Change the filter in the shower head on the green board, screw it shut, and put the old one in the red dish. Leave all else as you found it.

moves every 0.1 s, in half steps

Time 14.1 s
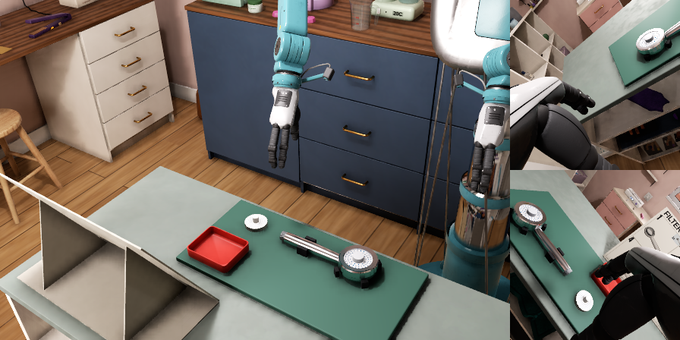C535 R506670513500600500465500407096t515488623i521606624m504606625e523582595 L604671484500600500536500593096t515512623i521394624m504394625e686625516

hold
Le501500486
Le503498464
Le503496451
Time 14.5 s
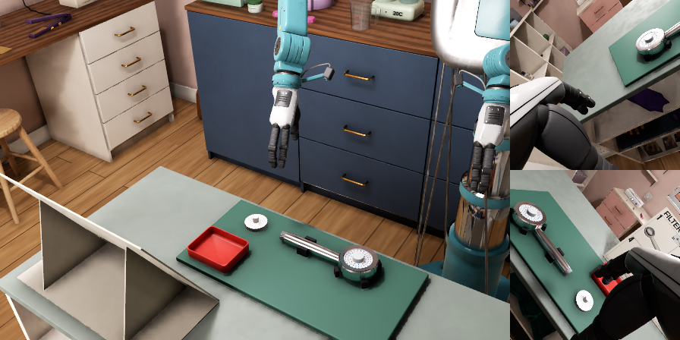C535 R506670513500600500465500407096t515488623i521606624m504606625e523582595 L604670484500600500536500593096t515512623i521394624m504394625e687625512

Le501494454
hold
hold
hold
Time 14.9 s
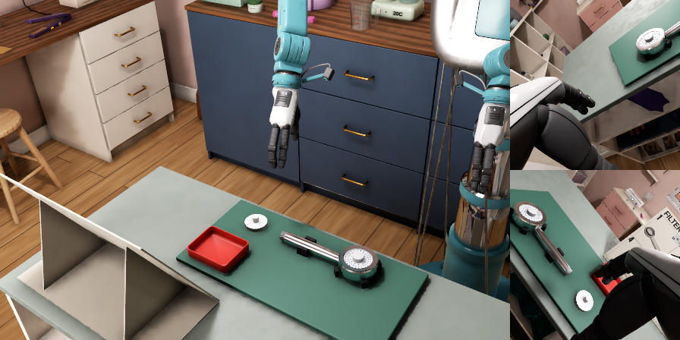C535 R506670513500600500465500407096t515488623i521606624m504606625e523582595 L604671484500600500536500593096t515512623i521394624m504394625e687624507

B500496496
B501486487
B501473476
B501461465
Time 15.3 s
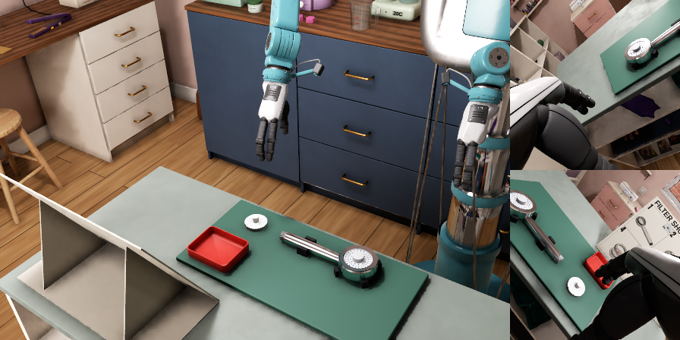C535 R497669522500600500460500409096t515488623i521606624m504606625e519582602 L594671488500600500541500591096t515512623i521394624m504394625e680624507

B502451455
B502444448
B501440445
B501440445
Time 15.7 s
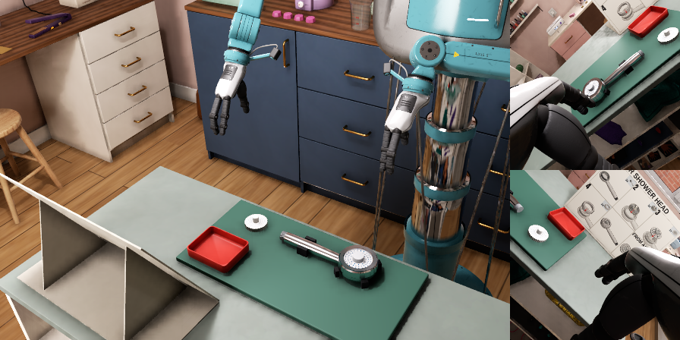C535 R471670555500600500445500416096t515488623i521606624m504606625e507582629 L561671506500600500555500584096t515512623i521394624m504394625e651624510

B501442447
B501448452
B501457460
B501467469
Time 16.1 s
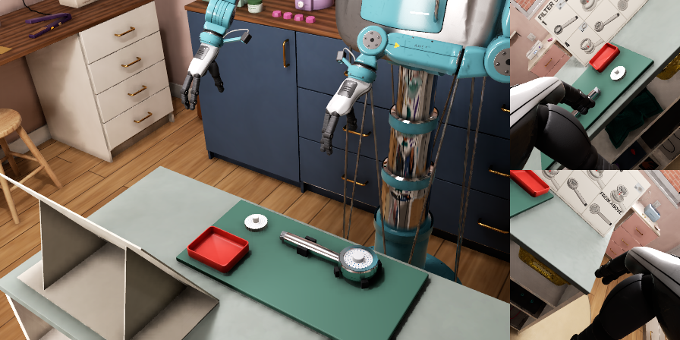C535 R453670587500600500434500425096t515488623i521606624m504606625e499582656 L535671526500600500566500575096t515512623i521394624m504394625e623624517

B500479480
hold
hold
hold
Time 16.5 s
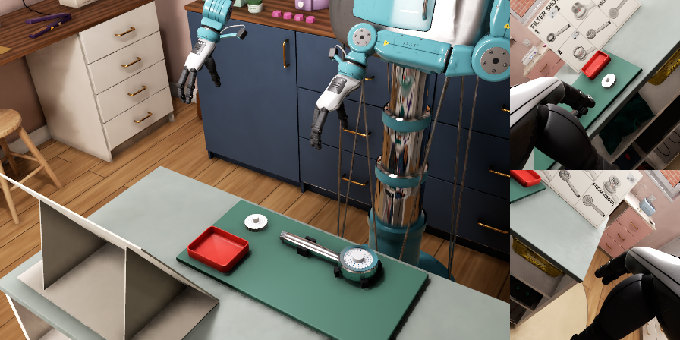C535 R452669592500600500432500426096t515488623i521606624m504606625e498582663 L533671529500600500568500574096t515512623i521394624m504394625e617624520

hold
hold
hold
hold
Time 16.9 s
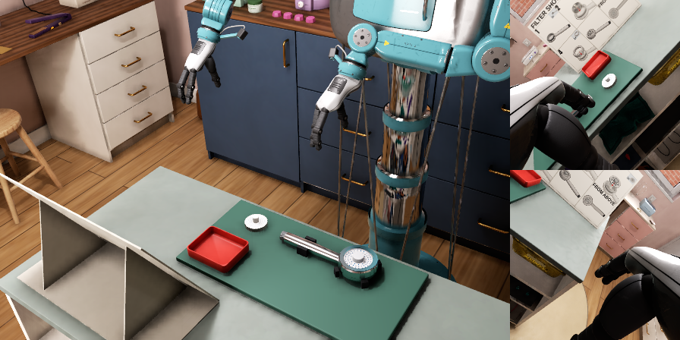C535 R451670592500600500432500426096t515488623i521606624m504606625e498582663 L532671529500600500568500574096t515512623i521394624m504394625e618624519

hold
hold
hold
E502499
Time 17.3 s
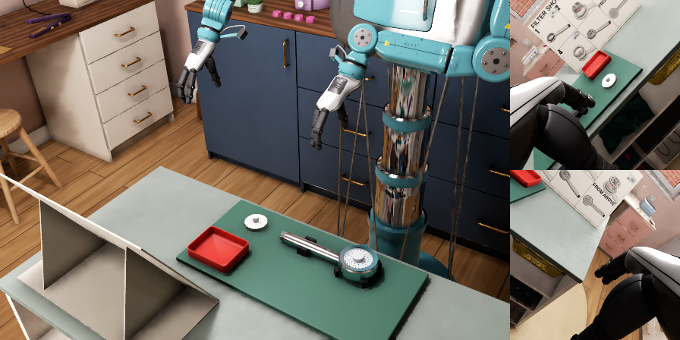C535 R451670592500600500432500426096t515488623i521606624m504606625e498582663 L532671529500600500568500574096t515512623i521394624m504394625e618624520

E519488
E548470
E577453
E591444
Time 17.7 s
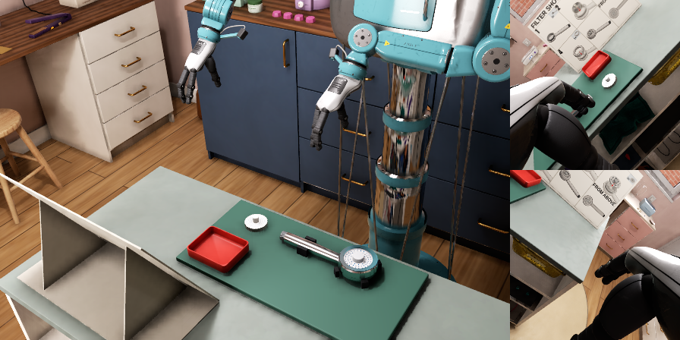C535 R452670592500600500432500426096t515488623i521606624m504606625e498582663 L532671529500600500568500574096t515512623i521394624m504394625e618624520

E584449
E556466
hold
hold
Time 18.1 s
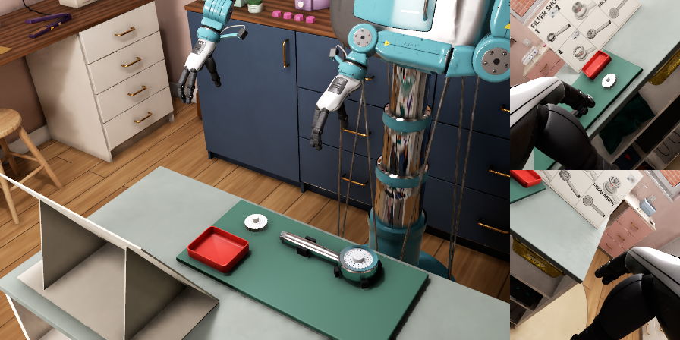C535 R452670592500600500432500426096t515488623i521606624m504606625e498582663 L532671529500600500568500574096t515512623i521394624m504394625e618624520

hold
hold
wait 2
R507502482500498500500 L500506480
R514506460500496500500 L502512458
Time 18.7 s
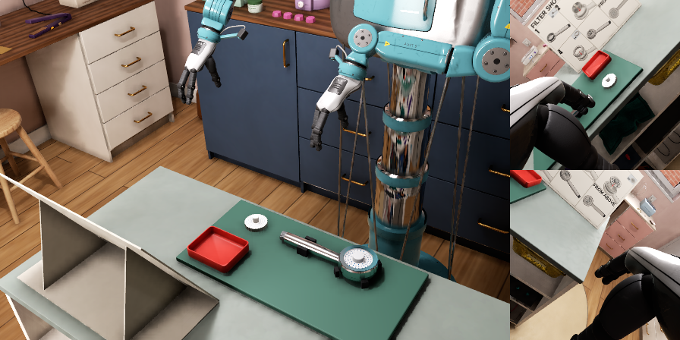C535 R452670591500600500433500426096t515488623i521606624m504606625e498583662 L532671528500600500568500574096t515512623i521394624m504394625e618624519

R522510435500494500500 L505520429
R530514415500494500500 L504526407
R533516403500492500500 L506528397
R533516403500492500500 L506528397
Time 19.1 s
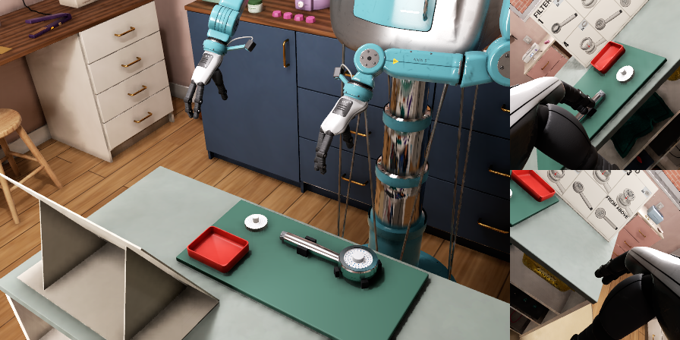C535 R458673574500600500436500423096t515488623i521606624m504606625e500595654 L533676509500600500568500574096t515512623i521394624m504394625e621623509

R534514405500492500500 L506528397e511484443
R534514405499492501500 L506528397
R533516403499492501500 L506526397
R533516403500492500500 L504528398
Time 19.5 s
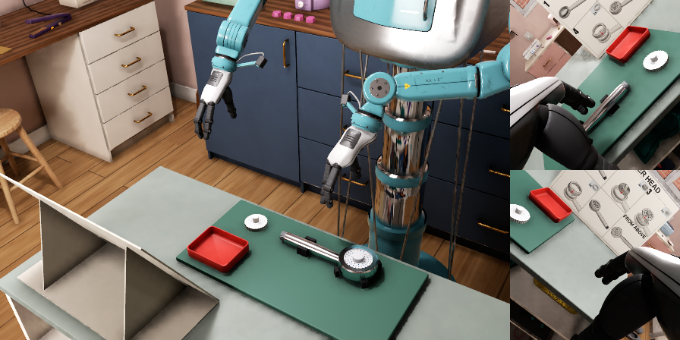C535 R465676553500600500441500419096t515488623i521606624m504606625e502608639 L535682487500600500568500574096t515512623i521394624m504394625e623619498

R534516405499492499500 L504528398
R534516405499492499500 L506528397
R533516406500492500500 L506526397
R534514405499492501500 L506526402
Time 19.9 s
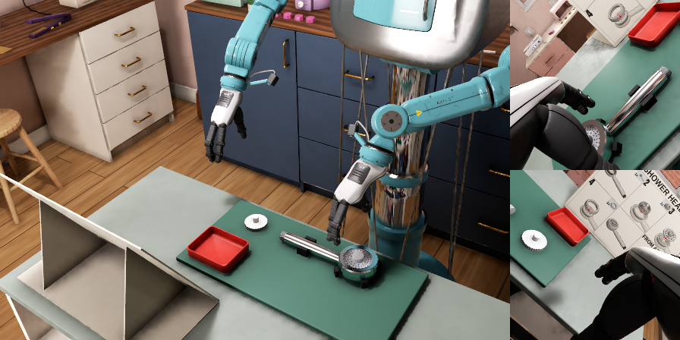C535 R472680533500600500446500416096t515488623i521606624m504606625e504615621 L536688465500600500568500574096t515512623i521394624m504394625e621615491

R534514405499492501500 L505520421
R533514406500492500500 L502514446
R533514406500494500500 L501508473
R533514409500494500500 L500502492
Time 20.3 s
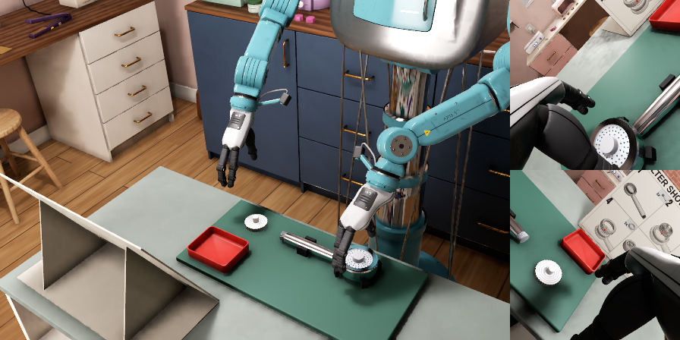C535 R480683512500600500451501413096t515488623i521606624m504606625e508618602 L536692452500600500568500574096t515512623i521394624m504394625e617613487

R526512428499494501500
R518508450499494501500
R508504474
hold
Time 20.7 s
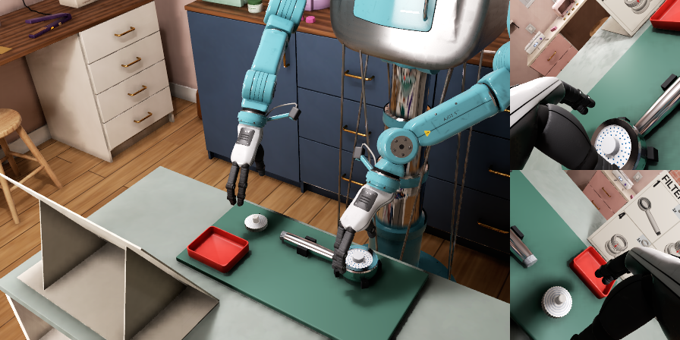C535 R484685500500600500454500411096t515488623i521606624m504606625e510617590 L536692452500600500568500574096t515512623i521394624m504394625e617612487

hold
hold
hold
hold
R500498500 Le503502491
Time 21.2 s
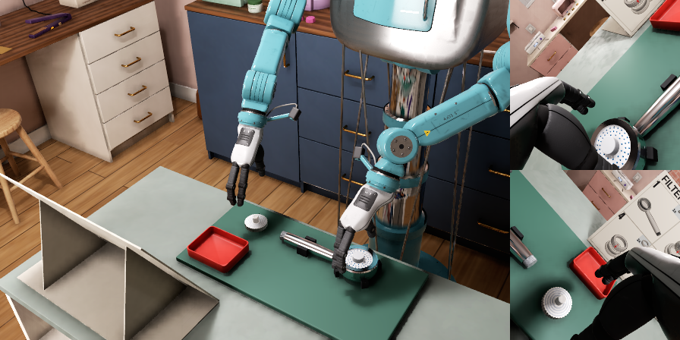C535 R484685500500600500454500411096t515488623i521606624m504606625e510617590 L536692452500600500568500574096t515512623i521394624m504394625e617612487

hold
Re493512504 Le507510493
Re492516506 Le510514493
Re494520506 L501500501e510518493
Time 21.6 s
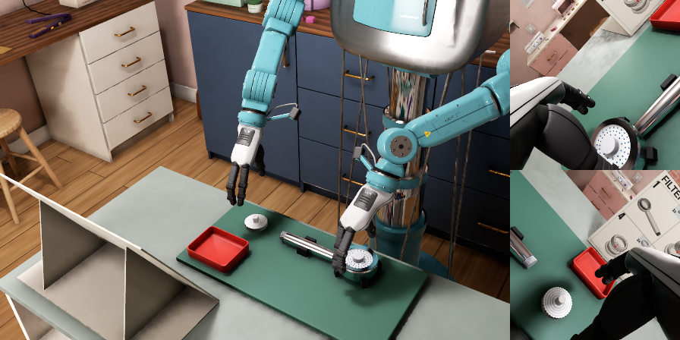C535 R484685500500600500454500411096t515488623i521606624m504606625e509619591 L536692452500600500568500574096t515512623i521394624m504394625e618614485

Re496520507 Le510518493
Re494522506 Le511520491
Re493526507 Le510522490
Re493528507 Le511524489
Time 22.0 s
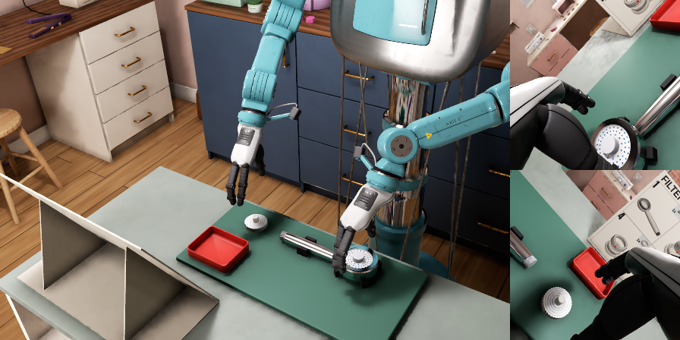C535 R484685500500600500454500411096t515488623i521606624m504606625e508624592 L536692452500600500568500574096t515512623i521394624m504394625e621619483

Re492530506 Le511524489
R500498500e492532506 Le511526489
Re493534504 Le510528487
Re492536503 L500498500e510530487
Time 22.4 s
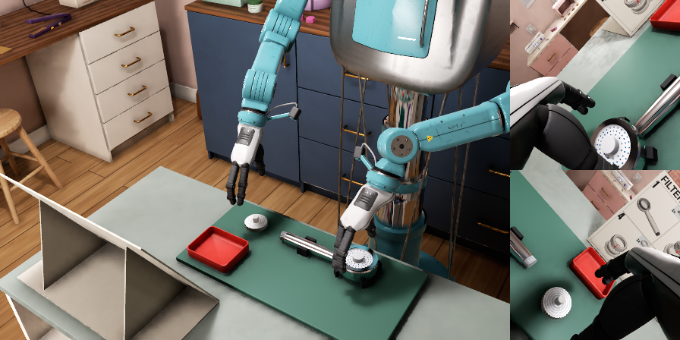C535 R484685500500600500454500411096t515488623i521606624m504606625e507631594 L536692452500600500568500574096t515512623i521394624m504394625e623624481

Re489536503 Le510532487
Re489538500 Le508532486
Re489538500 Le507532484
Re489538500 Le507532484
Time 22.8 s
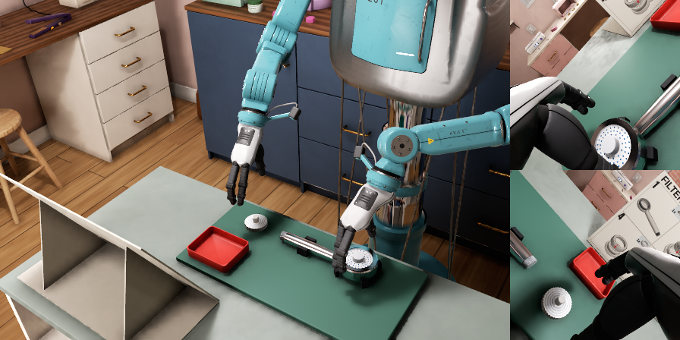C535 R484685500500600500454500411096t515488623i521606624m504606625e504639594 L536691452500600500568500574096t515512623i521394624m504394625e625631478

Re489538497 Le505532486
Re490538496 Le503534486
Re489538494 Le503534486
Re487538493 Le501534484
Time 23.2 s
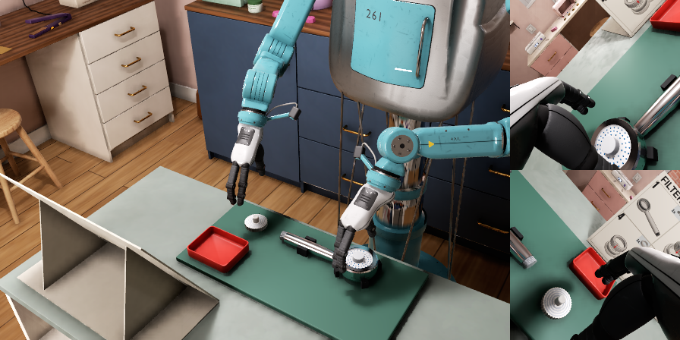C535 R484684500500600500454500411096t515488623i521606624m504606625e502648594 L536691452500600500568500574096t515512623i521394624m504394625e626639475

Re487538493 Le501534484
Re489538492 Le500534486
Re487536490 Le498532484
Re486536489 Le498532484
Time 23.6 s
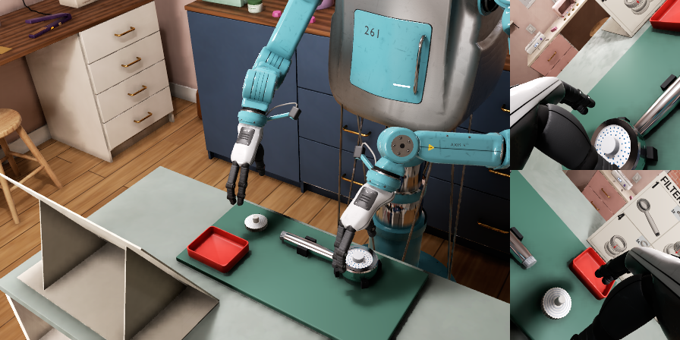C535 R484685500500600500454500411096t515488623i521606624m504606625e499656592 L536691452500600500568500574096t515512623i521394624m504394625e627646472

Re486536489 Le496532484
Re487536487 Le496532484
Re487536485 Le496532484
Re486536483 Le493534485
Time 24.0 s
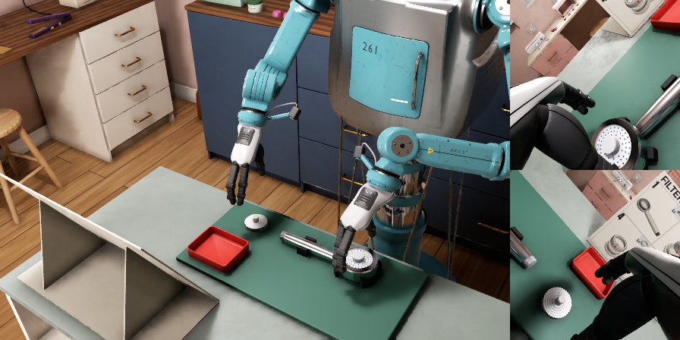C535 R484684500500600500454500411096t515488623i521606624m504606625e496664590 L536691452500600500568500574096t515512623i521394624m504394625e626653468

Re486536483 Le493534485
Re487534482 Le491532483
Re486534480 Le490532485
Re484534479 Le488532483
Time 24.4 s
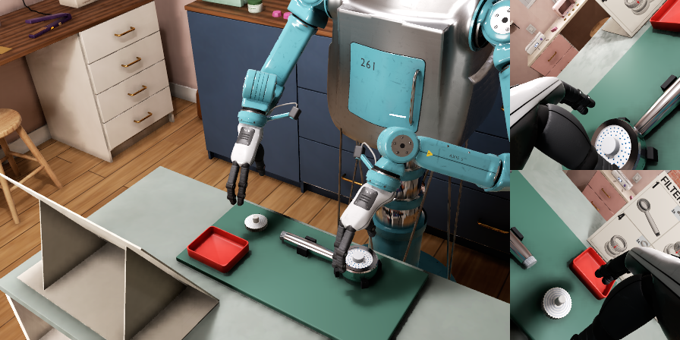C535 R484684500500600500454500411096t515488623i521606624m504606625e493671586 L536691452500600500568500574096t515512623i521394624m504394625e624660465

Re486534478 Le488534483
Re486532478 Le487532482
Re484532476 Le486532483
Re486530475 Le486530483
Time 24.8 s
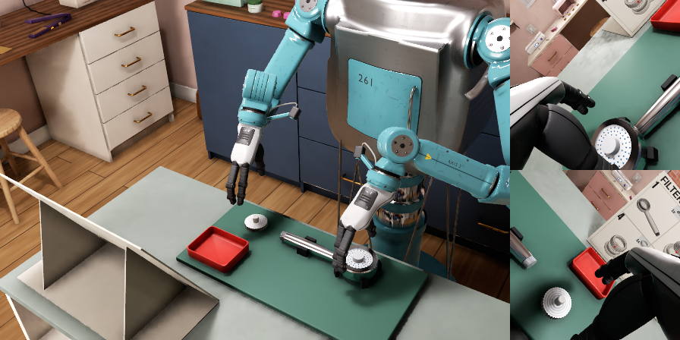C535 R484685500500600500454500411096t515488623i521606624m504606625e490678581 L536691452500600500568500574096t515512623i521394624m504394625e622667461

R500502500e488526478 L500502500e486526486
Re490520482 Le489522489
Re490516485 L500502500e490518490
R500502500e491516486 Le490516490
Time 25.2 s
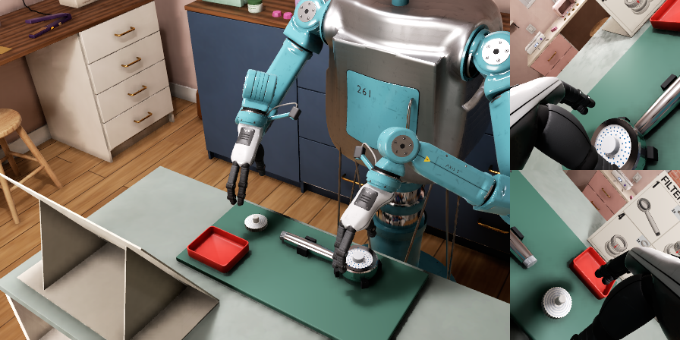C535 R484685500500600500454500411096t515488623i521606624m504606625e488683577 L536691452500600500568500574096t515512623i521394624m504394625e620672458

Re494514486 Le491516492
Re494512489 Le491514494
hold
Re496508493 L500502500e494508494
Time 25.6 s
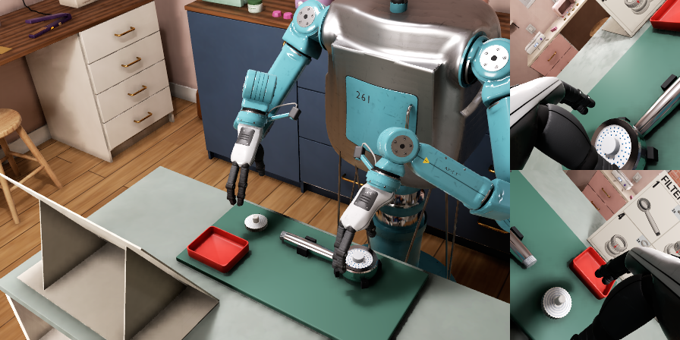C535 R484685500500600500454500411096t515488623i521606624m504606625e487686574 L536691452500600500568500574096t515512623i521394624m504394625e618675457

R500502500 L500504500
hold
hold
L500500500
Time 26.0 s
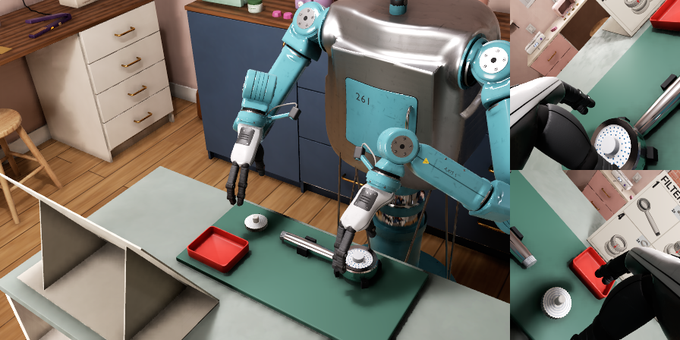C535 R484685500500600500454500411096t515488623i521606624m504606625e486686574 L536692452500600500568500574096t515512623i521394624m504394625e617676457

hold
hold
hold
L500502500500520500500t500496501i500504501m500504500
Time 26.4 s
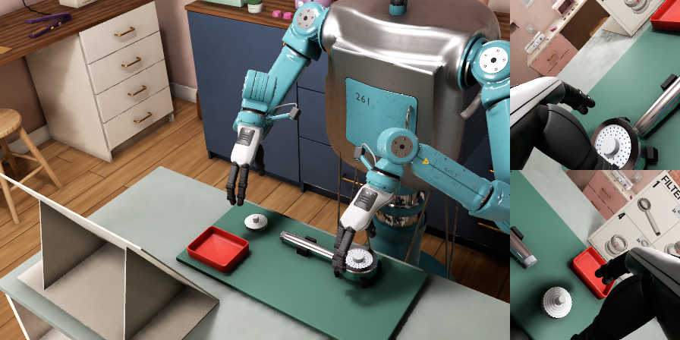C535 R484685500500600500454500411096t515488623i521606624m504606625e486686574 L536692452500600500569500572096t515512623i521395624m504394625e617676457

L501502501500546500500m500505500
L503504500500572500500t500496501i500505501m500505500
L503506500500592500500t500495501m500501500
L503508500501600501500t500489502i500506501m500502500
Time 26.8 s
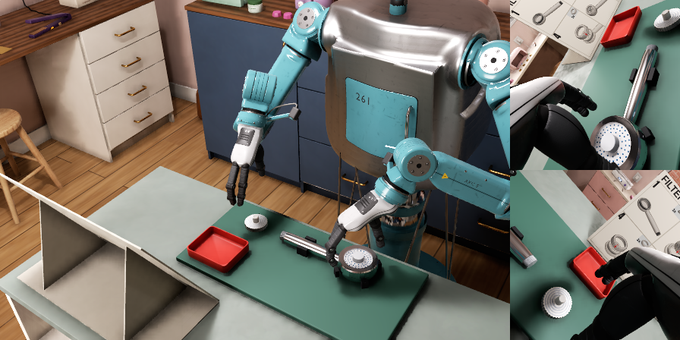C535 R484685500500600500454500411096t515488623i521606624m504606625e486686574 L537693452501600499597499523091t515505625i521401626m504399625e626671454

L503508500501602501500t500497501i500501500
L503508500501602501500t500494501i500504501m500504500
L503510500501602501500t500505499i500498499m500501500
L503512500500604500500
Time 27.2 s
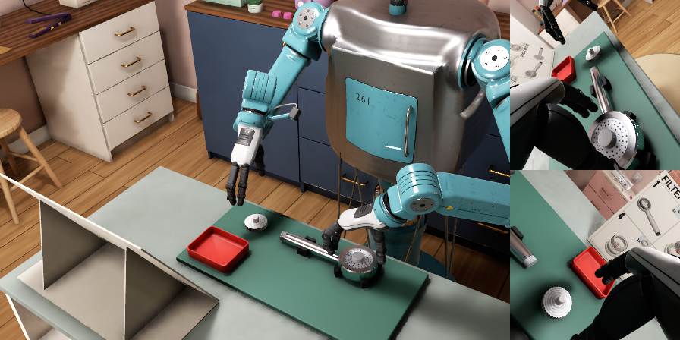C535 R484685500500600500454500411096t515488623i521606624m504606625e486686574 L538695452500600500586500450085t515502625i521403626m504402625e625666451

L500510500500604500500i500497499
L499508501500602500500t500502499
L500508500500602500500
L500508500500604500500e412464495
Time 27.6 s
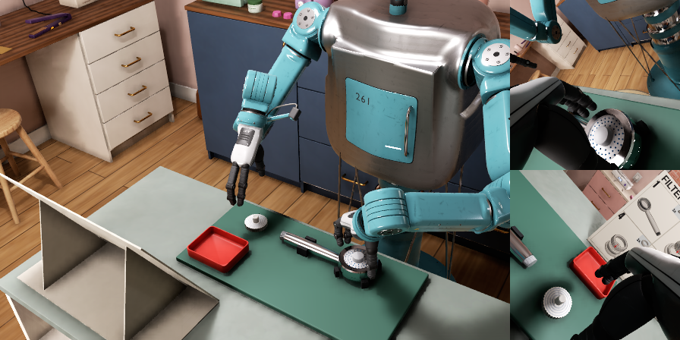C535 R484685500500600500454500411096t515488623i521606624m504606625e486686574 L538697452499600501527501404090t515506624i521401625m504401625e608663450

L499506501499604499500e418438490
L499504501497602500500e424424492
L500504500497602500500e428424502
L501504499500602500500e432428509
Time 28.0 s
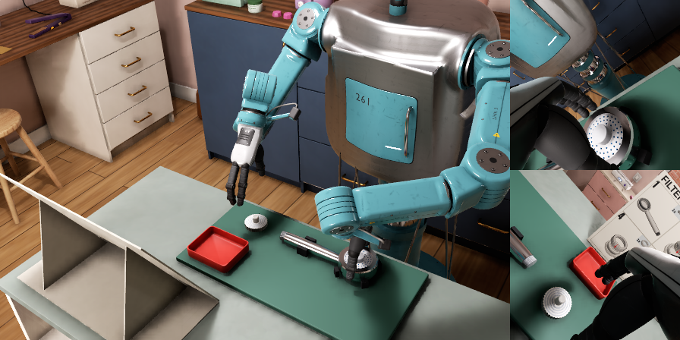C535 R484685500500600500454500411096t515488623i521606624m504606625e486687573 L537698453500600500452500412090t515506624i521401625m504401625e591649448

L500504497500598500500e441432512
L501504499499580499500e455444512
L501504501499558499500e470460510
L500502500500532500500
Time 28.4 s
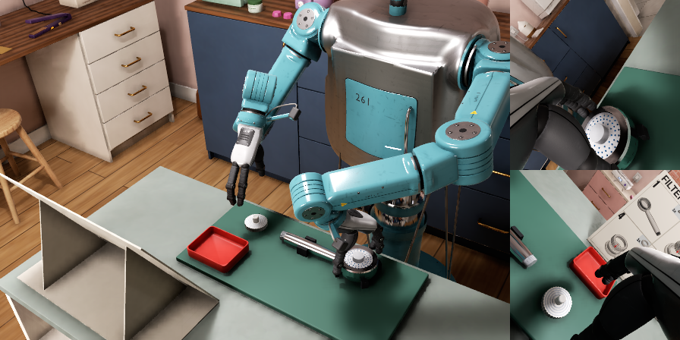C535 R484685500500600500454500411096t515488623i521606624m504606625e486687573 L538698452500600500414500449090t515506624i521401625m504401625e581637451

hold
hold
hold
L501502501t500496500i500504500m500503500
L503502500t500491500i500509500m500508500e501490499
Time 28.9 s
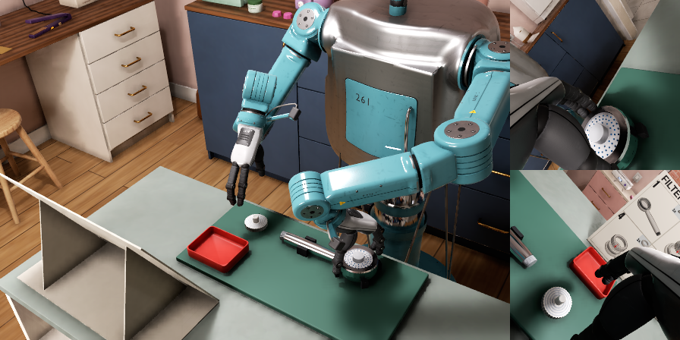C535 R484685500500600500454500411096t515488623i521606624m504606625e486687573 L538699452500600500413500450085t515503624i521404625m504403625e581636451

Lt500496500i500502500m500501500e500486500
L500500500500498500500t500490501i500506501m500504500
R500500500 L500500500500496500500t501478500i500514501m500508500
L500500500500490500500t501465497i499523499m500513499
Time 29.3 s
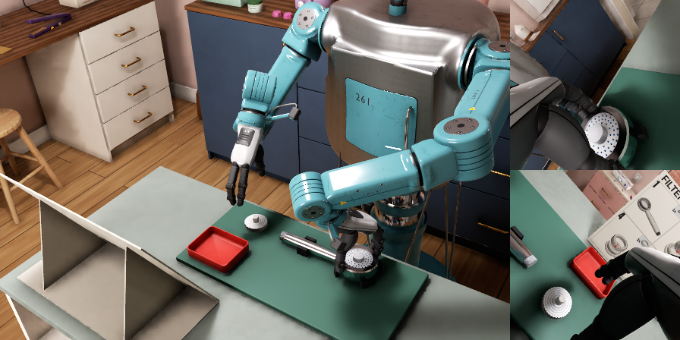C535 R484685500500600500454500411096t515488623i521606624m504606625e486687574 L538699452500600500414500448073t515496625i521408626m504408625e581635451

L500500500500478500500t502465496i499524499m500511499
L500500500500462500500t503465496i499524499m500512499e513500493
L499500501500432500500
L499500501500404500500
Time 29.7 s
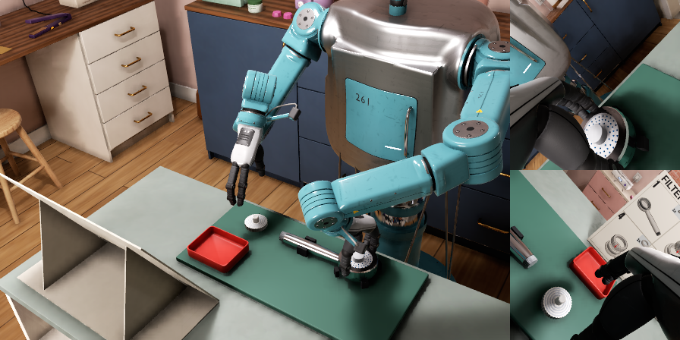C535 R484685500500600500454500411096t515488623i521606624m504606625e486687573 L538699452500600500441500419072t515496625i522409626m504409625e584635449

L500500500501390501500t504465495e576508468
L500500500501388501500
L500500500500388500500
L500500500500390500500
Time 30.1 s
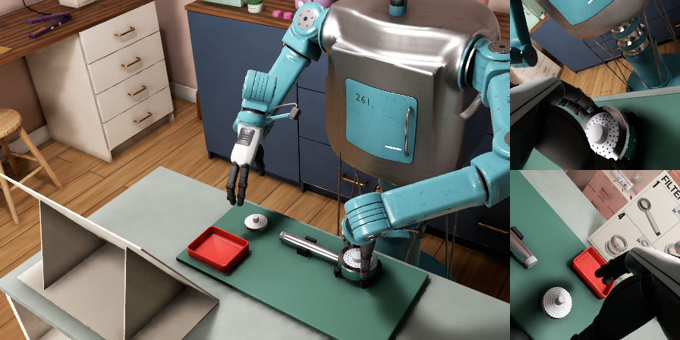C535 R484685500500600500454500411096t515488623i521606624m504606625e486687573 L538699452500600500520500402072t517496625i522409626m504409625e603637443

L500500500500390500500e607490487
L500500500500390500500t501467496
L499500499499400501500
L499500499499412501500t501468496i498522499m500511499e559472502
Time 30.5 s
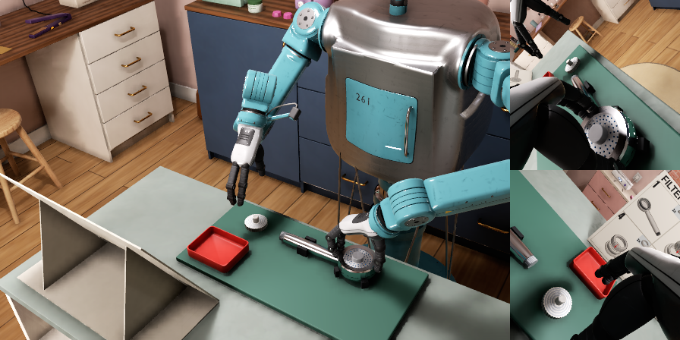C535 R484685500500600500454500411096t515488623i521606624m504606625e486687574 L538699452500600499582499443072t517496625i522409626m504409625e623634441

L499500499500420500500
L499500499501428501500
L500500500501434501500t500469496i499521499m501510499e511472503
L500500500500436500500t500469497
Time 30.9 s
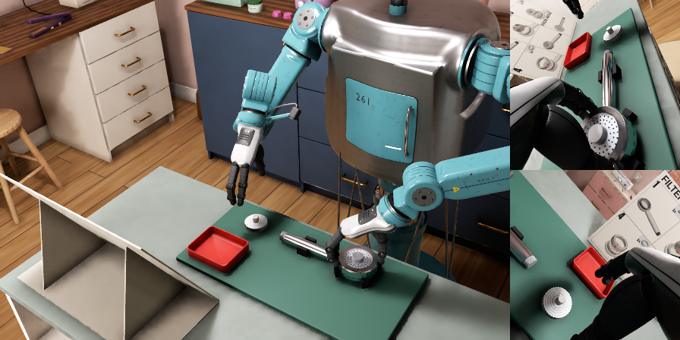C535 R484685500500600500454500411096t515488623i521606624m504606625e486687574 L538699452500600500600500492072t516496625i521409626m504409625e630628442

L500500500501432499500
L499500499500426500500t501470497i499520499
L499500499500422500500
L499500499500408500500e455518495
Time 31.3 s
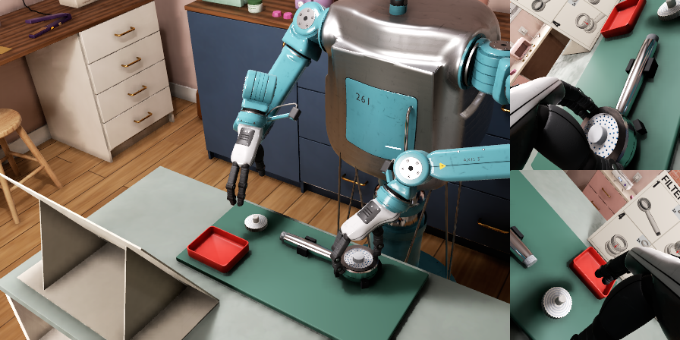C535 R484685500500600500454500411096t515488623i521606624m504606625e486686574 L538699453501600501589499546072t515496625i522409626m504409625e628630442

L499500499500396500500
L499500499499390501500e408516500
L500500497500388500500t502471497i499519499m500509499
L500500497499388499500t502472498e394520514
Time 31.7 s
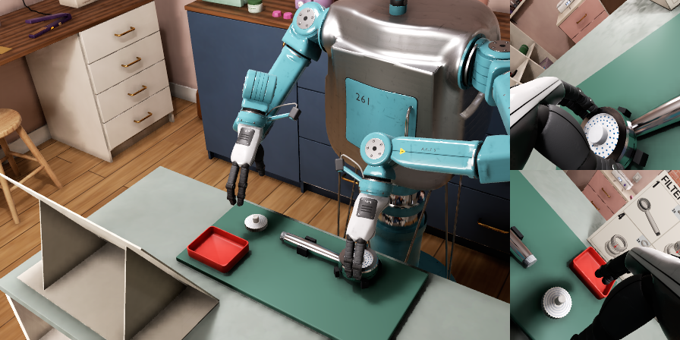C535 R484685500500600500454500411096t515488623i521606624m504606625e486686573 L538698452499600501527499596072t515496625i522410625m504409625e611634441

L500500497500388497500i498518500e396510521
L500500500500388497500t502472498i498517500m500508500e403484525
L500500500499390499500e410460529
L500500500499402499500e427450529
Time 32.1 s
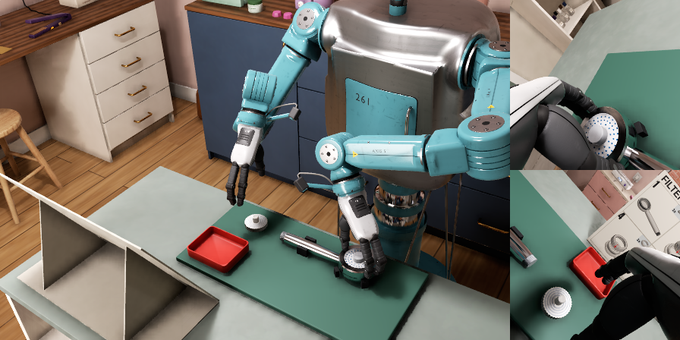C535 R484685500500600500454500411096t515488623i521606624m504606625e486687573 L538699452500600500449500586072t516496625i521409626m504409625e590631447

L501500499500418500500t502471497i499519499m501509499e447452526
L500498500500450500500
L501498501500482500500e487490507
hold
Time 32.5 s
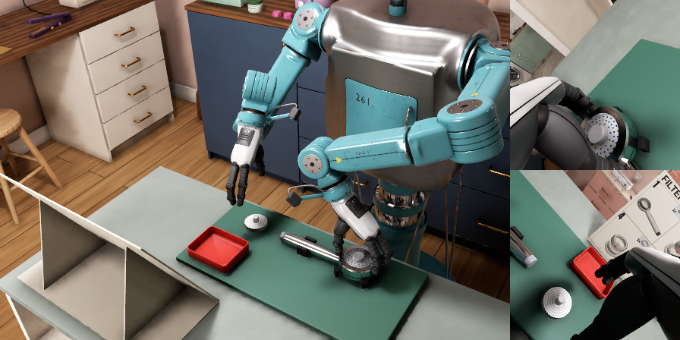C535 R484685500500600500454500411096t515488623i521606624m504606625e486687573 L538698452500600500425500566072t516496624i521409625m504409625e582625450

Lt501472498i499518500m501508500
L500500500t500478499i499514500m500506500
Lt500492500i500505500m500502500
Lt500501500i500499500m500500499e497488503
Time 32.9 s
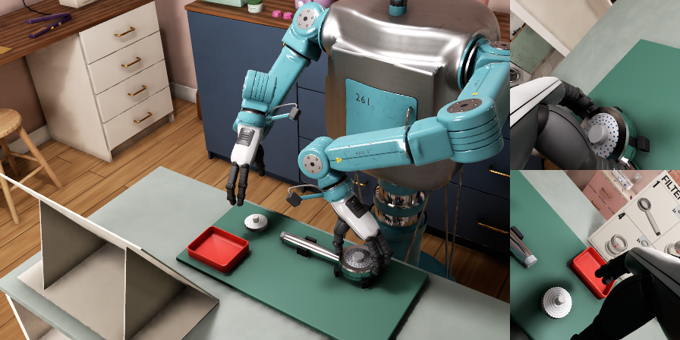C535 R484685500500600500454500411096t515488623i521606624m504606625e486687573 L538699452500600500425500566074t516497624i521408625m504409625e582625450

Lt500501500m500499500
L500498500500504500500t500501500i500499500m500498500e497484503
L500500500500514500500t500501500i500498500m500498500e503484500
L500500500500528500500t500505500i500495500m500495500
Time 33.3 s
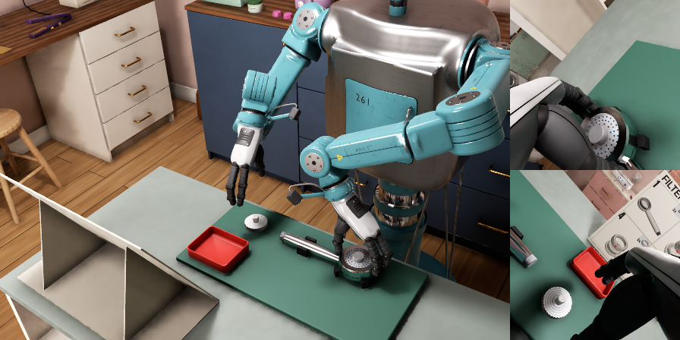C535 R484685500500600500454500411096t515488623i521606624m504606625e486687573 L538699452500600500430500572079t516500624i521406625m504406625e582622451

L500500500500560500500t499508500i500493500m500494500
L501500499500592500500t499505500i500496500
L501500499500608500500
L500498500500610500500
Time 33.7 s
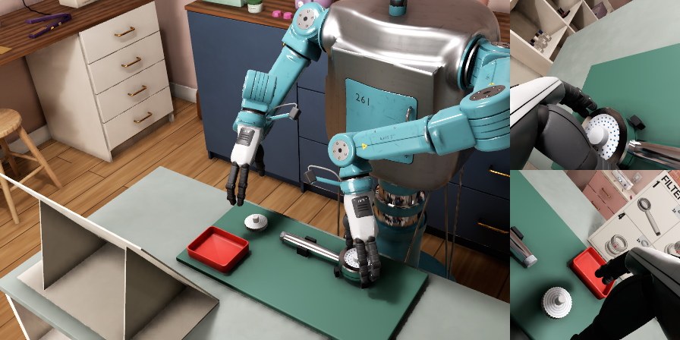C535 R484685500500600500454500411096t515488623i521606624m504606625e486687573 L538698452500600500491500600090t515506624i521401625m504401625e590618447

L499500501501610501500e585480476
L501500501501610501500e602496476
L501500501500610500500e614518477
L501500499500610500500e616532484
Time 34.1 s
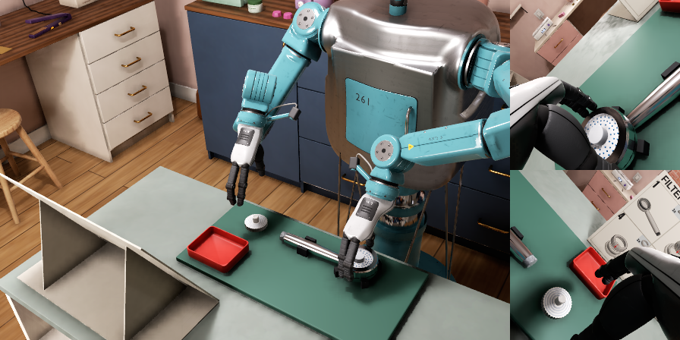C535 R484685500500600500454500411096t515488623i521606624m504606625e486687573 L538698453501600500567500574090t515506624i521401625m504401625e611617442

L500500497501604501500
L500502497503598500500
L499498499501582501500
L500498497501558501500
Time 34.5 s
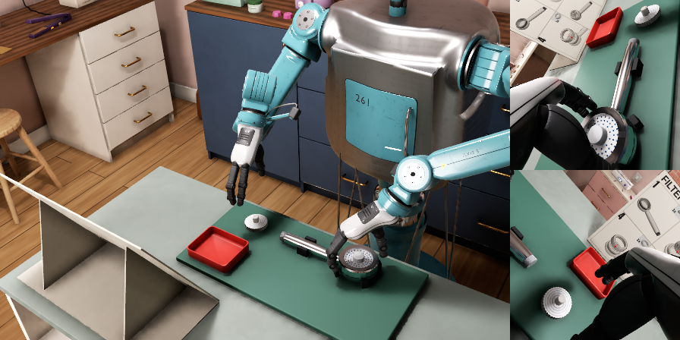C535 R484685500500600500454500411096t515488623i521606624m504606625e486687573 L538698453500600500599500516090t515506624i521401625m504401625e624617442

L500500497501542501500e486464506
L499500499501538501500
L499498499500538500500e484482504
L499500496499538499500
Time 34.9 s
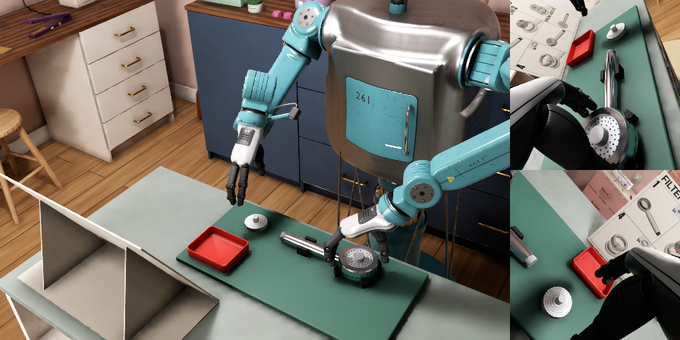C535 R484685500500600500454500411096t515488623i521606624m504606625e486686574 L538698452500600500599500487090t515506624i521401625m504401625e621610444

L500502497500546500500e522562488
L500500500500558500500e521584487
L501500501500562500500e508578491
L500498500500570500500
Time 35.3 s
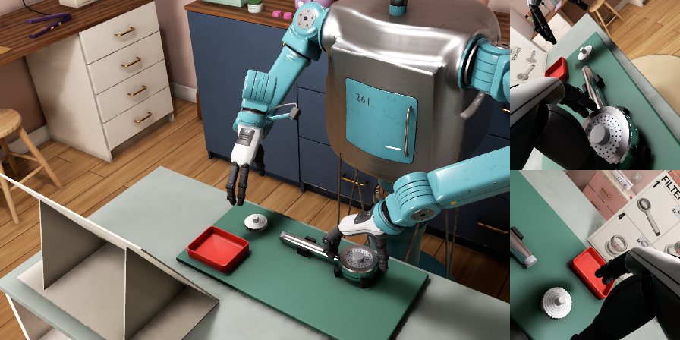C535 R484685500500600500454500411096t515488623i521606624m504606625e486687573 L538698452500600500585499448090t515506624i521401625m504401625e624625441

L501502499500588500500
L500502500500604500500
L499500501500612500500
L499500501500612500500
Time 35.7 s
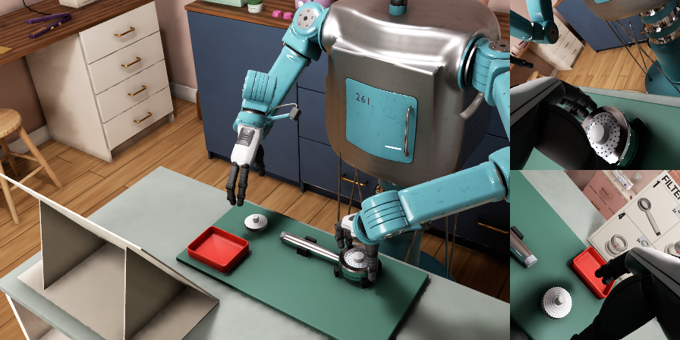C535 R484685500500600500454500411096t515488623i521606624m504606625e486686574 L538698452499600500525501403090t515506624i521401625m504401625e610633442

L499502501499612499500e394504523
L500502500499612499500e394490528
L499500499497612500500
L500498497496604499500e424488532
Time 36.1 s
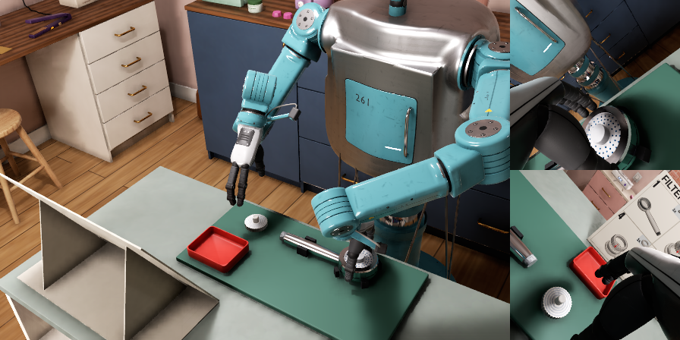C535 R484685500500600500454500411096t515488623i521606624m504606625e486687573 L538698453499600502446501416090t515506624i521401625m504401625e589634447

L500500497496586499500
L500500497496562499500
L500502497496532499500
hold
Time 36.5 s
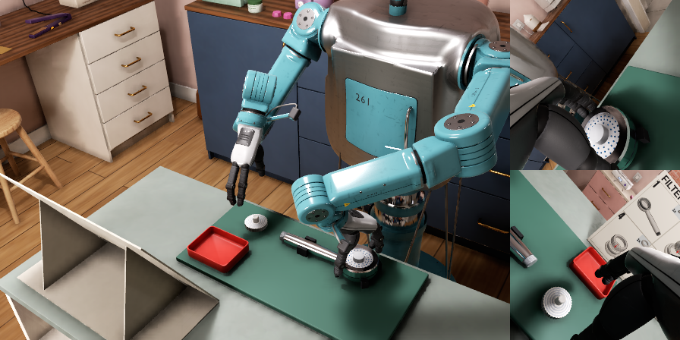C535 R484685500500600500454500411096t515488623i521606624m504606625e486687573 L538698452500600500419500442090t515506624i521401625m504401625e581632451

hold
L500498500500500500500
hold
L500500500
Lt500495500i500505500m500505500
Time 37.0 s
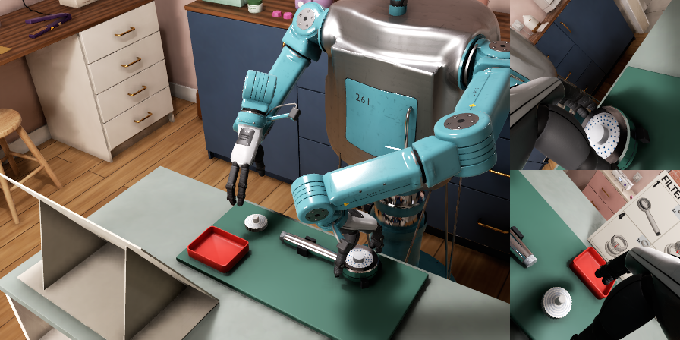C535 R484685500500600500454500411096t515488623i521606624m504606625e486687573 L538698452500600500419500442090t515506624i521401625m504401625e581632451

Lt500490500i500511500m500511500
L500500500500498500500t500497500i500502500m500502500
Lt500488501i499507501m500504500
L500500500500494500500t501476500i499515501m500506500
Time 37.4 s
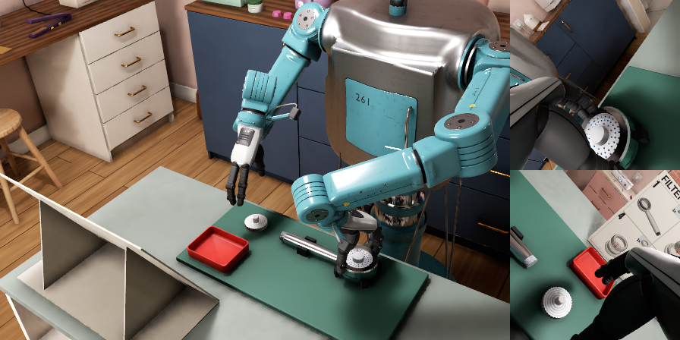C535 R484685500500600500454500411096t515488623i521606624m504606625e486687573 L538698452500600500419500441075t515497625i521408626m504408625e581632451

L500500500500488500500t502463496i499524499m500513499
L500500500500468500500
L500500500500430500500i499524499m501512499e537500483
L500500500500400500500
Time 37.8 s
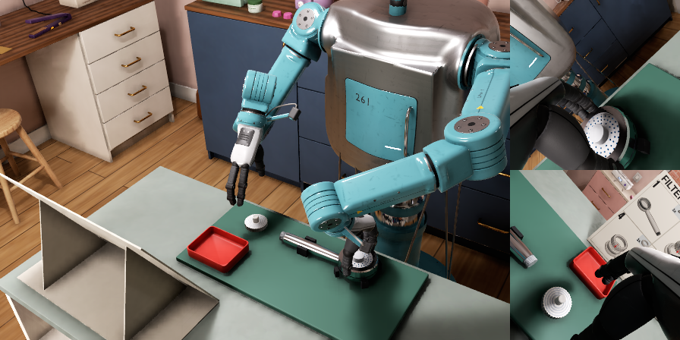C535 R484685500500600500454500411096t515488623i521606624m504606625e486687573 L538698452500600500447500415072t515495625i521409626m504409625e585633449

L501500499500390500500
L501500499500390500500m500512499e594496469
L500500500500390500500
L500500500501388501500e606486480
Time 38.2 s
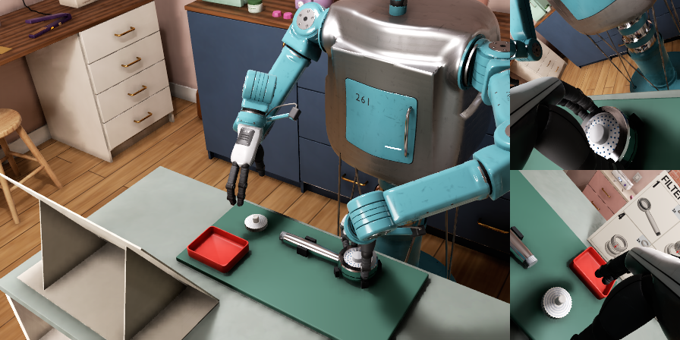C535 R484685500500600500454500411096t515488623i521606624m504606625e486687573 L538698452501600500526499403072t515496625i521409626m504409625e604632442

L501500499500388503500
L501500499499392501500
L500500500500400500500e574466502
L500500500500408500500e545446505
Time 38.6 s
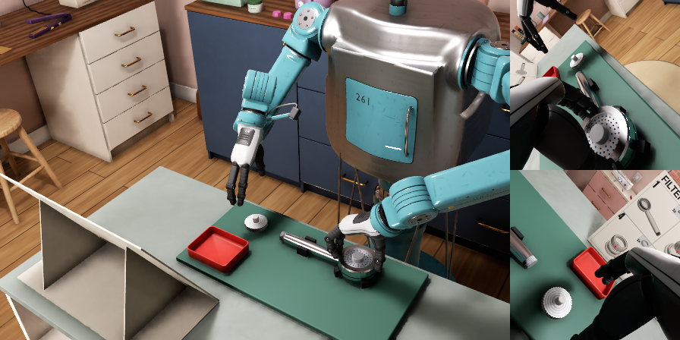C535 R484685500500600500454500411096t515488623i521606624m504606625e486687574 L538698452501600500586499450072t515495625i521409626m504409625e623627441

L500500500499424501500
L500500500500438500500
L501500501500446500500e501474504
L500500503500448500500e514504500
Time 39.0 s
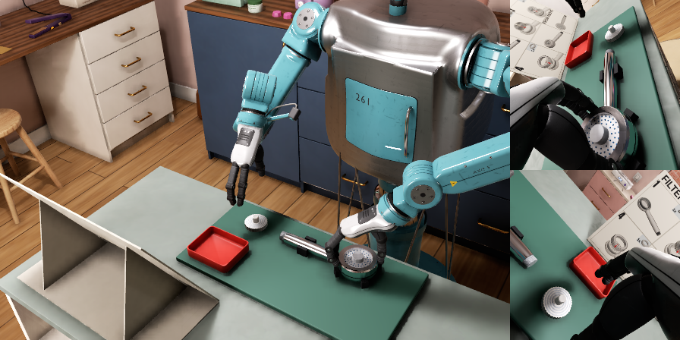C535 R484685500500600500454500411096t515488623i521606624m504606625e486687574 L538698452500600499600500493072t515496625i521409626m504409625e626618442

L500502503501440499500e514540497
L499502499500428500500e513562496
L499500499500416500500e493562496
L499500499500404500500
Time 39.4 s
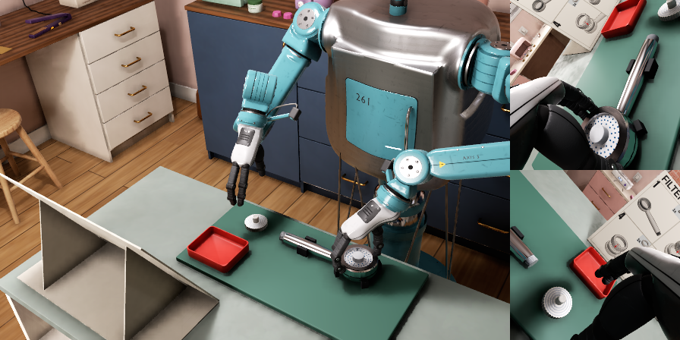C535 R484685500500600500454500411096t515488623i521606624m504606625e486687573 L538698453501600501588499547072t515496625i521409626m504409625e627628441

L499500499500394500500
L499500499499388501500e408520500
L499500499499388499500e394512506
L499500499499388499500e391510514
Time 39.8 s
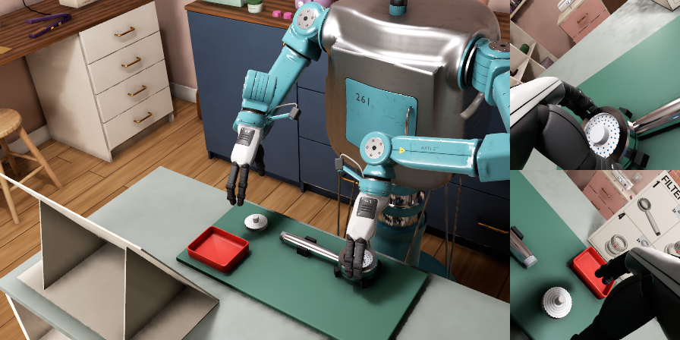C535 R484685500500600500454500411096t515488623i521606624m504606625e486687573 L538698452499600501526500596072t514496625i521409626m504409625e610633441

L500500500500388497500e396506521
L500500500500388497500e397482528
L500500500500390497500e407458532
L500500500500402497500t504466496e428454531
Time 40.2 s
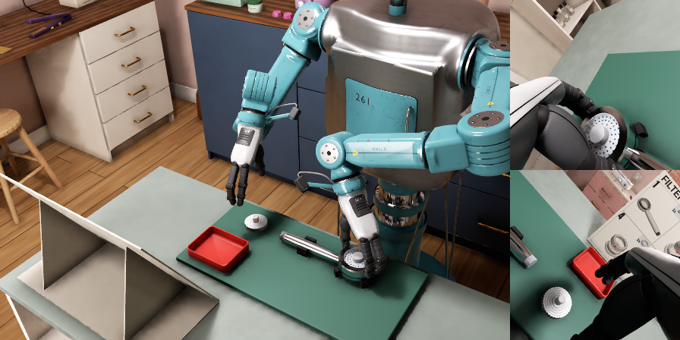C535 R484685500500600500454500411096t515488623i521606624m504606625e486687573 L538698452499600500448500586072t514496625i521409626m504409625e590629447

L503500500500418497500e445462528
L500500500501450499500
L500500500
L500500500500496500500
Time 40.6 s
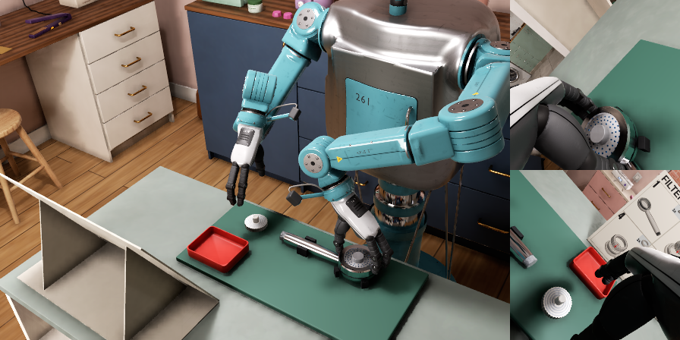C535 R484685500500600500454500411096t515488623i521606624m504606625e486687573 L538698452500600500425500566072t516496625i521409626m504410625e582625450

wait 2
Lt502472498i500519500m500509500
Lt501489500i500507500m500503500
L501500499500502500500t500501500i500499500m500499500
L501500499500504500500t500501500i500499500m500499500
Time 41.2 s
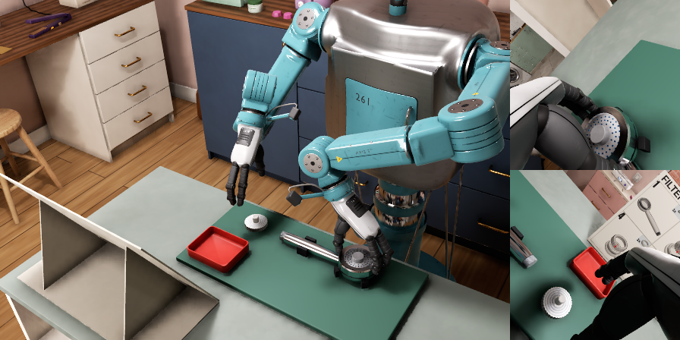C535 R484685500500600500454500411096t515488623i521606624m504606625e486687573 L538698452500600500426500567075t516498625i521408626m503408625e582625450

L500500500500514500500t500501500i500498500m500498500e504488499
L500500500500532500500t500501500i500498500m500497500
L500500500500564500500t500504500i500495500m500494500
L500500500500594500500t499506500i500495500m500494500
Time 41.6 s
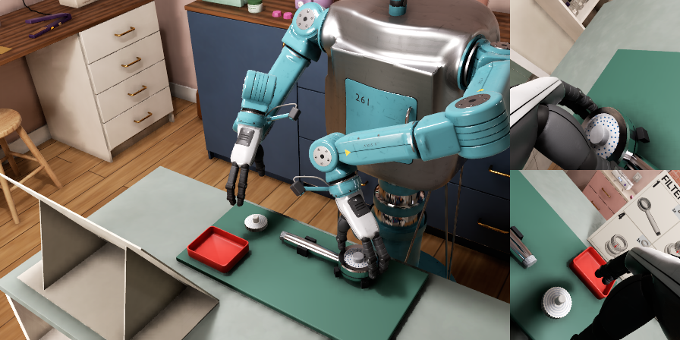C535 R484685500500600500454500411096t515488623i521606624m504606625e486687573 L538698452500600500453500588084t516502625i521403626m503403625e585622449

L500500500501608499500t499505500e561468478
L500500500501610499500m501498500
L500500500500610500500e587474476
L501500501501610501500
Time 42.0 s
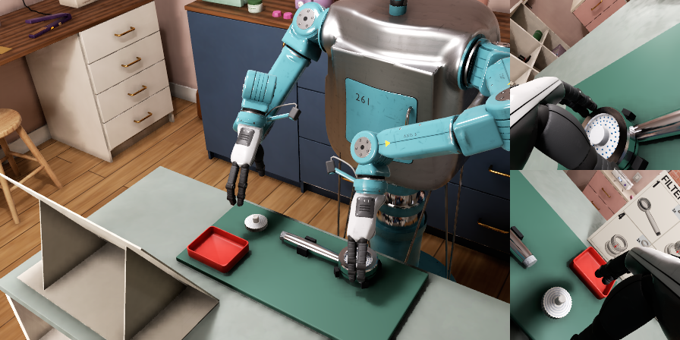C535 R484685500500600500454500411096t515488623i521606624m504606625e486687573 L538698452501600500534500594090t515506625i521401626m504401625e600617444

L501500501501610501500e610508482
L500500500501610501500e614528486
L501500499501604501500
L501502499501598501500
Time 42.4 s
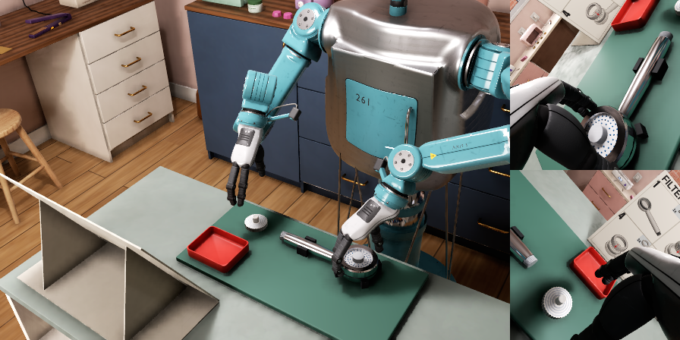C535 R484685500500600500454500411096t515488623i521606624m504606625e486687573 L538698453501600500591499541090t515506625i521401626m504401625e622619442

L500498497501580501500
L499498496501556501500
L497498497501542501500
L499500499500538500500
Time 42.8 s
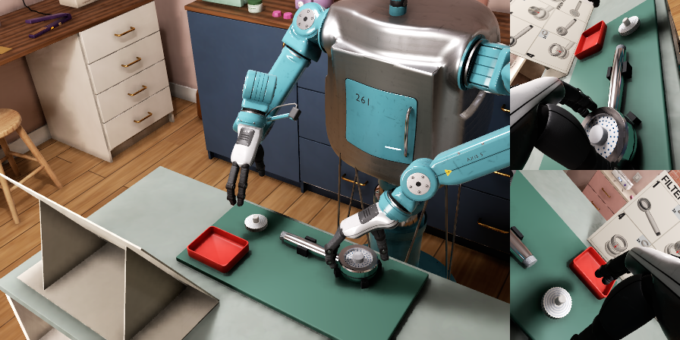C535 R484685500500600500454500411096t515488623i521606624m504606625e486687573 L538698453500600500600500500090t515506625i521401626m504401625e623613443

L500500497500536500500
L499500496500538500500e503518494
L499500499500548500500e521568487
L501502501500558500500e521584487
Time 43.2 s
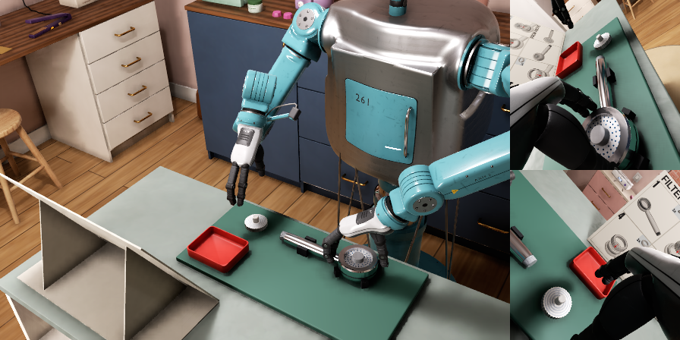C535 R484685500500600500454500411096t515488623i521606624m504606625e486687573 L538698452500600500595500468090t515506625i521401626m504401625e623617442

L501500501500562500500e506578491
L500500500500572500500
L501500499500592500500
L500500500500606500500
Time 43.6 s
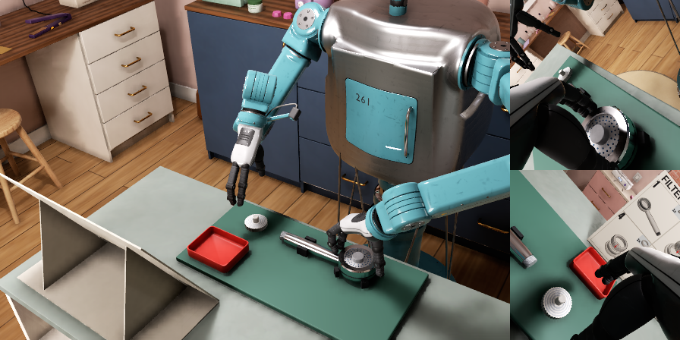C535 R484685500500600500454500411096t515488623i521606624m504606625e486687573 L538698452500600500560500420090t515506625i521401626m504401625e619630441

L499500501500610500500
L499500501500612500500e396510515
L500502500499612499500
L499500499497612500500e396492530
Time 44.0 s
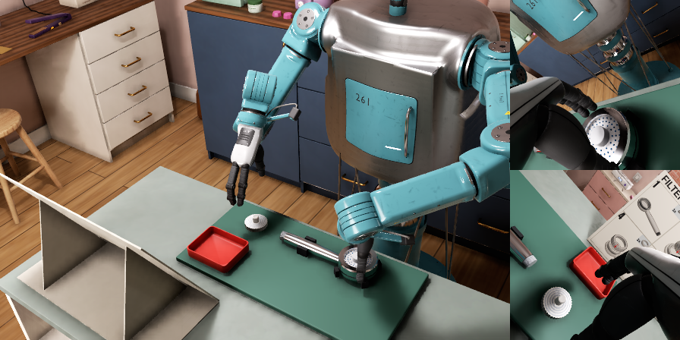C535 R484685500500600500454500411096t515488623i521606624m504606625e486687573 L538698453499600501482501402090t515506625i521401626m504401625e598634444

L499500499497612500500
L499500499496602499500e427488532
L500502500496584499500
L500500497496558499500
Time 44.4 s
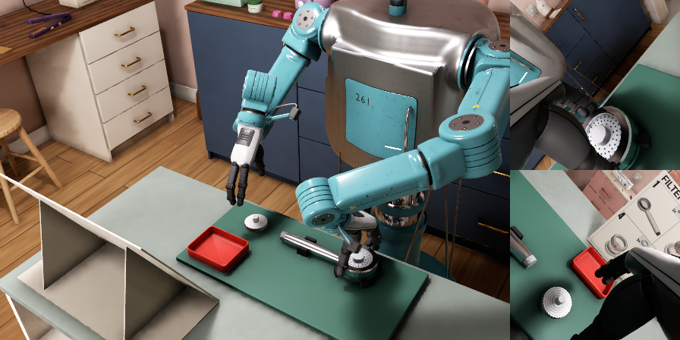C535 R484685500500600500454500411096t515488623i521606624m504606625e486687573 L538698453500600501423500436090t515506625i521401626m504401625e583632450

L500500497497528500500
L500500497499508499500
hold
L500500500
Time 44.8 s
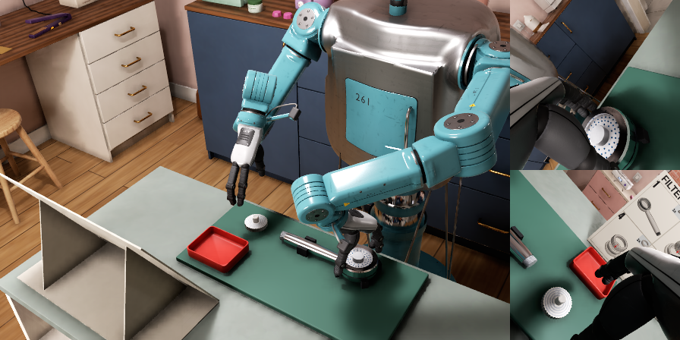C535 R484685500500600500454500411096t515488623i521606624m504606625e486687573 L538698452500600501419501441090t515506625i521401626m504401625e581632451

Lt500496500i500504500m500505500
Lt500491500i500509500m500510500
Lt500490500i500510500m500511500
L500500500499498501500t500493500i500503500m500505500
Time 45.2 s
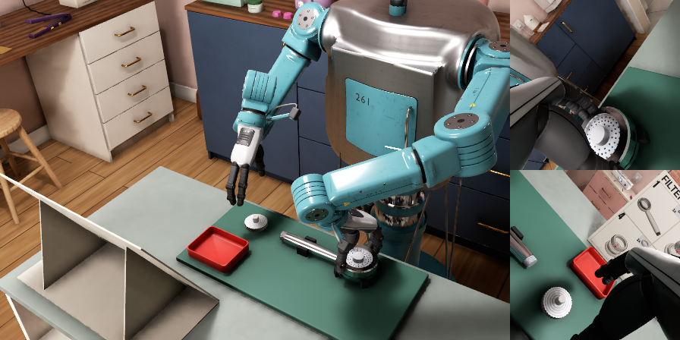C535 R484685500500600500454500411096t515488623i521606624m504606625e486687573 L538698452500600500419500441075t515499625i521409626m504409625e581632451

L500500500499494501500t500498500m500501500
L500500500500486500500t501484501i500510501m500505500
L500500500500464500500t502471499i499519500m500510499
L500500500500428500500t502465497i499522499m500512499e538500481
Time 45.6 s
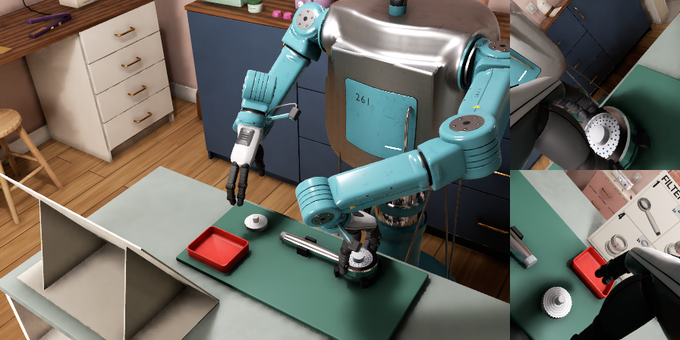C535 R484685500500600500454500411096t515488623i521606624m504606625e486687573 L538698452500600500433500426073t515497625i521409626m504410625e583633450

L500500500500400500500i499523498m500513498
L501500499500390500500t502466496e582500468
L501500499501388501500
L500500500501388501500e603492475
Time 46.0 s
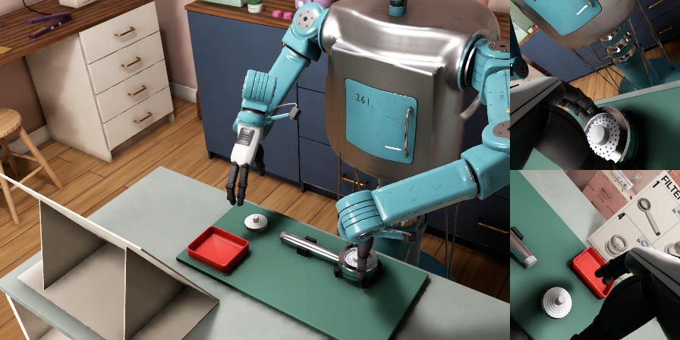C535 R484685500500600500454500411096t515488623i521606624m504606625e486687573 L538698452500600500508500400072t514497625i521410626m504410625e599633443

L500500500501388501500
L500500500500388500500
L501500499500392500500e588472496
L501500499499402501500
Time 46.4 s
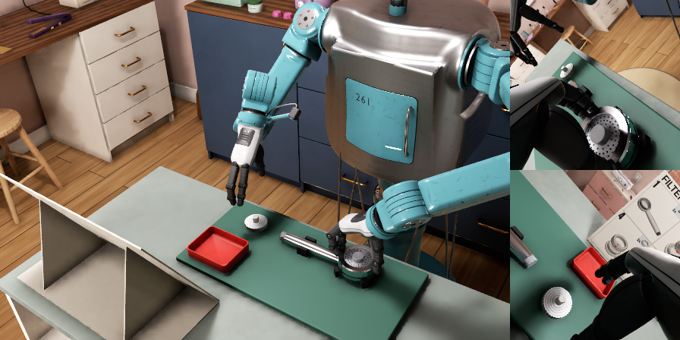C535 R484685500500600500454500411096t515488623i521606624m504606625e486687573 L538698452501600500577499437072t515497625i521410625m504410625e619629441

L500500500499410501500e545448505
L500500500500424503500
L501500501501440501500
L501500501501448499500e501474504
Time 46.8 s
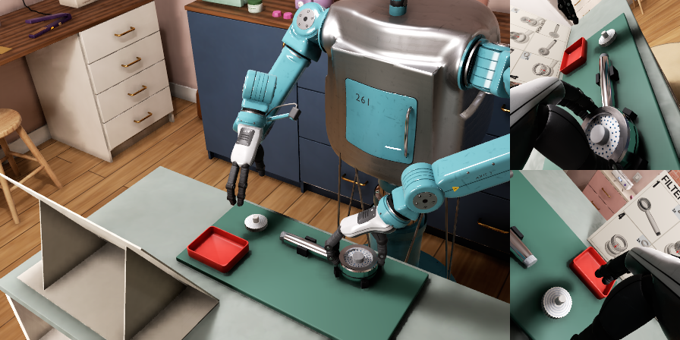C535 R484685500500600500454500411096t515488623i521606624m504606625e486687573 L538698452500600500599500484072t515497625i521410625m504410625e625618442

L500500503501448499500e511504500
L500500503500440500500e517538497
L500500500500428500500e516562496
L499500499500418500500e493562496
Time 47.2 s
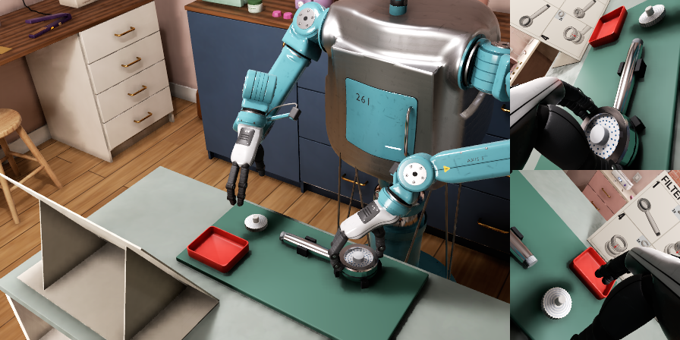C535 R484685500500600500454500411096t515488623i521606624m504606625e486686573 L538698453500600500595499531072t514497625i521410625m504410625e628625442

L499500499500406500500
L499500499500394500500t504466496
L499500499499388499500e407520498
L500500500499388499500e394510506
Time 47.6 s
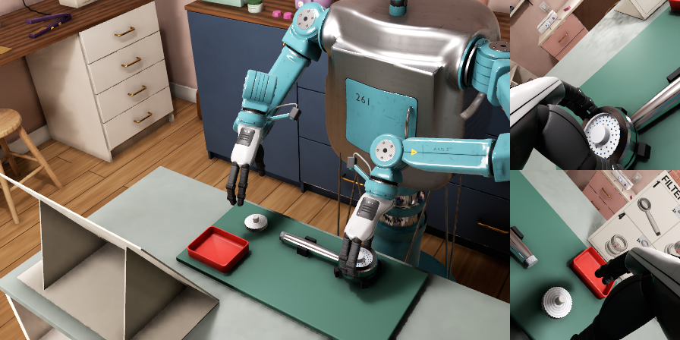C535 R484685500500600500454500411096t515488623i521606624m504606625e486687573 L538698452500600501546499589072t515497625i521410625m504411625e616632441

L500500500499388499500e391508514
L500500500499388499500t503467497i499521499m501511499e396506521
L500500500500388497500e400482528
L500500500500390497500t502468497i499520499e406458534
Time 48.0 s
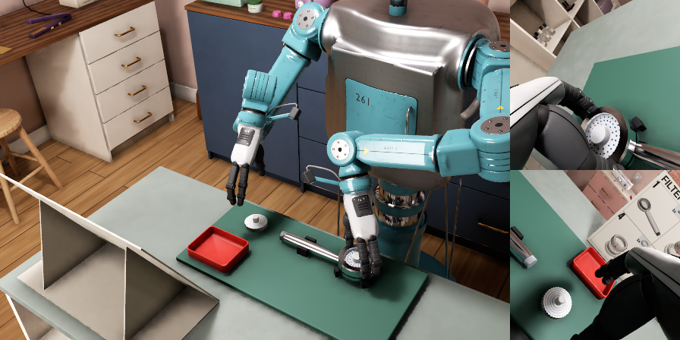C535 R484685500500600500454500411096t515488623i521606624m504606625e486687573 L538698452499600500466499594072t515497625i521410625m504411625e594631445

L500498500500400497500e424454532
L500498500500418497500e445464528
L500498500501450499500e469480517
hold
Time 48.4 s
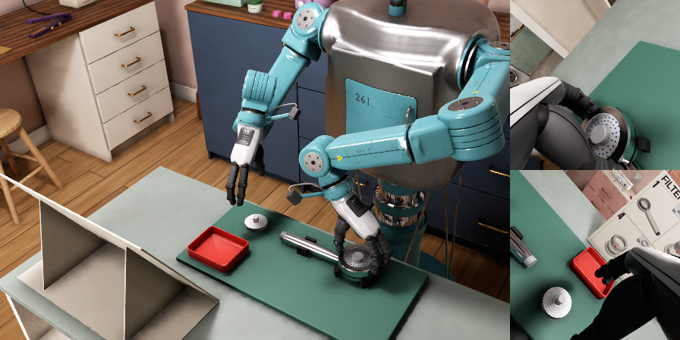C535 R484685500500600500454500411096t515488623i521606624m504606625e486687573 L538698452500600500425500567072t515497625i521410625m504410625e583624450

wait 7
Lt502482500i499511500m500506500
Lt500498500i500501500m500501500
Lt500501500i500499500m500499500
L500498500500504500500t500501500i500499500m500499500
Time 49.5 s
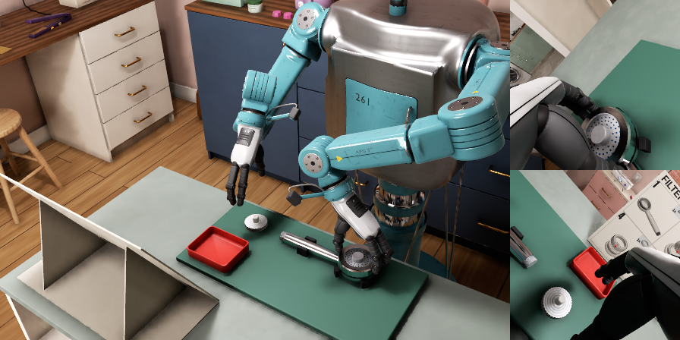C535 R484685500500600500454500411096t515488623i521606624m504606625e486687573 L538698452500600500425500567075t515499624i521409625m504409625e582624450

L500498500500514500500t500501500i500498500m500498500
L500498500500530500500t500502500i500498500m500497500
L500500500500564500500t500506500i500493500m500492500e528478488
L500500500500594500500t500505500
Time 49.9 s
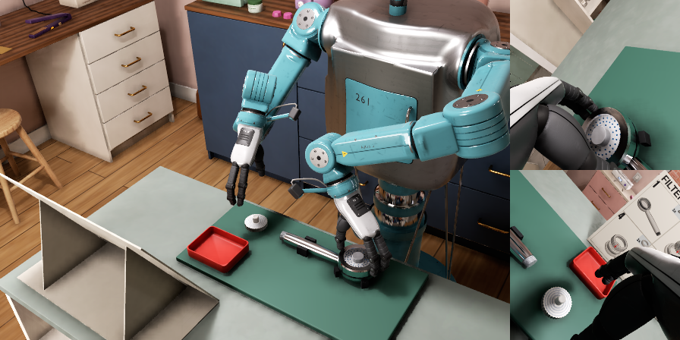C535 R484685500500600500454500411096t515488623i521606624m504606625e486687573 L538698452500600500445500584083t515503625i521405625m504405625e585622449

L501500501500608500500e561468478
L501500501501610501500
L500500500501610501500e586478478
L501500501500610500500e600498478
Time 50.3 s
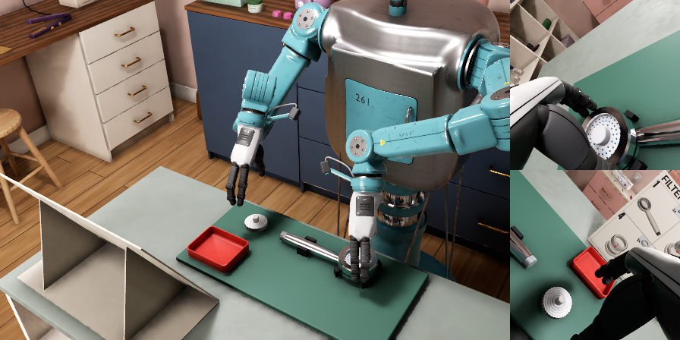C535 R484685500500600500454500411096t515488623i521606624m504606625e486687573 L538698452500600500524500597090t515506624i521401625m504401625e600616444

L501500501500610500500
L501502499501610501500e616524487
L500500497501604501500
L500500497501598501500
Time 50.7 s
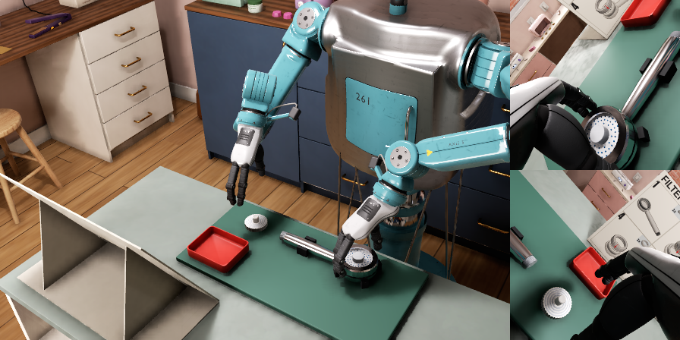C535 R484685500500600500454500411096t515488623i521606624m504606625e486686574 L538698453501600500587500549090t515506624i521401625m504401625e622619442

L499500499501580501500
L499498496501558501500
L500500497503544500500
L500500497500540500500
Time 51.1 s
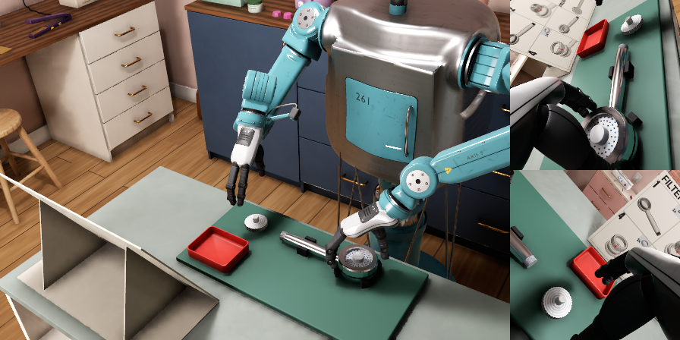C535 R484685500500600500454500411096t515488623i521606624m504606625e486686574 L538698453500600500600500503090t515506624i521401625m504401625e623612443

L499500496499540501500e494504500
L497500497500544500500e514544491
L500500500501554499500e518574487
L501500501500562500500
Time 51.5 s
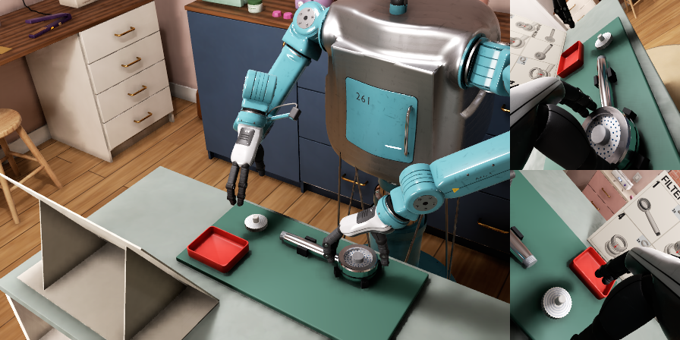C535 R484685500500600500454500411096t515488623i521606624m504606625e486687573 L538698452501600500595499469090t515506624i521401625m504401625e624619442

L500500500500568500500
L500498500500582500500e459536496
L501500501500600500500
L499500501501610501500e410526504
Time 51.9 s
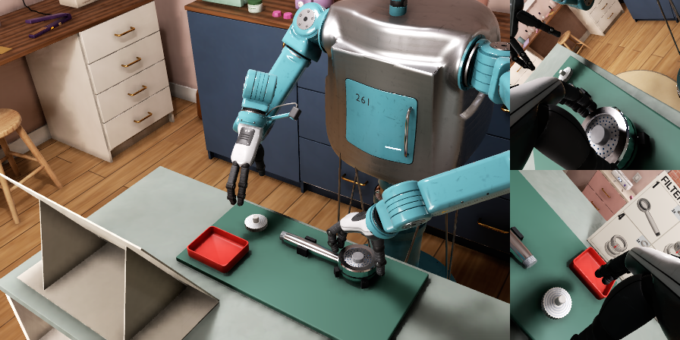C535 R484685500500600500454500411096t515488623i521606624m504606625e486687573 L538697452500600500560500420090t515506624i521401625m504401625e617629441

L497502500500612500500
L499502499499612499500e396510521
L500502500499612499500
L500500500497612500500e406500531
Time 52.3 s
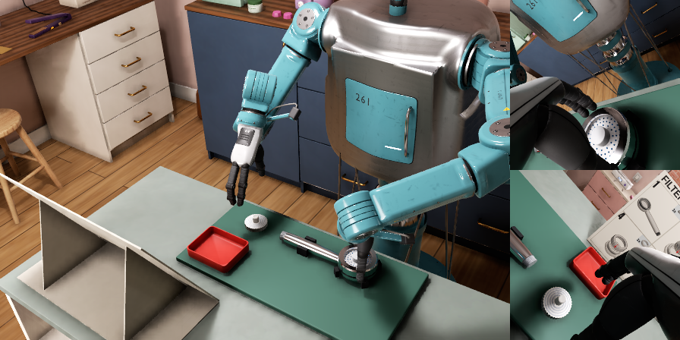C535 R484685500500600500454500411096t515488623i521606624m504606625e486687573 L538697452499600501481501402090t515506624i521401625m504401625e595632445

L500502500497608500500
L500500497496592499500e440490528
L500500497496570499500
L500500497496540499500
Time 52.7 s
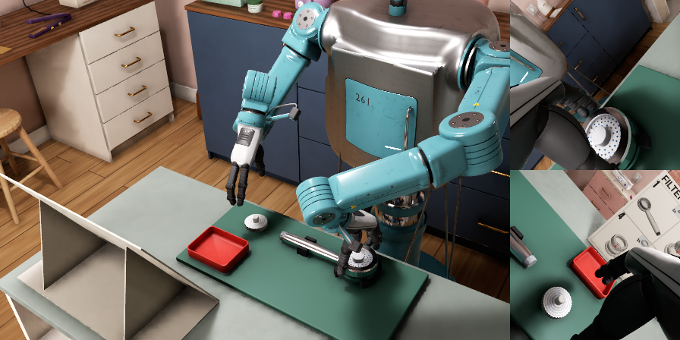C535 R484685500500600500454500411096t515488623i521606624m504606625e486687573 L538697452499600501424500435090t515506624i521401625m504401625e582631450

L500502500499514499500
hold
hold
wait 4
Rt500504501i500495501m500495500 Lt500495500i500505500m500505500
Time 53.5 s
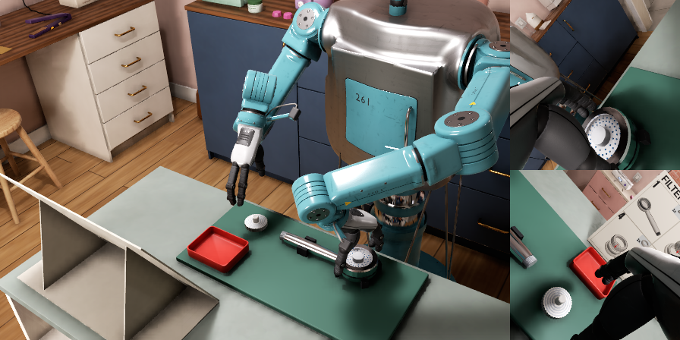C535 R484685500500600500454500411096t515488623i521606624m504606625e486687573 L538698452500600500420500440090t515506624i521401625m504401625e581631451

R500500500501500499500t500510501i500490501m500489500 Lt500489500i500511500m500511500
Rt500511501i500487501m500488500 Lt500497500i500502500m500501500
Rt500513500i500488500m500488500 L500502500500496500500t500490501i500505501m500503500
Rt500512500i500489500m500488500 L500502500500490500500t501482501i500511501m500505500
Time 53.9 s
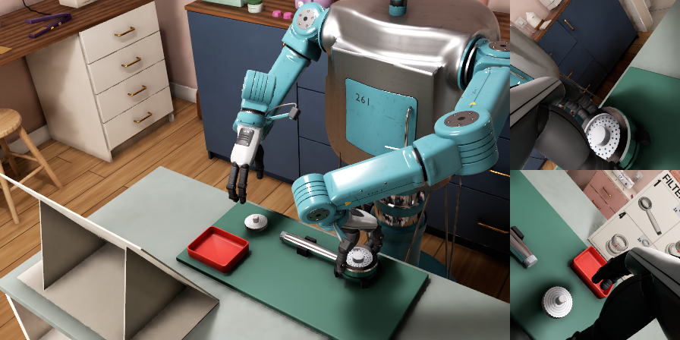C535 R484685500500600501454501411076t515501625i521591626m504593625e486687573 L538698452500600500421500439077t515499625i521407626m504406625e581631451

Rt500512500i500489500m500488500 L500500500500476500500t501476500i499515501m500508500
Rt500512500i500489500m500488500 L501500499500442500500i499515500e530502484
Rt500503500i500499500m500499500 L501500499500408500500t502478499i499516500m500507500
Rt500510499i500494499m500497499 L500500500500392500500e577498469
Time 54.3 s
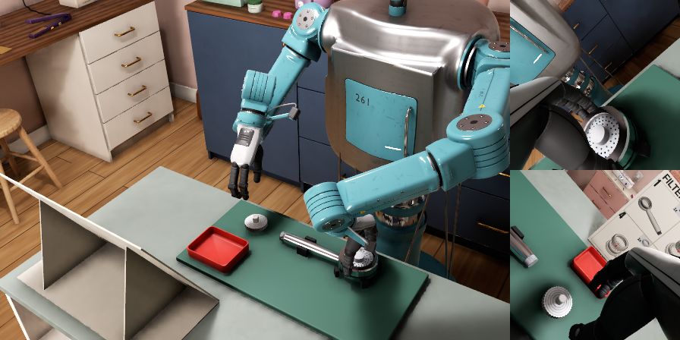C535 R484685500500600500454501411051t515514625i521579626m504580625e486687573 L538698452500600500451500413073t514496625i521408626m504408625e588632447

Rt500502500i500496500m500496500 L500500500500388500500
Rt500503500 L499500499500388500500
Rt500505500i500496500m500498500 L499500499501388501500e604490479
Rt501515497i500490498m500496499 L501500499500388503500
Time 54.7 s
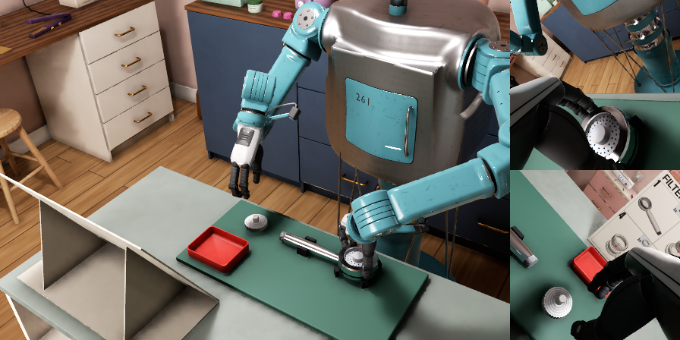C535 R484685500500600500454501411042t515519624i521575626m504576625e486686573 L538698452501600500532500405073t515496625i521408626m504409625e608631442

Rt500499500i500501500m500499500 L501500499499390501500e598474495
L500500500500402500500
L500500500500416500500e547460504
Rm500501500 L500500500499426501500
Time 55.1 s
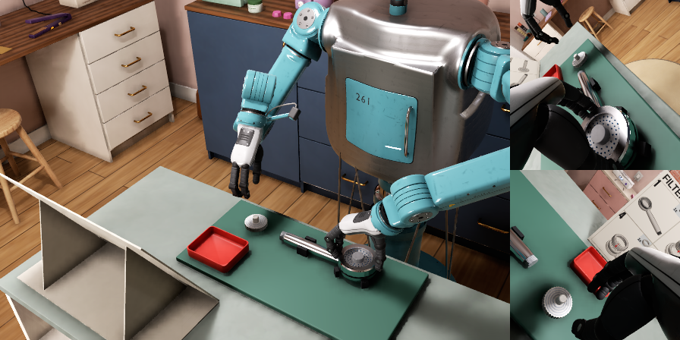C535 R484685500500600501454501411041t515519624i521575625m504575625e486686573 L538698452501600500587499451073t515496625i521408626m504409625e624624441

L500500500499436501500
L500500500501444501500
L501500501503448500500e504478504
L500500503501450499500e516514498
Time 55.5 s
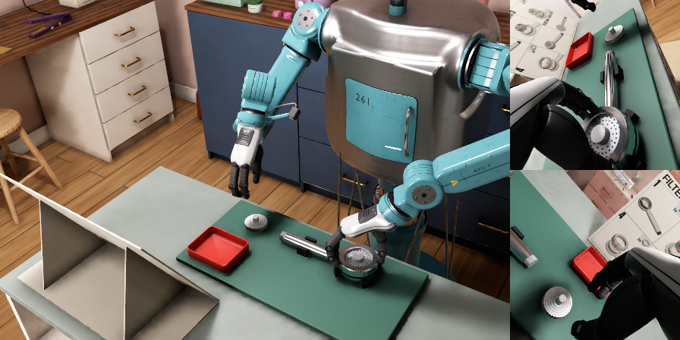C535 R484685500500600500454501411043t515518624i521576625m504576625e486687573 L538698452500600500600500492073t515496625i521408626m504409625e625616443

L499502501501440499500e520548494
L499502499500424500500e508566494
L500500497499412499500
L500500497499400499500
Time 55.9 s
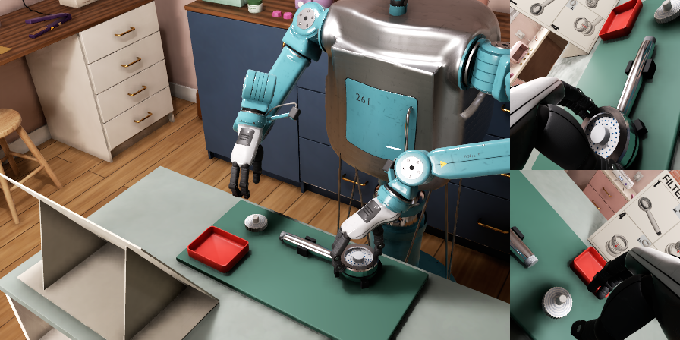C535 R484685500500600500454501411043t515518624i521576625m504576625e486686573 L538698452501600500590499544073t515496625i521409626m504409625e626626441

L499500499499392501500
L499500499499390501500e402520503
L499500499500388500500e394508508
L499500499499388499500e391506517
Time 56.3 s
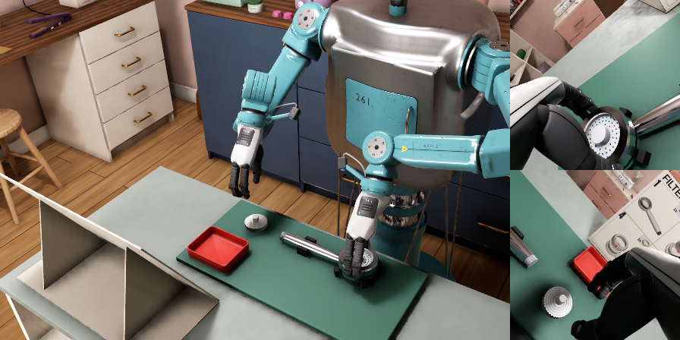C535 R484685500500600501454501411043t515518624i521576625m504576625e486686573 L538698452499600501530500595073t515497625i521409626m504409625e608630442

L499500499500388497500e398508524
L500500500500388497500e406486528
L500500500500392497500e416462532
L500500500500406497500e433456532
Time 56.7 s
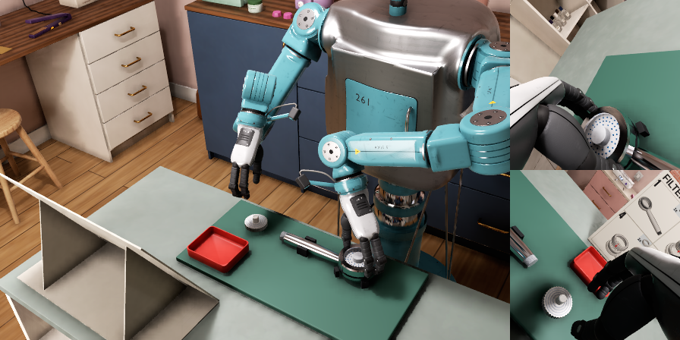C535 R484685500500600501454501411043t515518624i521576625m504576625e486687573 L538698452500600500451500587073t514497625i521409626m504409625e588628447

L500498500500428500500e451462527
L500496500500460500500t503477499e472470517
L500494500
L500490500
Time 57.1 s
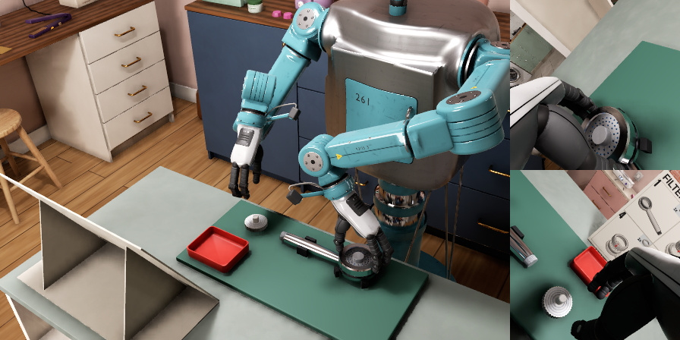C535 R484685500500600501454501411043t515518624i521576625m504576625e486687573 L538697452500600500425500566073t515496625i521409626m504409625e582621451

L500488500500500500500
hold
hold
R503500497 L500498500
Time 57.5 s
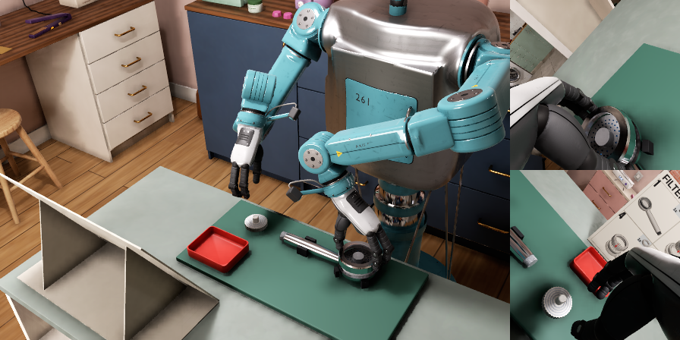C535 R484685500500600500454501411043t515518624i521576625m504576625e486687573 L538695452500600500425500566073t516496625i521409626m504409625e582621451

R518502484 L500486500
R536502468e504490476 L503472497e504476501
R556502448e494476463 L515464487e517456500
R574504433e491464449 L532466473t500477499i499515500e535454492
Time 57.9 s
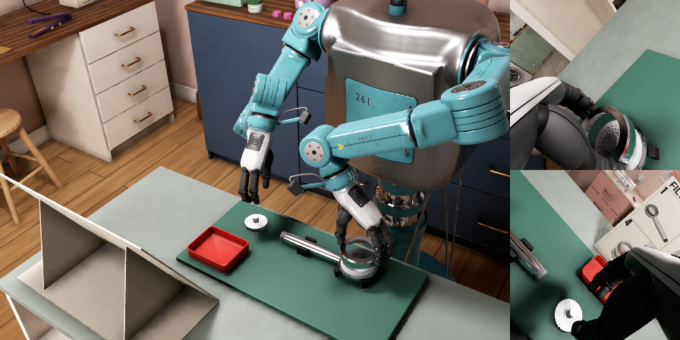C535 R491685494500600501454501411043t515518624i521576625m504576625e486684568 L539690451500600500425500566073t516496625i521409626m504409625e584615451

R584506425e494456441 L555480455e559470479
R584506425e499450435 L571492441e577486472
R584504425e508446432 L580498435e586494472
R585504427499500499500e515442431 L581500434
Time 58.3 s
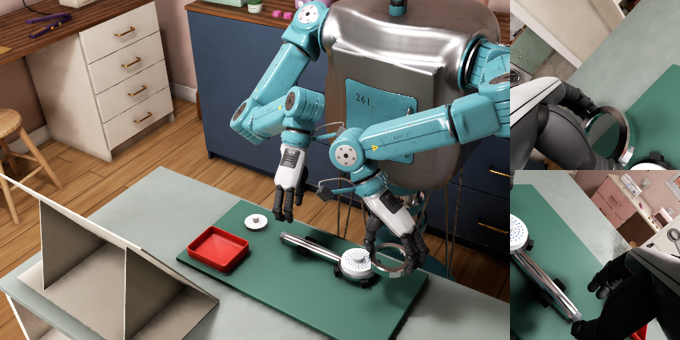C535 R509687478500600501454501411043t515518624i521576625m504576625e487673554 L553688440500600500425500566073t515496625i521409626m504409625e599611446

R584504425e529444430 L580500435
R584506425e540444430 L576500437e586512486
R585506424e547438432 L562500451e569512492
R583504427e553434437 L542500466
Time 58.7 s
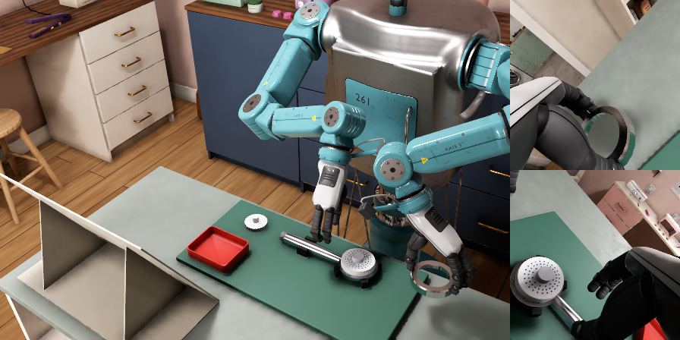C535 R527688462500600501454501411043t515518624i521576625m504576625e495660538 L569688427500600500425500566073t515496625i521409626m504409626e617613443

R567502443e547442451 L520500483
R548502460e538458467 L507500496
R524500478e521480484
hold
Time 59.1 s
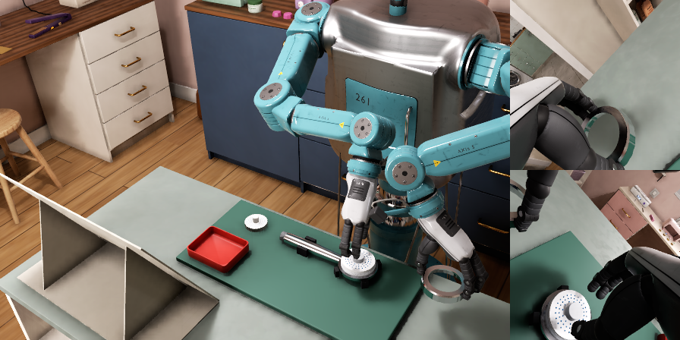C535 R538688452500600501454501411043t515518624i521576625m504576625e503651530 L572688425500600500425500566073t515496625i521409626m504409626e620613443

R501500499
hold
R500504500t500503500i500497500m500498500
R500516500t500505500i500495500m500495500e497498500
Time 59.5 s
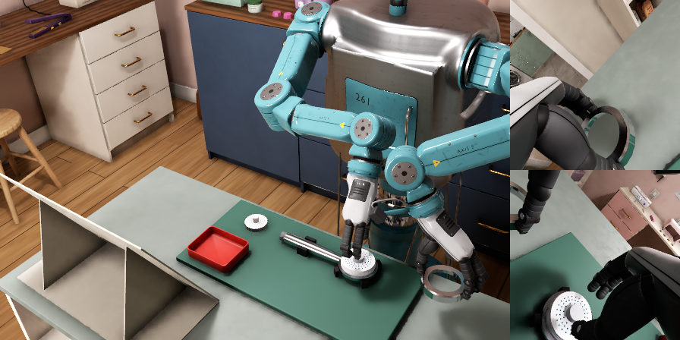C535 R538689452500600500454501411042t515518624i521575625m504575625e503651531 L572688425500600500425500566073t515496625i521409626m504409626e620613443

R501530499t500505500i500495500e494494500
R501532499t500505500i500495500m500495500e496494499
R500528500t500504500i500495500m500495500e497498500
R500516500t500504500i500495500m500495500
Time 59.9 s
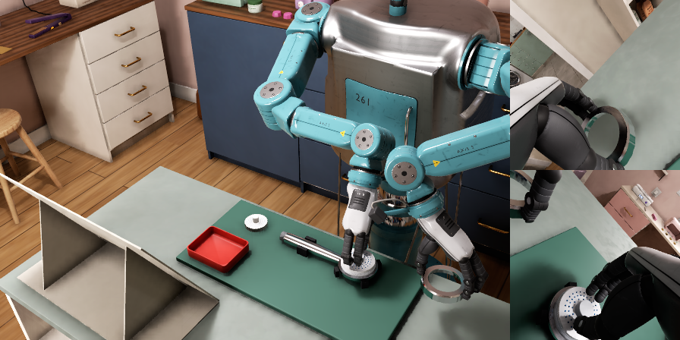C535 R538695452500600500454500411029t515524624i521568626m504569625e502650531 L572688425500600500425500566073t515496625i521409626m504409626e620613443

Rt500504500i500494500m500495500
Rt500504500i500494500m500495500
Rt500504500i500494500m500495500
Rt500505500i500494500m500495500
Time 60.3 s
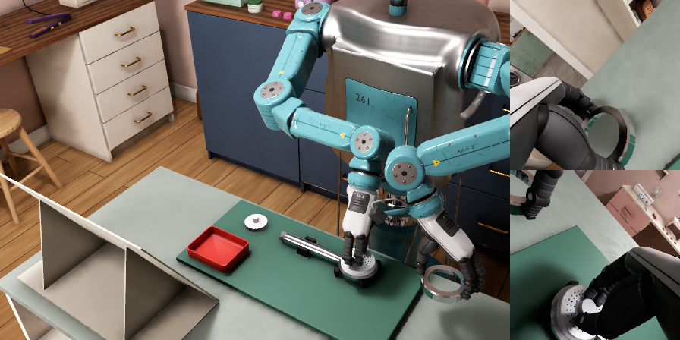C535 R538696452500600500454500411019t515528625i521562626m504563625e502650531 L572688425500600500425500566073t515496625i521409626m504409626e620613443

Rt500499500i500499500m500495500
Rt500503499i500497499m500499500
Rt500508498i500494498m500500499
Rt501511498i500493498m500499499
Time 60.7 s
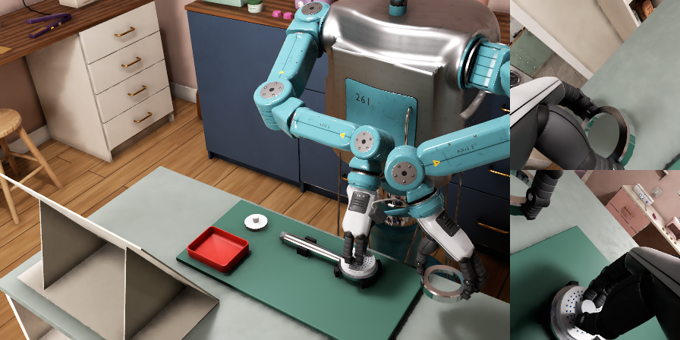C535 R538696452500600500454501411017t515528625i521560626m504561625e502650531 L572688425500600500425500566073t515496625i521409626m504409626e620613443

Rt501510498m500498499
Ri499493498m500497499
hold
hold
R500486500e496482496
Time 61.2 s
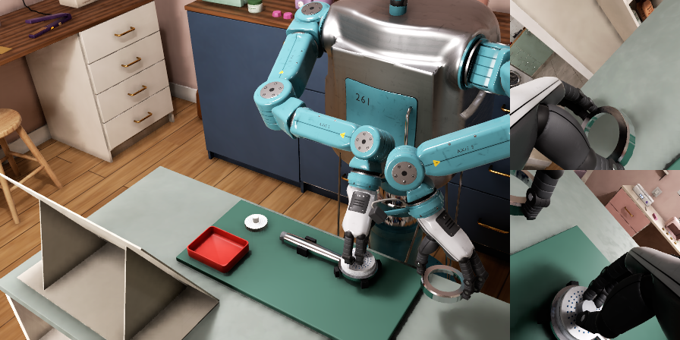C535 R538695452501600500454501411016t515529625i521560626m504561625e502650531 L572688425500600500425500566073t515496625i521409626m504409626e620613443

R497472500e491466494
R479466499e480460500
R456468496e468458505
R425480491e455470515
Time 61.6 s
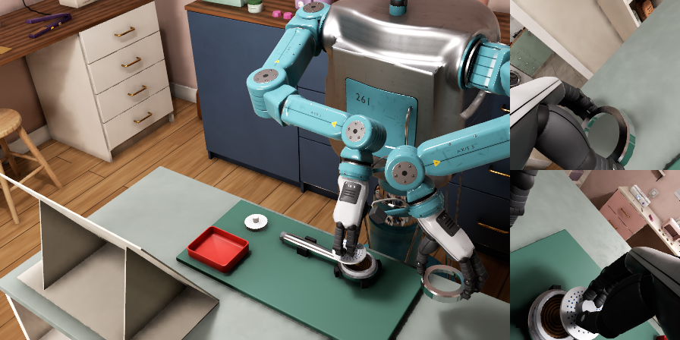C535 R532689451500600500454500411016t515529625i521559626m504561625e498642531 L572688425500600500425500566073t515496625i521409626m504409626e619613443

R404494490e452488523
R408506491e459500525
R428520494t501510498m500497499e471508519 L500500500
R459546496t501511497
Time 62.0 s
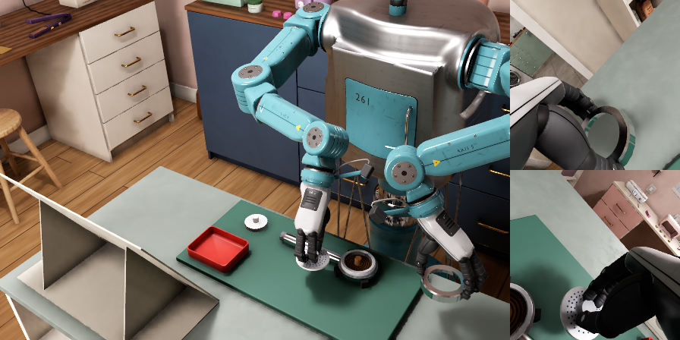C535 R514692449501600500454501411016t515529625i521559626m504561625e489642535 L572688425500600500425500566073t515496625i521409626m504409626e619613443

R484566499
R499556499
R503532500t501510497i499492497m501496498
R500512500 Lt500478499m501506499
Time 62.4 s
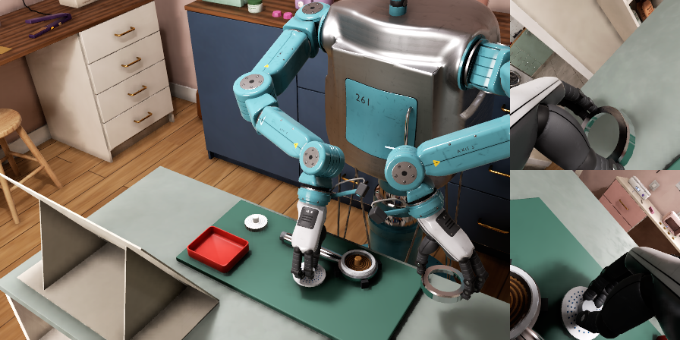C535 R513701449500600500454501411015t515529624i521559626m504561625e490647536 L572688425500600500425500566073t515496625i521409626m504409625e620613443

R500504500
hold
Rt501512497i500493498
Rt501509498i500495498m500498499
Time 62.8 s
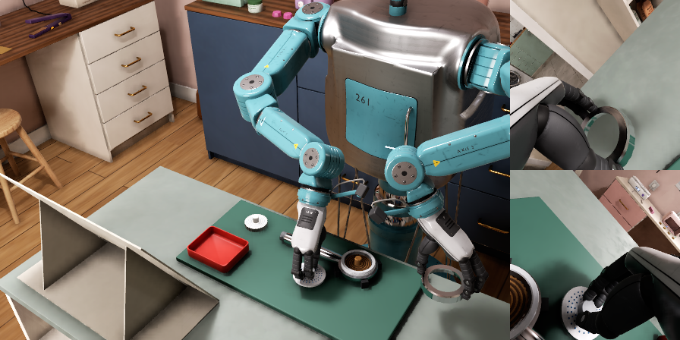C535 R513702449500600500454500411016t515529624i521559626m504561625e490648536 L572688425500600500425500566073t514496625i521409626m504409625e620613443

Rt500503500i500498500m500499500
Rt500499500i499500500m500501500
Rt500499500i499501500m500501500
Rt500498500i500502500m500502500
Rt500498500i500502500m500503500
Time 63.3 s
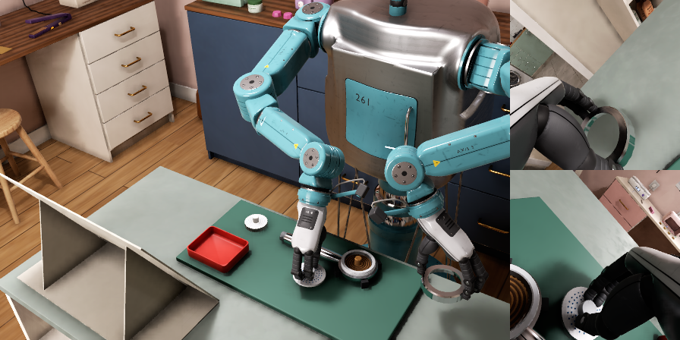C535 R513702449500600500454501411020t515527625i521561626m504563625e490648536 L572688425500600500425500566073t514496625i521409626m504409625e620613443

R500496500500498500500t500495500i500507500m500506500
R500478500500500500500t500495500i500509500m500507500
R503458500t500497500
R527454504m500503500 Lt502478499
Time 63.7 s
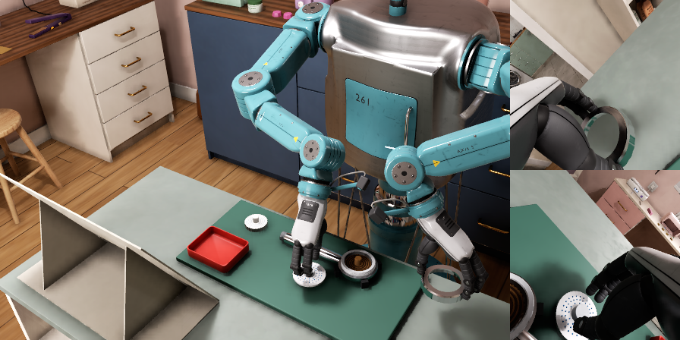C535 R514696449500600500454500411033t515522625i521570626m504570625e489646536 L572688425500600500425500566073t514496625i521409626m504409625e620613443

R555462506t501500500e517476486
R584478509
R598492512
R585500510
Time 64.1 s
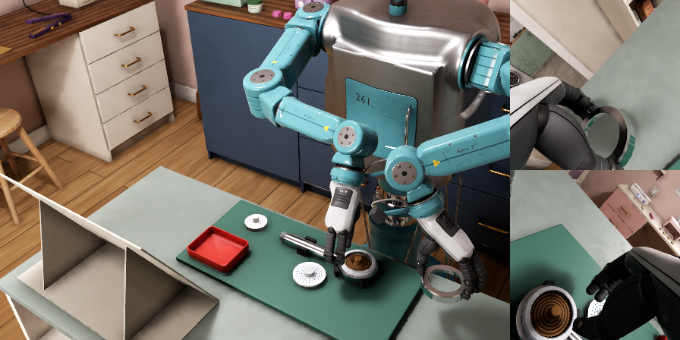C535 R532692452501600500454500411033t515522625i521571626m504571625e496643532 L572688425500600500425500566073t514496625i521409626m504409625e619613443

R561500506
R531500505
hold
R500500500
hold
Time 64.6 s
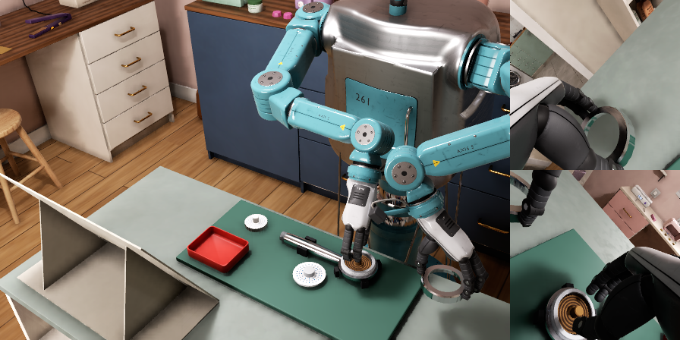C535 R538692452500600500454500411033t515522625i521571626m504571625e500644530 L572688425500600500425500566073t514496625i521409626m504409625e619613443

R500502500t500505499i500495499m500497500 Lt503478499
R500514500t500507499i500493499m500495500
R499528499t500506500i500494500m500495500
R500530500i500496500m500495500
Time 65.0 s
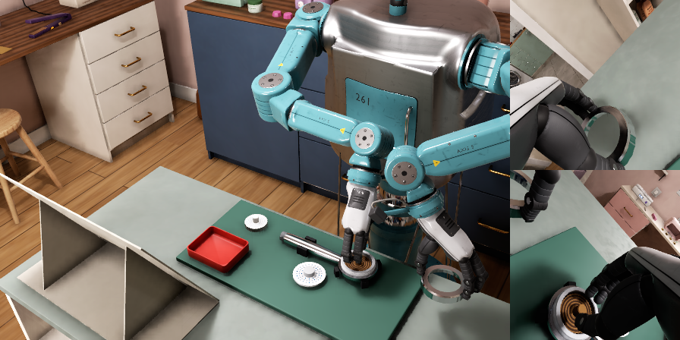C535 R538695452500600500454501411022t516528624i521565625m504566625e501645530 L572688425500600500425500566073t515496625i521409626m504409625e619613443

R500524500t500503500i500495500m500495500
R500514500t500504500i500495500m500495500
Rt499504500i500495500m500495500
R500500500t499504500i500495500m500495500
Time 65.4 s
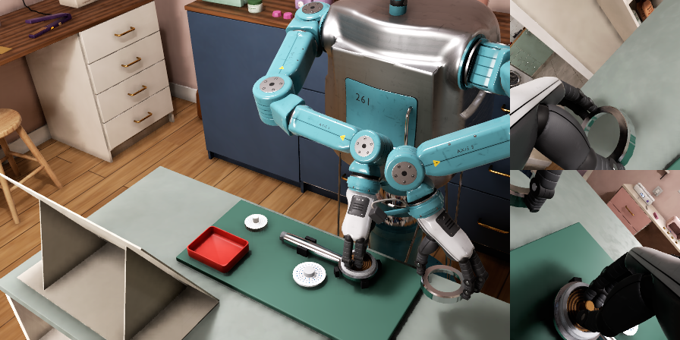C535 R538698452500600500454501411013t515532624i521559626m504560625e501647530 L572688425500600500425500566073t515496625i521409626m504409625e619613443

Rt500505500i500494500m500495500
Rt500500499i500499500m500495500
Rm500495500
Rt500504499i500496499m500499499
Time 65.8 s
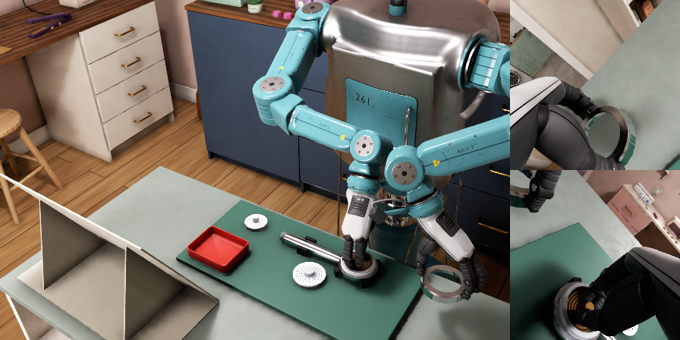C535 R538698452500600500454500411009t515532624i521557626m504555626e501647530 L572688425500600500425500566073t515496625i521409626m504409625e619613443

Rt501510498i500493498
Rt501512498i500492498m500499499
Rm500498499
hold
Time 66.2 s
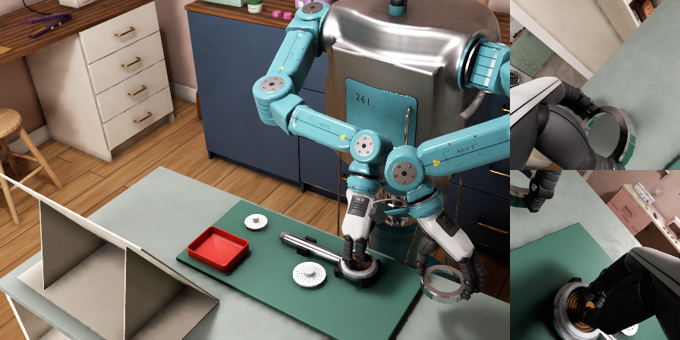C535 R538698452500600500454500411006t515535625i522556626m504556625e501647530 L572688425500600500425500566073t515496625i521409626m504409625e619613443

Rm500497498 Lt500478499m500506500
Ri499492497
hold
R500498500t501510497
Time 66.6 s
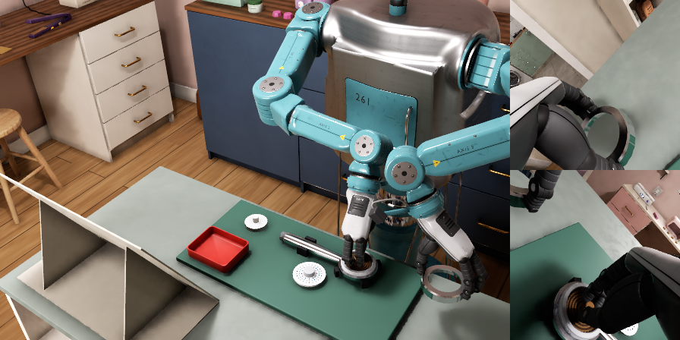C535 R538698452500600500454500411006t515534625i522555626m504555625e501647530 L572688425500600500425500566073t515496625i521409626m504409625e619613443

R500486500e497486497
R497472500t502511497
R484462504
R469458509
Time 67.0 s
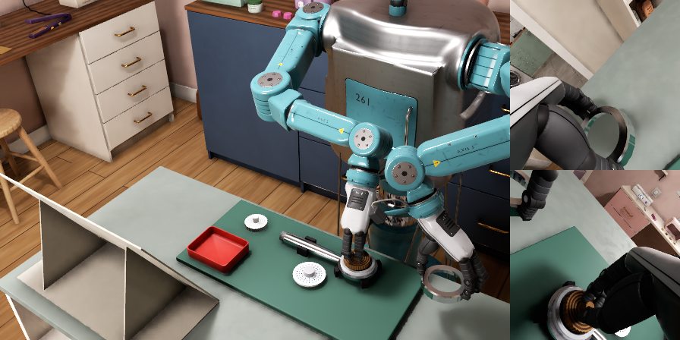C535 R537693453500600500454500411006t514535625i522555626m504555625e499644530 L572688425500600500425500566073t514496625i521409626m504409625e620613443

R439472516
R411490522
R398500527e426496548
R397502528i499491496e431494550
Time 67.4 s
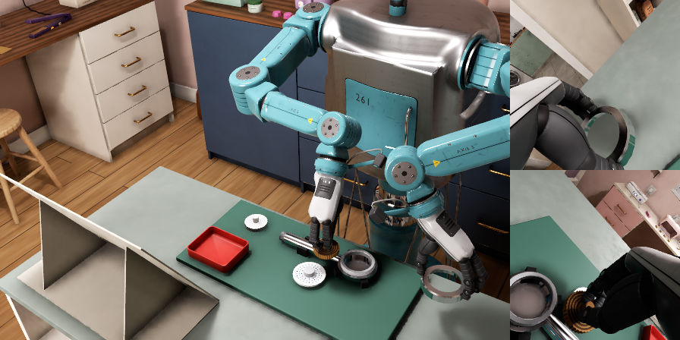C535 R520689457500600500454500411005t514535625i522555626m504555625e486642538 L572688425500600500425500566073t514496625i521409626m504409625e620613443

R398500527t502512496e437496553
R398500527e443498553
R396500527t503513496i498491497m500497499
R396498527t503512496
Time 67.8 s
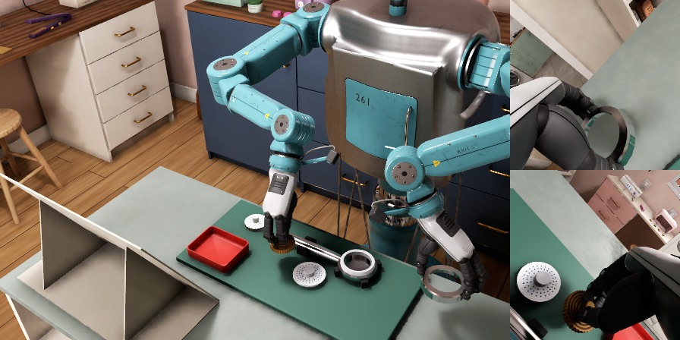C535 R497689463500600500454500411005t515535624i522555626m504555625e473642549 L572688425500600500425500566073t514496625i521409626m504409625e620613443

R398500527i499490496
R398500527
R400500525e469494548
R407502524e475492543
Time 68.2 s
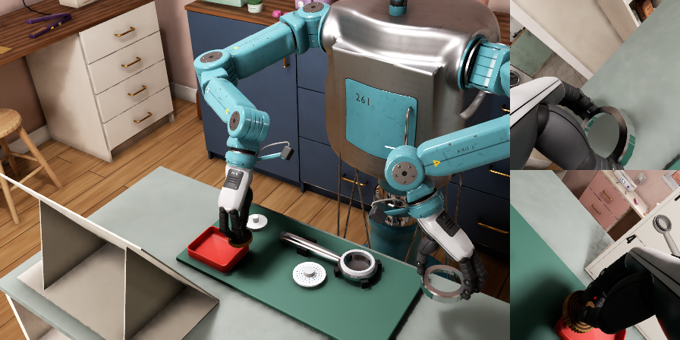C535 R475689469501600500454501411005t515535624i522555626m504555625e465641561 L572688425500600500425500566073t514496625i521409626m504409625e620613443

R432508518
R462514510
R486510503
hold
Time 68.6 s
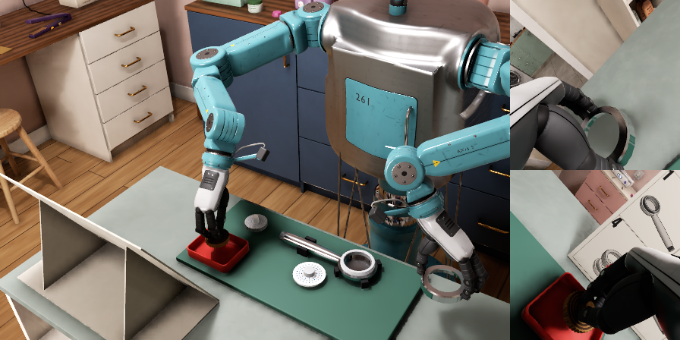C535 R466691471501600500454501411005t515535624i522555626m504555625e463642565 L572688425500600500425500566073t514496625i521409626m504409625e619613443

hold
R501512501
R501524501
R500534500
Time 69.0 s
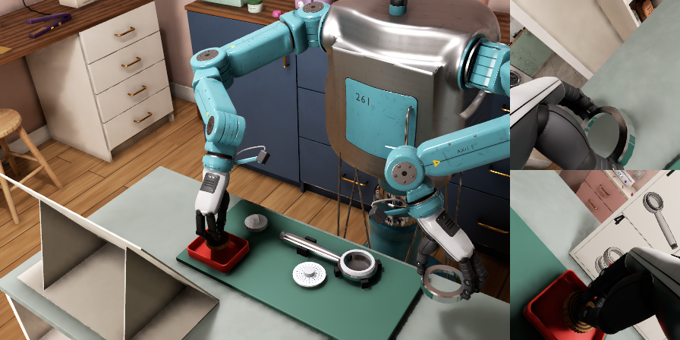C535 R466694471501600500454501411005t515535624i522555626m504555625e463643565 L572688425500600500425500566073t514496625i521409626m504409625e619613443

R499534499
R500528500
R501518499
R501510499
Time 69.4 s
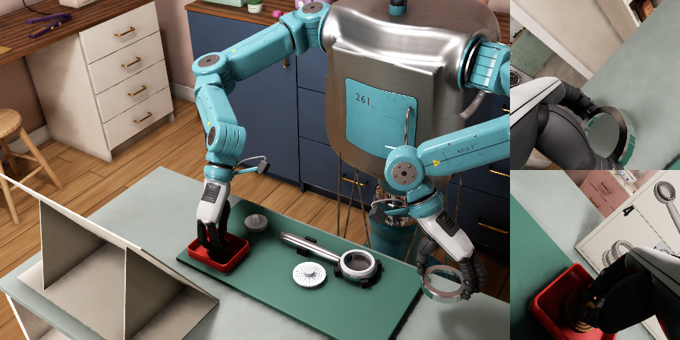C535 R466700471501600500454501411005t515535624i522555626m504555625e464646565 L572688425500600500425500566073t514496625i521409626m504409625e619613443

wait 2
Rt502509497i499492497m501498499
Rt501503499i499497499m500499500
Rt500499500i500501500m500501500
Rt500499500i500502500m500502500
Rt500499500i500502500m500502500 Lt502478499
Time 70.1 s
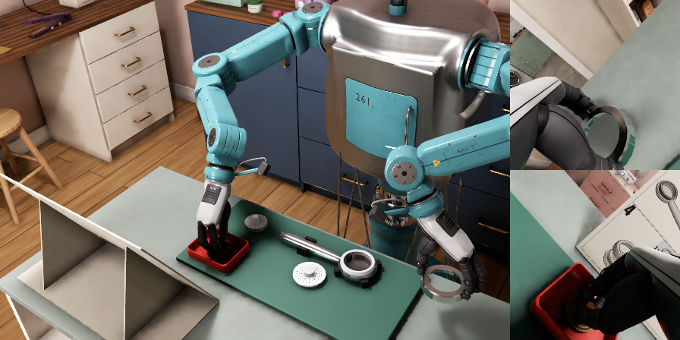C535 R466700471500600500454500411008t515533624i522557626m504556625e464646565 L572688425500600500425500566073t514496625i521409626m504409625e619613443

R499496501t500498500i500502500m500503500
R499482501t500495500i500507500m500507500
R503470503t500490500i500512500m500511500
R517468517i500512500m500511501
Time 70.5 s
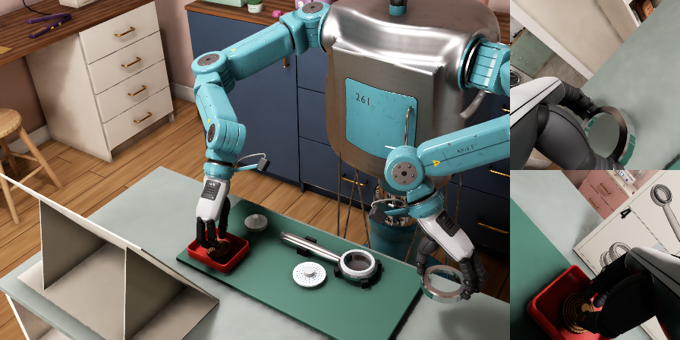C535 R466697471500600500454500411021t514528625i522564626m504564625e463645565 L572688425500600500425500566073t515496625i521409626m504409625e619613443

R533472535i499507500e483482526
R547482552t501498500m500504500
R560494564
R564500569
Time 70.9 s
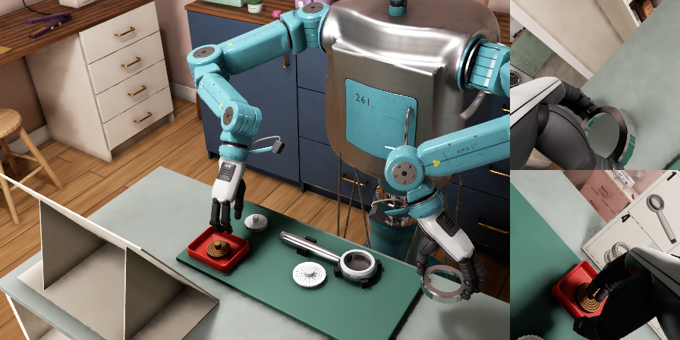C535 R475693482500600500454500411033t515523624i521571626m504571625e460643572 L572688425500600500425500566073t515496625i521409626m504409625e620613443

R562502566
R546504550
R529508531
R514508514e499498504
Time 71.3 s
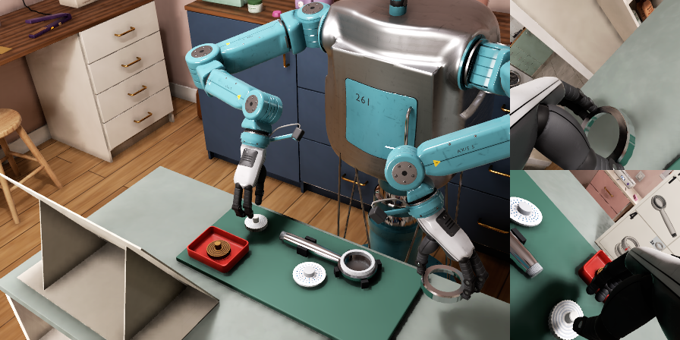C535 R485693493500600500454500411034t515522625i521571626m504572625e459645578 L572688425500600500425500566073t515496625i521409626m504409625e620613443

hold
hold
hold
R500516500t500506500i500494500m500495500
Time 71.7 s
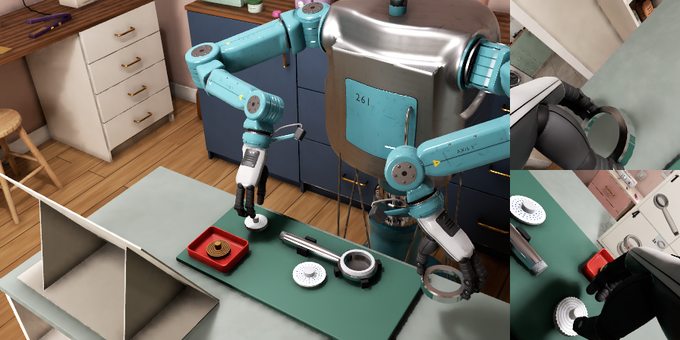C535 R486694493500600500454500411034t515522625i521571626m504572625e458645578 L572688425500600500425500566073t515496625i521409626m504409625e619613443

R500532500
R500536500t500506500i500493500m500495500
R501528499t500505500i500493500m500495500
Rt500504500i500493500m500495500
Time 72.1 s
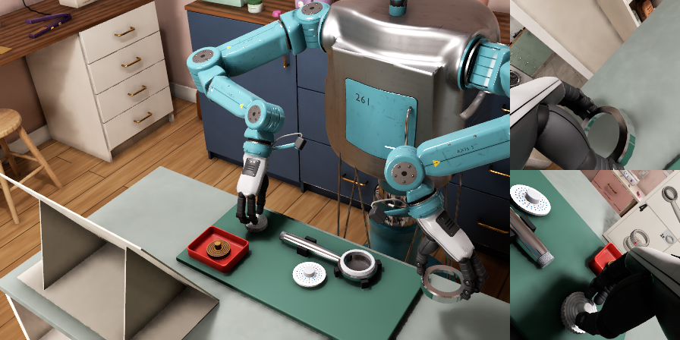C535 R486700493500600500454501411020t515529625i521563626m504565625e459648578 L572688425500600500425500566073t515496625i521409626m504409625e619613443

R500504500t500504500i500493500m500495500
Rt500505500i500493499m500495500
Rt500505500i500493499m500495500
Rt499500500i500498500m500495500
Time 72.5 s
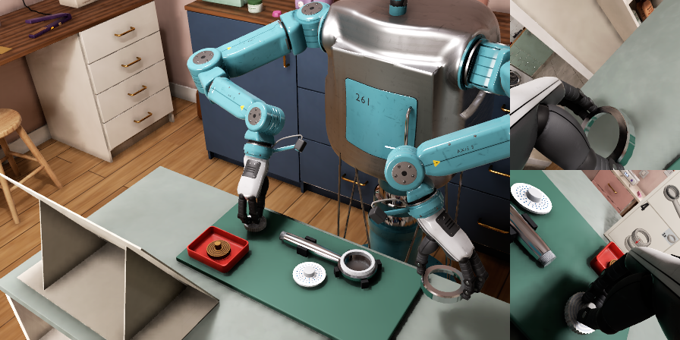C535 R486701493500600500454501411007t516534625i521554625m504559625e459649578 L572688425500600500425500566073t515496625i521409626m504409625e619613443

Rt500502500i500499500m500499500
Rt500507498i500497499m500499499
Rt501511497i500495498m500499499
Rt500508497
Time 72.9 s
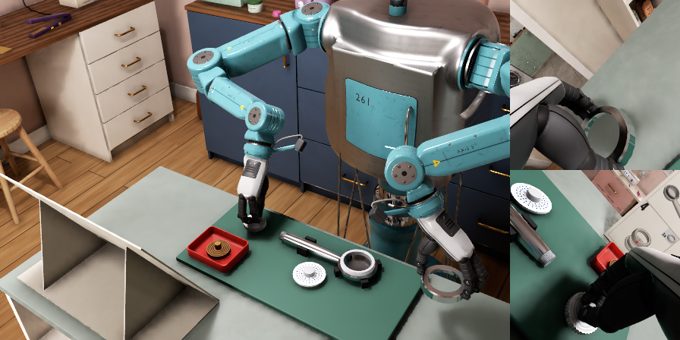C535 R486701493500600500454501411004t516536624i521552625m504559626e459648578 L572688425500600500425500566073t515496625i521409626m504409625e619613443

Rm501496498
Rt500506498
Rt500507498i499497499m501495498
Rm500495498
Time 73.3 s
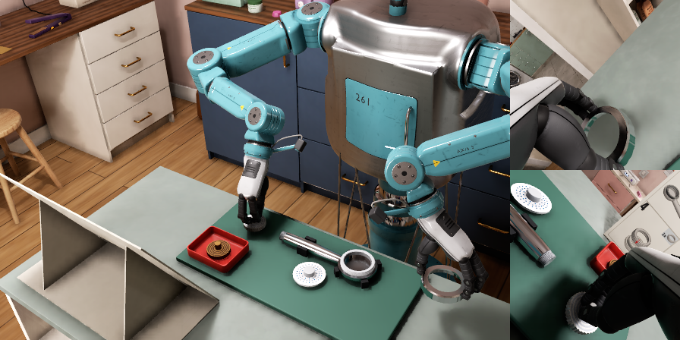C535 R486701493500600500454500411003t516537624i521551625m504559625e459648578 L572688425500600500425500566073t515496625i521409626m504409625e619613443

Rt500508498
R500498500
R500480500i500497499
R503460497m500494498
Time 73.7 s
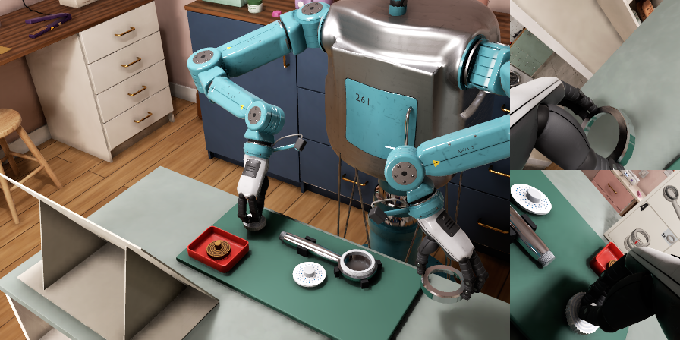C535 R486699493500600500454501411003t516537624i521551625m504559625e459648578 L572688425500600500425500566073t515496625i521409626m504409625e619613443

R520450486
R539454471e511476452
R560470453e525484429
R576490440t500509497i500497499m501494497e540498413
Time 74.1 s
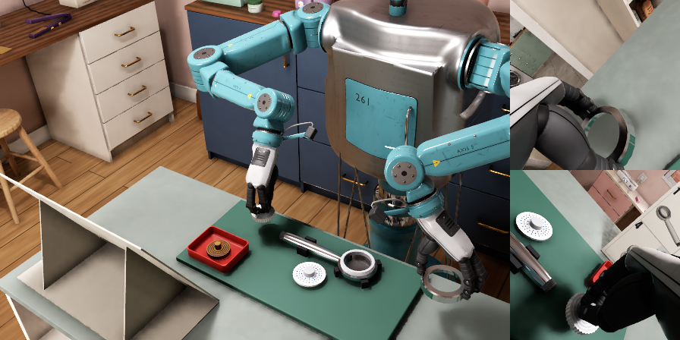C535 R494690487500600500454501411002t516537624i521550625m503559626e462644569 L572688425500600500425500566073t515496625i521409626m504409625e619613443

R584500434m501493497e550504409
R585500435e557504410
R584500434i499497499e563502416
R584500434t500510497i499496499e570500423
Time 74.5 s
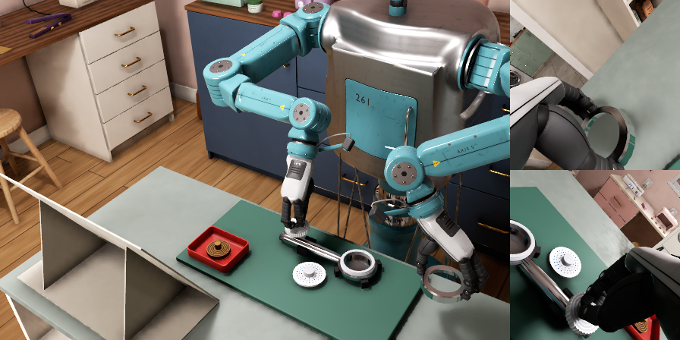C535 R512690473501600501454501411002t516538624i521550625m504559626e474644549 L572688425500600500425500566073t515496625i521409626m504409625e619613443

R583500435e575500428
R584500437m501492497e578500434
R583500435t499511496e584498440
R577500438e586496447
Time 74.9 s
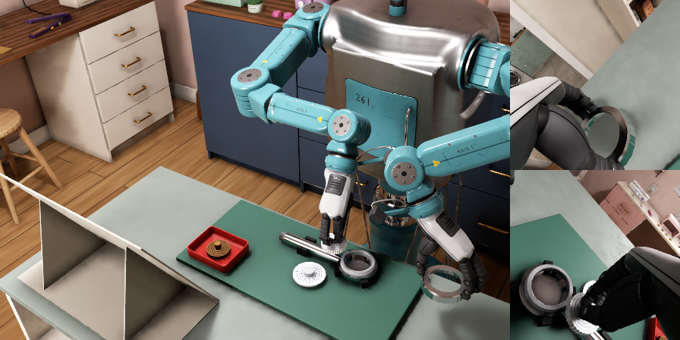C535 R530691459500600501454501411001t516538624i521549625m504558626e491644534 L572688425500600500425500566073t515496625i521409626m504409625e619613443

R560504455e567498465
R538508473e545502480
R517506486e520502491
hold
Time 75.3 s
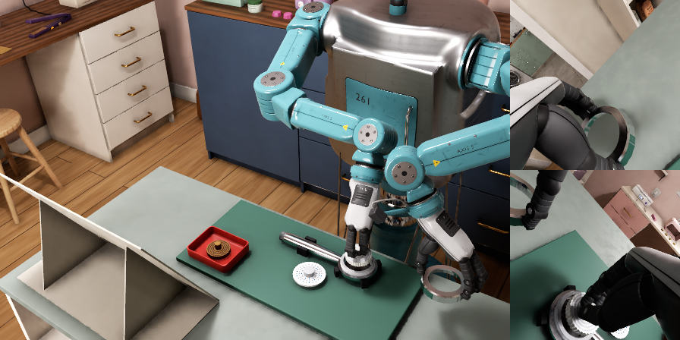C535 R540692452500600501454501411001t516538624i521549625m504559626e502644529 L572688425500600500425500566073t515496625i521409626m504409625e619613443

hold
hold
hold
R499504499
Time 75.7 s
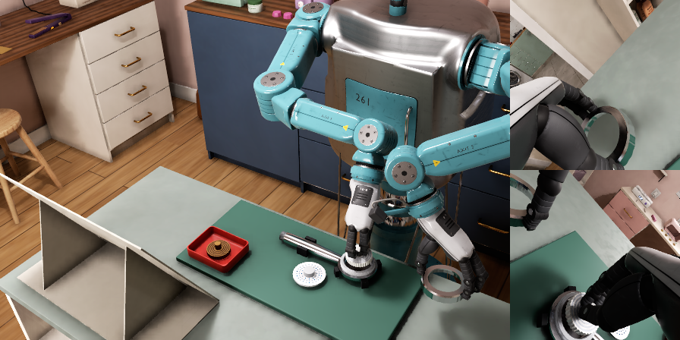C535 R539692452500600500454500411001t516538624i521549625m504559626e502644529 L572688425500600500425500566073t515496625i521409626m504409625e620613443

R499510499
R500512500m500491496
R500512500
R500512500
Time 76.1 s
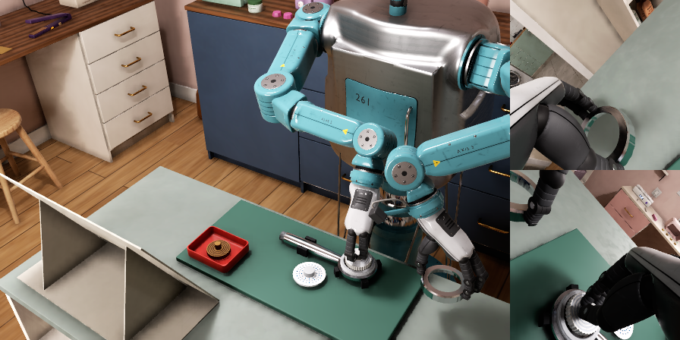C535 R539694451500600500454501411001t516538624i521549625m503558626e502645529 L572688425500600500425500566073t515496625i521409626m504409625e620613443

R500512500
R500512500
R500510500
R501510501
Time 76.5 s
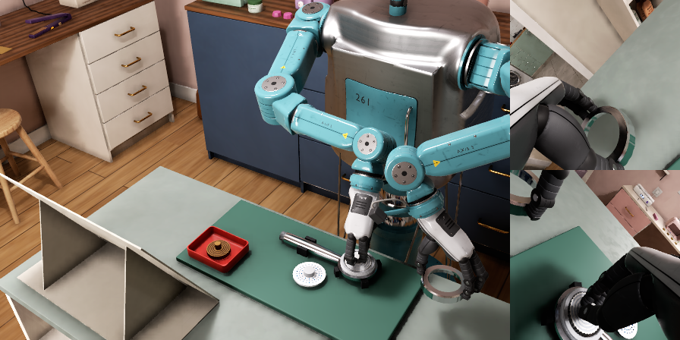C535 R539697451500600500454500411001t516538624i521549625m503558626e502646529 L572688425500600500425500566073t515496625i521409626m504409625e620613443

R501512501
R500508500
R500504500
hold
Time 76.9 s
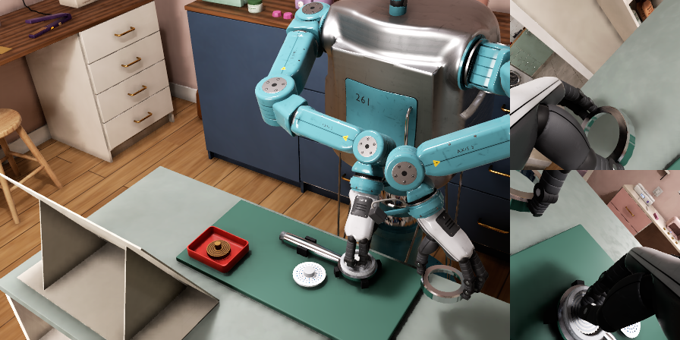C535 R539698452500600500454500411001t516538624i521549625m503558626e503647530 L572688425500600500425500566073t515496625i521409626m504409625e620613443

hold
Rt499510497i500498499
Rt499505498i500499499m501496498
Rt500500499i500501500m500501500
Rt500499500
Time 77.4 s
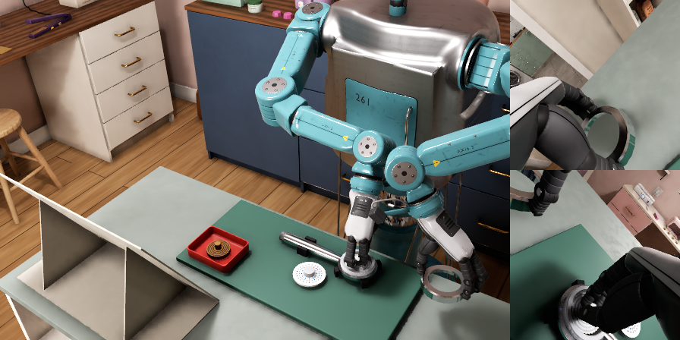C535 R539698452500600500454500411003t516536624i521550625m504559626e503647530 L572688425500600500425500566073t515496625i521409626m504409625e620613443

Rt500499500i500502500m500501500
R499498499t500498500i500503500m500502500
R499496499500498500500t500497500i500504500m500503500
R500484500500500500500t500491500i500514500m500508499
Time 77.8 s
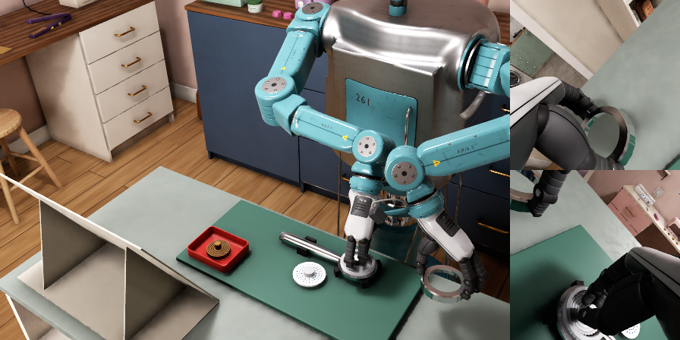C535 R539697451500600500454501411009t516533624i521554624m503562626e502647530 L572688425500600500425500566073t515496625i521409626m504409625e620613443

R497472500t500487501i500519501m500512500
R476472499t500485500i500520501m500514500
R449478498t500491500m501508500
R426488495
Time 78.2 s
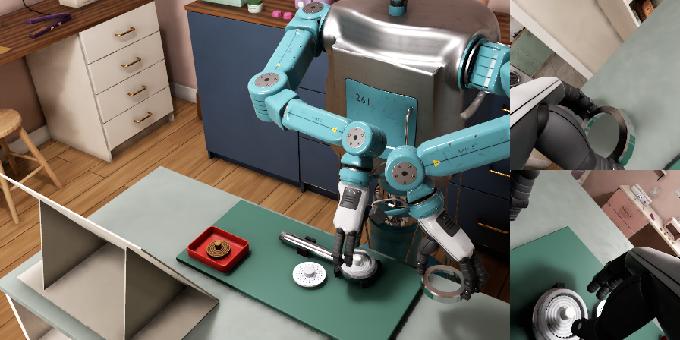C535 R532692451500600500454500411042t516519624i521575626m504576625e499645531 L572688425500600500425500566073t515496625i521409626m504409625e620613443

R415496495e452490523
R412502495
R419504497
R448512499
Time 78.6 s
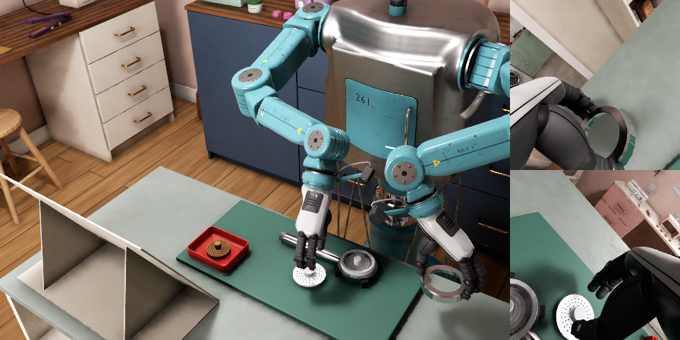C535 R514693450501600500454501411043t515518624i521576626m504576625e489644536 L572688425500600500425500566073t515496625i521409626m504409625e620613443

R476518499
R494514500
R500506500
hold
hold
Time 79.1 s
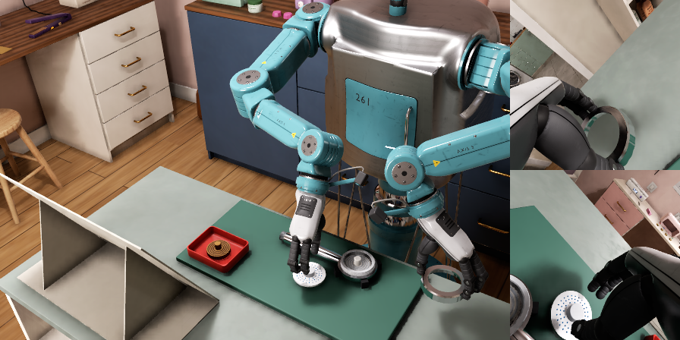C535 R513695450500600500454501411043t515518624i521576626m504576625e488645537 L572688425500600500425500566073t515496625i521409626m504409625e620613443

R501516499t500506500i500495500m500495500
R501530499
R501532499t500505500i500495500m500495500
R501524499t500504500i500494500m500495500
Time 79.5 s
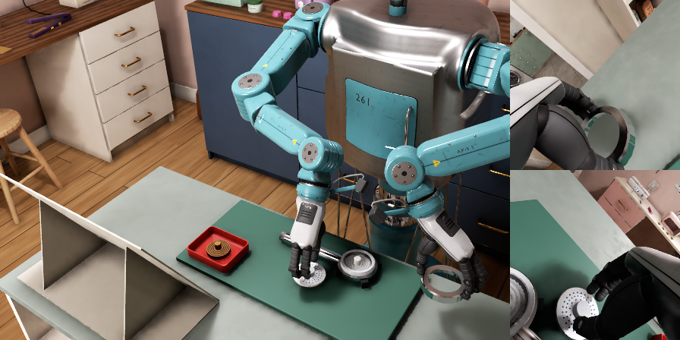C535 R513700450500600501454501411032t516524624i521571626m504571625e489648537 L572688425500600500425500566073t515496625i521409626m504409625e619613443

R501514499t499504500i500495500m500495500
R500506500t499504500i500494500m500495500
Rt500504500i500494500m500495500
Rt500504500i500494500m500495500
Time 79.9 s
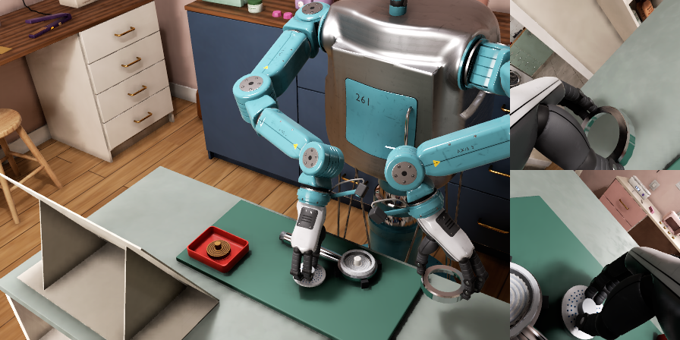C535 R513702450500600500454501411021t515528624i521564626m504565625e490649537 L572688425500600500425500566073t515496625i521409626m504409625e619613443

Rt500504500i500494500m500495500
Rt500499500i500499500m500495500
Rt500503499i500497499m500499499
Rt501509498i500495498m500499499
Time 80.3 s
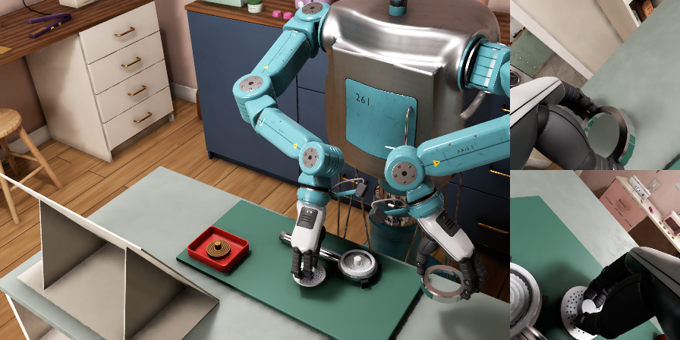C535 R513702450500600500454501411018t515528625i521561626m504561626e490649537 L572688425500600500425500566073t515496625i521409626m504409625e619613443

Rt501513497i500493498m500499499
Rt501510497i500494498
Rt501508498m500497499
Ri499494498
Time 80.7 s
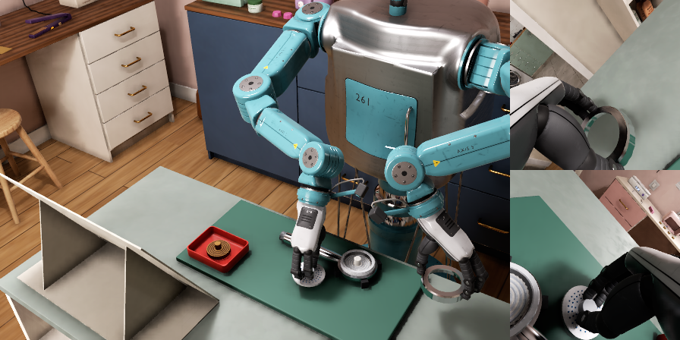C535 R513702450500600500454501411016t515530624i522560626m504562625e490649537 L572688425500600500425500566073t515496625i521409626m504409625e620613443

hold
hold
R500482500
R503464500
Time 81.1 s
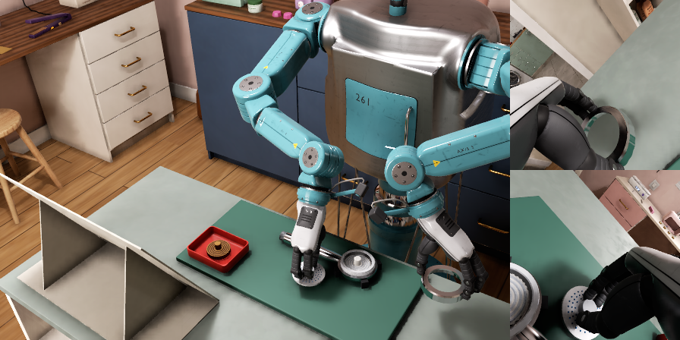C535 R513700450500600500454501411016t515530624i521560625m504562625e490648537 L572688425500600500425500566073t515496625i521409626m504409625e620613443

R510448501e497468494
R524442501t501509498
R552458504
R579482508
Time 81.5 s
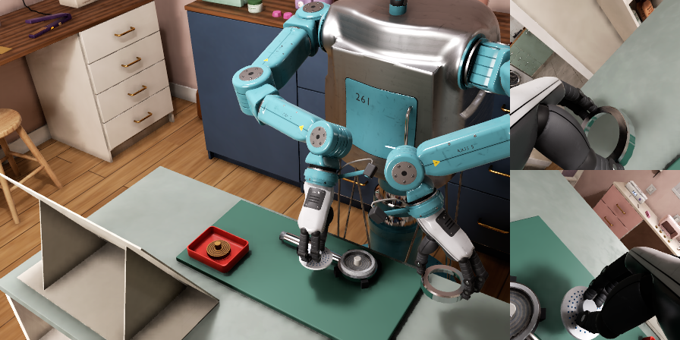C535 R519690450500600500454500411016t515530624i521560625m504562625e491643535 L572688425500600500425500566073t515496625i521409626m504409625e619613443

R588496507t501510497i500494498
R586500506
R564504506i499493498
R538508504m500496498
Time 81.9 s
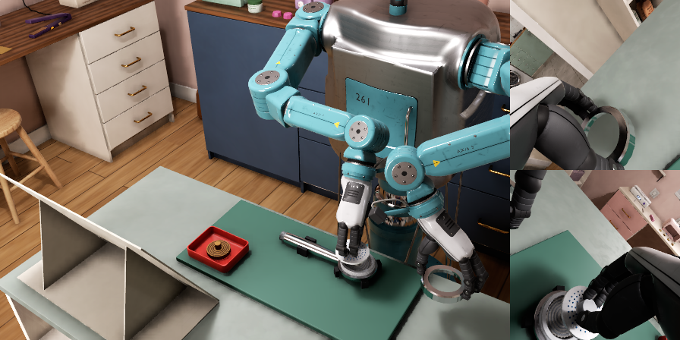C535 R536690452500600500454500411016t515530624i521560625m504562625e500643530 L572688425500600500425500566073t515496625i521409626m504409625e619613443

R516508501
Rt501510497
hold
Rt501511497
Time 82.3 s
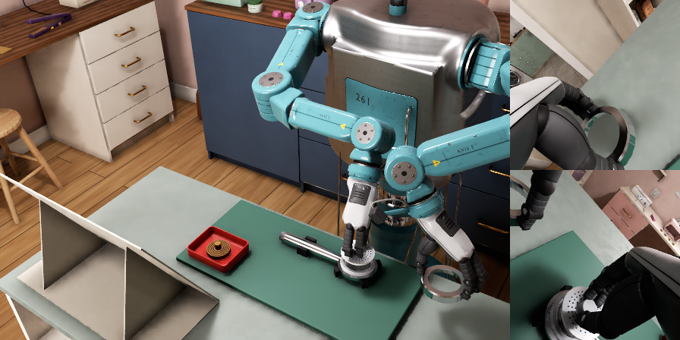C535 R538691452500600500454501411016t515530624i521560626m504561625e501644530 L572688425500600500425500566073t515496625i521409626m504409625e619613443

R500500500i500492497
R500504500t501512497
R500510500
R500512500
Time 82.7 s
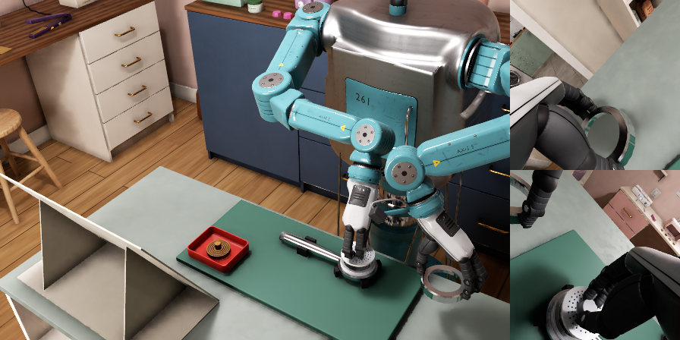C535 R538692452500600500454501411015t515530624i521560625m504561625e501644530 L572688425500600500425500566073t515496625i521409626m504409625e619613443

R500512500e500498500
R501510501
R500510500
R500512500
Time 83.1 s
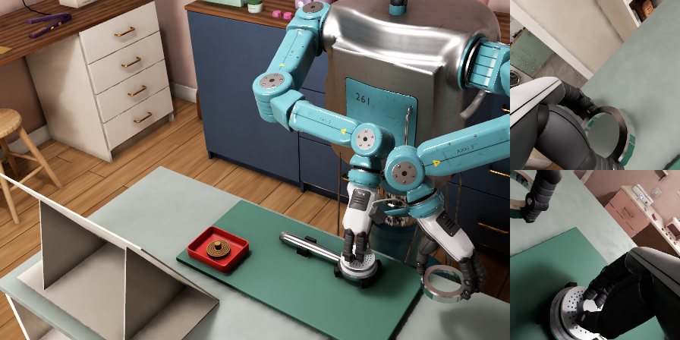C535 R538695452500600500454501411015t515530624i521560625m504561625e501645530 L572688425500600500425500566073t515496625i521409626m504409625e619613443

R500512500
hold
R500502500
hold
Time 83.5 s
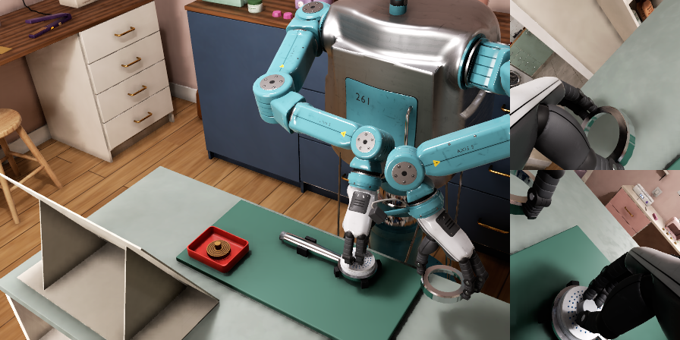C535 R538696452500600500454500411015t515530624i521560625m504561625e501646530 L572688425500600500425500566073t515496625i521409626m504409625e619613443

hold
Rt501507498i499496499m500498499 Lt500478499
Rt500501500i500499500m500499500
Rt500499500i500501500m500501500
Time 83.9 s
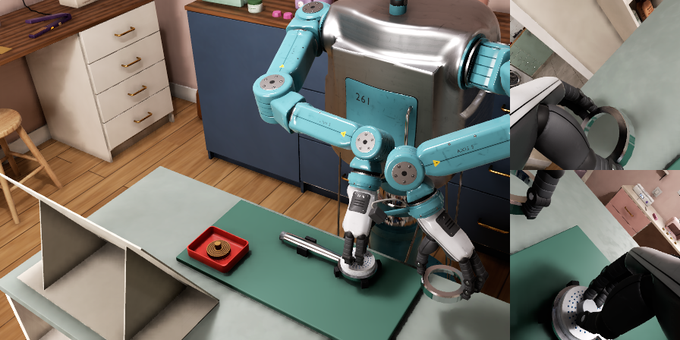C535 R538696452500600500454501411017t515529624i521561626m504562625e501646530 L572688425500600500425500566073t514496625i521409626m504409625e619613443

Rt500499500i500501500m500502500
Rt500498500i500502500m500502500
R500496500t500498500i500502500m500503500
R500478500t500493500i500509500m500508500
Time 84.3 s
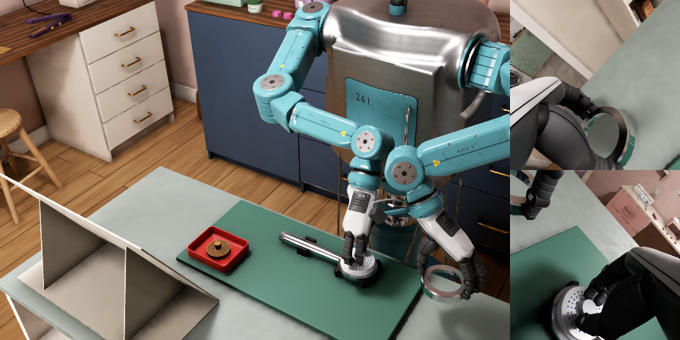C535 R538695452500600500454501411023t515527624i521563626m504565625e501646530 L572688425500600500425500566073t514496625i521409626m504409625e619613443

R496462504t500488500i500514500m500513500 L499500501
R480462520t500489500i500514500m500513500 L486500511t502478499
R459470542 L471500524
R441482560e424494541 L450500540
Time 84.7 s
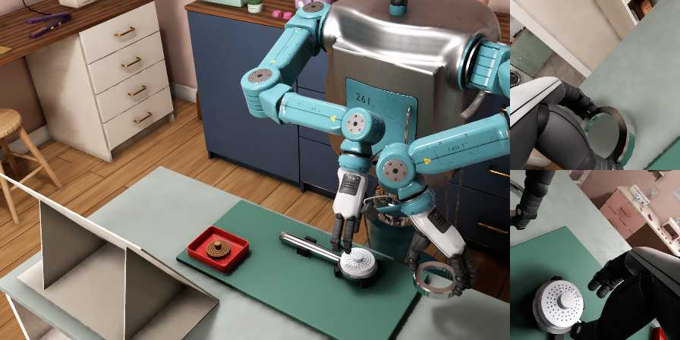C535 R532687458500600500454500411049t515515624i521578626m504579625e495643532 L568688428500600500425500566073t514496625i521409626m504409625e616613443

R432492573e414498553 L433500555
R429498579e416502563 L424500560
R426498579e423502570 L423498562
R426498579e427500577 L424500563
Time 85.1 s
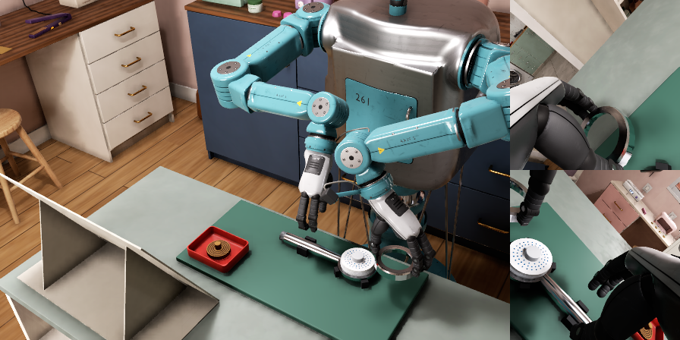C535 R517686475500600500454500411050t515514624i521579626m504579625e477643546 L551688441500600500425500566073t514496625i521409626m504409625e599613445

R427498580e432498581 L426502562
R426498579e437498587 L433506555
R427498577e445496594 L445512545t503478499
R429498579e452494598 L469524526
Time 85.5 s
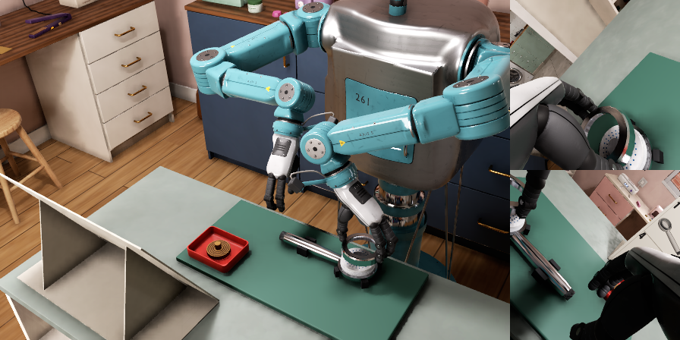C535 R501686492500600500454500411050t515514624i521579626m504579625e463642565 L538690452500600500425501566073t515496625i521409626m504409625e584615451

R429498579e457492604 L490532510
R427498577e466492609 L500524500
R429496573e476492611
R444496560e487490588
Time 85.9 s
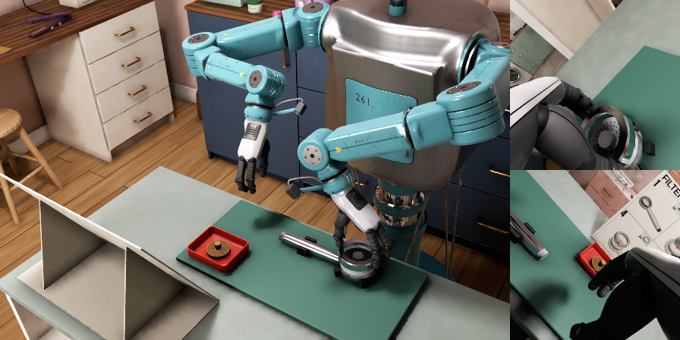C535 R486685508500600500454500411050t515514624i521579626m504579625e456641588 L538693452500600500425500566073t515496625i521409626m504409625e582618452

R461500543e494490561
R480500520
hold
R500500500
hold
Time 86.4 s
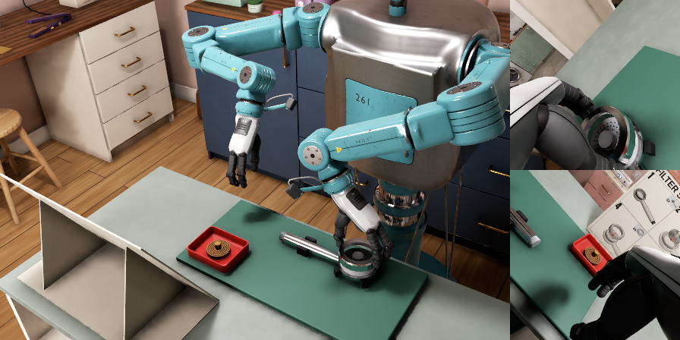C535 R482685512500600500454500411050t515514624i521579626m504579625e455640597 L538693452500600500425500566073t515496625i521409626m504409625e582618452

hold
R500500500
L500502500
L500506500
L500510500
L501512501t500478499i500516500
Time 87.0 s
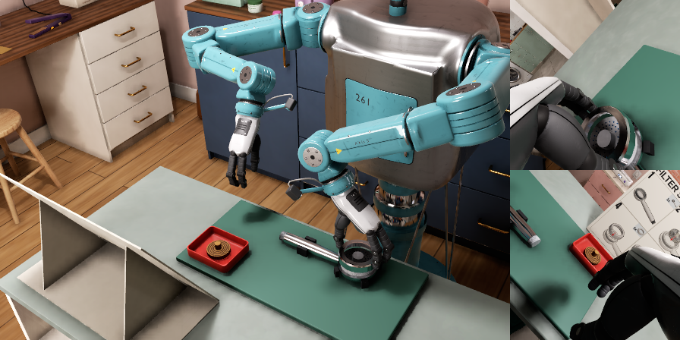C535 R482685512500600500454501411050t515514624i521579626m504579625e455640596 L538695452500600500425500566073t515496625i521409626m504409625e581618452

L500512503
L499512501
L499512499
L500508500
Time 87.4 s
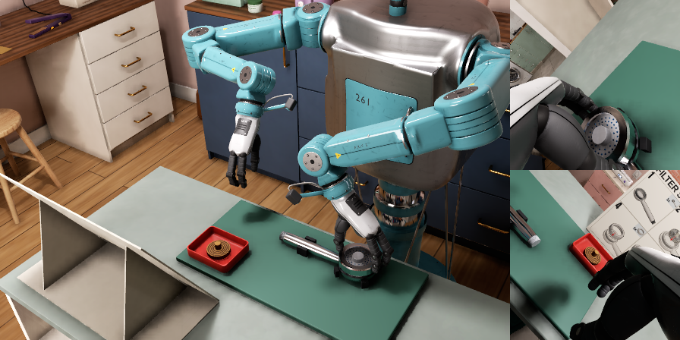C535 R482685512500600500454501411050t515514624i521579626m504579625e455640596 L538697452500600500425500566073t514496625i522409626m504409625e581620452

L500504500
hold
hold
L500502500500506500500t503478499
L500502500500516500500
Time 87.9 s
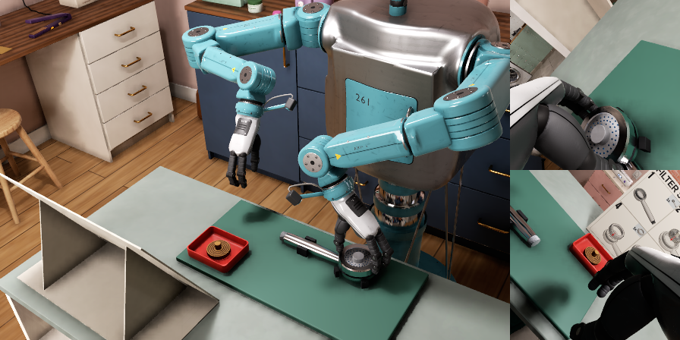C535 R482685512500600500454501411050t515514624i521579626m504579625e455640596 L538698452500600500426500567073t514496625i522409626m504409625e581620452

L500502500500532500500
L500502500500550500500e517482494
L501502499500576500500
L501502499500600500500e552470481
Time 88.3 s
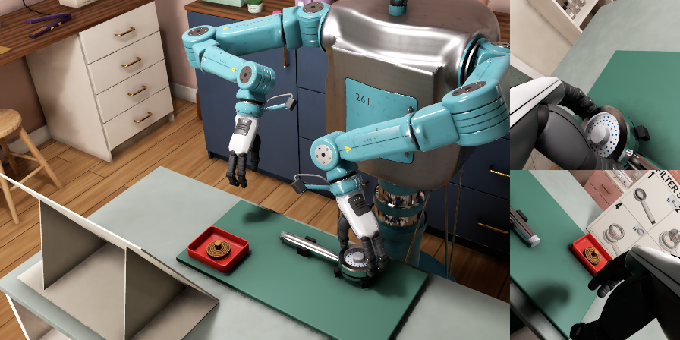C535 R482685512500600500454500411050t515514624i521579626m504579625e455639597 L538698452500600500456500590073t515496625i521409626m504409625e585617450

L501502499500610500500
L500502500501612499500
L500502500503610500500e608518466
L500502500501610501500e623536469
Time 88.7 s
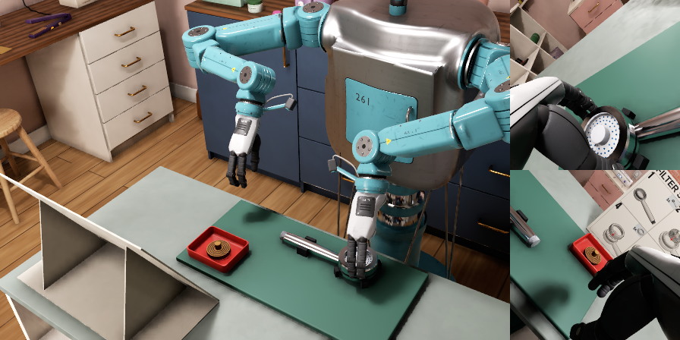C535 R482685512501600500454501411050t515514624i521579626m504579625e455639597 L538698452501600500536500593073t515496625i521409626m504409625e603615444

L501502499501610501500e623534480
L501502499500610500500
L500504500500600500500
L501504501503588500500e524468507
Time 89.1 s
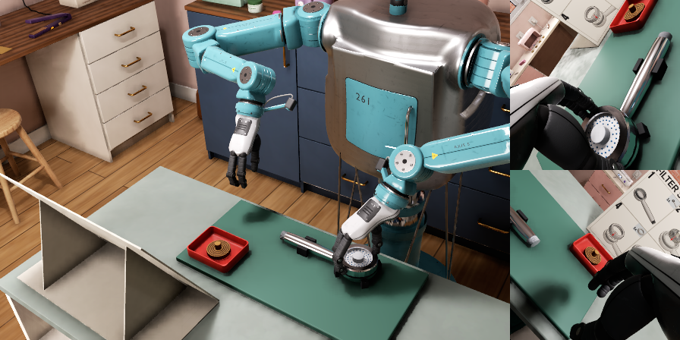C535 R482685512500600500454501411050t515514624i521579626m504579625e455639597 L538698452501600499592500539073t515496625i521409626m504409625e623618442

L501504501503576500500
L501502499503556500500
L500502497501540499500e479468507
L500502497500536500500
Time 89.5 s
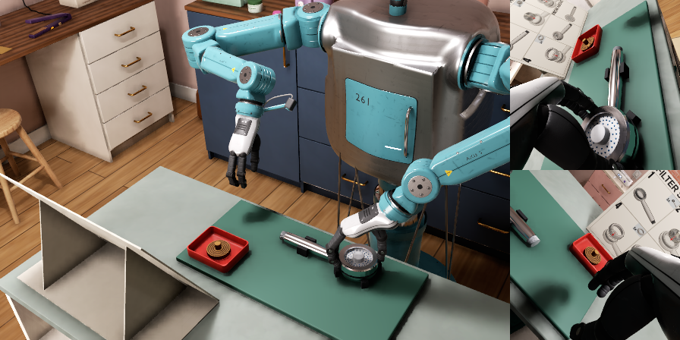C535 R482685512500600500454501411050t515514624i521579626m504579625e455639596 L538698452500600500600500495073t515496625i522408626m504409625e621609444

L499502499500536500500
L499502499500536500500e520558488
L500502497501544499500t500478499i499516500m501506500
L501502499500560497500
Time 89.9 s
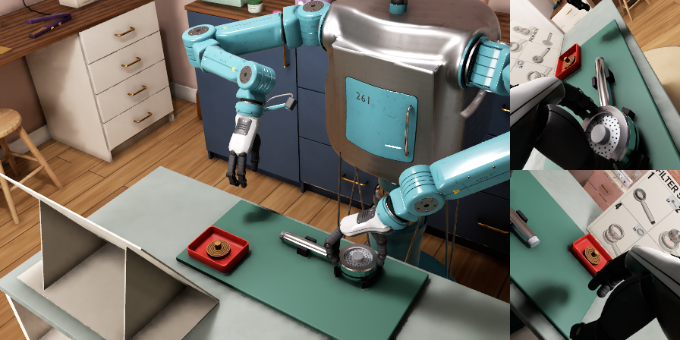C535 R482685512500600500454500411050t515514624i521579626m504579625e455639597 L538698452500600500594500467073t516496625i522408626m504409625e624618442

L500502500500574500500
L500502500500586500500
L500502500500600500500e429536498
L500502500500610500500
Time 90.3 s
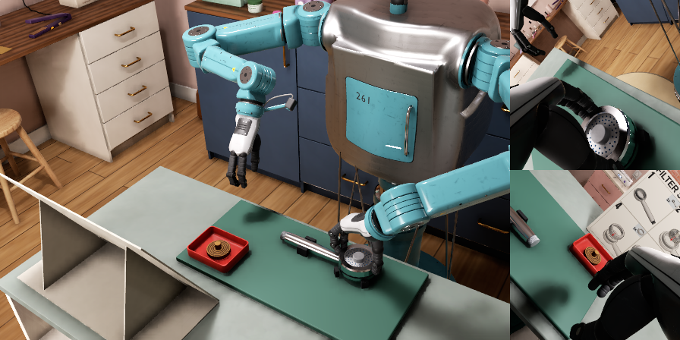C535 R482685512500600500454500411050t515514624i521579626m504579625e455639597 L538698452500600500557500418073t515496625i521409626m504409625e615629441

L499502499499612499500e395516513
L499502499499612499500
L499502501499612499500e396506530
L499502501499612499500
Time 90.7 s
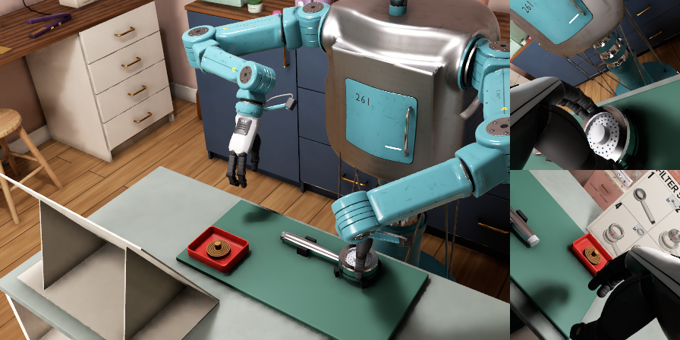C535 R482685512500600500454500411050t515514624i521579626m504579625e455639596 L538698452499600501477501403073t515496625i522409626m504409625e594632445

L500502500497612497500e418494535
L500502500497602497500
L499502499497584500500
L499500499497556500500
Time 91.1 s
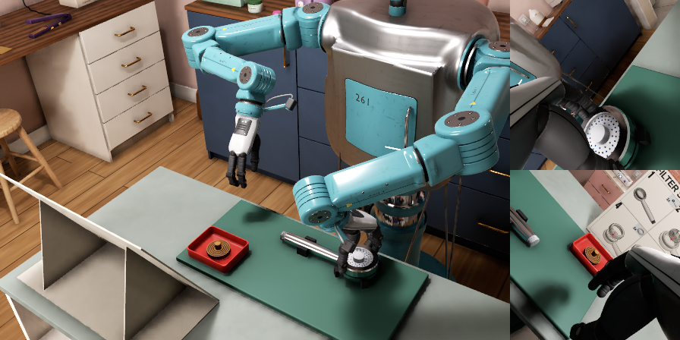C535 R482685512500600500454501411050t515514624i521579626m504579625e455640596 L538698452499600501418500443073t515496625i522409626m504409625e581631451

hold
L499502499499506499500
hold
hold
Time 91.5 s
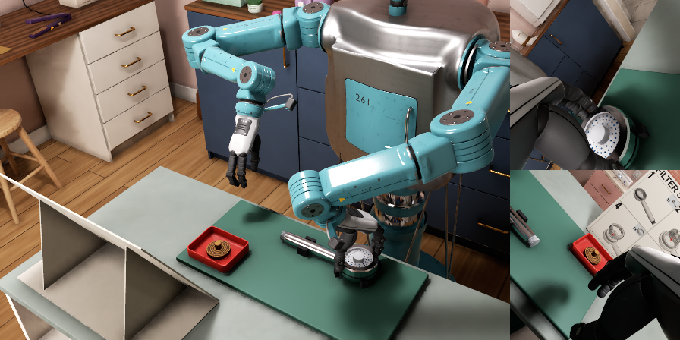C535 R482685512500600500454501411050t515514624i521579626m504579625e455640596 L538698452500600501412500452073t515496625i522409626m504409625e580631451

L500502500497500500500t500489500i499508500m500503500
Lt501500500i500500501m500501500
Lt500501500i500499500m500499500
L500500497500496500500t500501500i500499500m500498500
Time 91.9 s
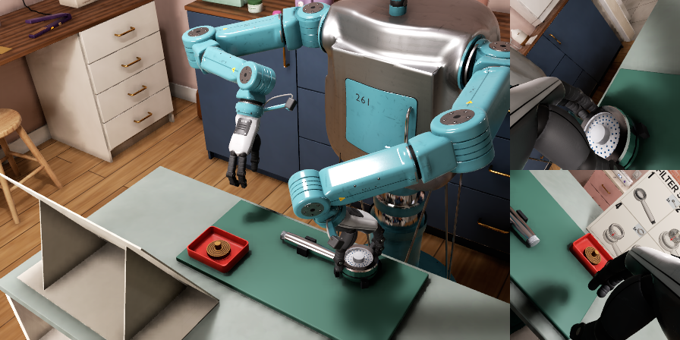C535 R482685512500600500454501411050t515514624i521579626m504579625e455640596 L538698452500600500412500452076t515498625i522407626m504408625e580631451

L500500497500484500500t500501500i500498500m500497500e504498499
L500500500500468500500t500502500i500498500m500497500
L500500500500438500500t500506500i500495500m500494500
L500502500500410500500e545506477
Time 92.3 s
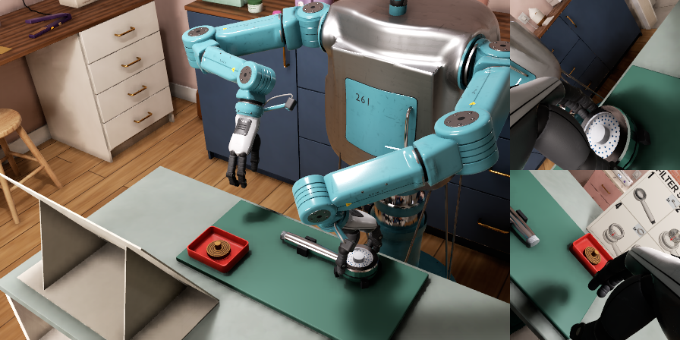C535 R482685512500600500454501411050t515514624i521579626m504579625e455639597 L538698452500600500428500431083t515501625i522404626m504404625e583632450

L501500499500396500500t500504500
L501498499500394500500e579496468
L500498500500394500500
L500498500501394501500e597490475
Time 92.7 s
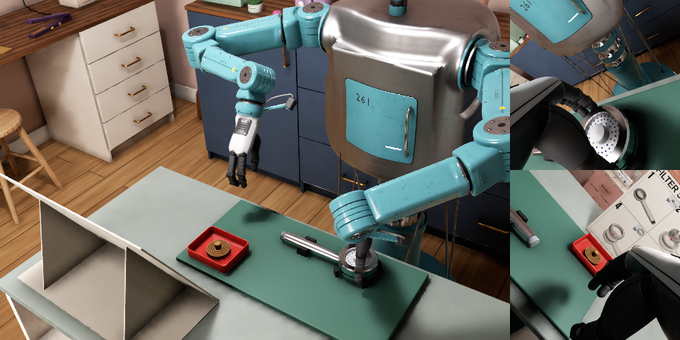C535 R482685512500600500454500411050t515514624i521579626m504579625e455639597 L538698452501600499497499400090t515505625i522401626m504401625e598631444

L501500501501394501500
L501500501500394503500
L500498500500396503500e590472496
L500498500500400500500
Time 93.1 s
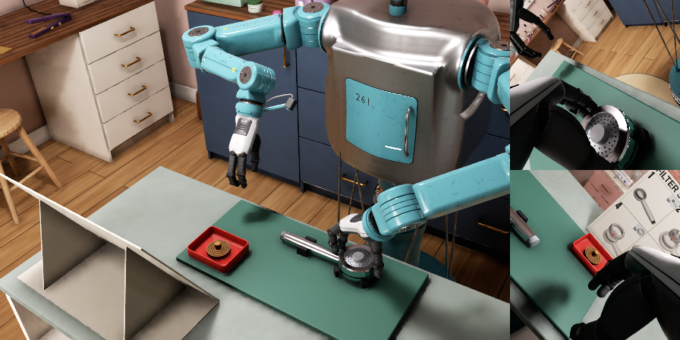C535 R482685512500600500454501411050t515514624i521579626m504579625e455639597 L538698452501600499569499428090t515505625i522401626m504401625e618627441

L500498500501418501500
L500498503500440503500e523458505
L501500501499452501500
L500500500500454500500
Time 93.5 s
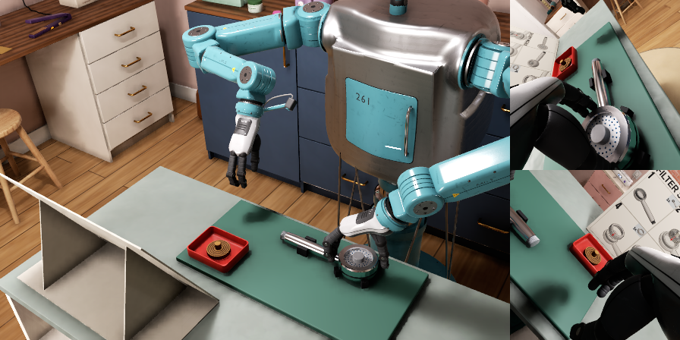C535 R482685512500600500454501411050t515514624i521579626m504579625e455639597 L538698452500600499595499470090t515505625i522401626m504401625e624618442

L500500500501454501500e492462506
Re500502497 L500498503501454501500e506492503
Re500502500 L500500503501454499500e518526496
L500500500500452500500e520546494
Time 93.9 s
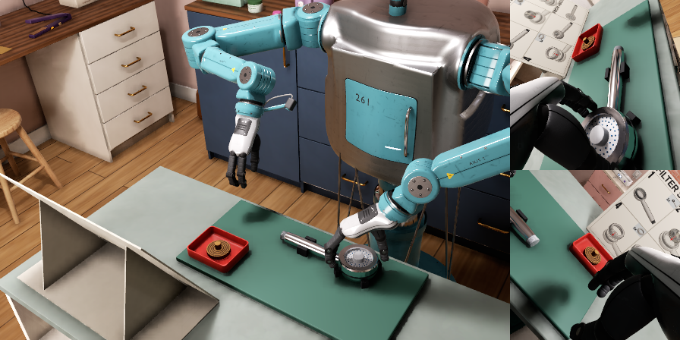C535 R482685512500600500454501411050t515514624i521579626m504579625e455640596 L538698453501600500600499504090t515505625i522401626m504401625e625616443

L499500499500450500500e514552494
L499500499500434500500
L500500497500410500500
L499498499499396501500
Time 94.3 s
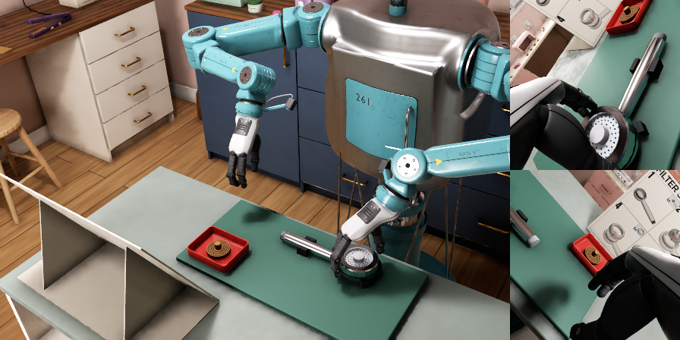C535 R482685512500600500454501411050t515514624i521579626m504579625e455640596 L538698452501600501585499552090t515505625i522401626m504401625e624625441

L499498501499392501500
L499500501499394499500e400516505
L500502500499394499500e395506513
L500500500499394499500e400506520
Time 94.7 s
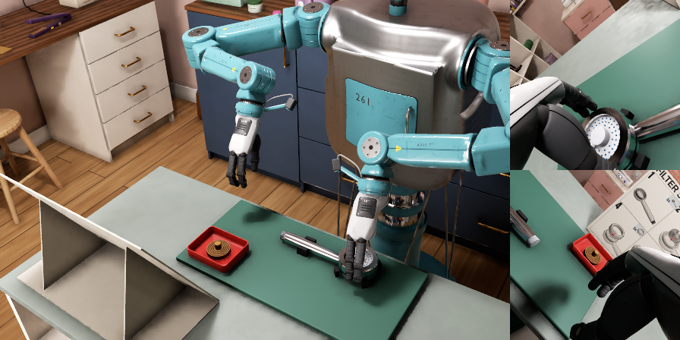C535 R482685512500600500454501411050t515514624i521579626m504579625e455640596 L538698452499600500523500597090t515505625i522401626m504401625e605629442

L501500501500392497500e407508524
L500502503500394497500e414486528
L500502503500396497500e420458534
L500498500500414497500e441462529
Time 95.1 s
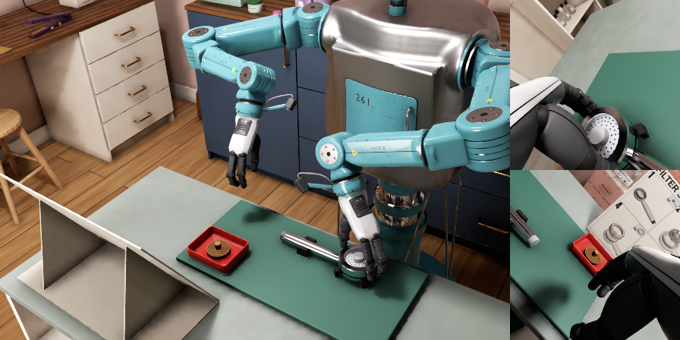C535 R482685512500600500454501411050t515514624i521579626m504579625e455640596 L538698452500600500447500585090t515505625i522401626m504401625e587626448

L500498500500440500500e462474522
L500500500500468500500
hold
hold
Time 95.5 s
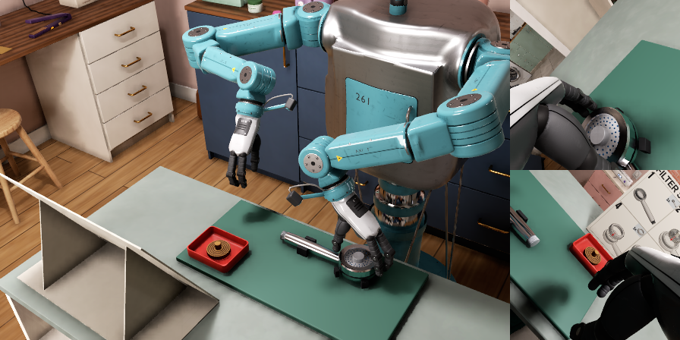C535 R482685512500600500454501411050t515514624i521579626m504579625e455639597 L538698452500600500425500566090t515505625i522401626m504401625e582623451

hold
Lt500497500i499503500m500504500
Lt500491500i499509500m500510500
Lt500489500i500511500m500511500
L500500500500504500500t500494500i500503500m500502500
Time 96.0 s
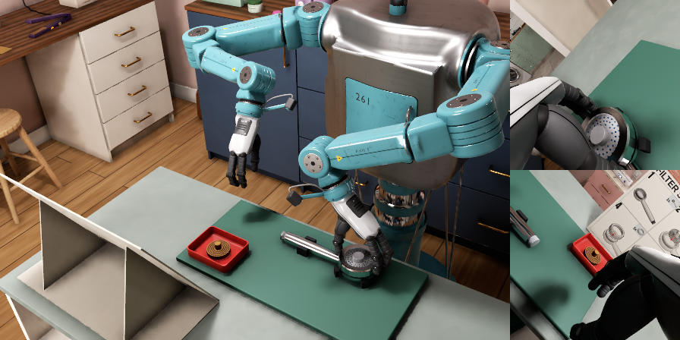C535 R482685512500600500454501411050t515514624i521579626m504579625e455640597 L538698452500600500425500566075t515499625i521408626m504409625e582623451

L500500500500510500500t500482501i500509501m500503500
L500498500500524500500t501469498i499518500m500508499
L500500500500556500500t501467497i499521500m500510499e518478493
L501500499500588500500t501466496i499524499m500513499
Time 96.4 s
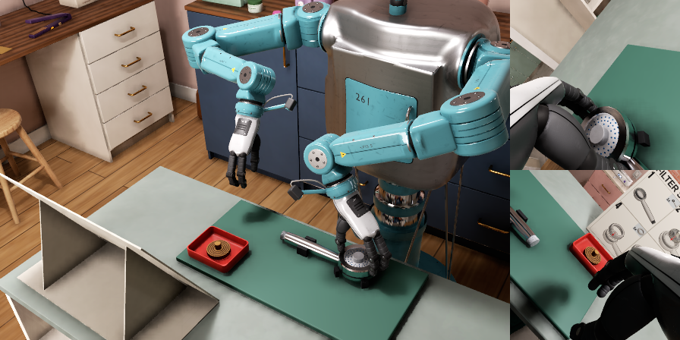C535 R482685512500600500454501411050t515514624i521579626m504579625e455640597 L538698452500600500442500581072t516496625i521408626m504409625e584621450

L501500499500604500500
L501500499500608500500e570470476
L501500499500608500500
L500500500500608500500
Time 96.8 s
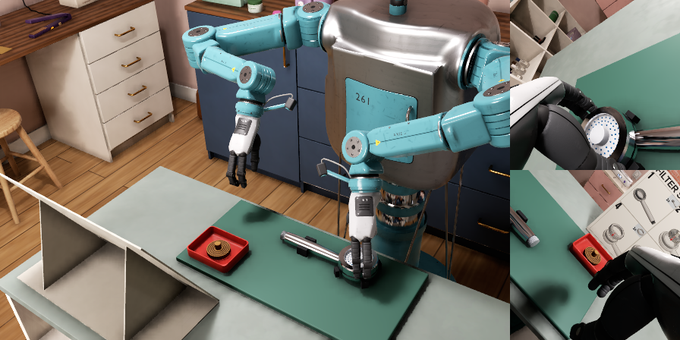C535 R482685512500600500454500411050t515514624i521579626m504579625e455639597 L538698452500600500516500599072t516496625i521409626m503410625e598615445

L500500500500608500500e611514475
L501500499501608501500e616530482
L501500499501606501500e610532490
L501500499500602500500
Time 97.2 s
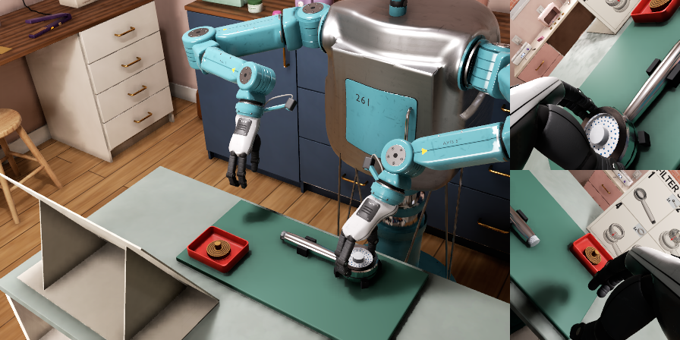C535 R482685512500600500454501411050t515514624i521579626m504579625e455640597 L538698452501600500582499557072t516496625i521409626m503409625e620619442

L501500499500582500500
L501500499501560501500t499466496m501512499
L499500499501550501500
L499500499500548500500
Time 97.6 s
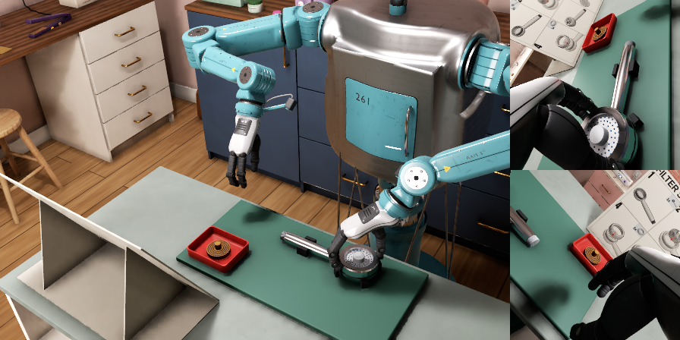C535 R482685512500600500454501411050t515514624i521579626m504579625e455640597 L538698453500600500600500510072t515496625i521409626m504409625e625616443

L500500497500546500500e490484502
L499500496500544500500e504522496
L499500499500546500500
L499500499500546500500e510556493
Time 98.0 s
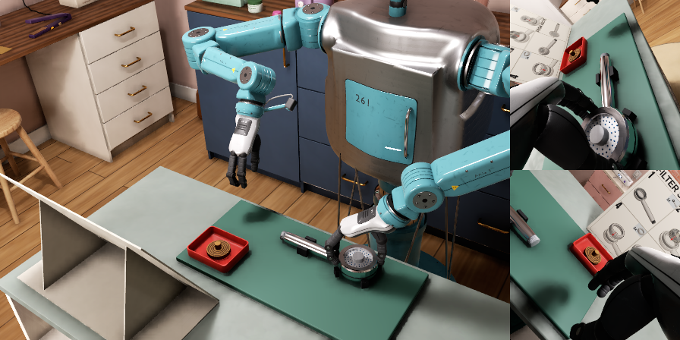C535 R482685512500600500454501411050t515514624i521579626m504579625e455640596 L538698452500600500597500476072t515496625i521409626m504409625e625618442

L499500499500548500500e508562494
L500500497500564500500
L500500497500586500500
L501500499500600500500
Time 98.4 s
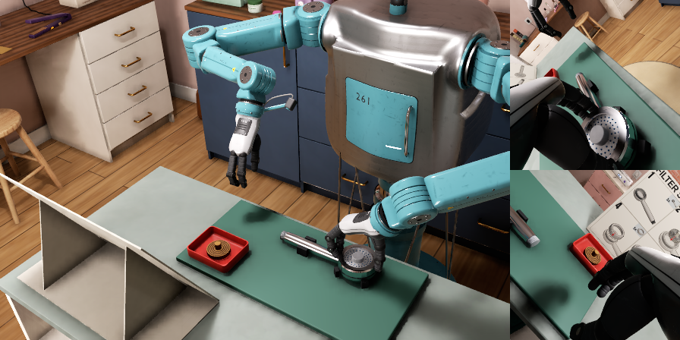C535 R482685512500600500454501411050t515514624i521579626m504579625e455639597 L538698452500600500575500434072t515496625i521409626m504409625e621629441

L500500500500606500500
L500500500500608500500
L500500500499608499500e397508517
L500500500499608499500
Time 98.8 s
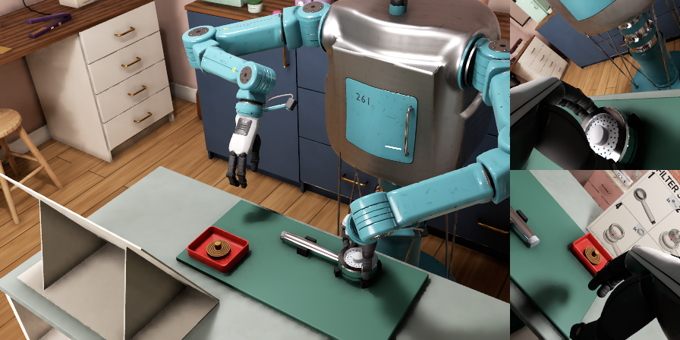C535 R482685512500600500454501411050t515514624i521579626m504579625e455640596 L538698452499600500506500400072t515496625i521409626m504409625e602634443

L500500500499610499500e401492529
L499500501499610499500
L500500500497608497500e427488532
L500500500497592497500
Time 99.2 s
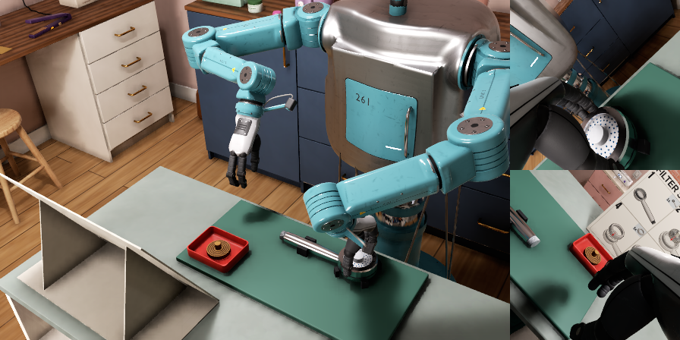C535 R482685512500600500454501411050t515514624i521579626m504579625e455640596 L538698452499600501432500427072t515496625i521409626m504409625e584633449

L500500500497566497500
L500500500499538499500
hold
L500498500499504499500
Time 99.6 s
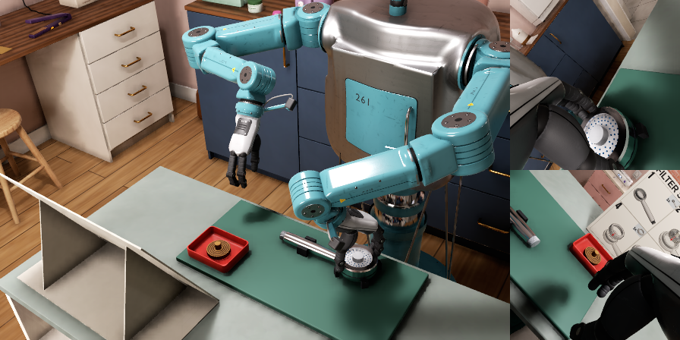C535 R482685512500600500454501411050t515514624i521579626m504579625e455640596 L538698452500600501412500452072t515496625i521409626m504409625e580632451

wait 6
Lt501476498i499516500m501509499
Lt500493500i500505500m500503500
L500498500500498500500t500501500i500499500m500499500
L500498500500496500500t500501500i500499500m500498500
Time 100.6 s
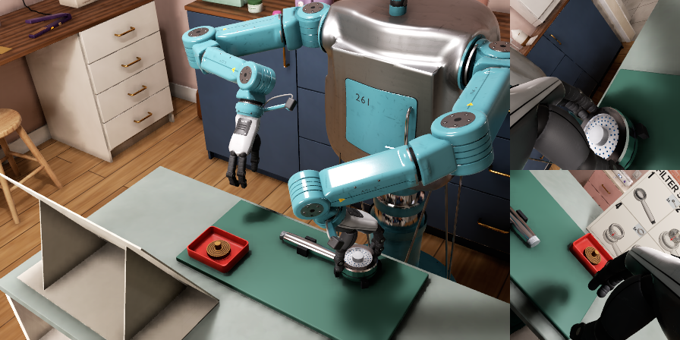C535 R482685512500600500454501411050t515514624i521579626m504579625e455640596 L538698452500600500412500452075t515498625i521408626m504408626e580632451

L501498499500486500500t500501500i500498500m500498500
L500500500500468500500t500501500i500498500m500498500
L500500500499438501500t500505500i500495500m500494500e525504486
L500500500499410501500i500495500
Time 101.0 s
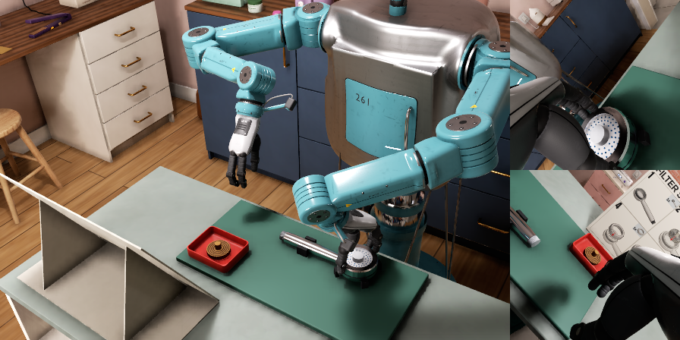C535 R482685512500600500454501411050t515514624i521579626m504579625e455640596 L538698452500600500428500431082t514501625i521404626m504405626e583633450

L503500500501396501500t501504500e566500469
R500500500 L503502500501394501500
L500500500500394500500
L500500500501394501500t500501500e594496475
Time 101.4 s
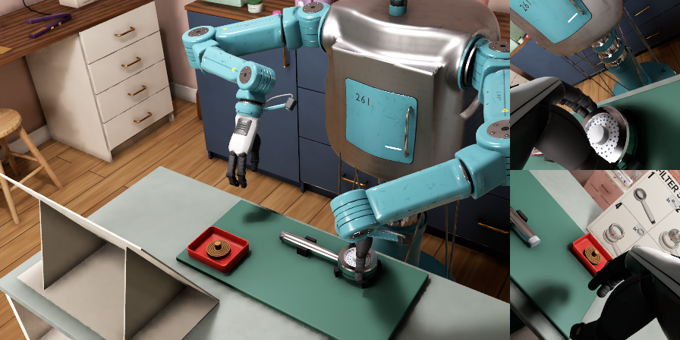C535 R482685512500600500454501411050t515514624i521579626m504579625e455640597 L538698452500600499497499400089t515505625i521401626m504401626e599633443

L500500500501394501500
L501500501501394501500
L501498501501398501500e588476496
L500498500500402503500
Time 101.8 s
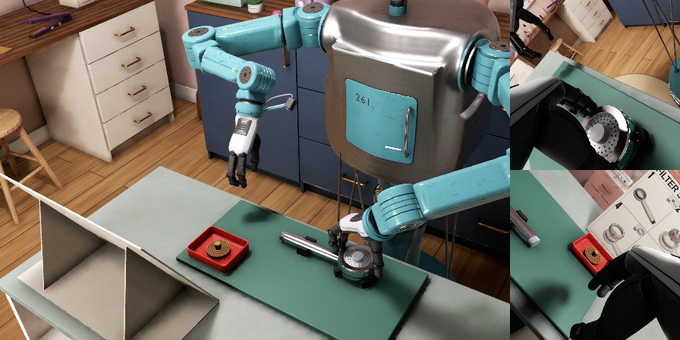C535 R482685512500600500454501411050t515514624i521579626m504579625e455640597 L538698452501600500569499427090t515506625i521401626m504401626e619630441

L500500500500418503500e547462504
L501500501501436501500
L500500500500444500500e509452506
L501500501500446500500e503456506
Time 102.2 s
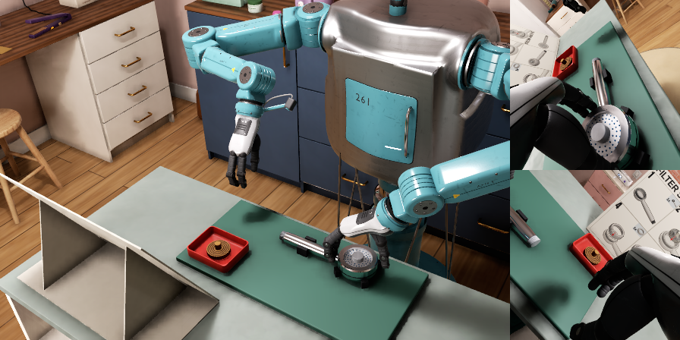C535 R482685512500600500454501411050t515514624i521579626m504579625e455640597 L538698452501600500596499472090t515506625i521401626m504401626e626621442

L501500504500448500500e509484503
L500500503501448501500e514518500
L499500499501446501500e520542497
L499500499500442500500
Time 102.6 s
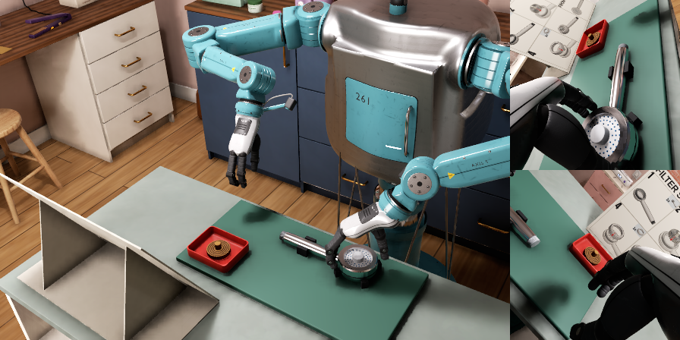C535 R482685512500600500454500411050t515514624i521579626m504579625e455639597 L538698453500600500599500511090t515506625i521401626m504401626e628622442

L499502499499428499500
L499498499499412501500
L500498500499402501500
L499498499500396500500e418516498
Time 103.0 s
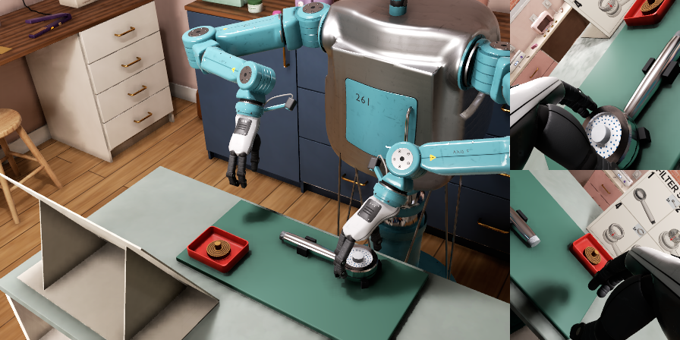C535 R482685512500600500454501411050t515514624i521579626m504579625e455640597 L538698452500600500575500566090t515506625i521401626m504401626e622629441

L497500500500394500500
L499502501499392499500e398516510
L501502501499392499500
L501502501500394497500e408508522
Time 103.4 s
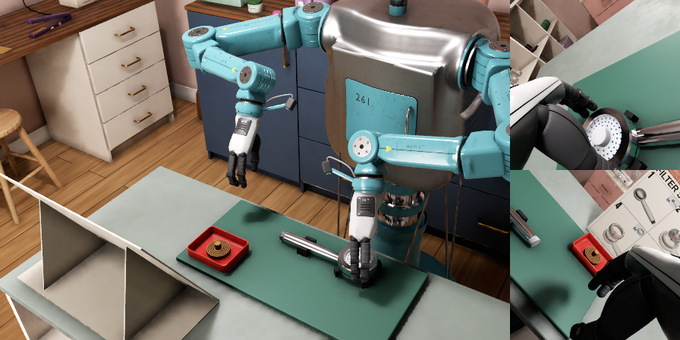C535 R482685512500600500454501411050t515514624i521579626m504579625e455640596 L538698452499600500505500600090t515506625i521401626m504401626e602633443

L500502503500394497500e408476528
L499500501500394497500e416452532
L500498500500412497500e434452531
L500498500499438499500e456462525
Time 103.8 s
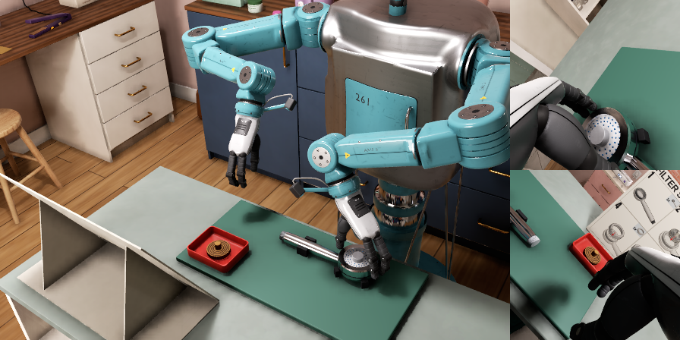C535 R482685512500600500454501411050t515514624i521579626m504579625e455640596 L538698452500600500436500577090t515506625i521401626m504401626e585626449

L500500500500466500500e478476514
hold
L500500500500498500500
hold
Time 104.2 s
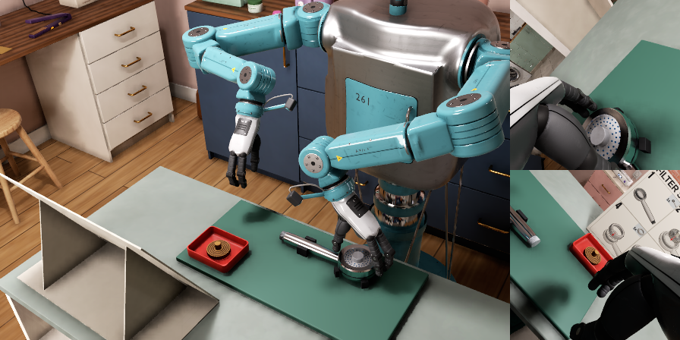C535 R482685512500600500454501411050t515514624i521579626m504579625e455640597 L538698452500600500425500566090t515506625i521401626m504401626e582623451

Lm500501500
Lt500494500i500505500m500506500
Lt500489500i500511500m500511500
Lt500490500
L500500500500502500500t500497501i500499500m500499500
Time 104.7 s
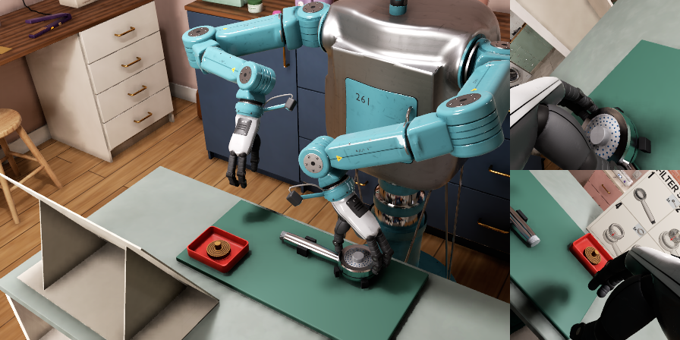C535 R482685512500600500454501411050t515514624i521579626m504579625e455640597 L538698452500600500425500566075t515499625i521409626m504409626e582623451

L500500500500508500500t500485501i499506501m500501500
L500500500500518500500t501472500i499516501m500507500
L501500499500546500500t501468498i499521500m500510499
L501500499500580500500t501468496i500523499m501512498
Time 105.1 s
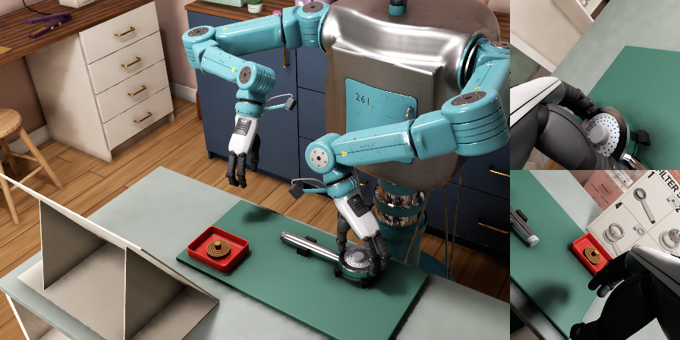C535 R482685512500600500454501411050t515514624i521579626m504579625e455640597 L538698452500600500444500583072t516496626i521409626m503409625e584622450

L501500499500602500500e548470482
L501500499500608500500m501511499
L500500500500608500500t500467496i499520499e575474478
L500500500501606499500
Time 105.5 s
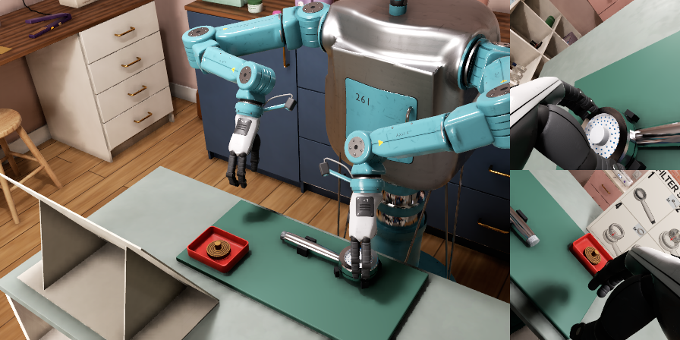C535 R482685512500600500454501411050t515514624i521579626m504579625e455640597 L538698452500600500520500598072t516497625i522410626m504410625e596616446

L500500500501606499500e606510475
L500500500501608501500e619528479
L501500499501606501500e613532487
L501500499501604501500
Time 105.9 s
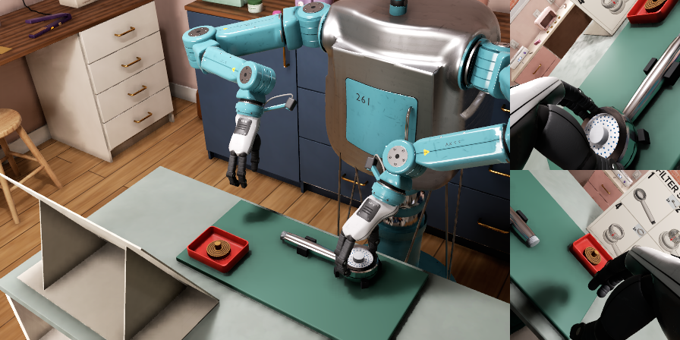C535 R482685512500600500454501411050t515514624i521579626m504579625e455640597 L538698453501600500584499554072t515496625i522409626m504409625e619619442

L500500497501590501500
L500500497501566501500
L500500500500552500500
L500500500500548500500
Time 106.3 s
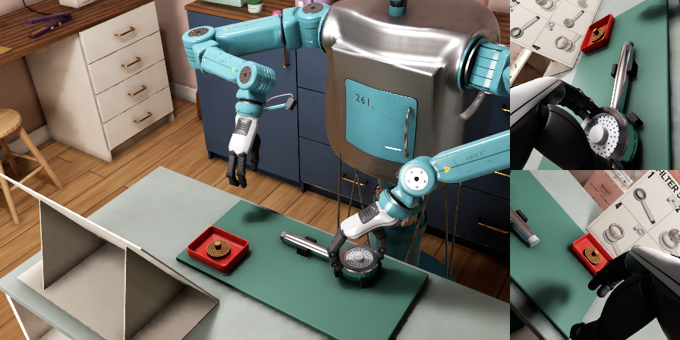C535 R482685512500600500454501411050t515514624i521579626m504579625e455640597 L538698453500600500600500508072t515496625i521409626m504409625e625616443

L499500499500546500500e489480503
L499500496500546500500e500512497
L499500499500546500500
L499500499500548500500e513556493
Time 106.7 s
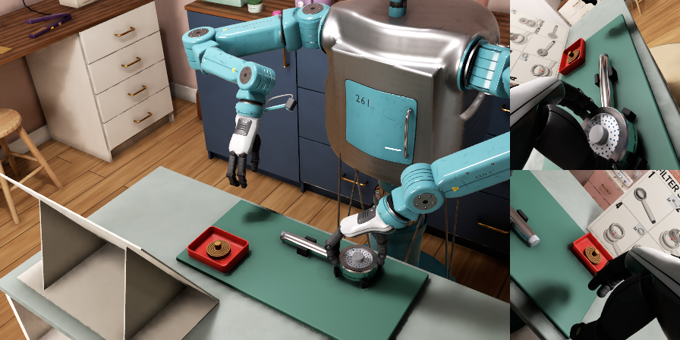C535 R482685512500600500454501411050t515514624i521579626m504579625e455640596 L538698452500600500597500474072t515496625i522409626m504409625e625617442

L500500500500548500500e507564493
L501500499500560500500
L500500497500582500500
L500500500500598500500
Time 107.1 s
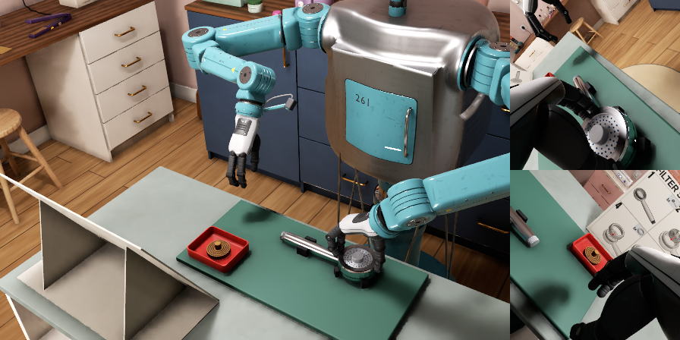C535 R482685512500600500454501411050t515514624i521579626m504579625e455640596 L538698452500600500571500430072t515496625i522409626m504409625e622629441

L500500500500606500500
L500500500500608500500
L500500500499608499500e397510517
L500500500499608499500
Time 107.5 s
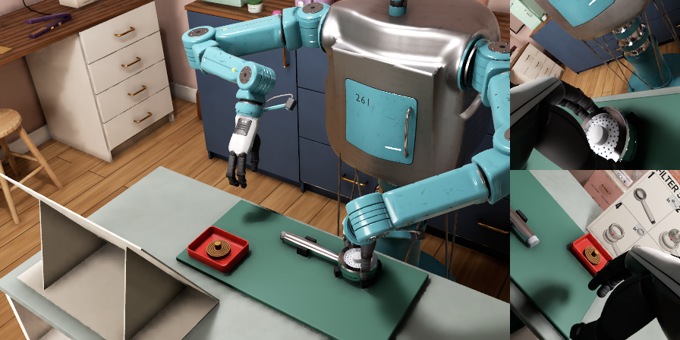C535 R482685512500600500454501411050t515514624i521579626m504579625e455640596 L538698452499600501500501400072t515496625i522409626m504409625e603634443

L500500500499608499500e401492529
L500502500499608499500
L500500500496610499500e427486532
L500498500496598499500
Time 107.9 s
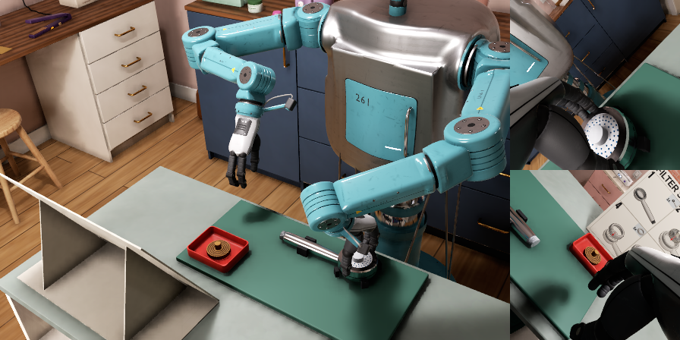C535 R482685512500600500454501411050t515514624i521579626m504579625e455640596 L538698452499600501428500430072t515496625i522409626m504409625e585633449

L500498500499572499500t502468497i499521499
L501500499499544499500
hold
hold
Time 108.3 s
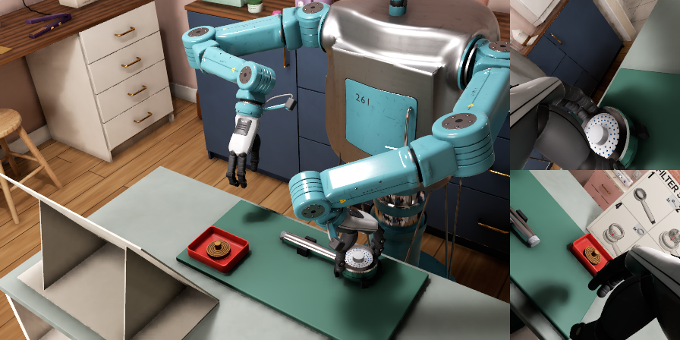C535 R482685512500600500454501411050t515514624i521579626m504579625e455640596 L538698452500600501412500452072t516496625i522409626m504409625e581632451

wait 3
Lt500482500i499512501m500506500
Lt500498500i500501500m500501500
Lt500501500i500499500m500499500
L500500500499496501500t500501500i500499500m500498500
L500500500500486500500t500501500i500498500m500498500
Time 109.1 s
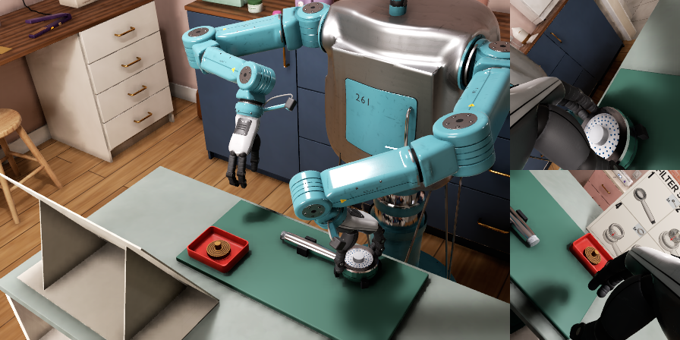C535 R482685512500600500454501411050t515514624i521579626m504579625e455640597 L538698452500600500414500450077t516499625i522407626m504407625e581632451

L500498500500470500500t500502500i500498500m500497500
L500500500500438500500t500506500i500494500m500494500e524502487
L500502500500410500500i500494500
L500500500500396500500i499497500e563504472
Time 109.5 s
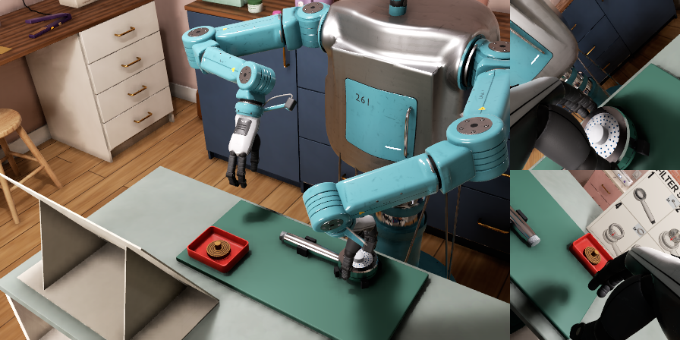C535 R482685512500600500454501411050t515514624i521579626m504579625e455640597 L538698452500600500450500414089t515505625i522400626m504402626e586633448

L500500500500394500500
L501500499501394501500e590496471
L501500499501396501500
L500498500501396501500
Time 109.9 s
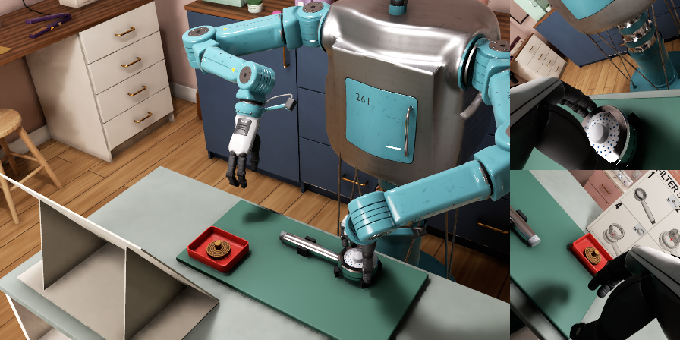C535 R482685512500600500454501411050t515514624i521579626m504579625e455640597 L538698452501600499525499403089t515505625i521401626m504401626e604633442

L501500501501394501500e599484487
L501500501500394503500
L500500500499398501500
L500498500501416501500e550464504
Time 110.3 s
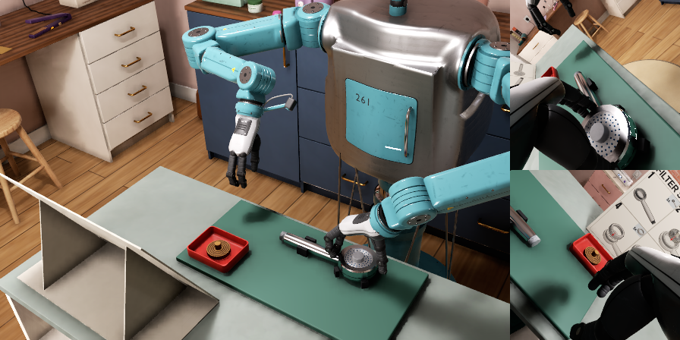C535 R482685512500600500454501411050t515514624i521579626m504579625e455640597 L538698452501600499585499448089t515505625i521401626m504401626e623628441

L499498501501434501500
L500500500500442500500e509450506
L501500501500444500500e506460506
L501498504501446501500e511492503
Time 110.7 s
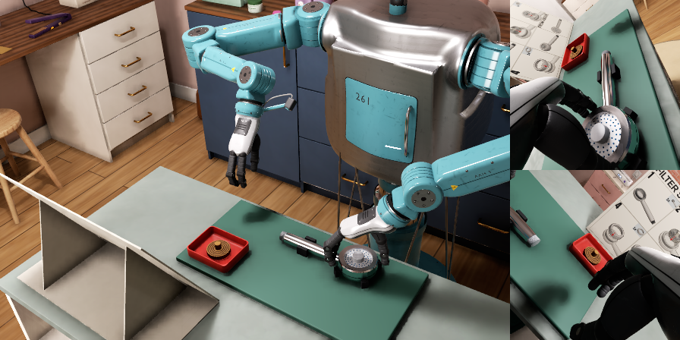C535 R482685512500600500454500411050t515514624i521579626m504579625e455639597 L538698452501600500599499488089t515505625i521401626m504401626e626619442

L500500503501446501500e518528498
L500502500500444500500e517548497
L499500499500434500500e511558497
L499498499499414501500
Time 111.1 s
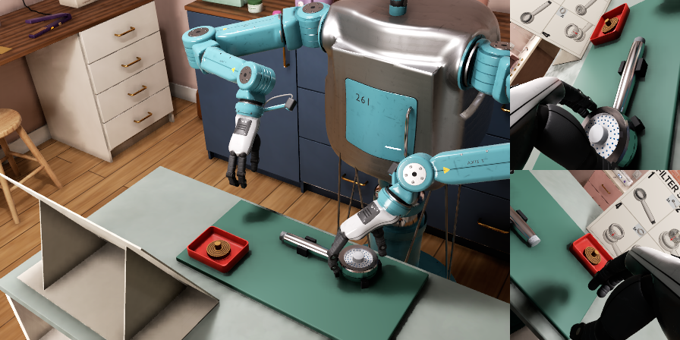C535 R482685512500600500454501411050t515514624i521579626m504579625e455640596 L538698453501600501594499534089t516505625i521401626m504401626e629628442

L500498497499400501500
L497498497499394501500
L497500500499394499500
L499502501499394499500e395510507
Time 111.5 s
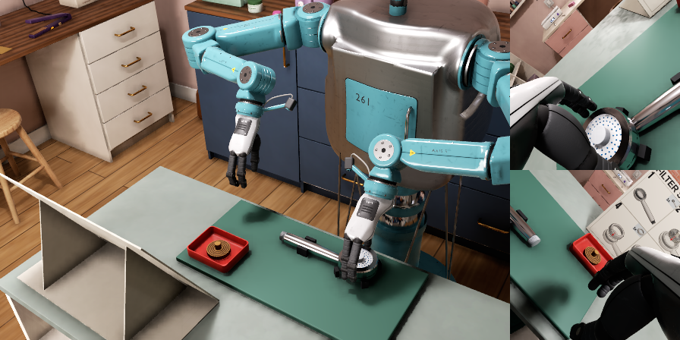C535 R482685512500600500454501411050t515514624i521579626m504579625e455640596 L538698452500600501543500590089t516505625i521401626m504401626e615634441

L500502500499394499500
L500500500500394497500e400500520
L500502503500394497500e400472525
L500500500500394497500e410450529
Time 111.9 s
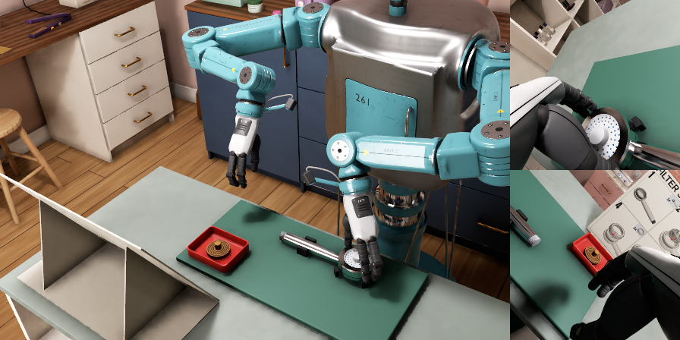C535 R482685512500600501454501411050t515514624i521579626m504579625e455640596 L538698452499600500466499594089t516505625i521401626m504401626e595633445

L500498500500406497500e425448531
L500498500499430499500e447458526
L500498500499458499500e469472517
L500498500500482500500
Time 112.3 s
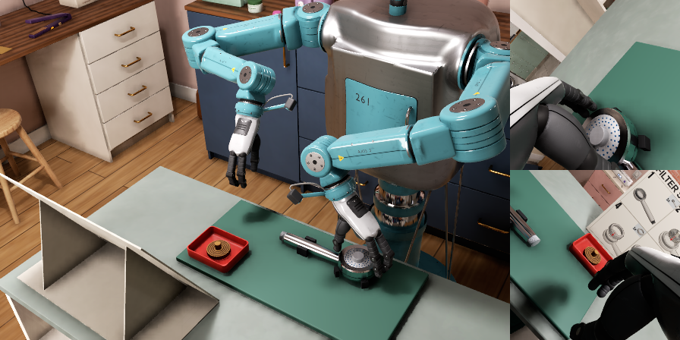C535 R482685512500600500454501411050t515514624i521579626m504579625e455640597 L538698452500600500428500569089t516505625i521401626m504401626e583625450

hold
hold
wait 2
L500502500
hold
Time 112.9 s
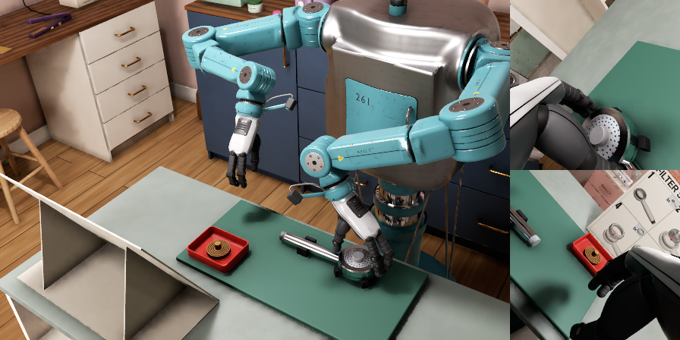C535 R482685512500600500454501411050t515514624i521579626m504579625e455640597 L538698452500600500428500569089t516505625i521401626m504401626e583624450

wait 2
Lt500496500i500503500m500505500
Lt500490500i500509500m500510500
L500500500500502500500t499490500i500510500m500510500
L500500500500504500500t499502500i500507500m500505500
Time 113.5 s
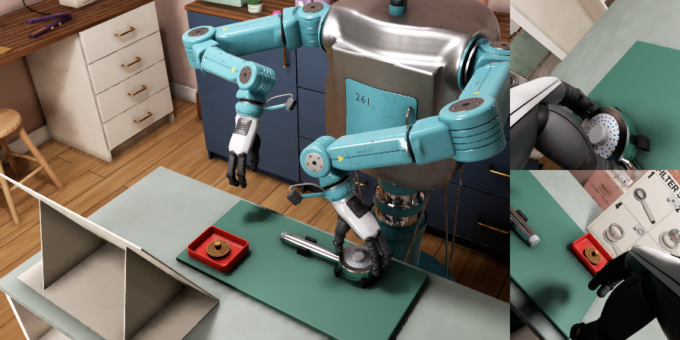C535 R482685512500600500454501411050t515514624i521579626m504579625e455640597 L538698452500600500428500570075t516499625i521408626m504409626e583625450

L500500500500510500500t500496500i501500500m500501499
L500500500500522500500t501480500i500507500m500505499
L500500500500554500500t501465497i500516500m500508499e518480493
L500500500500586500500t501465497i499520500m501511499
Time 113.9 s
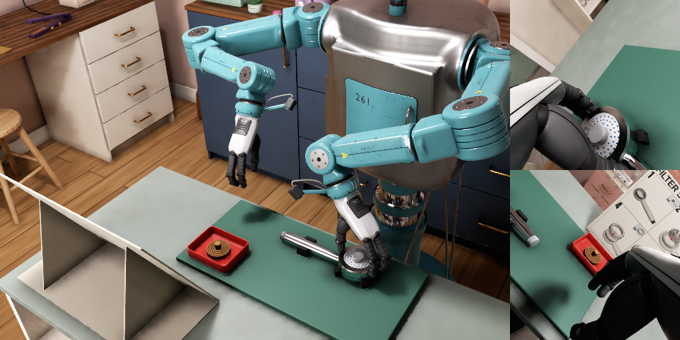C535 R482685512500600500454501411050t515514624i521579626m504579625e455640597 L538699452500600500444500583073t516497625i521409626m503410625e585623449

L501500499500602500500t501464495i499523499m501514499
L501500499500606500500e570474476
L501500499500606500500
L501500499500604500500
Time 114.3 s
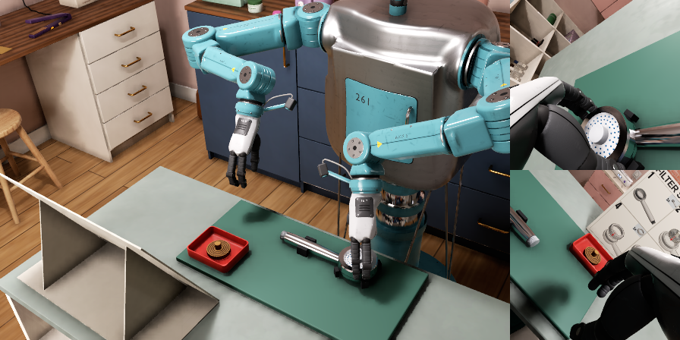C535 R482685512500600500454500411050t515514624i521579626m504579625e455640597 L538699452500600500518500598072t516496625i521410626m504410625e599617445

L501500499501604499500e603504480
L500500500503604500500e610518484
L500500500501604501500t501467496i499521499m501513499
L501500499501602501500
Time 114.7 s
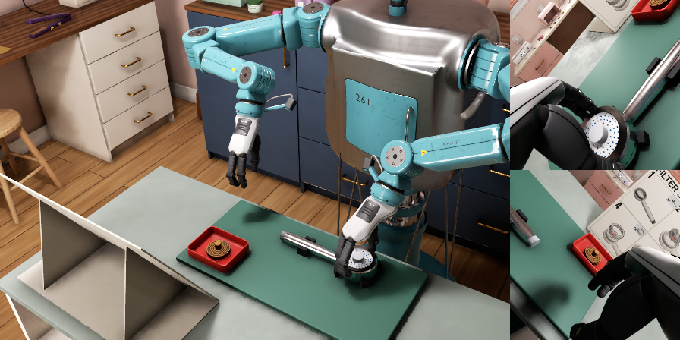C535 R482685512500600500454501411050t515514624i521579626m504579625e455640597 L538699452501600500582500558072t516496625i521409626m504410625e620619442

L500500500501584501500t500469497i500520500m501512499
L500500500501562501500
L500500500500552500500
L500500500500550500500i499520499
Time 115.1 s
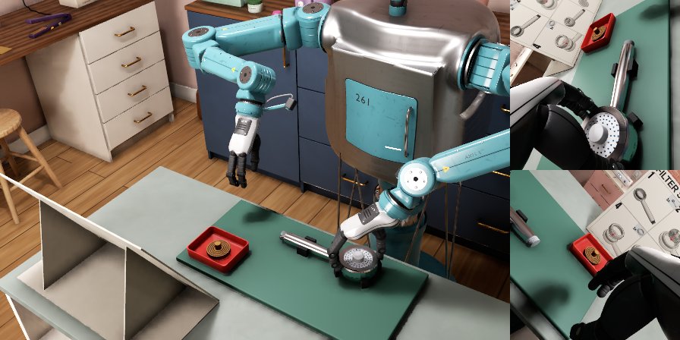C535 R482685512500600500454501411050t515514624i521579626m504579625e455640597 L538699453500600500600500509072t516496625i521409626m504410625e624614443

L500500497500546500500t501468496i499521499
L499500496500540500500e497508497
L499500499500536500500
L500500500500536500500e522562488
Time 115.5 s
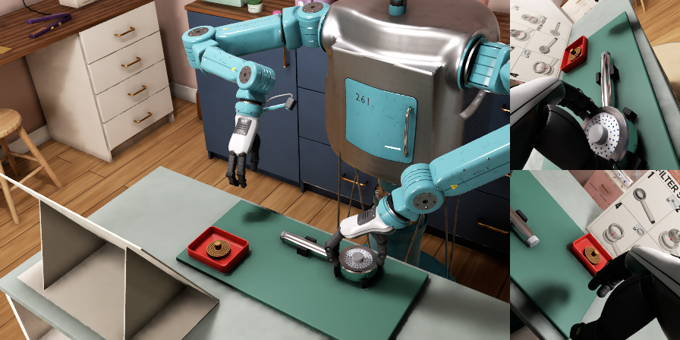C535 R482685512500600500454500411050t515514624i521579626m504579625e455640597 L538699452500600500598500478072t516496625i521409626m504410625e622614443

L500500500500538500500t501469497i499519500
L500500500500546500500e504562493
L500500500499568499500t501470498i499518500
L501500499500590500500
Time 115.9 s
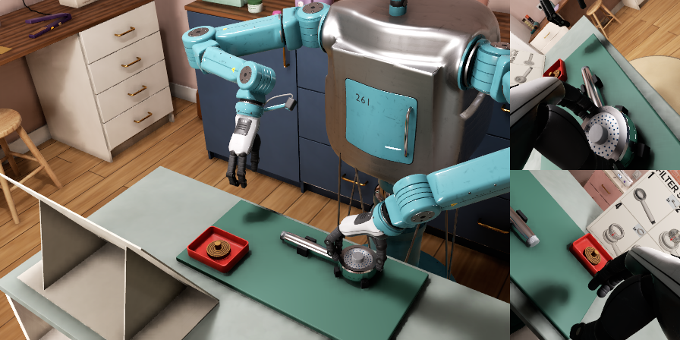C535 R482685512500600500454500411050t515514624i521579626m504579625e455640597 L538699452500600500583499444072t516496625i521409626m504410625e623627441

L500502500500602500500
L500502500500598500500t501468496i499520499
L499500501500576500500t501465496i499522499m501513499
L499500501499552499500t501465495m501514498
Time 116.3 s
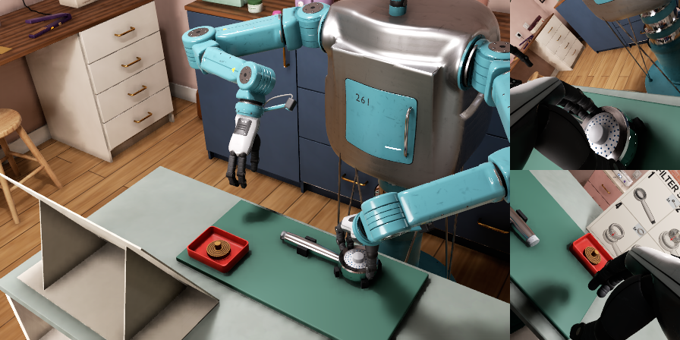C535 R482685512500600500454501411050t515514624i521579626m504579625e455640596 L538699452499600501530501405072t517496625i521409626m504410625e608634442

L501500501499526499500
Lt499464495
hold
Lt499466496m501513499
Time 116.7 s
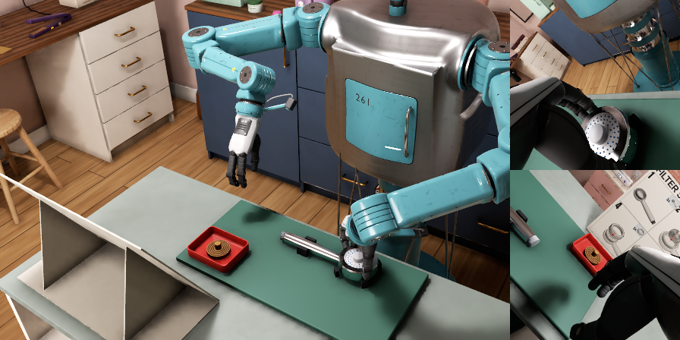C535 R482685512500600500454501411050t515514624i521579626m504579625e455640596 L538699452500600501519501402072t516496625i521409626m504410625e605634442

L500498500500504500500t500467496i499520499
L500498500500512500500
L500500500500520500500t501468496m501512498e479494505
L500500500499524501500
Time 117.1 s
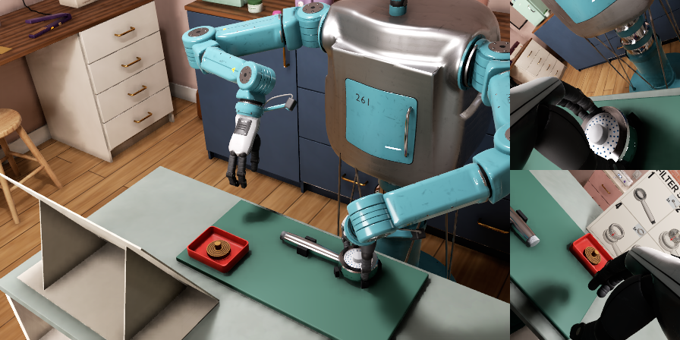C535 R482685512500600500454501411050t515514624i521579626m504579625e455640597 L538699452500600501511501401072t516496625i521409626m504410625e603634443

L500498500497526500500t501469497
L500500500499526499500i499519499
L500500500500524500500t500470497i499518499m501511499
L500500500500524500500
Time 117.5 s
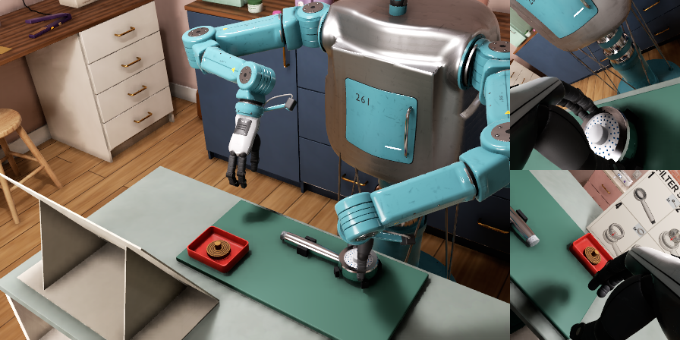C535 R482685512500600500454501411050t515514624i521579626m504579625e455640597 L538699452500600500492500400072t516497625i521410626m504410625e598634444

L500498500500526500500t500471498i499517500
L500498500500526500500t500472498
L500500500500524500500t500473498i500516500m501510499
L500500500499524499500
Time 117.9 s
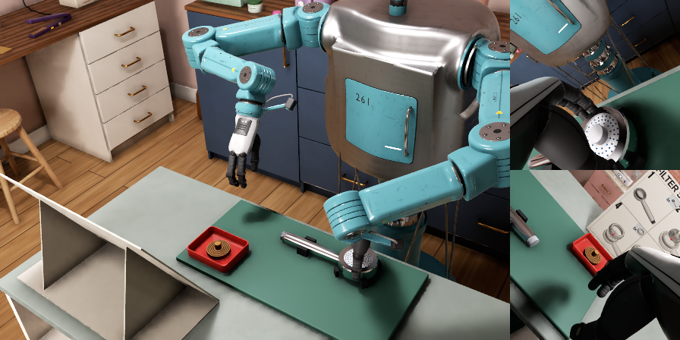C535 R482685512500600500454501411050t515514624i521579626m504579625e455640597 L538699452499600500473500404072t516497625i521409626m504410625e594634445

L500500500499524499500t500472498i499517500m501511499
L500500500500524500500e479492507
L500500500500526500500
L500498500500526500500
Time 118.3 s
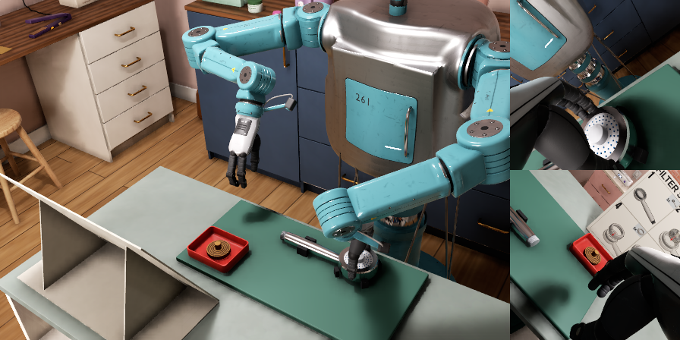C535 R482685512500600500454501411050t515514624i521579626m504579625e455640597 L538699452500600500456500410072t515497625i521409626m504410625e589634447

L500498500500524500500t501471498
L500500500500524500500
L503500500499526499500t496471497i501518500
L500500500500498500500t492471497i501519500
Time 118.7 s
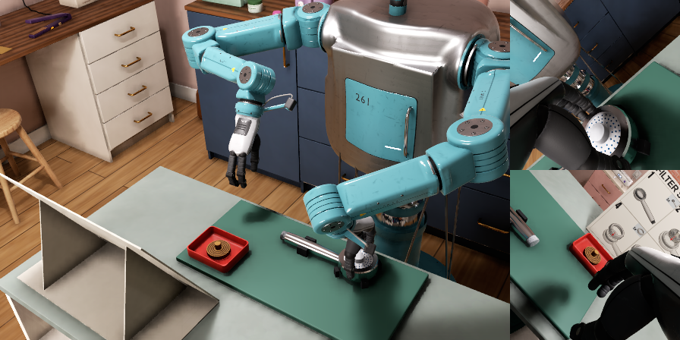C535 R482685512500600500454501411050t515514624i521579626m504579625e455640597 L537699453500600500442500419071t523496625i518409626m502411625e586634448

L501500499t489471497m503510499
hold
hold
Lt491471497i502519500
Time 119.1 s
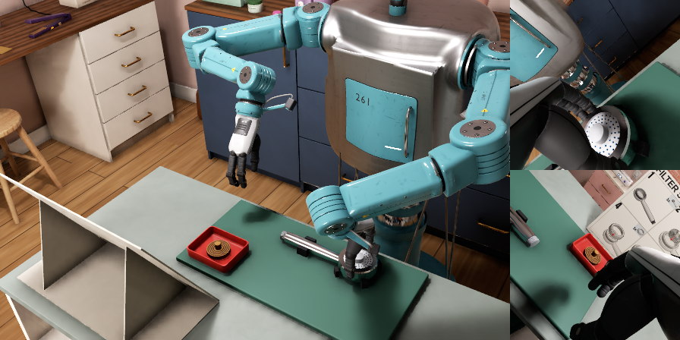C535 R482685512500600500454501411050t515514624i521579626m504579625e455640597 L537699452499600500447500415072t519496625i519409626m503410625e587634448

Lt494476498i501516500m502509499
Lt496490500i500507500m501504500
L500500500499504499500t500501500i499500500m500499500
Li500499500
L500498500499502499500t500501500i500498500m500498500
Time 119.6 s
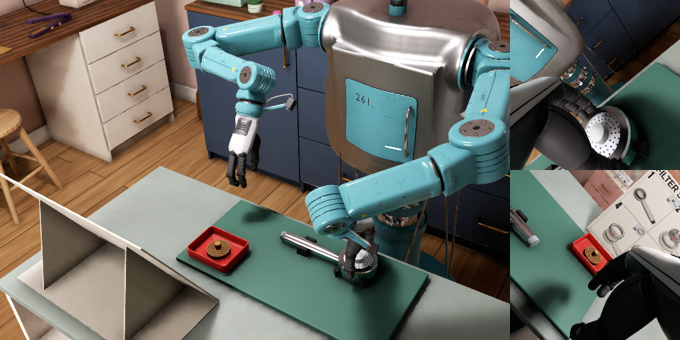C535 R482685512500600500454501411050t515514624i521579626m504579625e455640597 L537699452500600500447500416075t520499625i519407625m503409625e587634448

L500498500500500500500t499501500i500498500m500498500
L500498500500498500500t499504500i500496500m500495500
L500486500500486500500t498510499i501493500m501490500
L500470500500468500500t497512499i502492500m501487500
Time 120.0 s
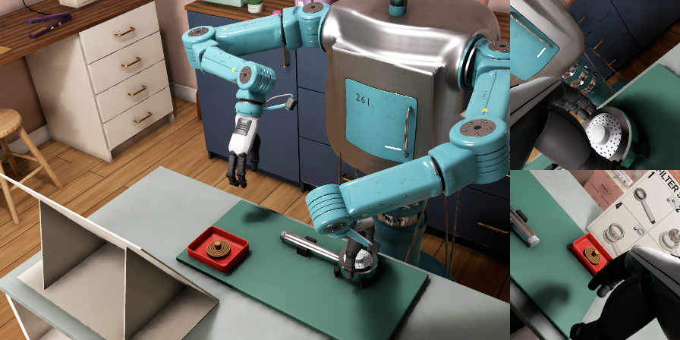C535 R482685512500600500454501411050t515514624i521579626m504579625e455640597 L538698452500600500450500413086t519504624i519402625m503403626e588634448

L507444498500442500500i502493499e558468478
L518424498500420500500t498504499i501496499e590456471
L532416495501410501500e617456472
L545418494501408501500i500499500e631462480
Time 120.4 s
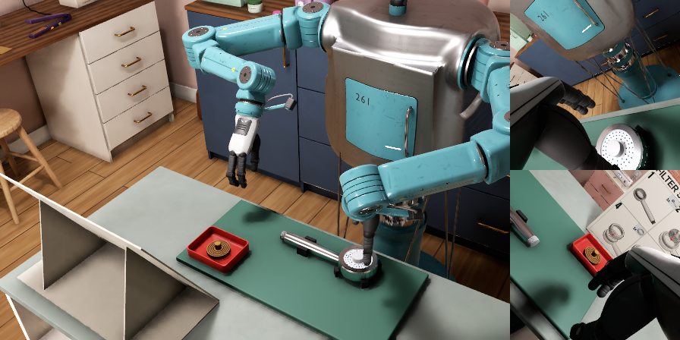C535 R482685512501600500454501411050t515514624i521579626m504579625e455640597 L541683452500600499501499400096t516512623i521396625m504394625e605626442

L544434495503422500500e619470493
L533456498503442500500
L516476498503468500500
hold
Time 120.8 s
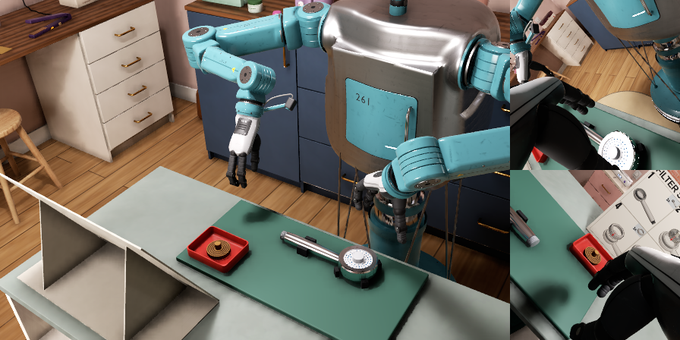C535 R482685512500600500454500411050t515514624i521579626m504579625e455640597 L548673451500600500544500410096t516513623i521394624m504394625e624621442

L501500499500498500500
hold
hold
hold
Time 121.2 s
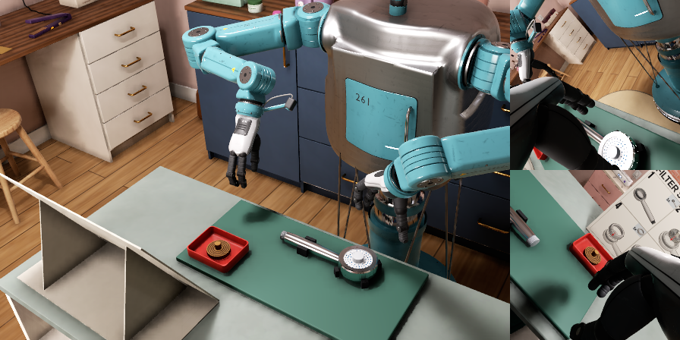C535 R482685512500600500454501411050t515514624i521579626m504579625e455640597 L548672451500600500545500411096t516513623i521394624m504394625e625621442

hold
hold
hold
hold
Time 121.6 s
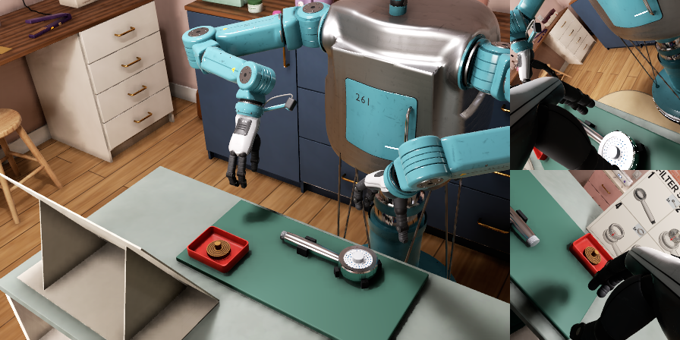C535 R482685512500600500454501411050t515514624i521579626m504579625e455640597 L548673451500600500545500411096t516513623i521394624m504394625e625621442

hold
hold
hold
hold
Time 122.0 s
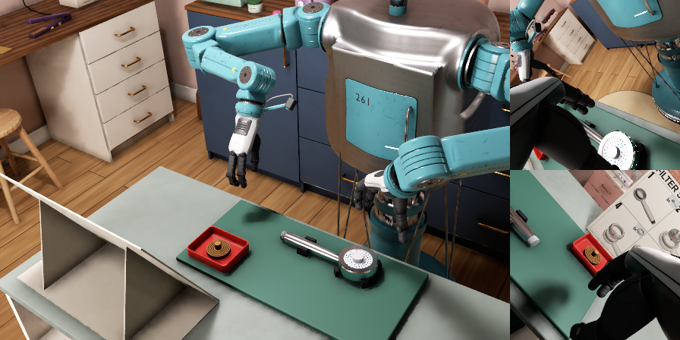C535 R482685512500600500454501411050t515514624i521579626m504579625e455640597 L548673451500600500545500411096t516513623i521394624m504394625e625621442

done
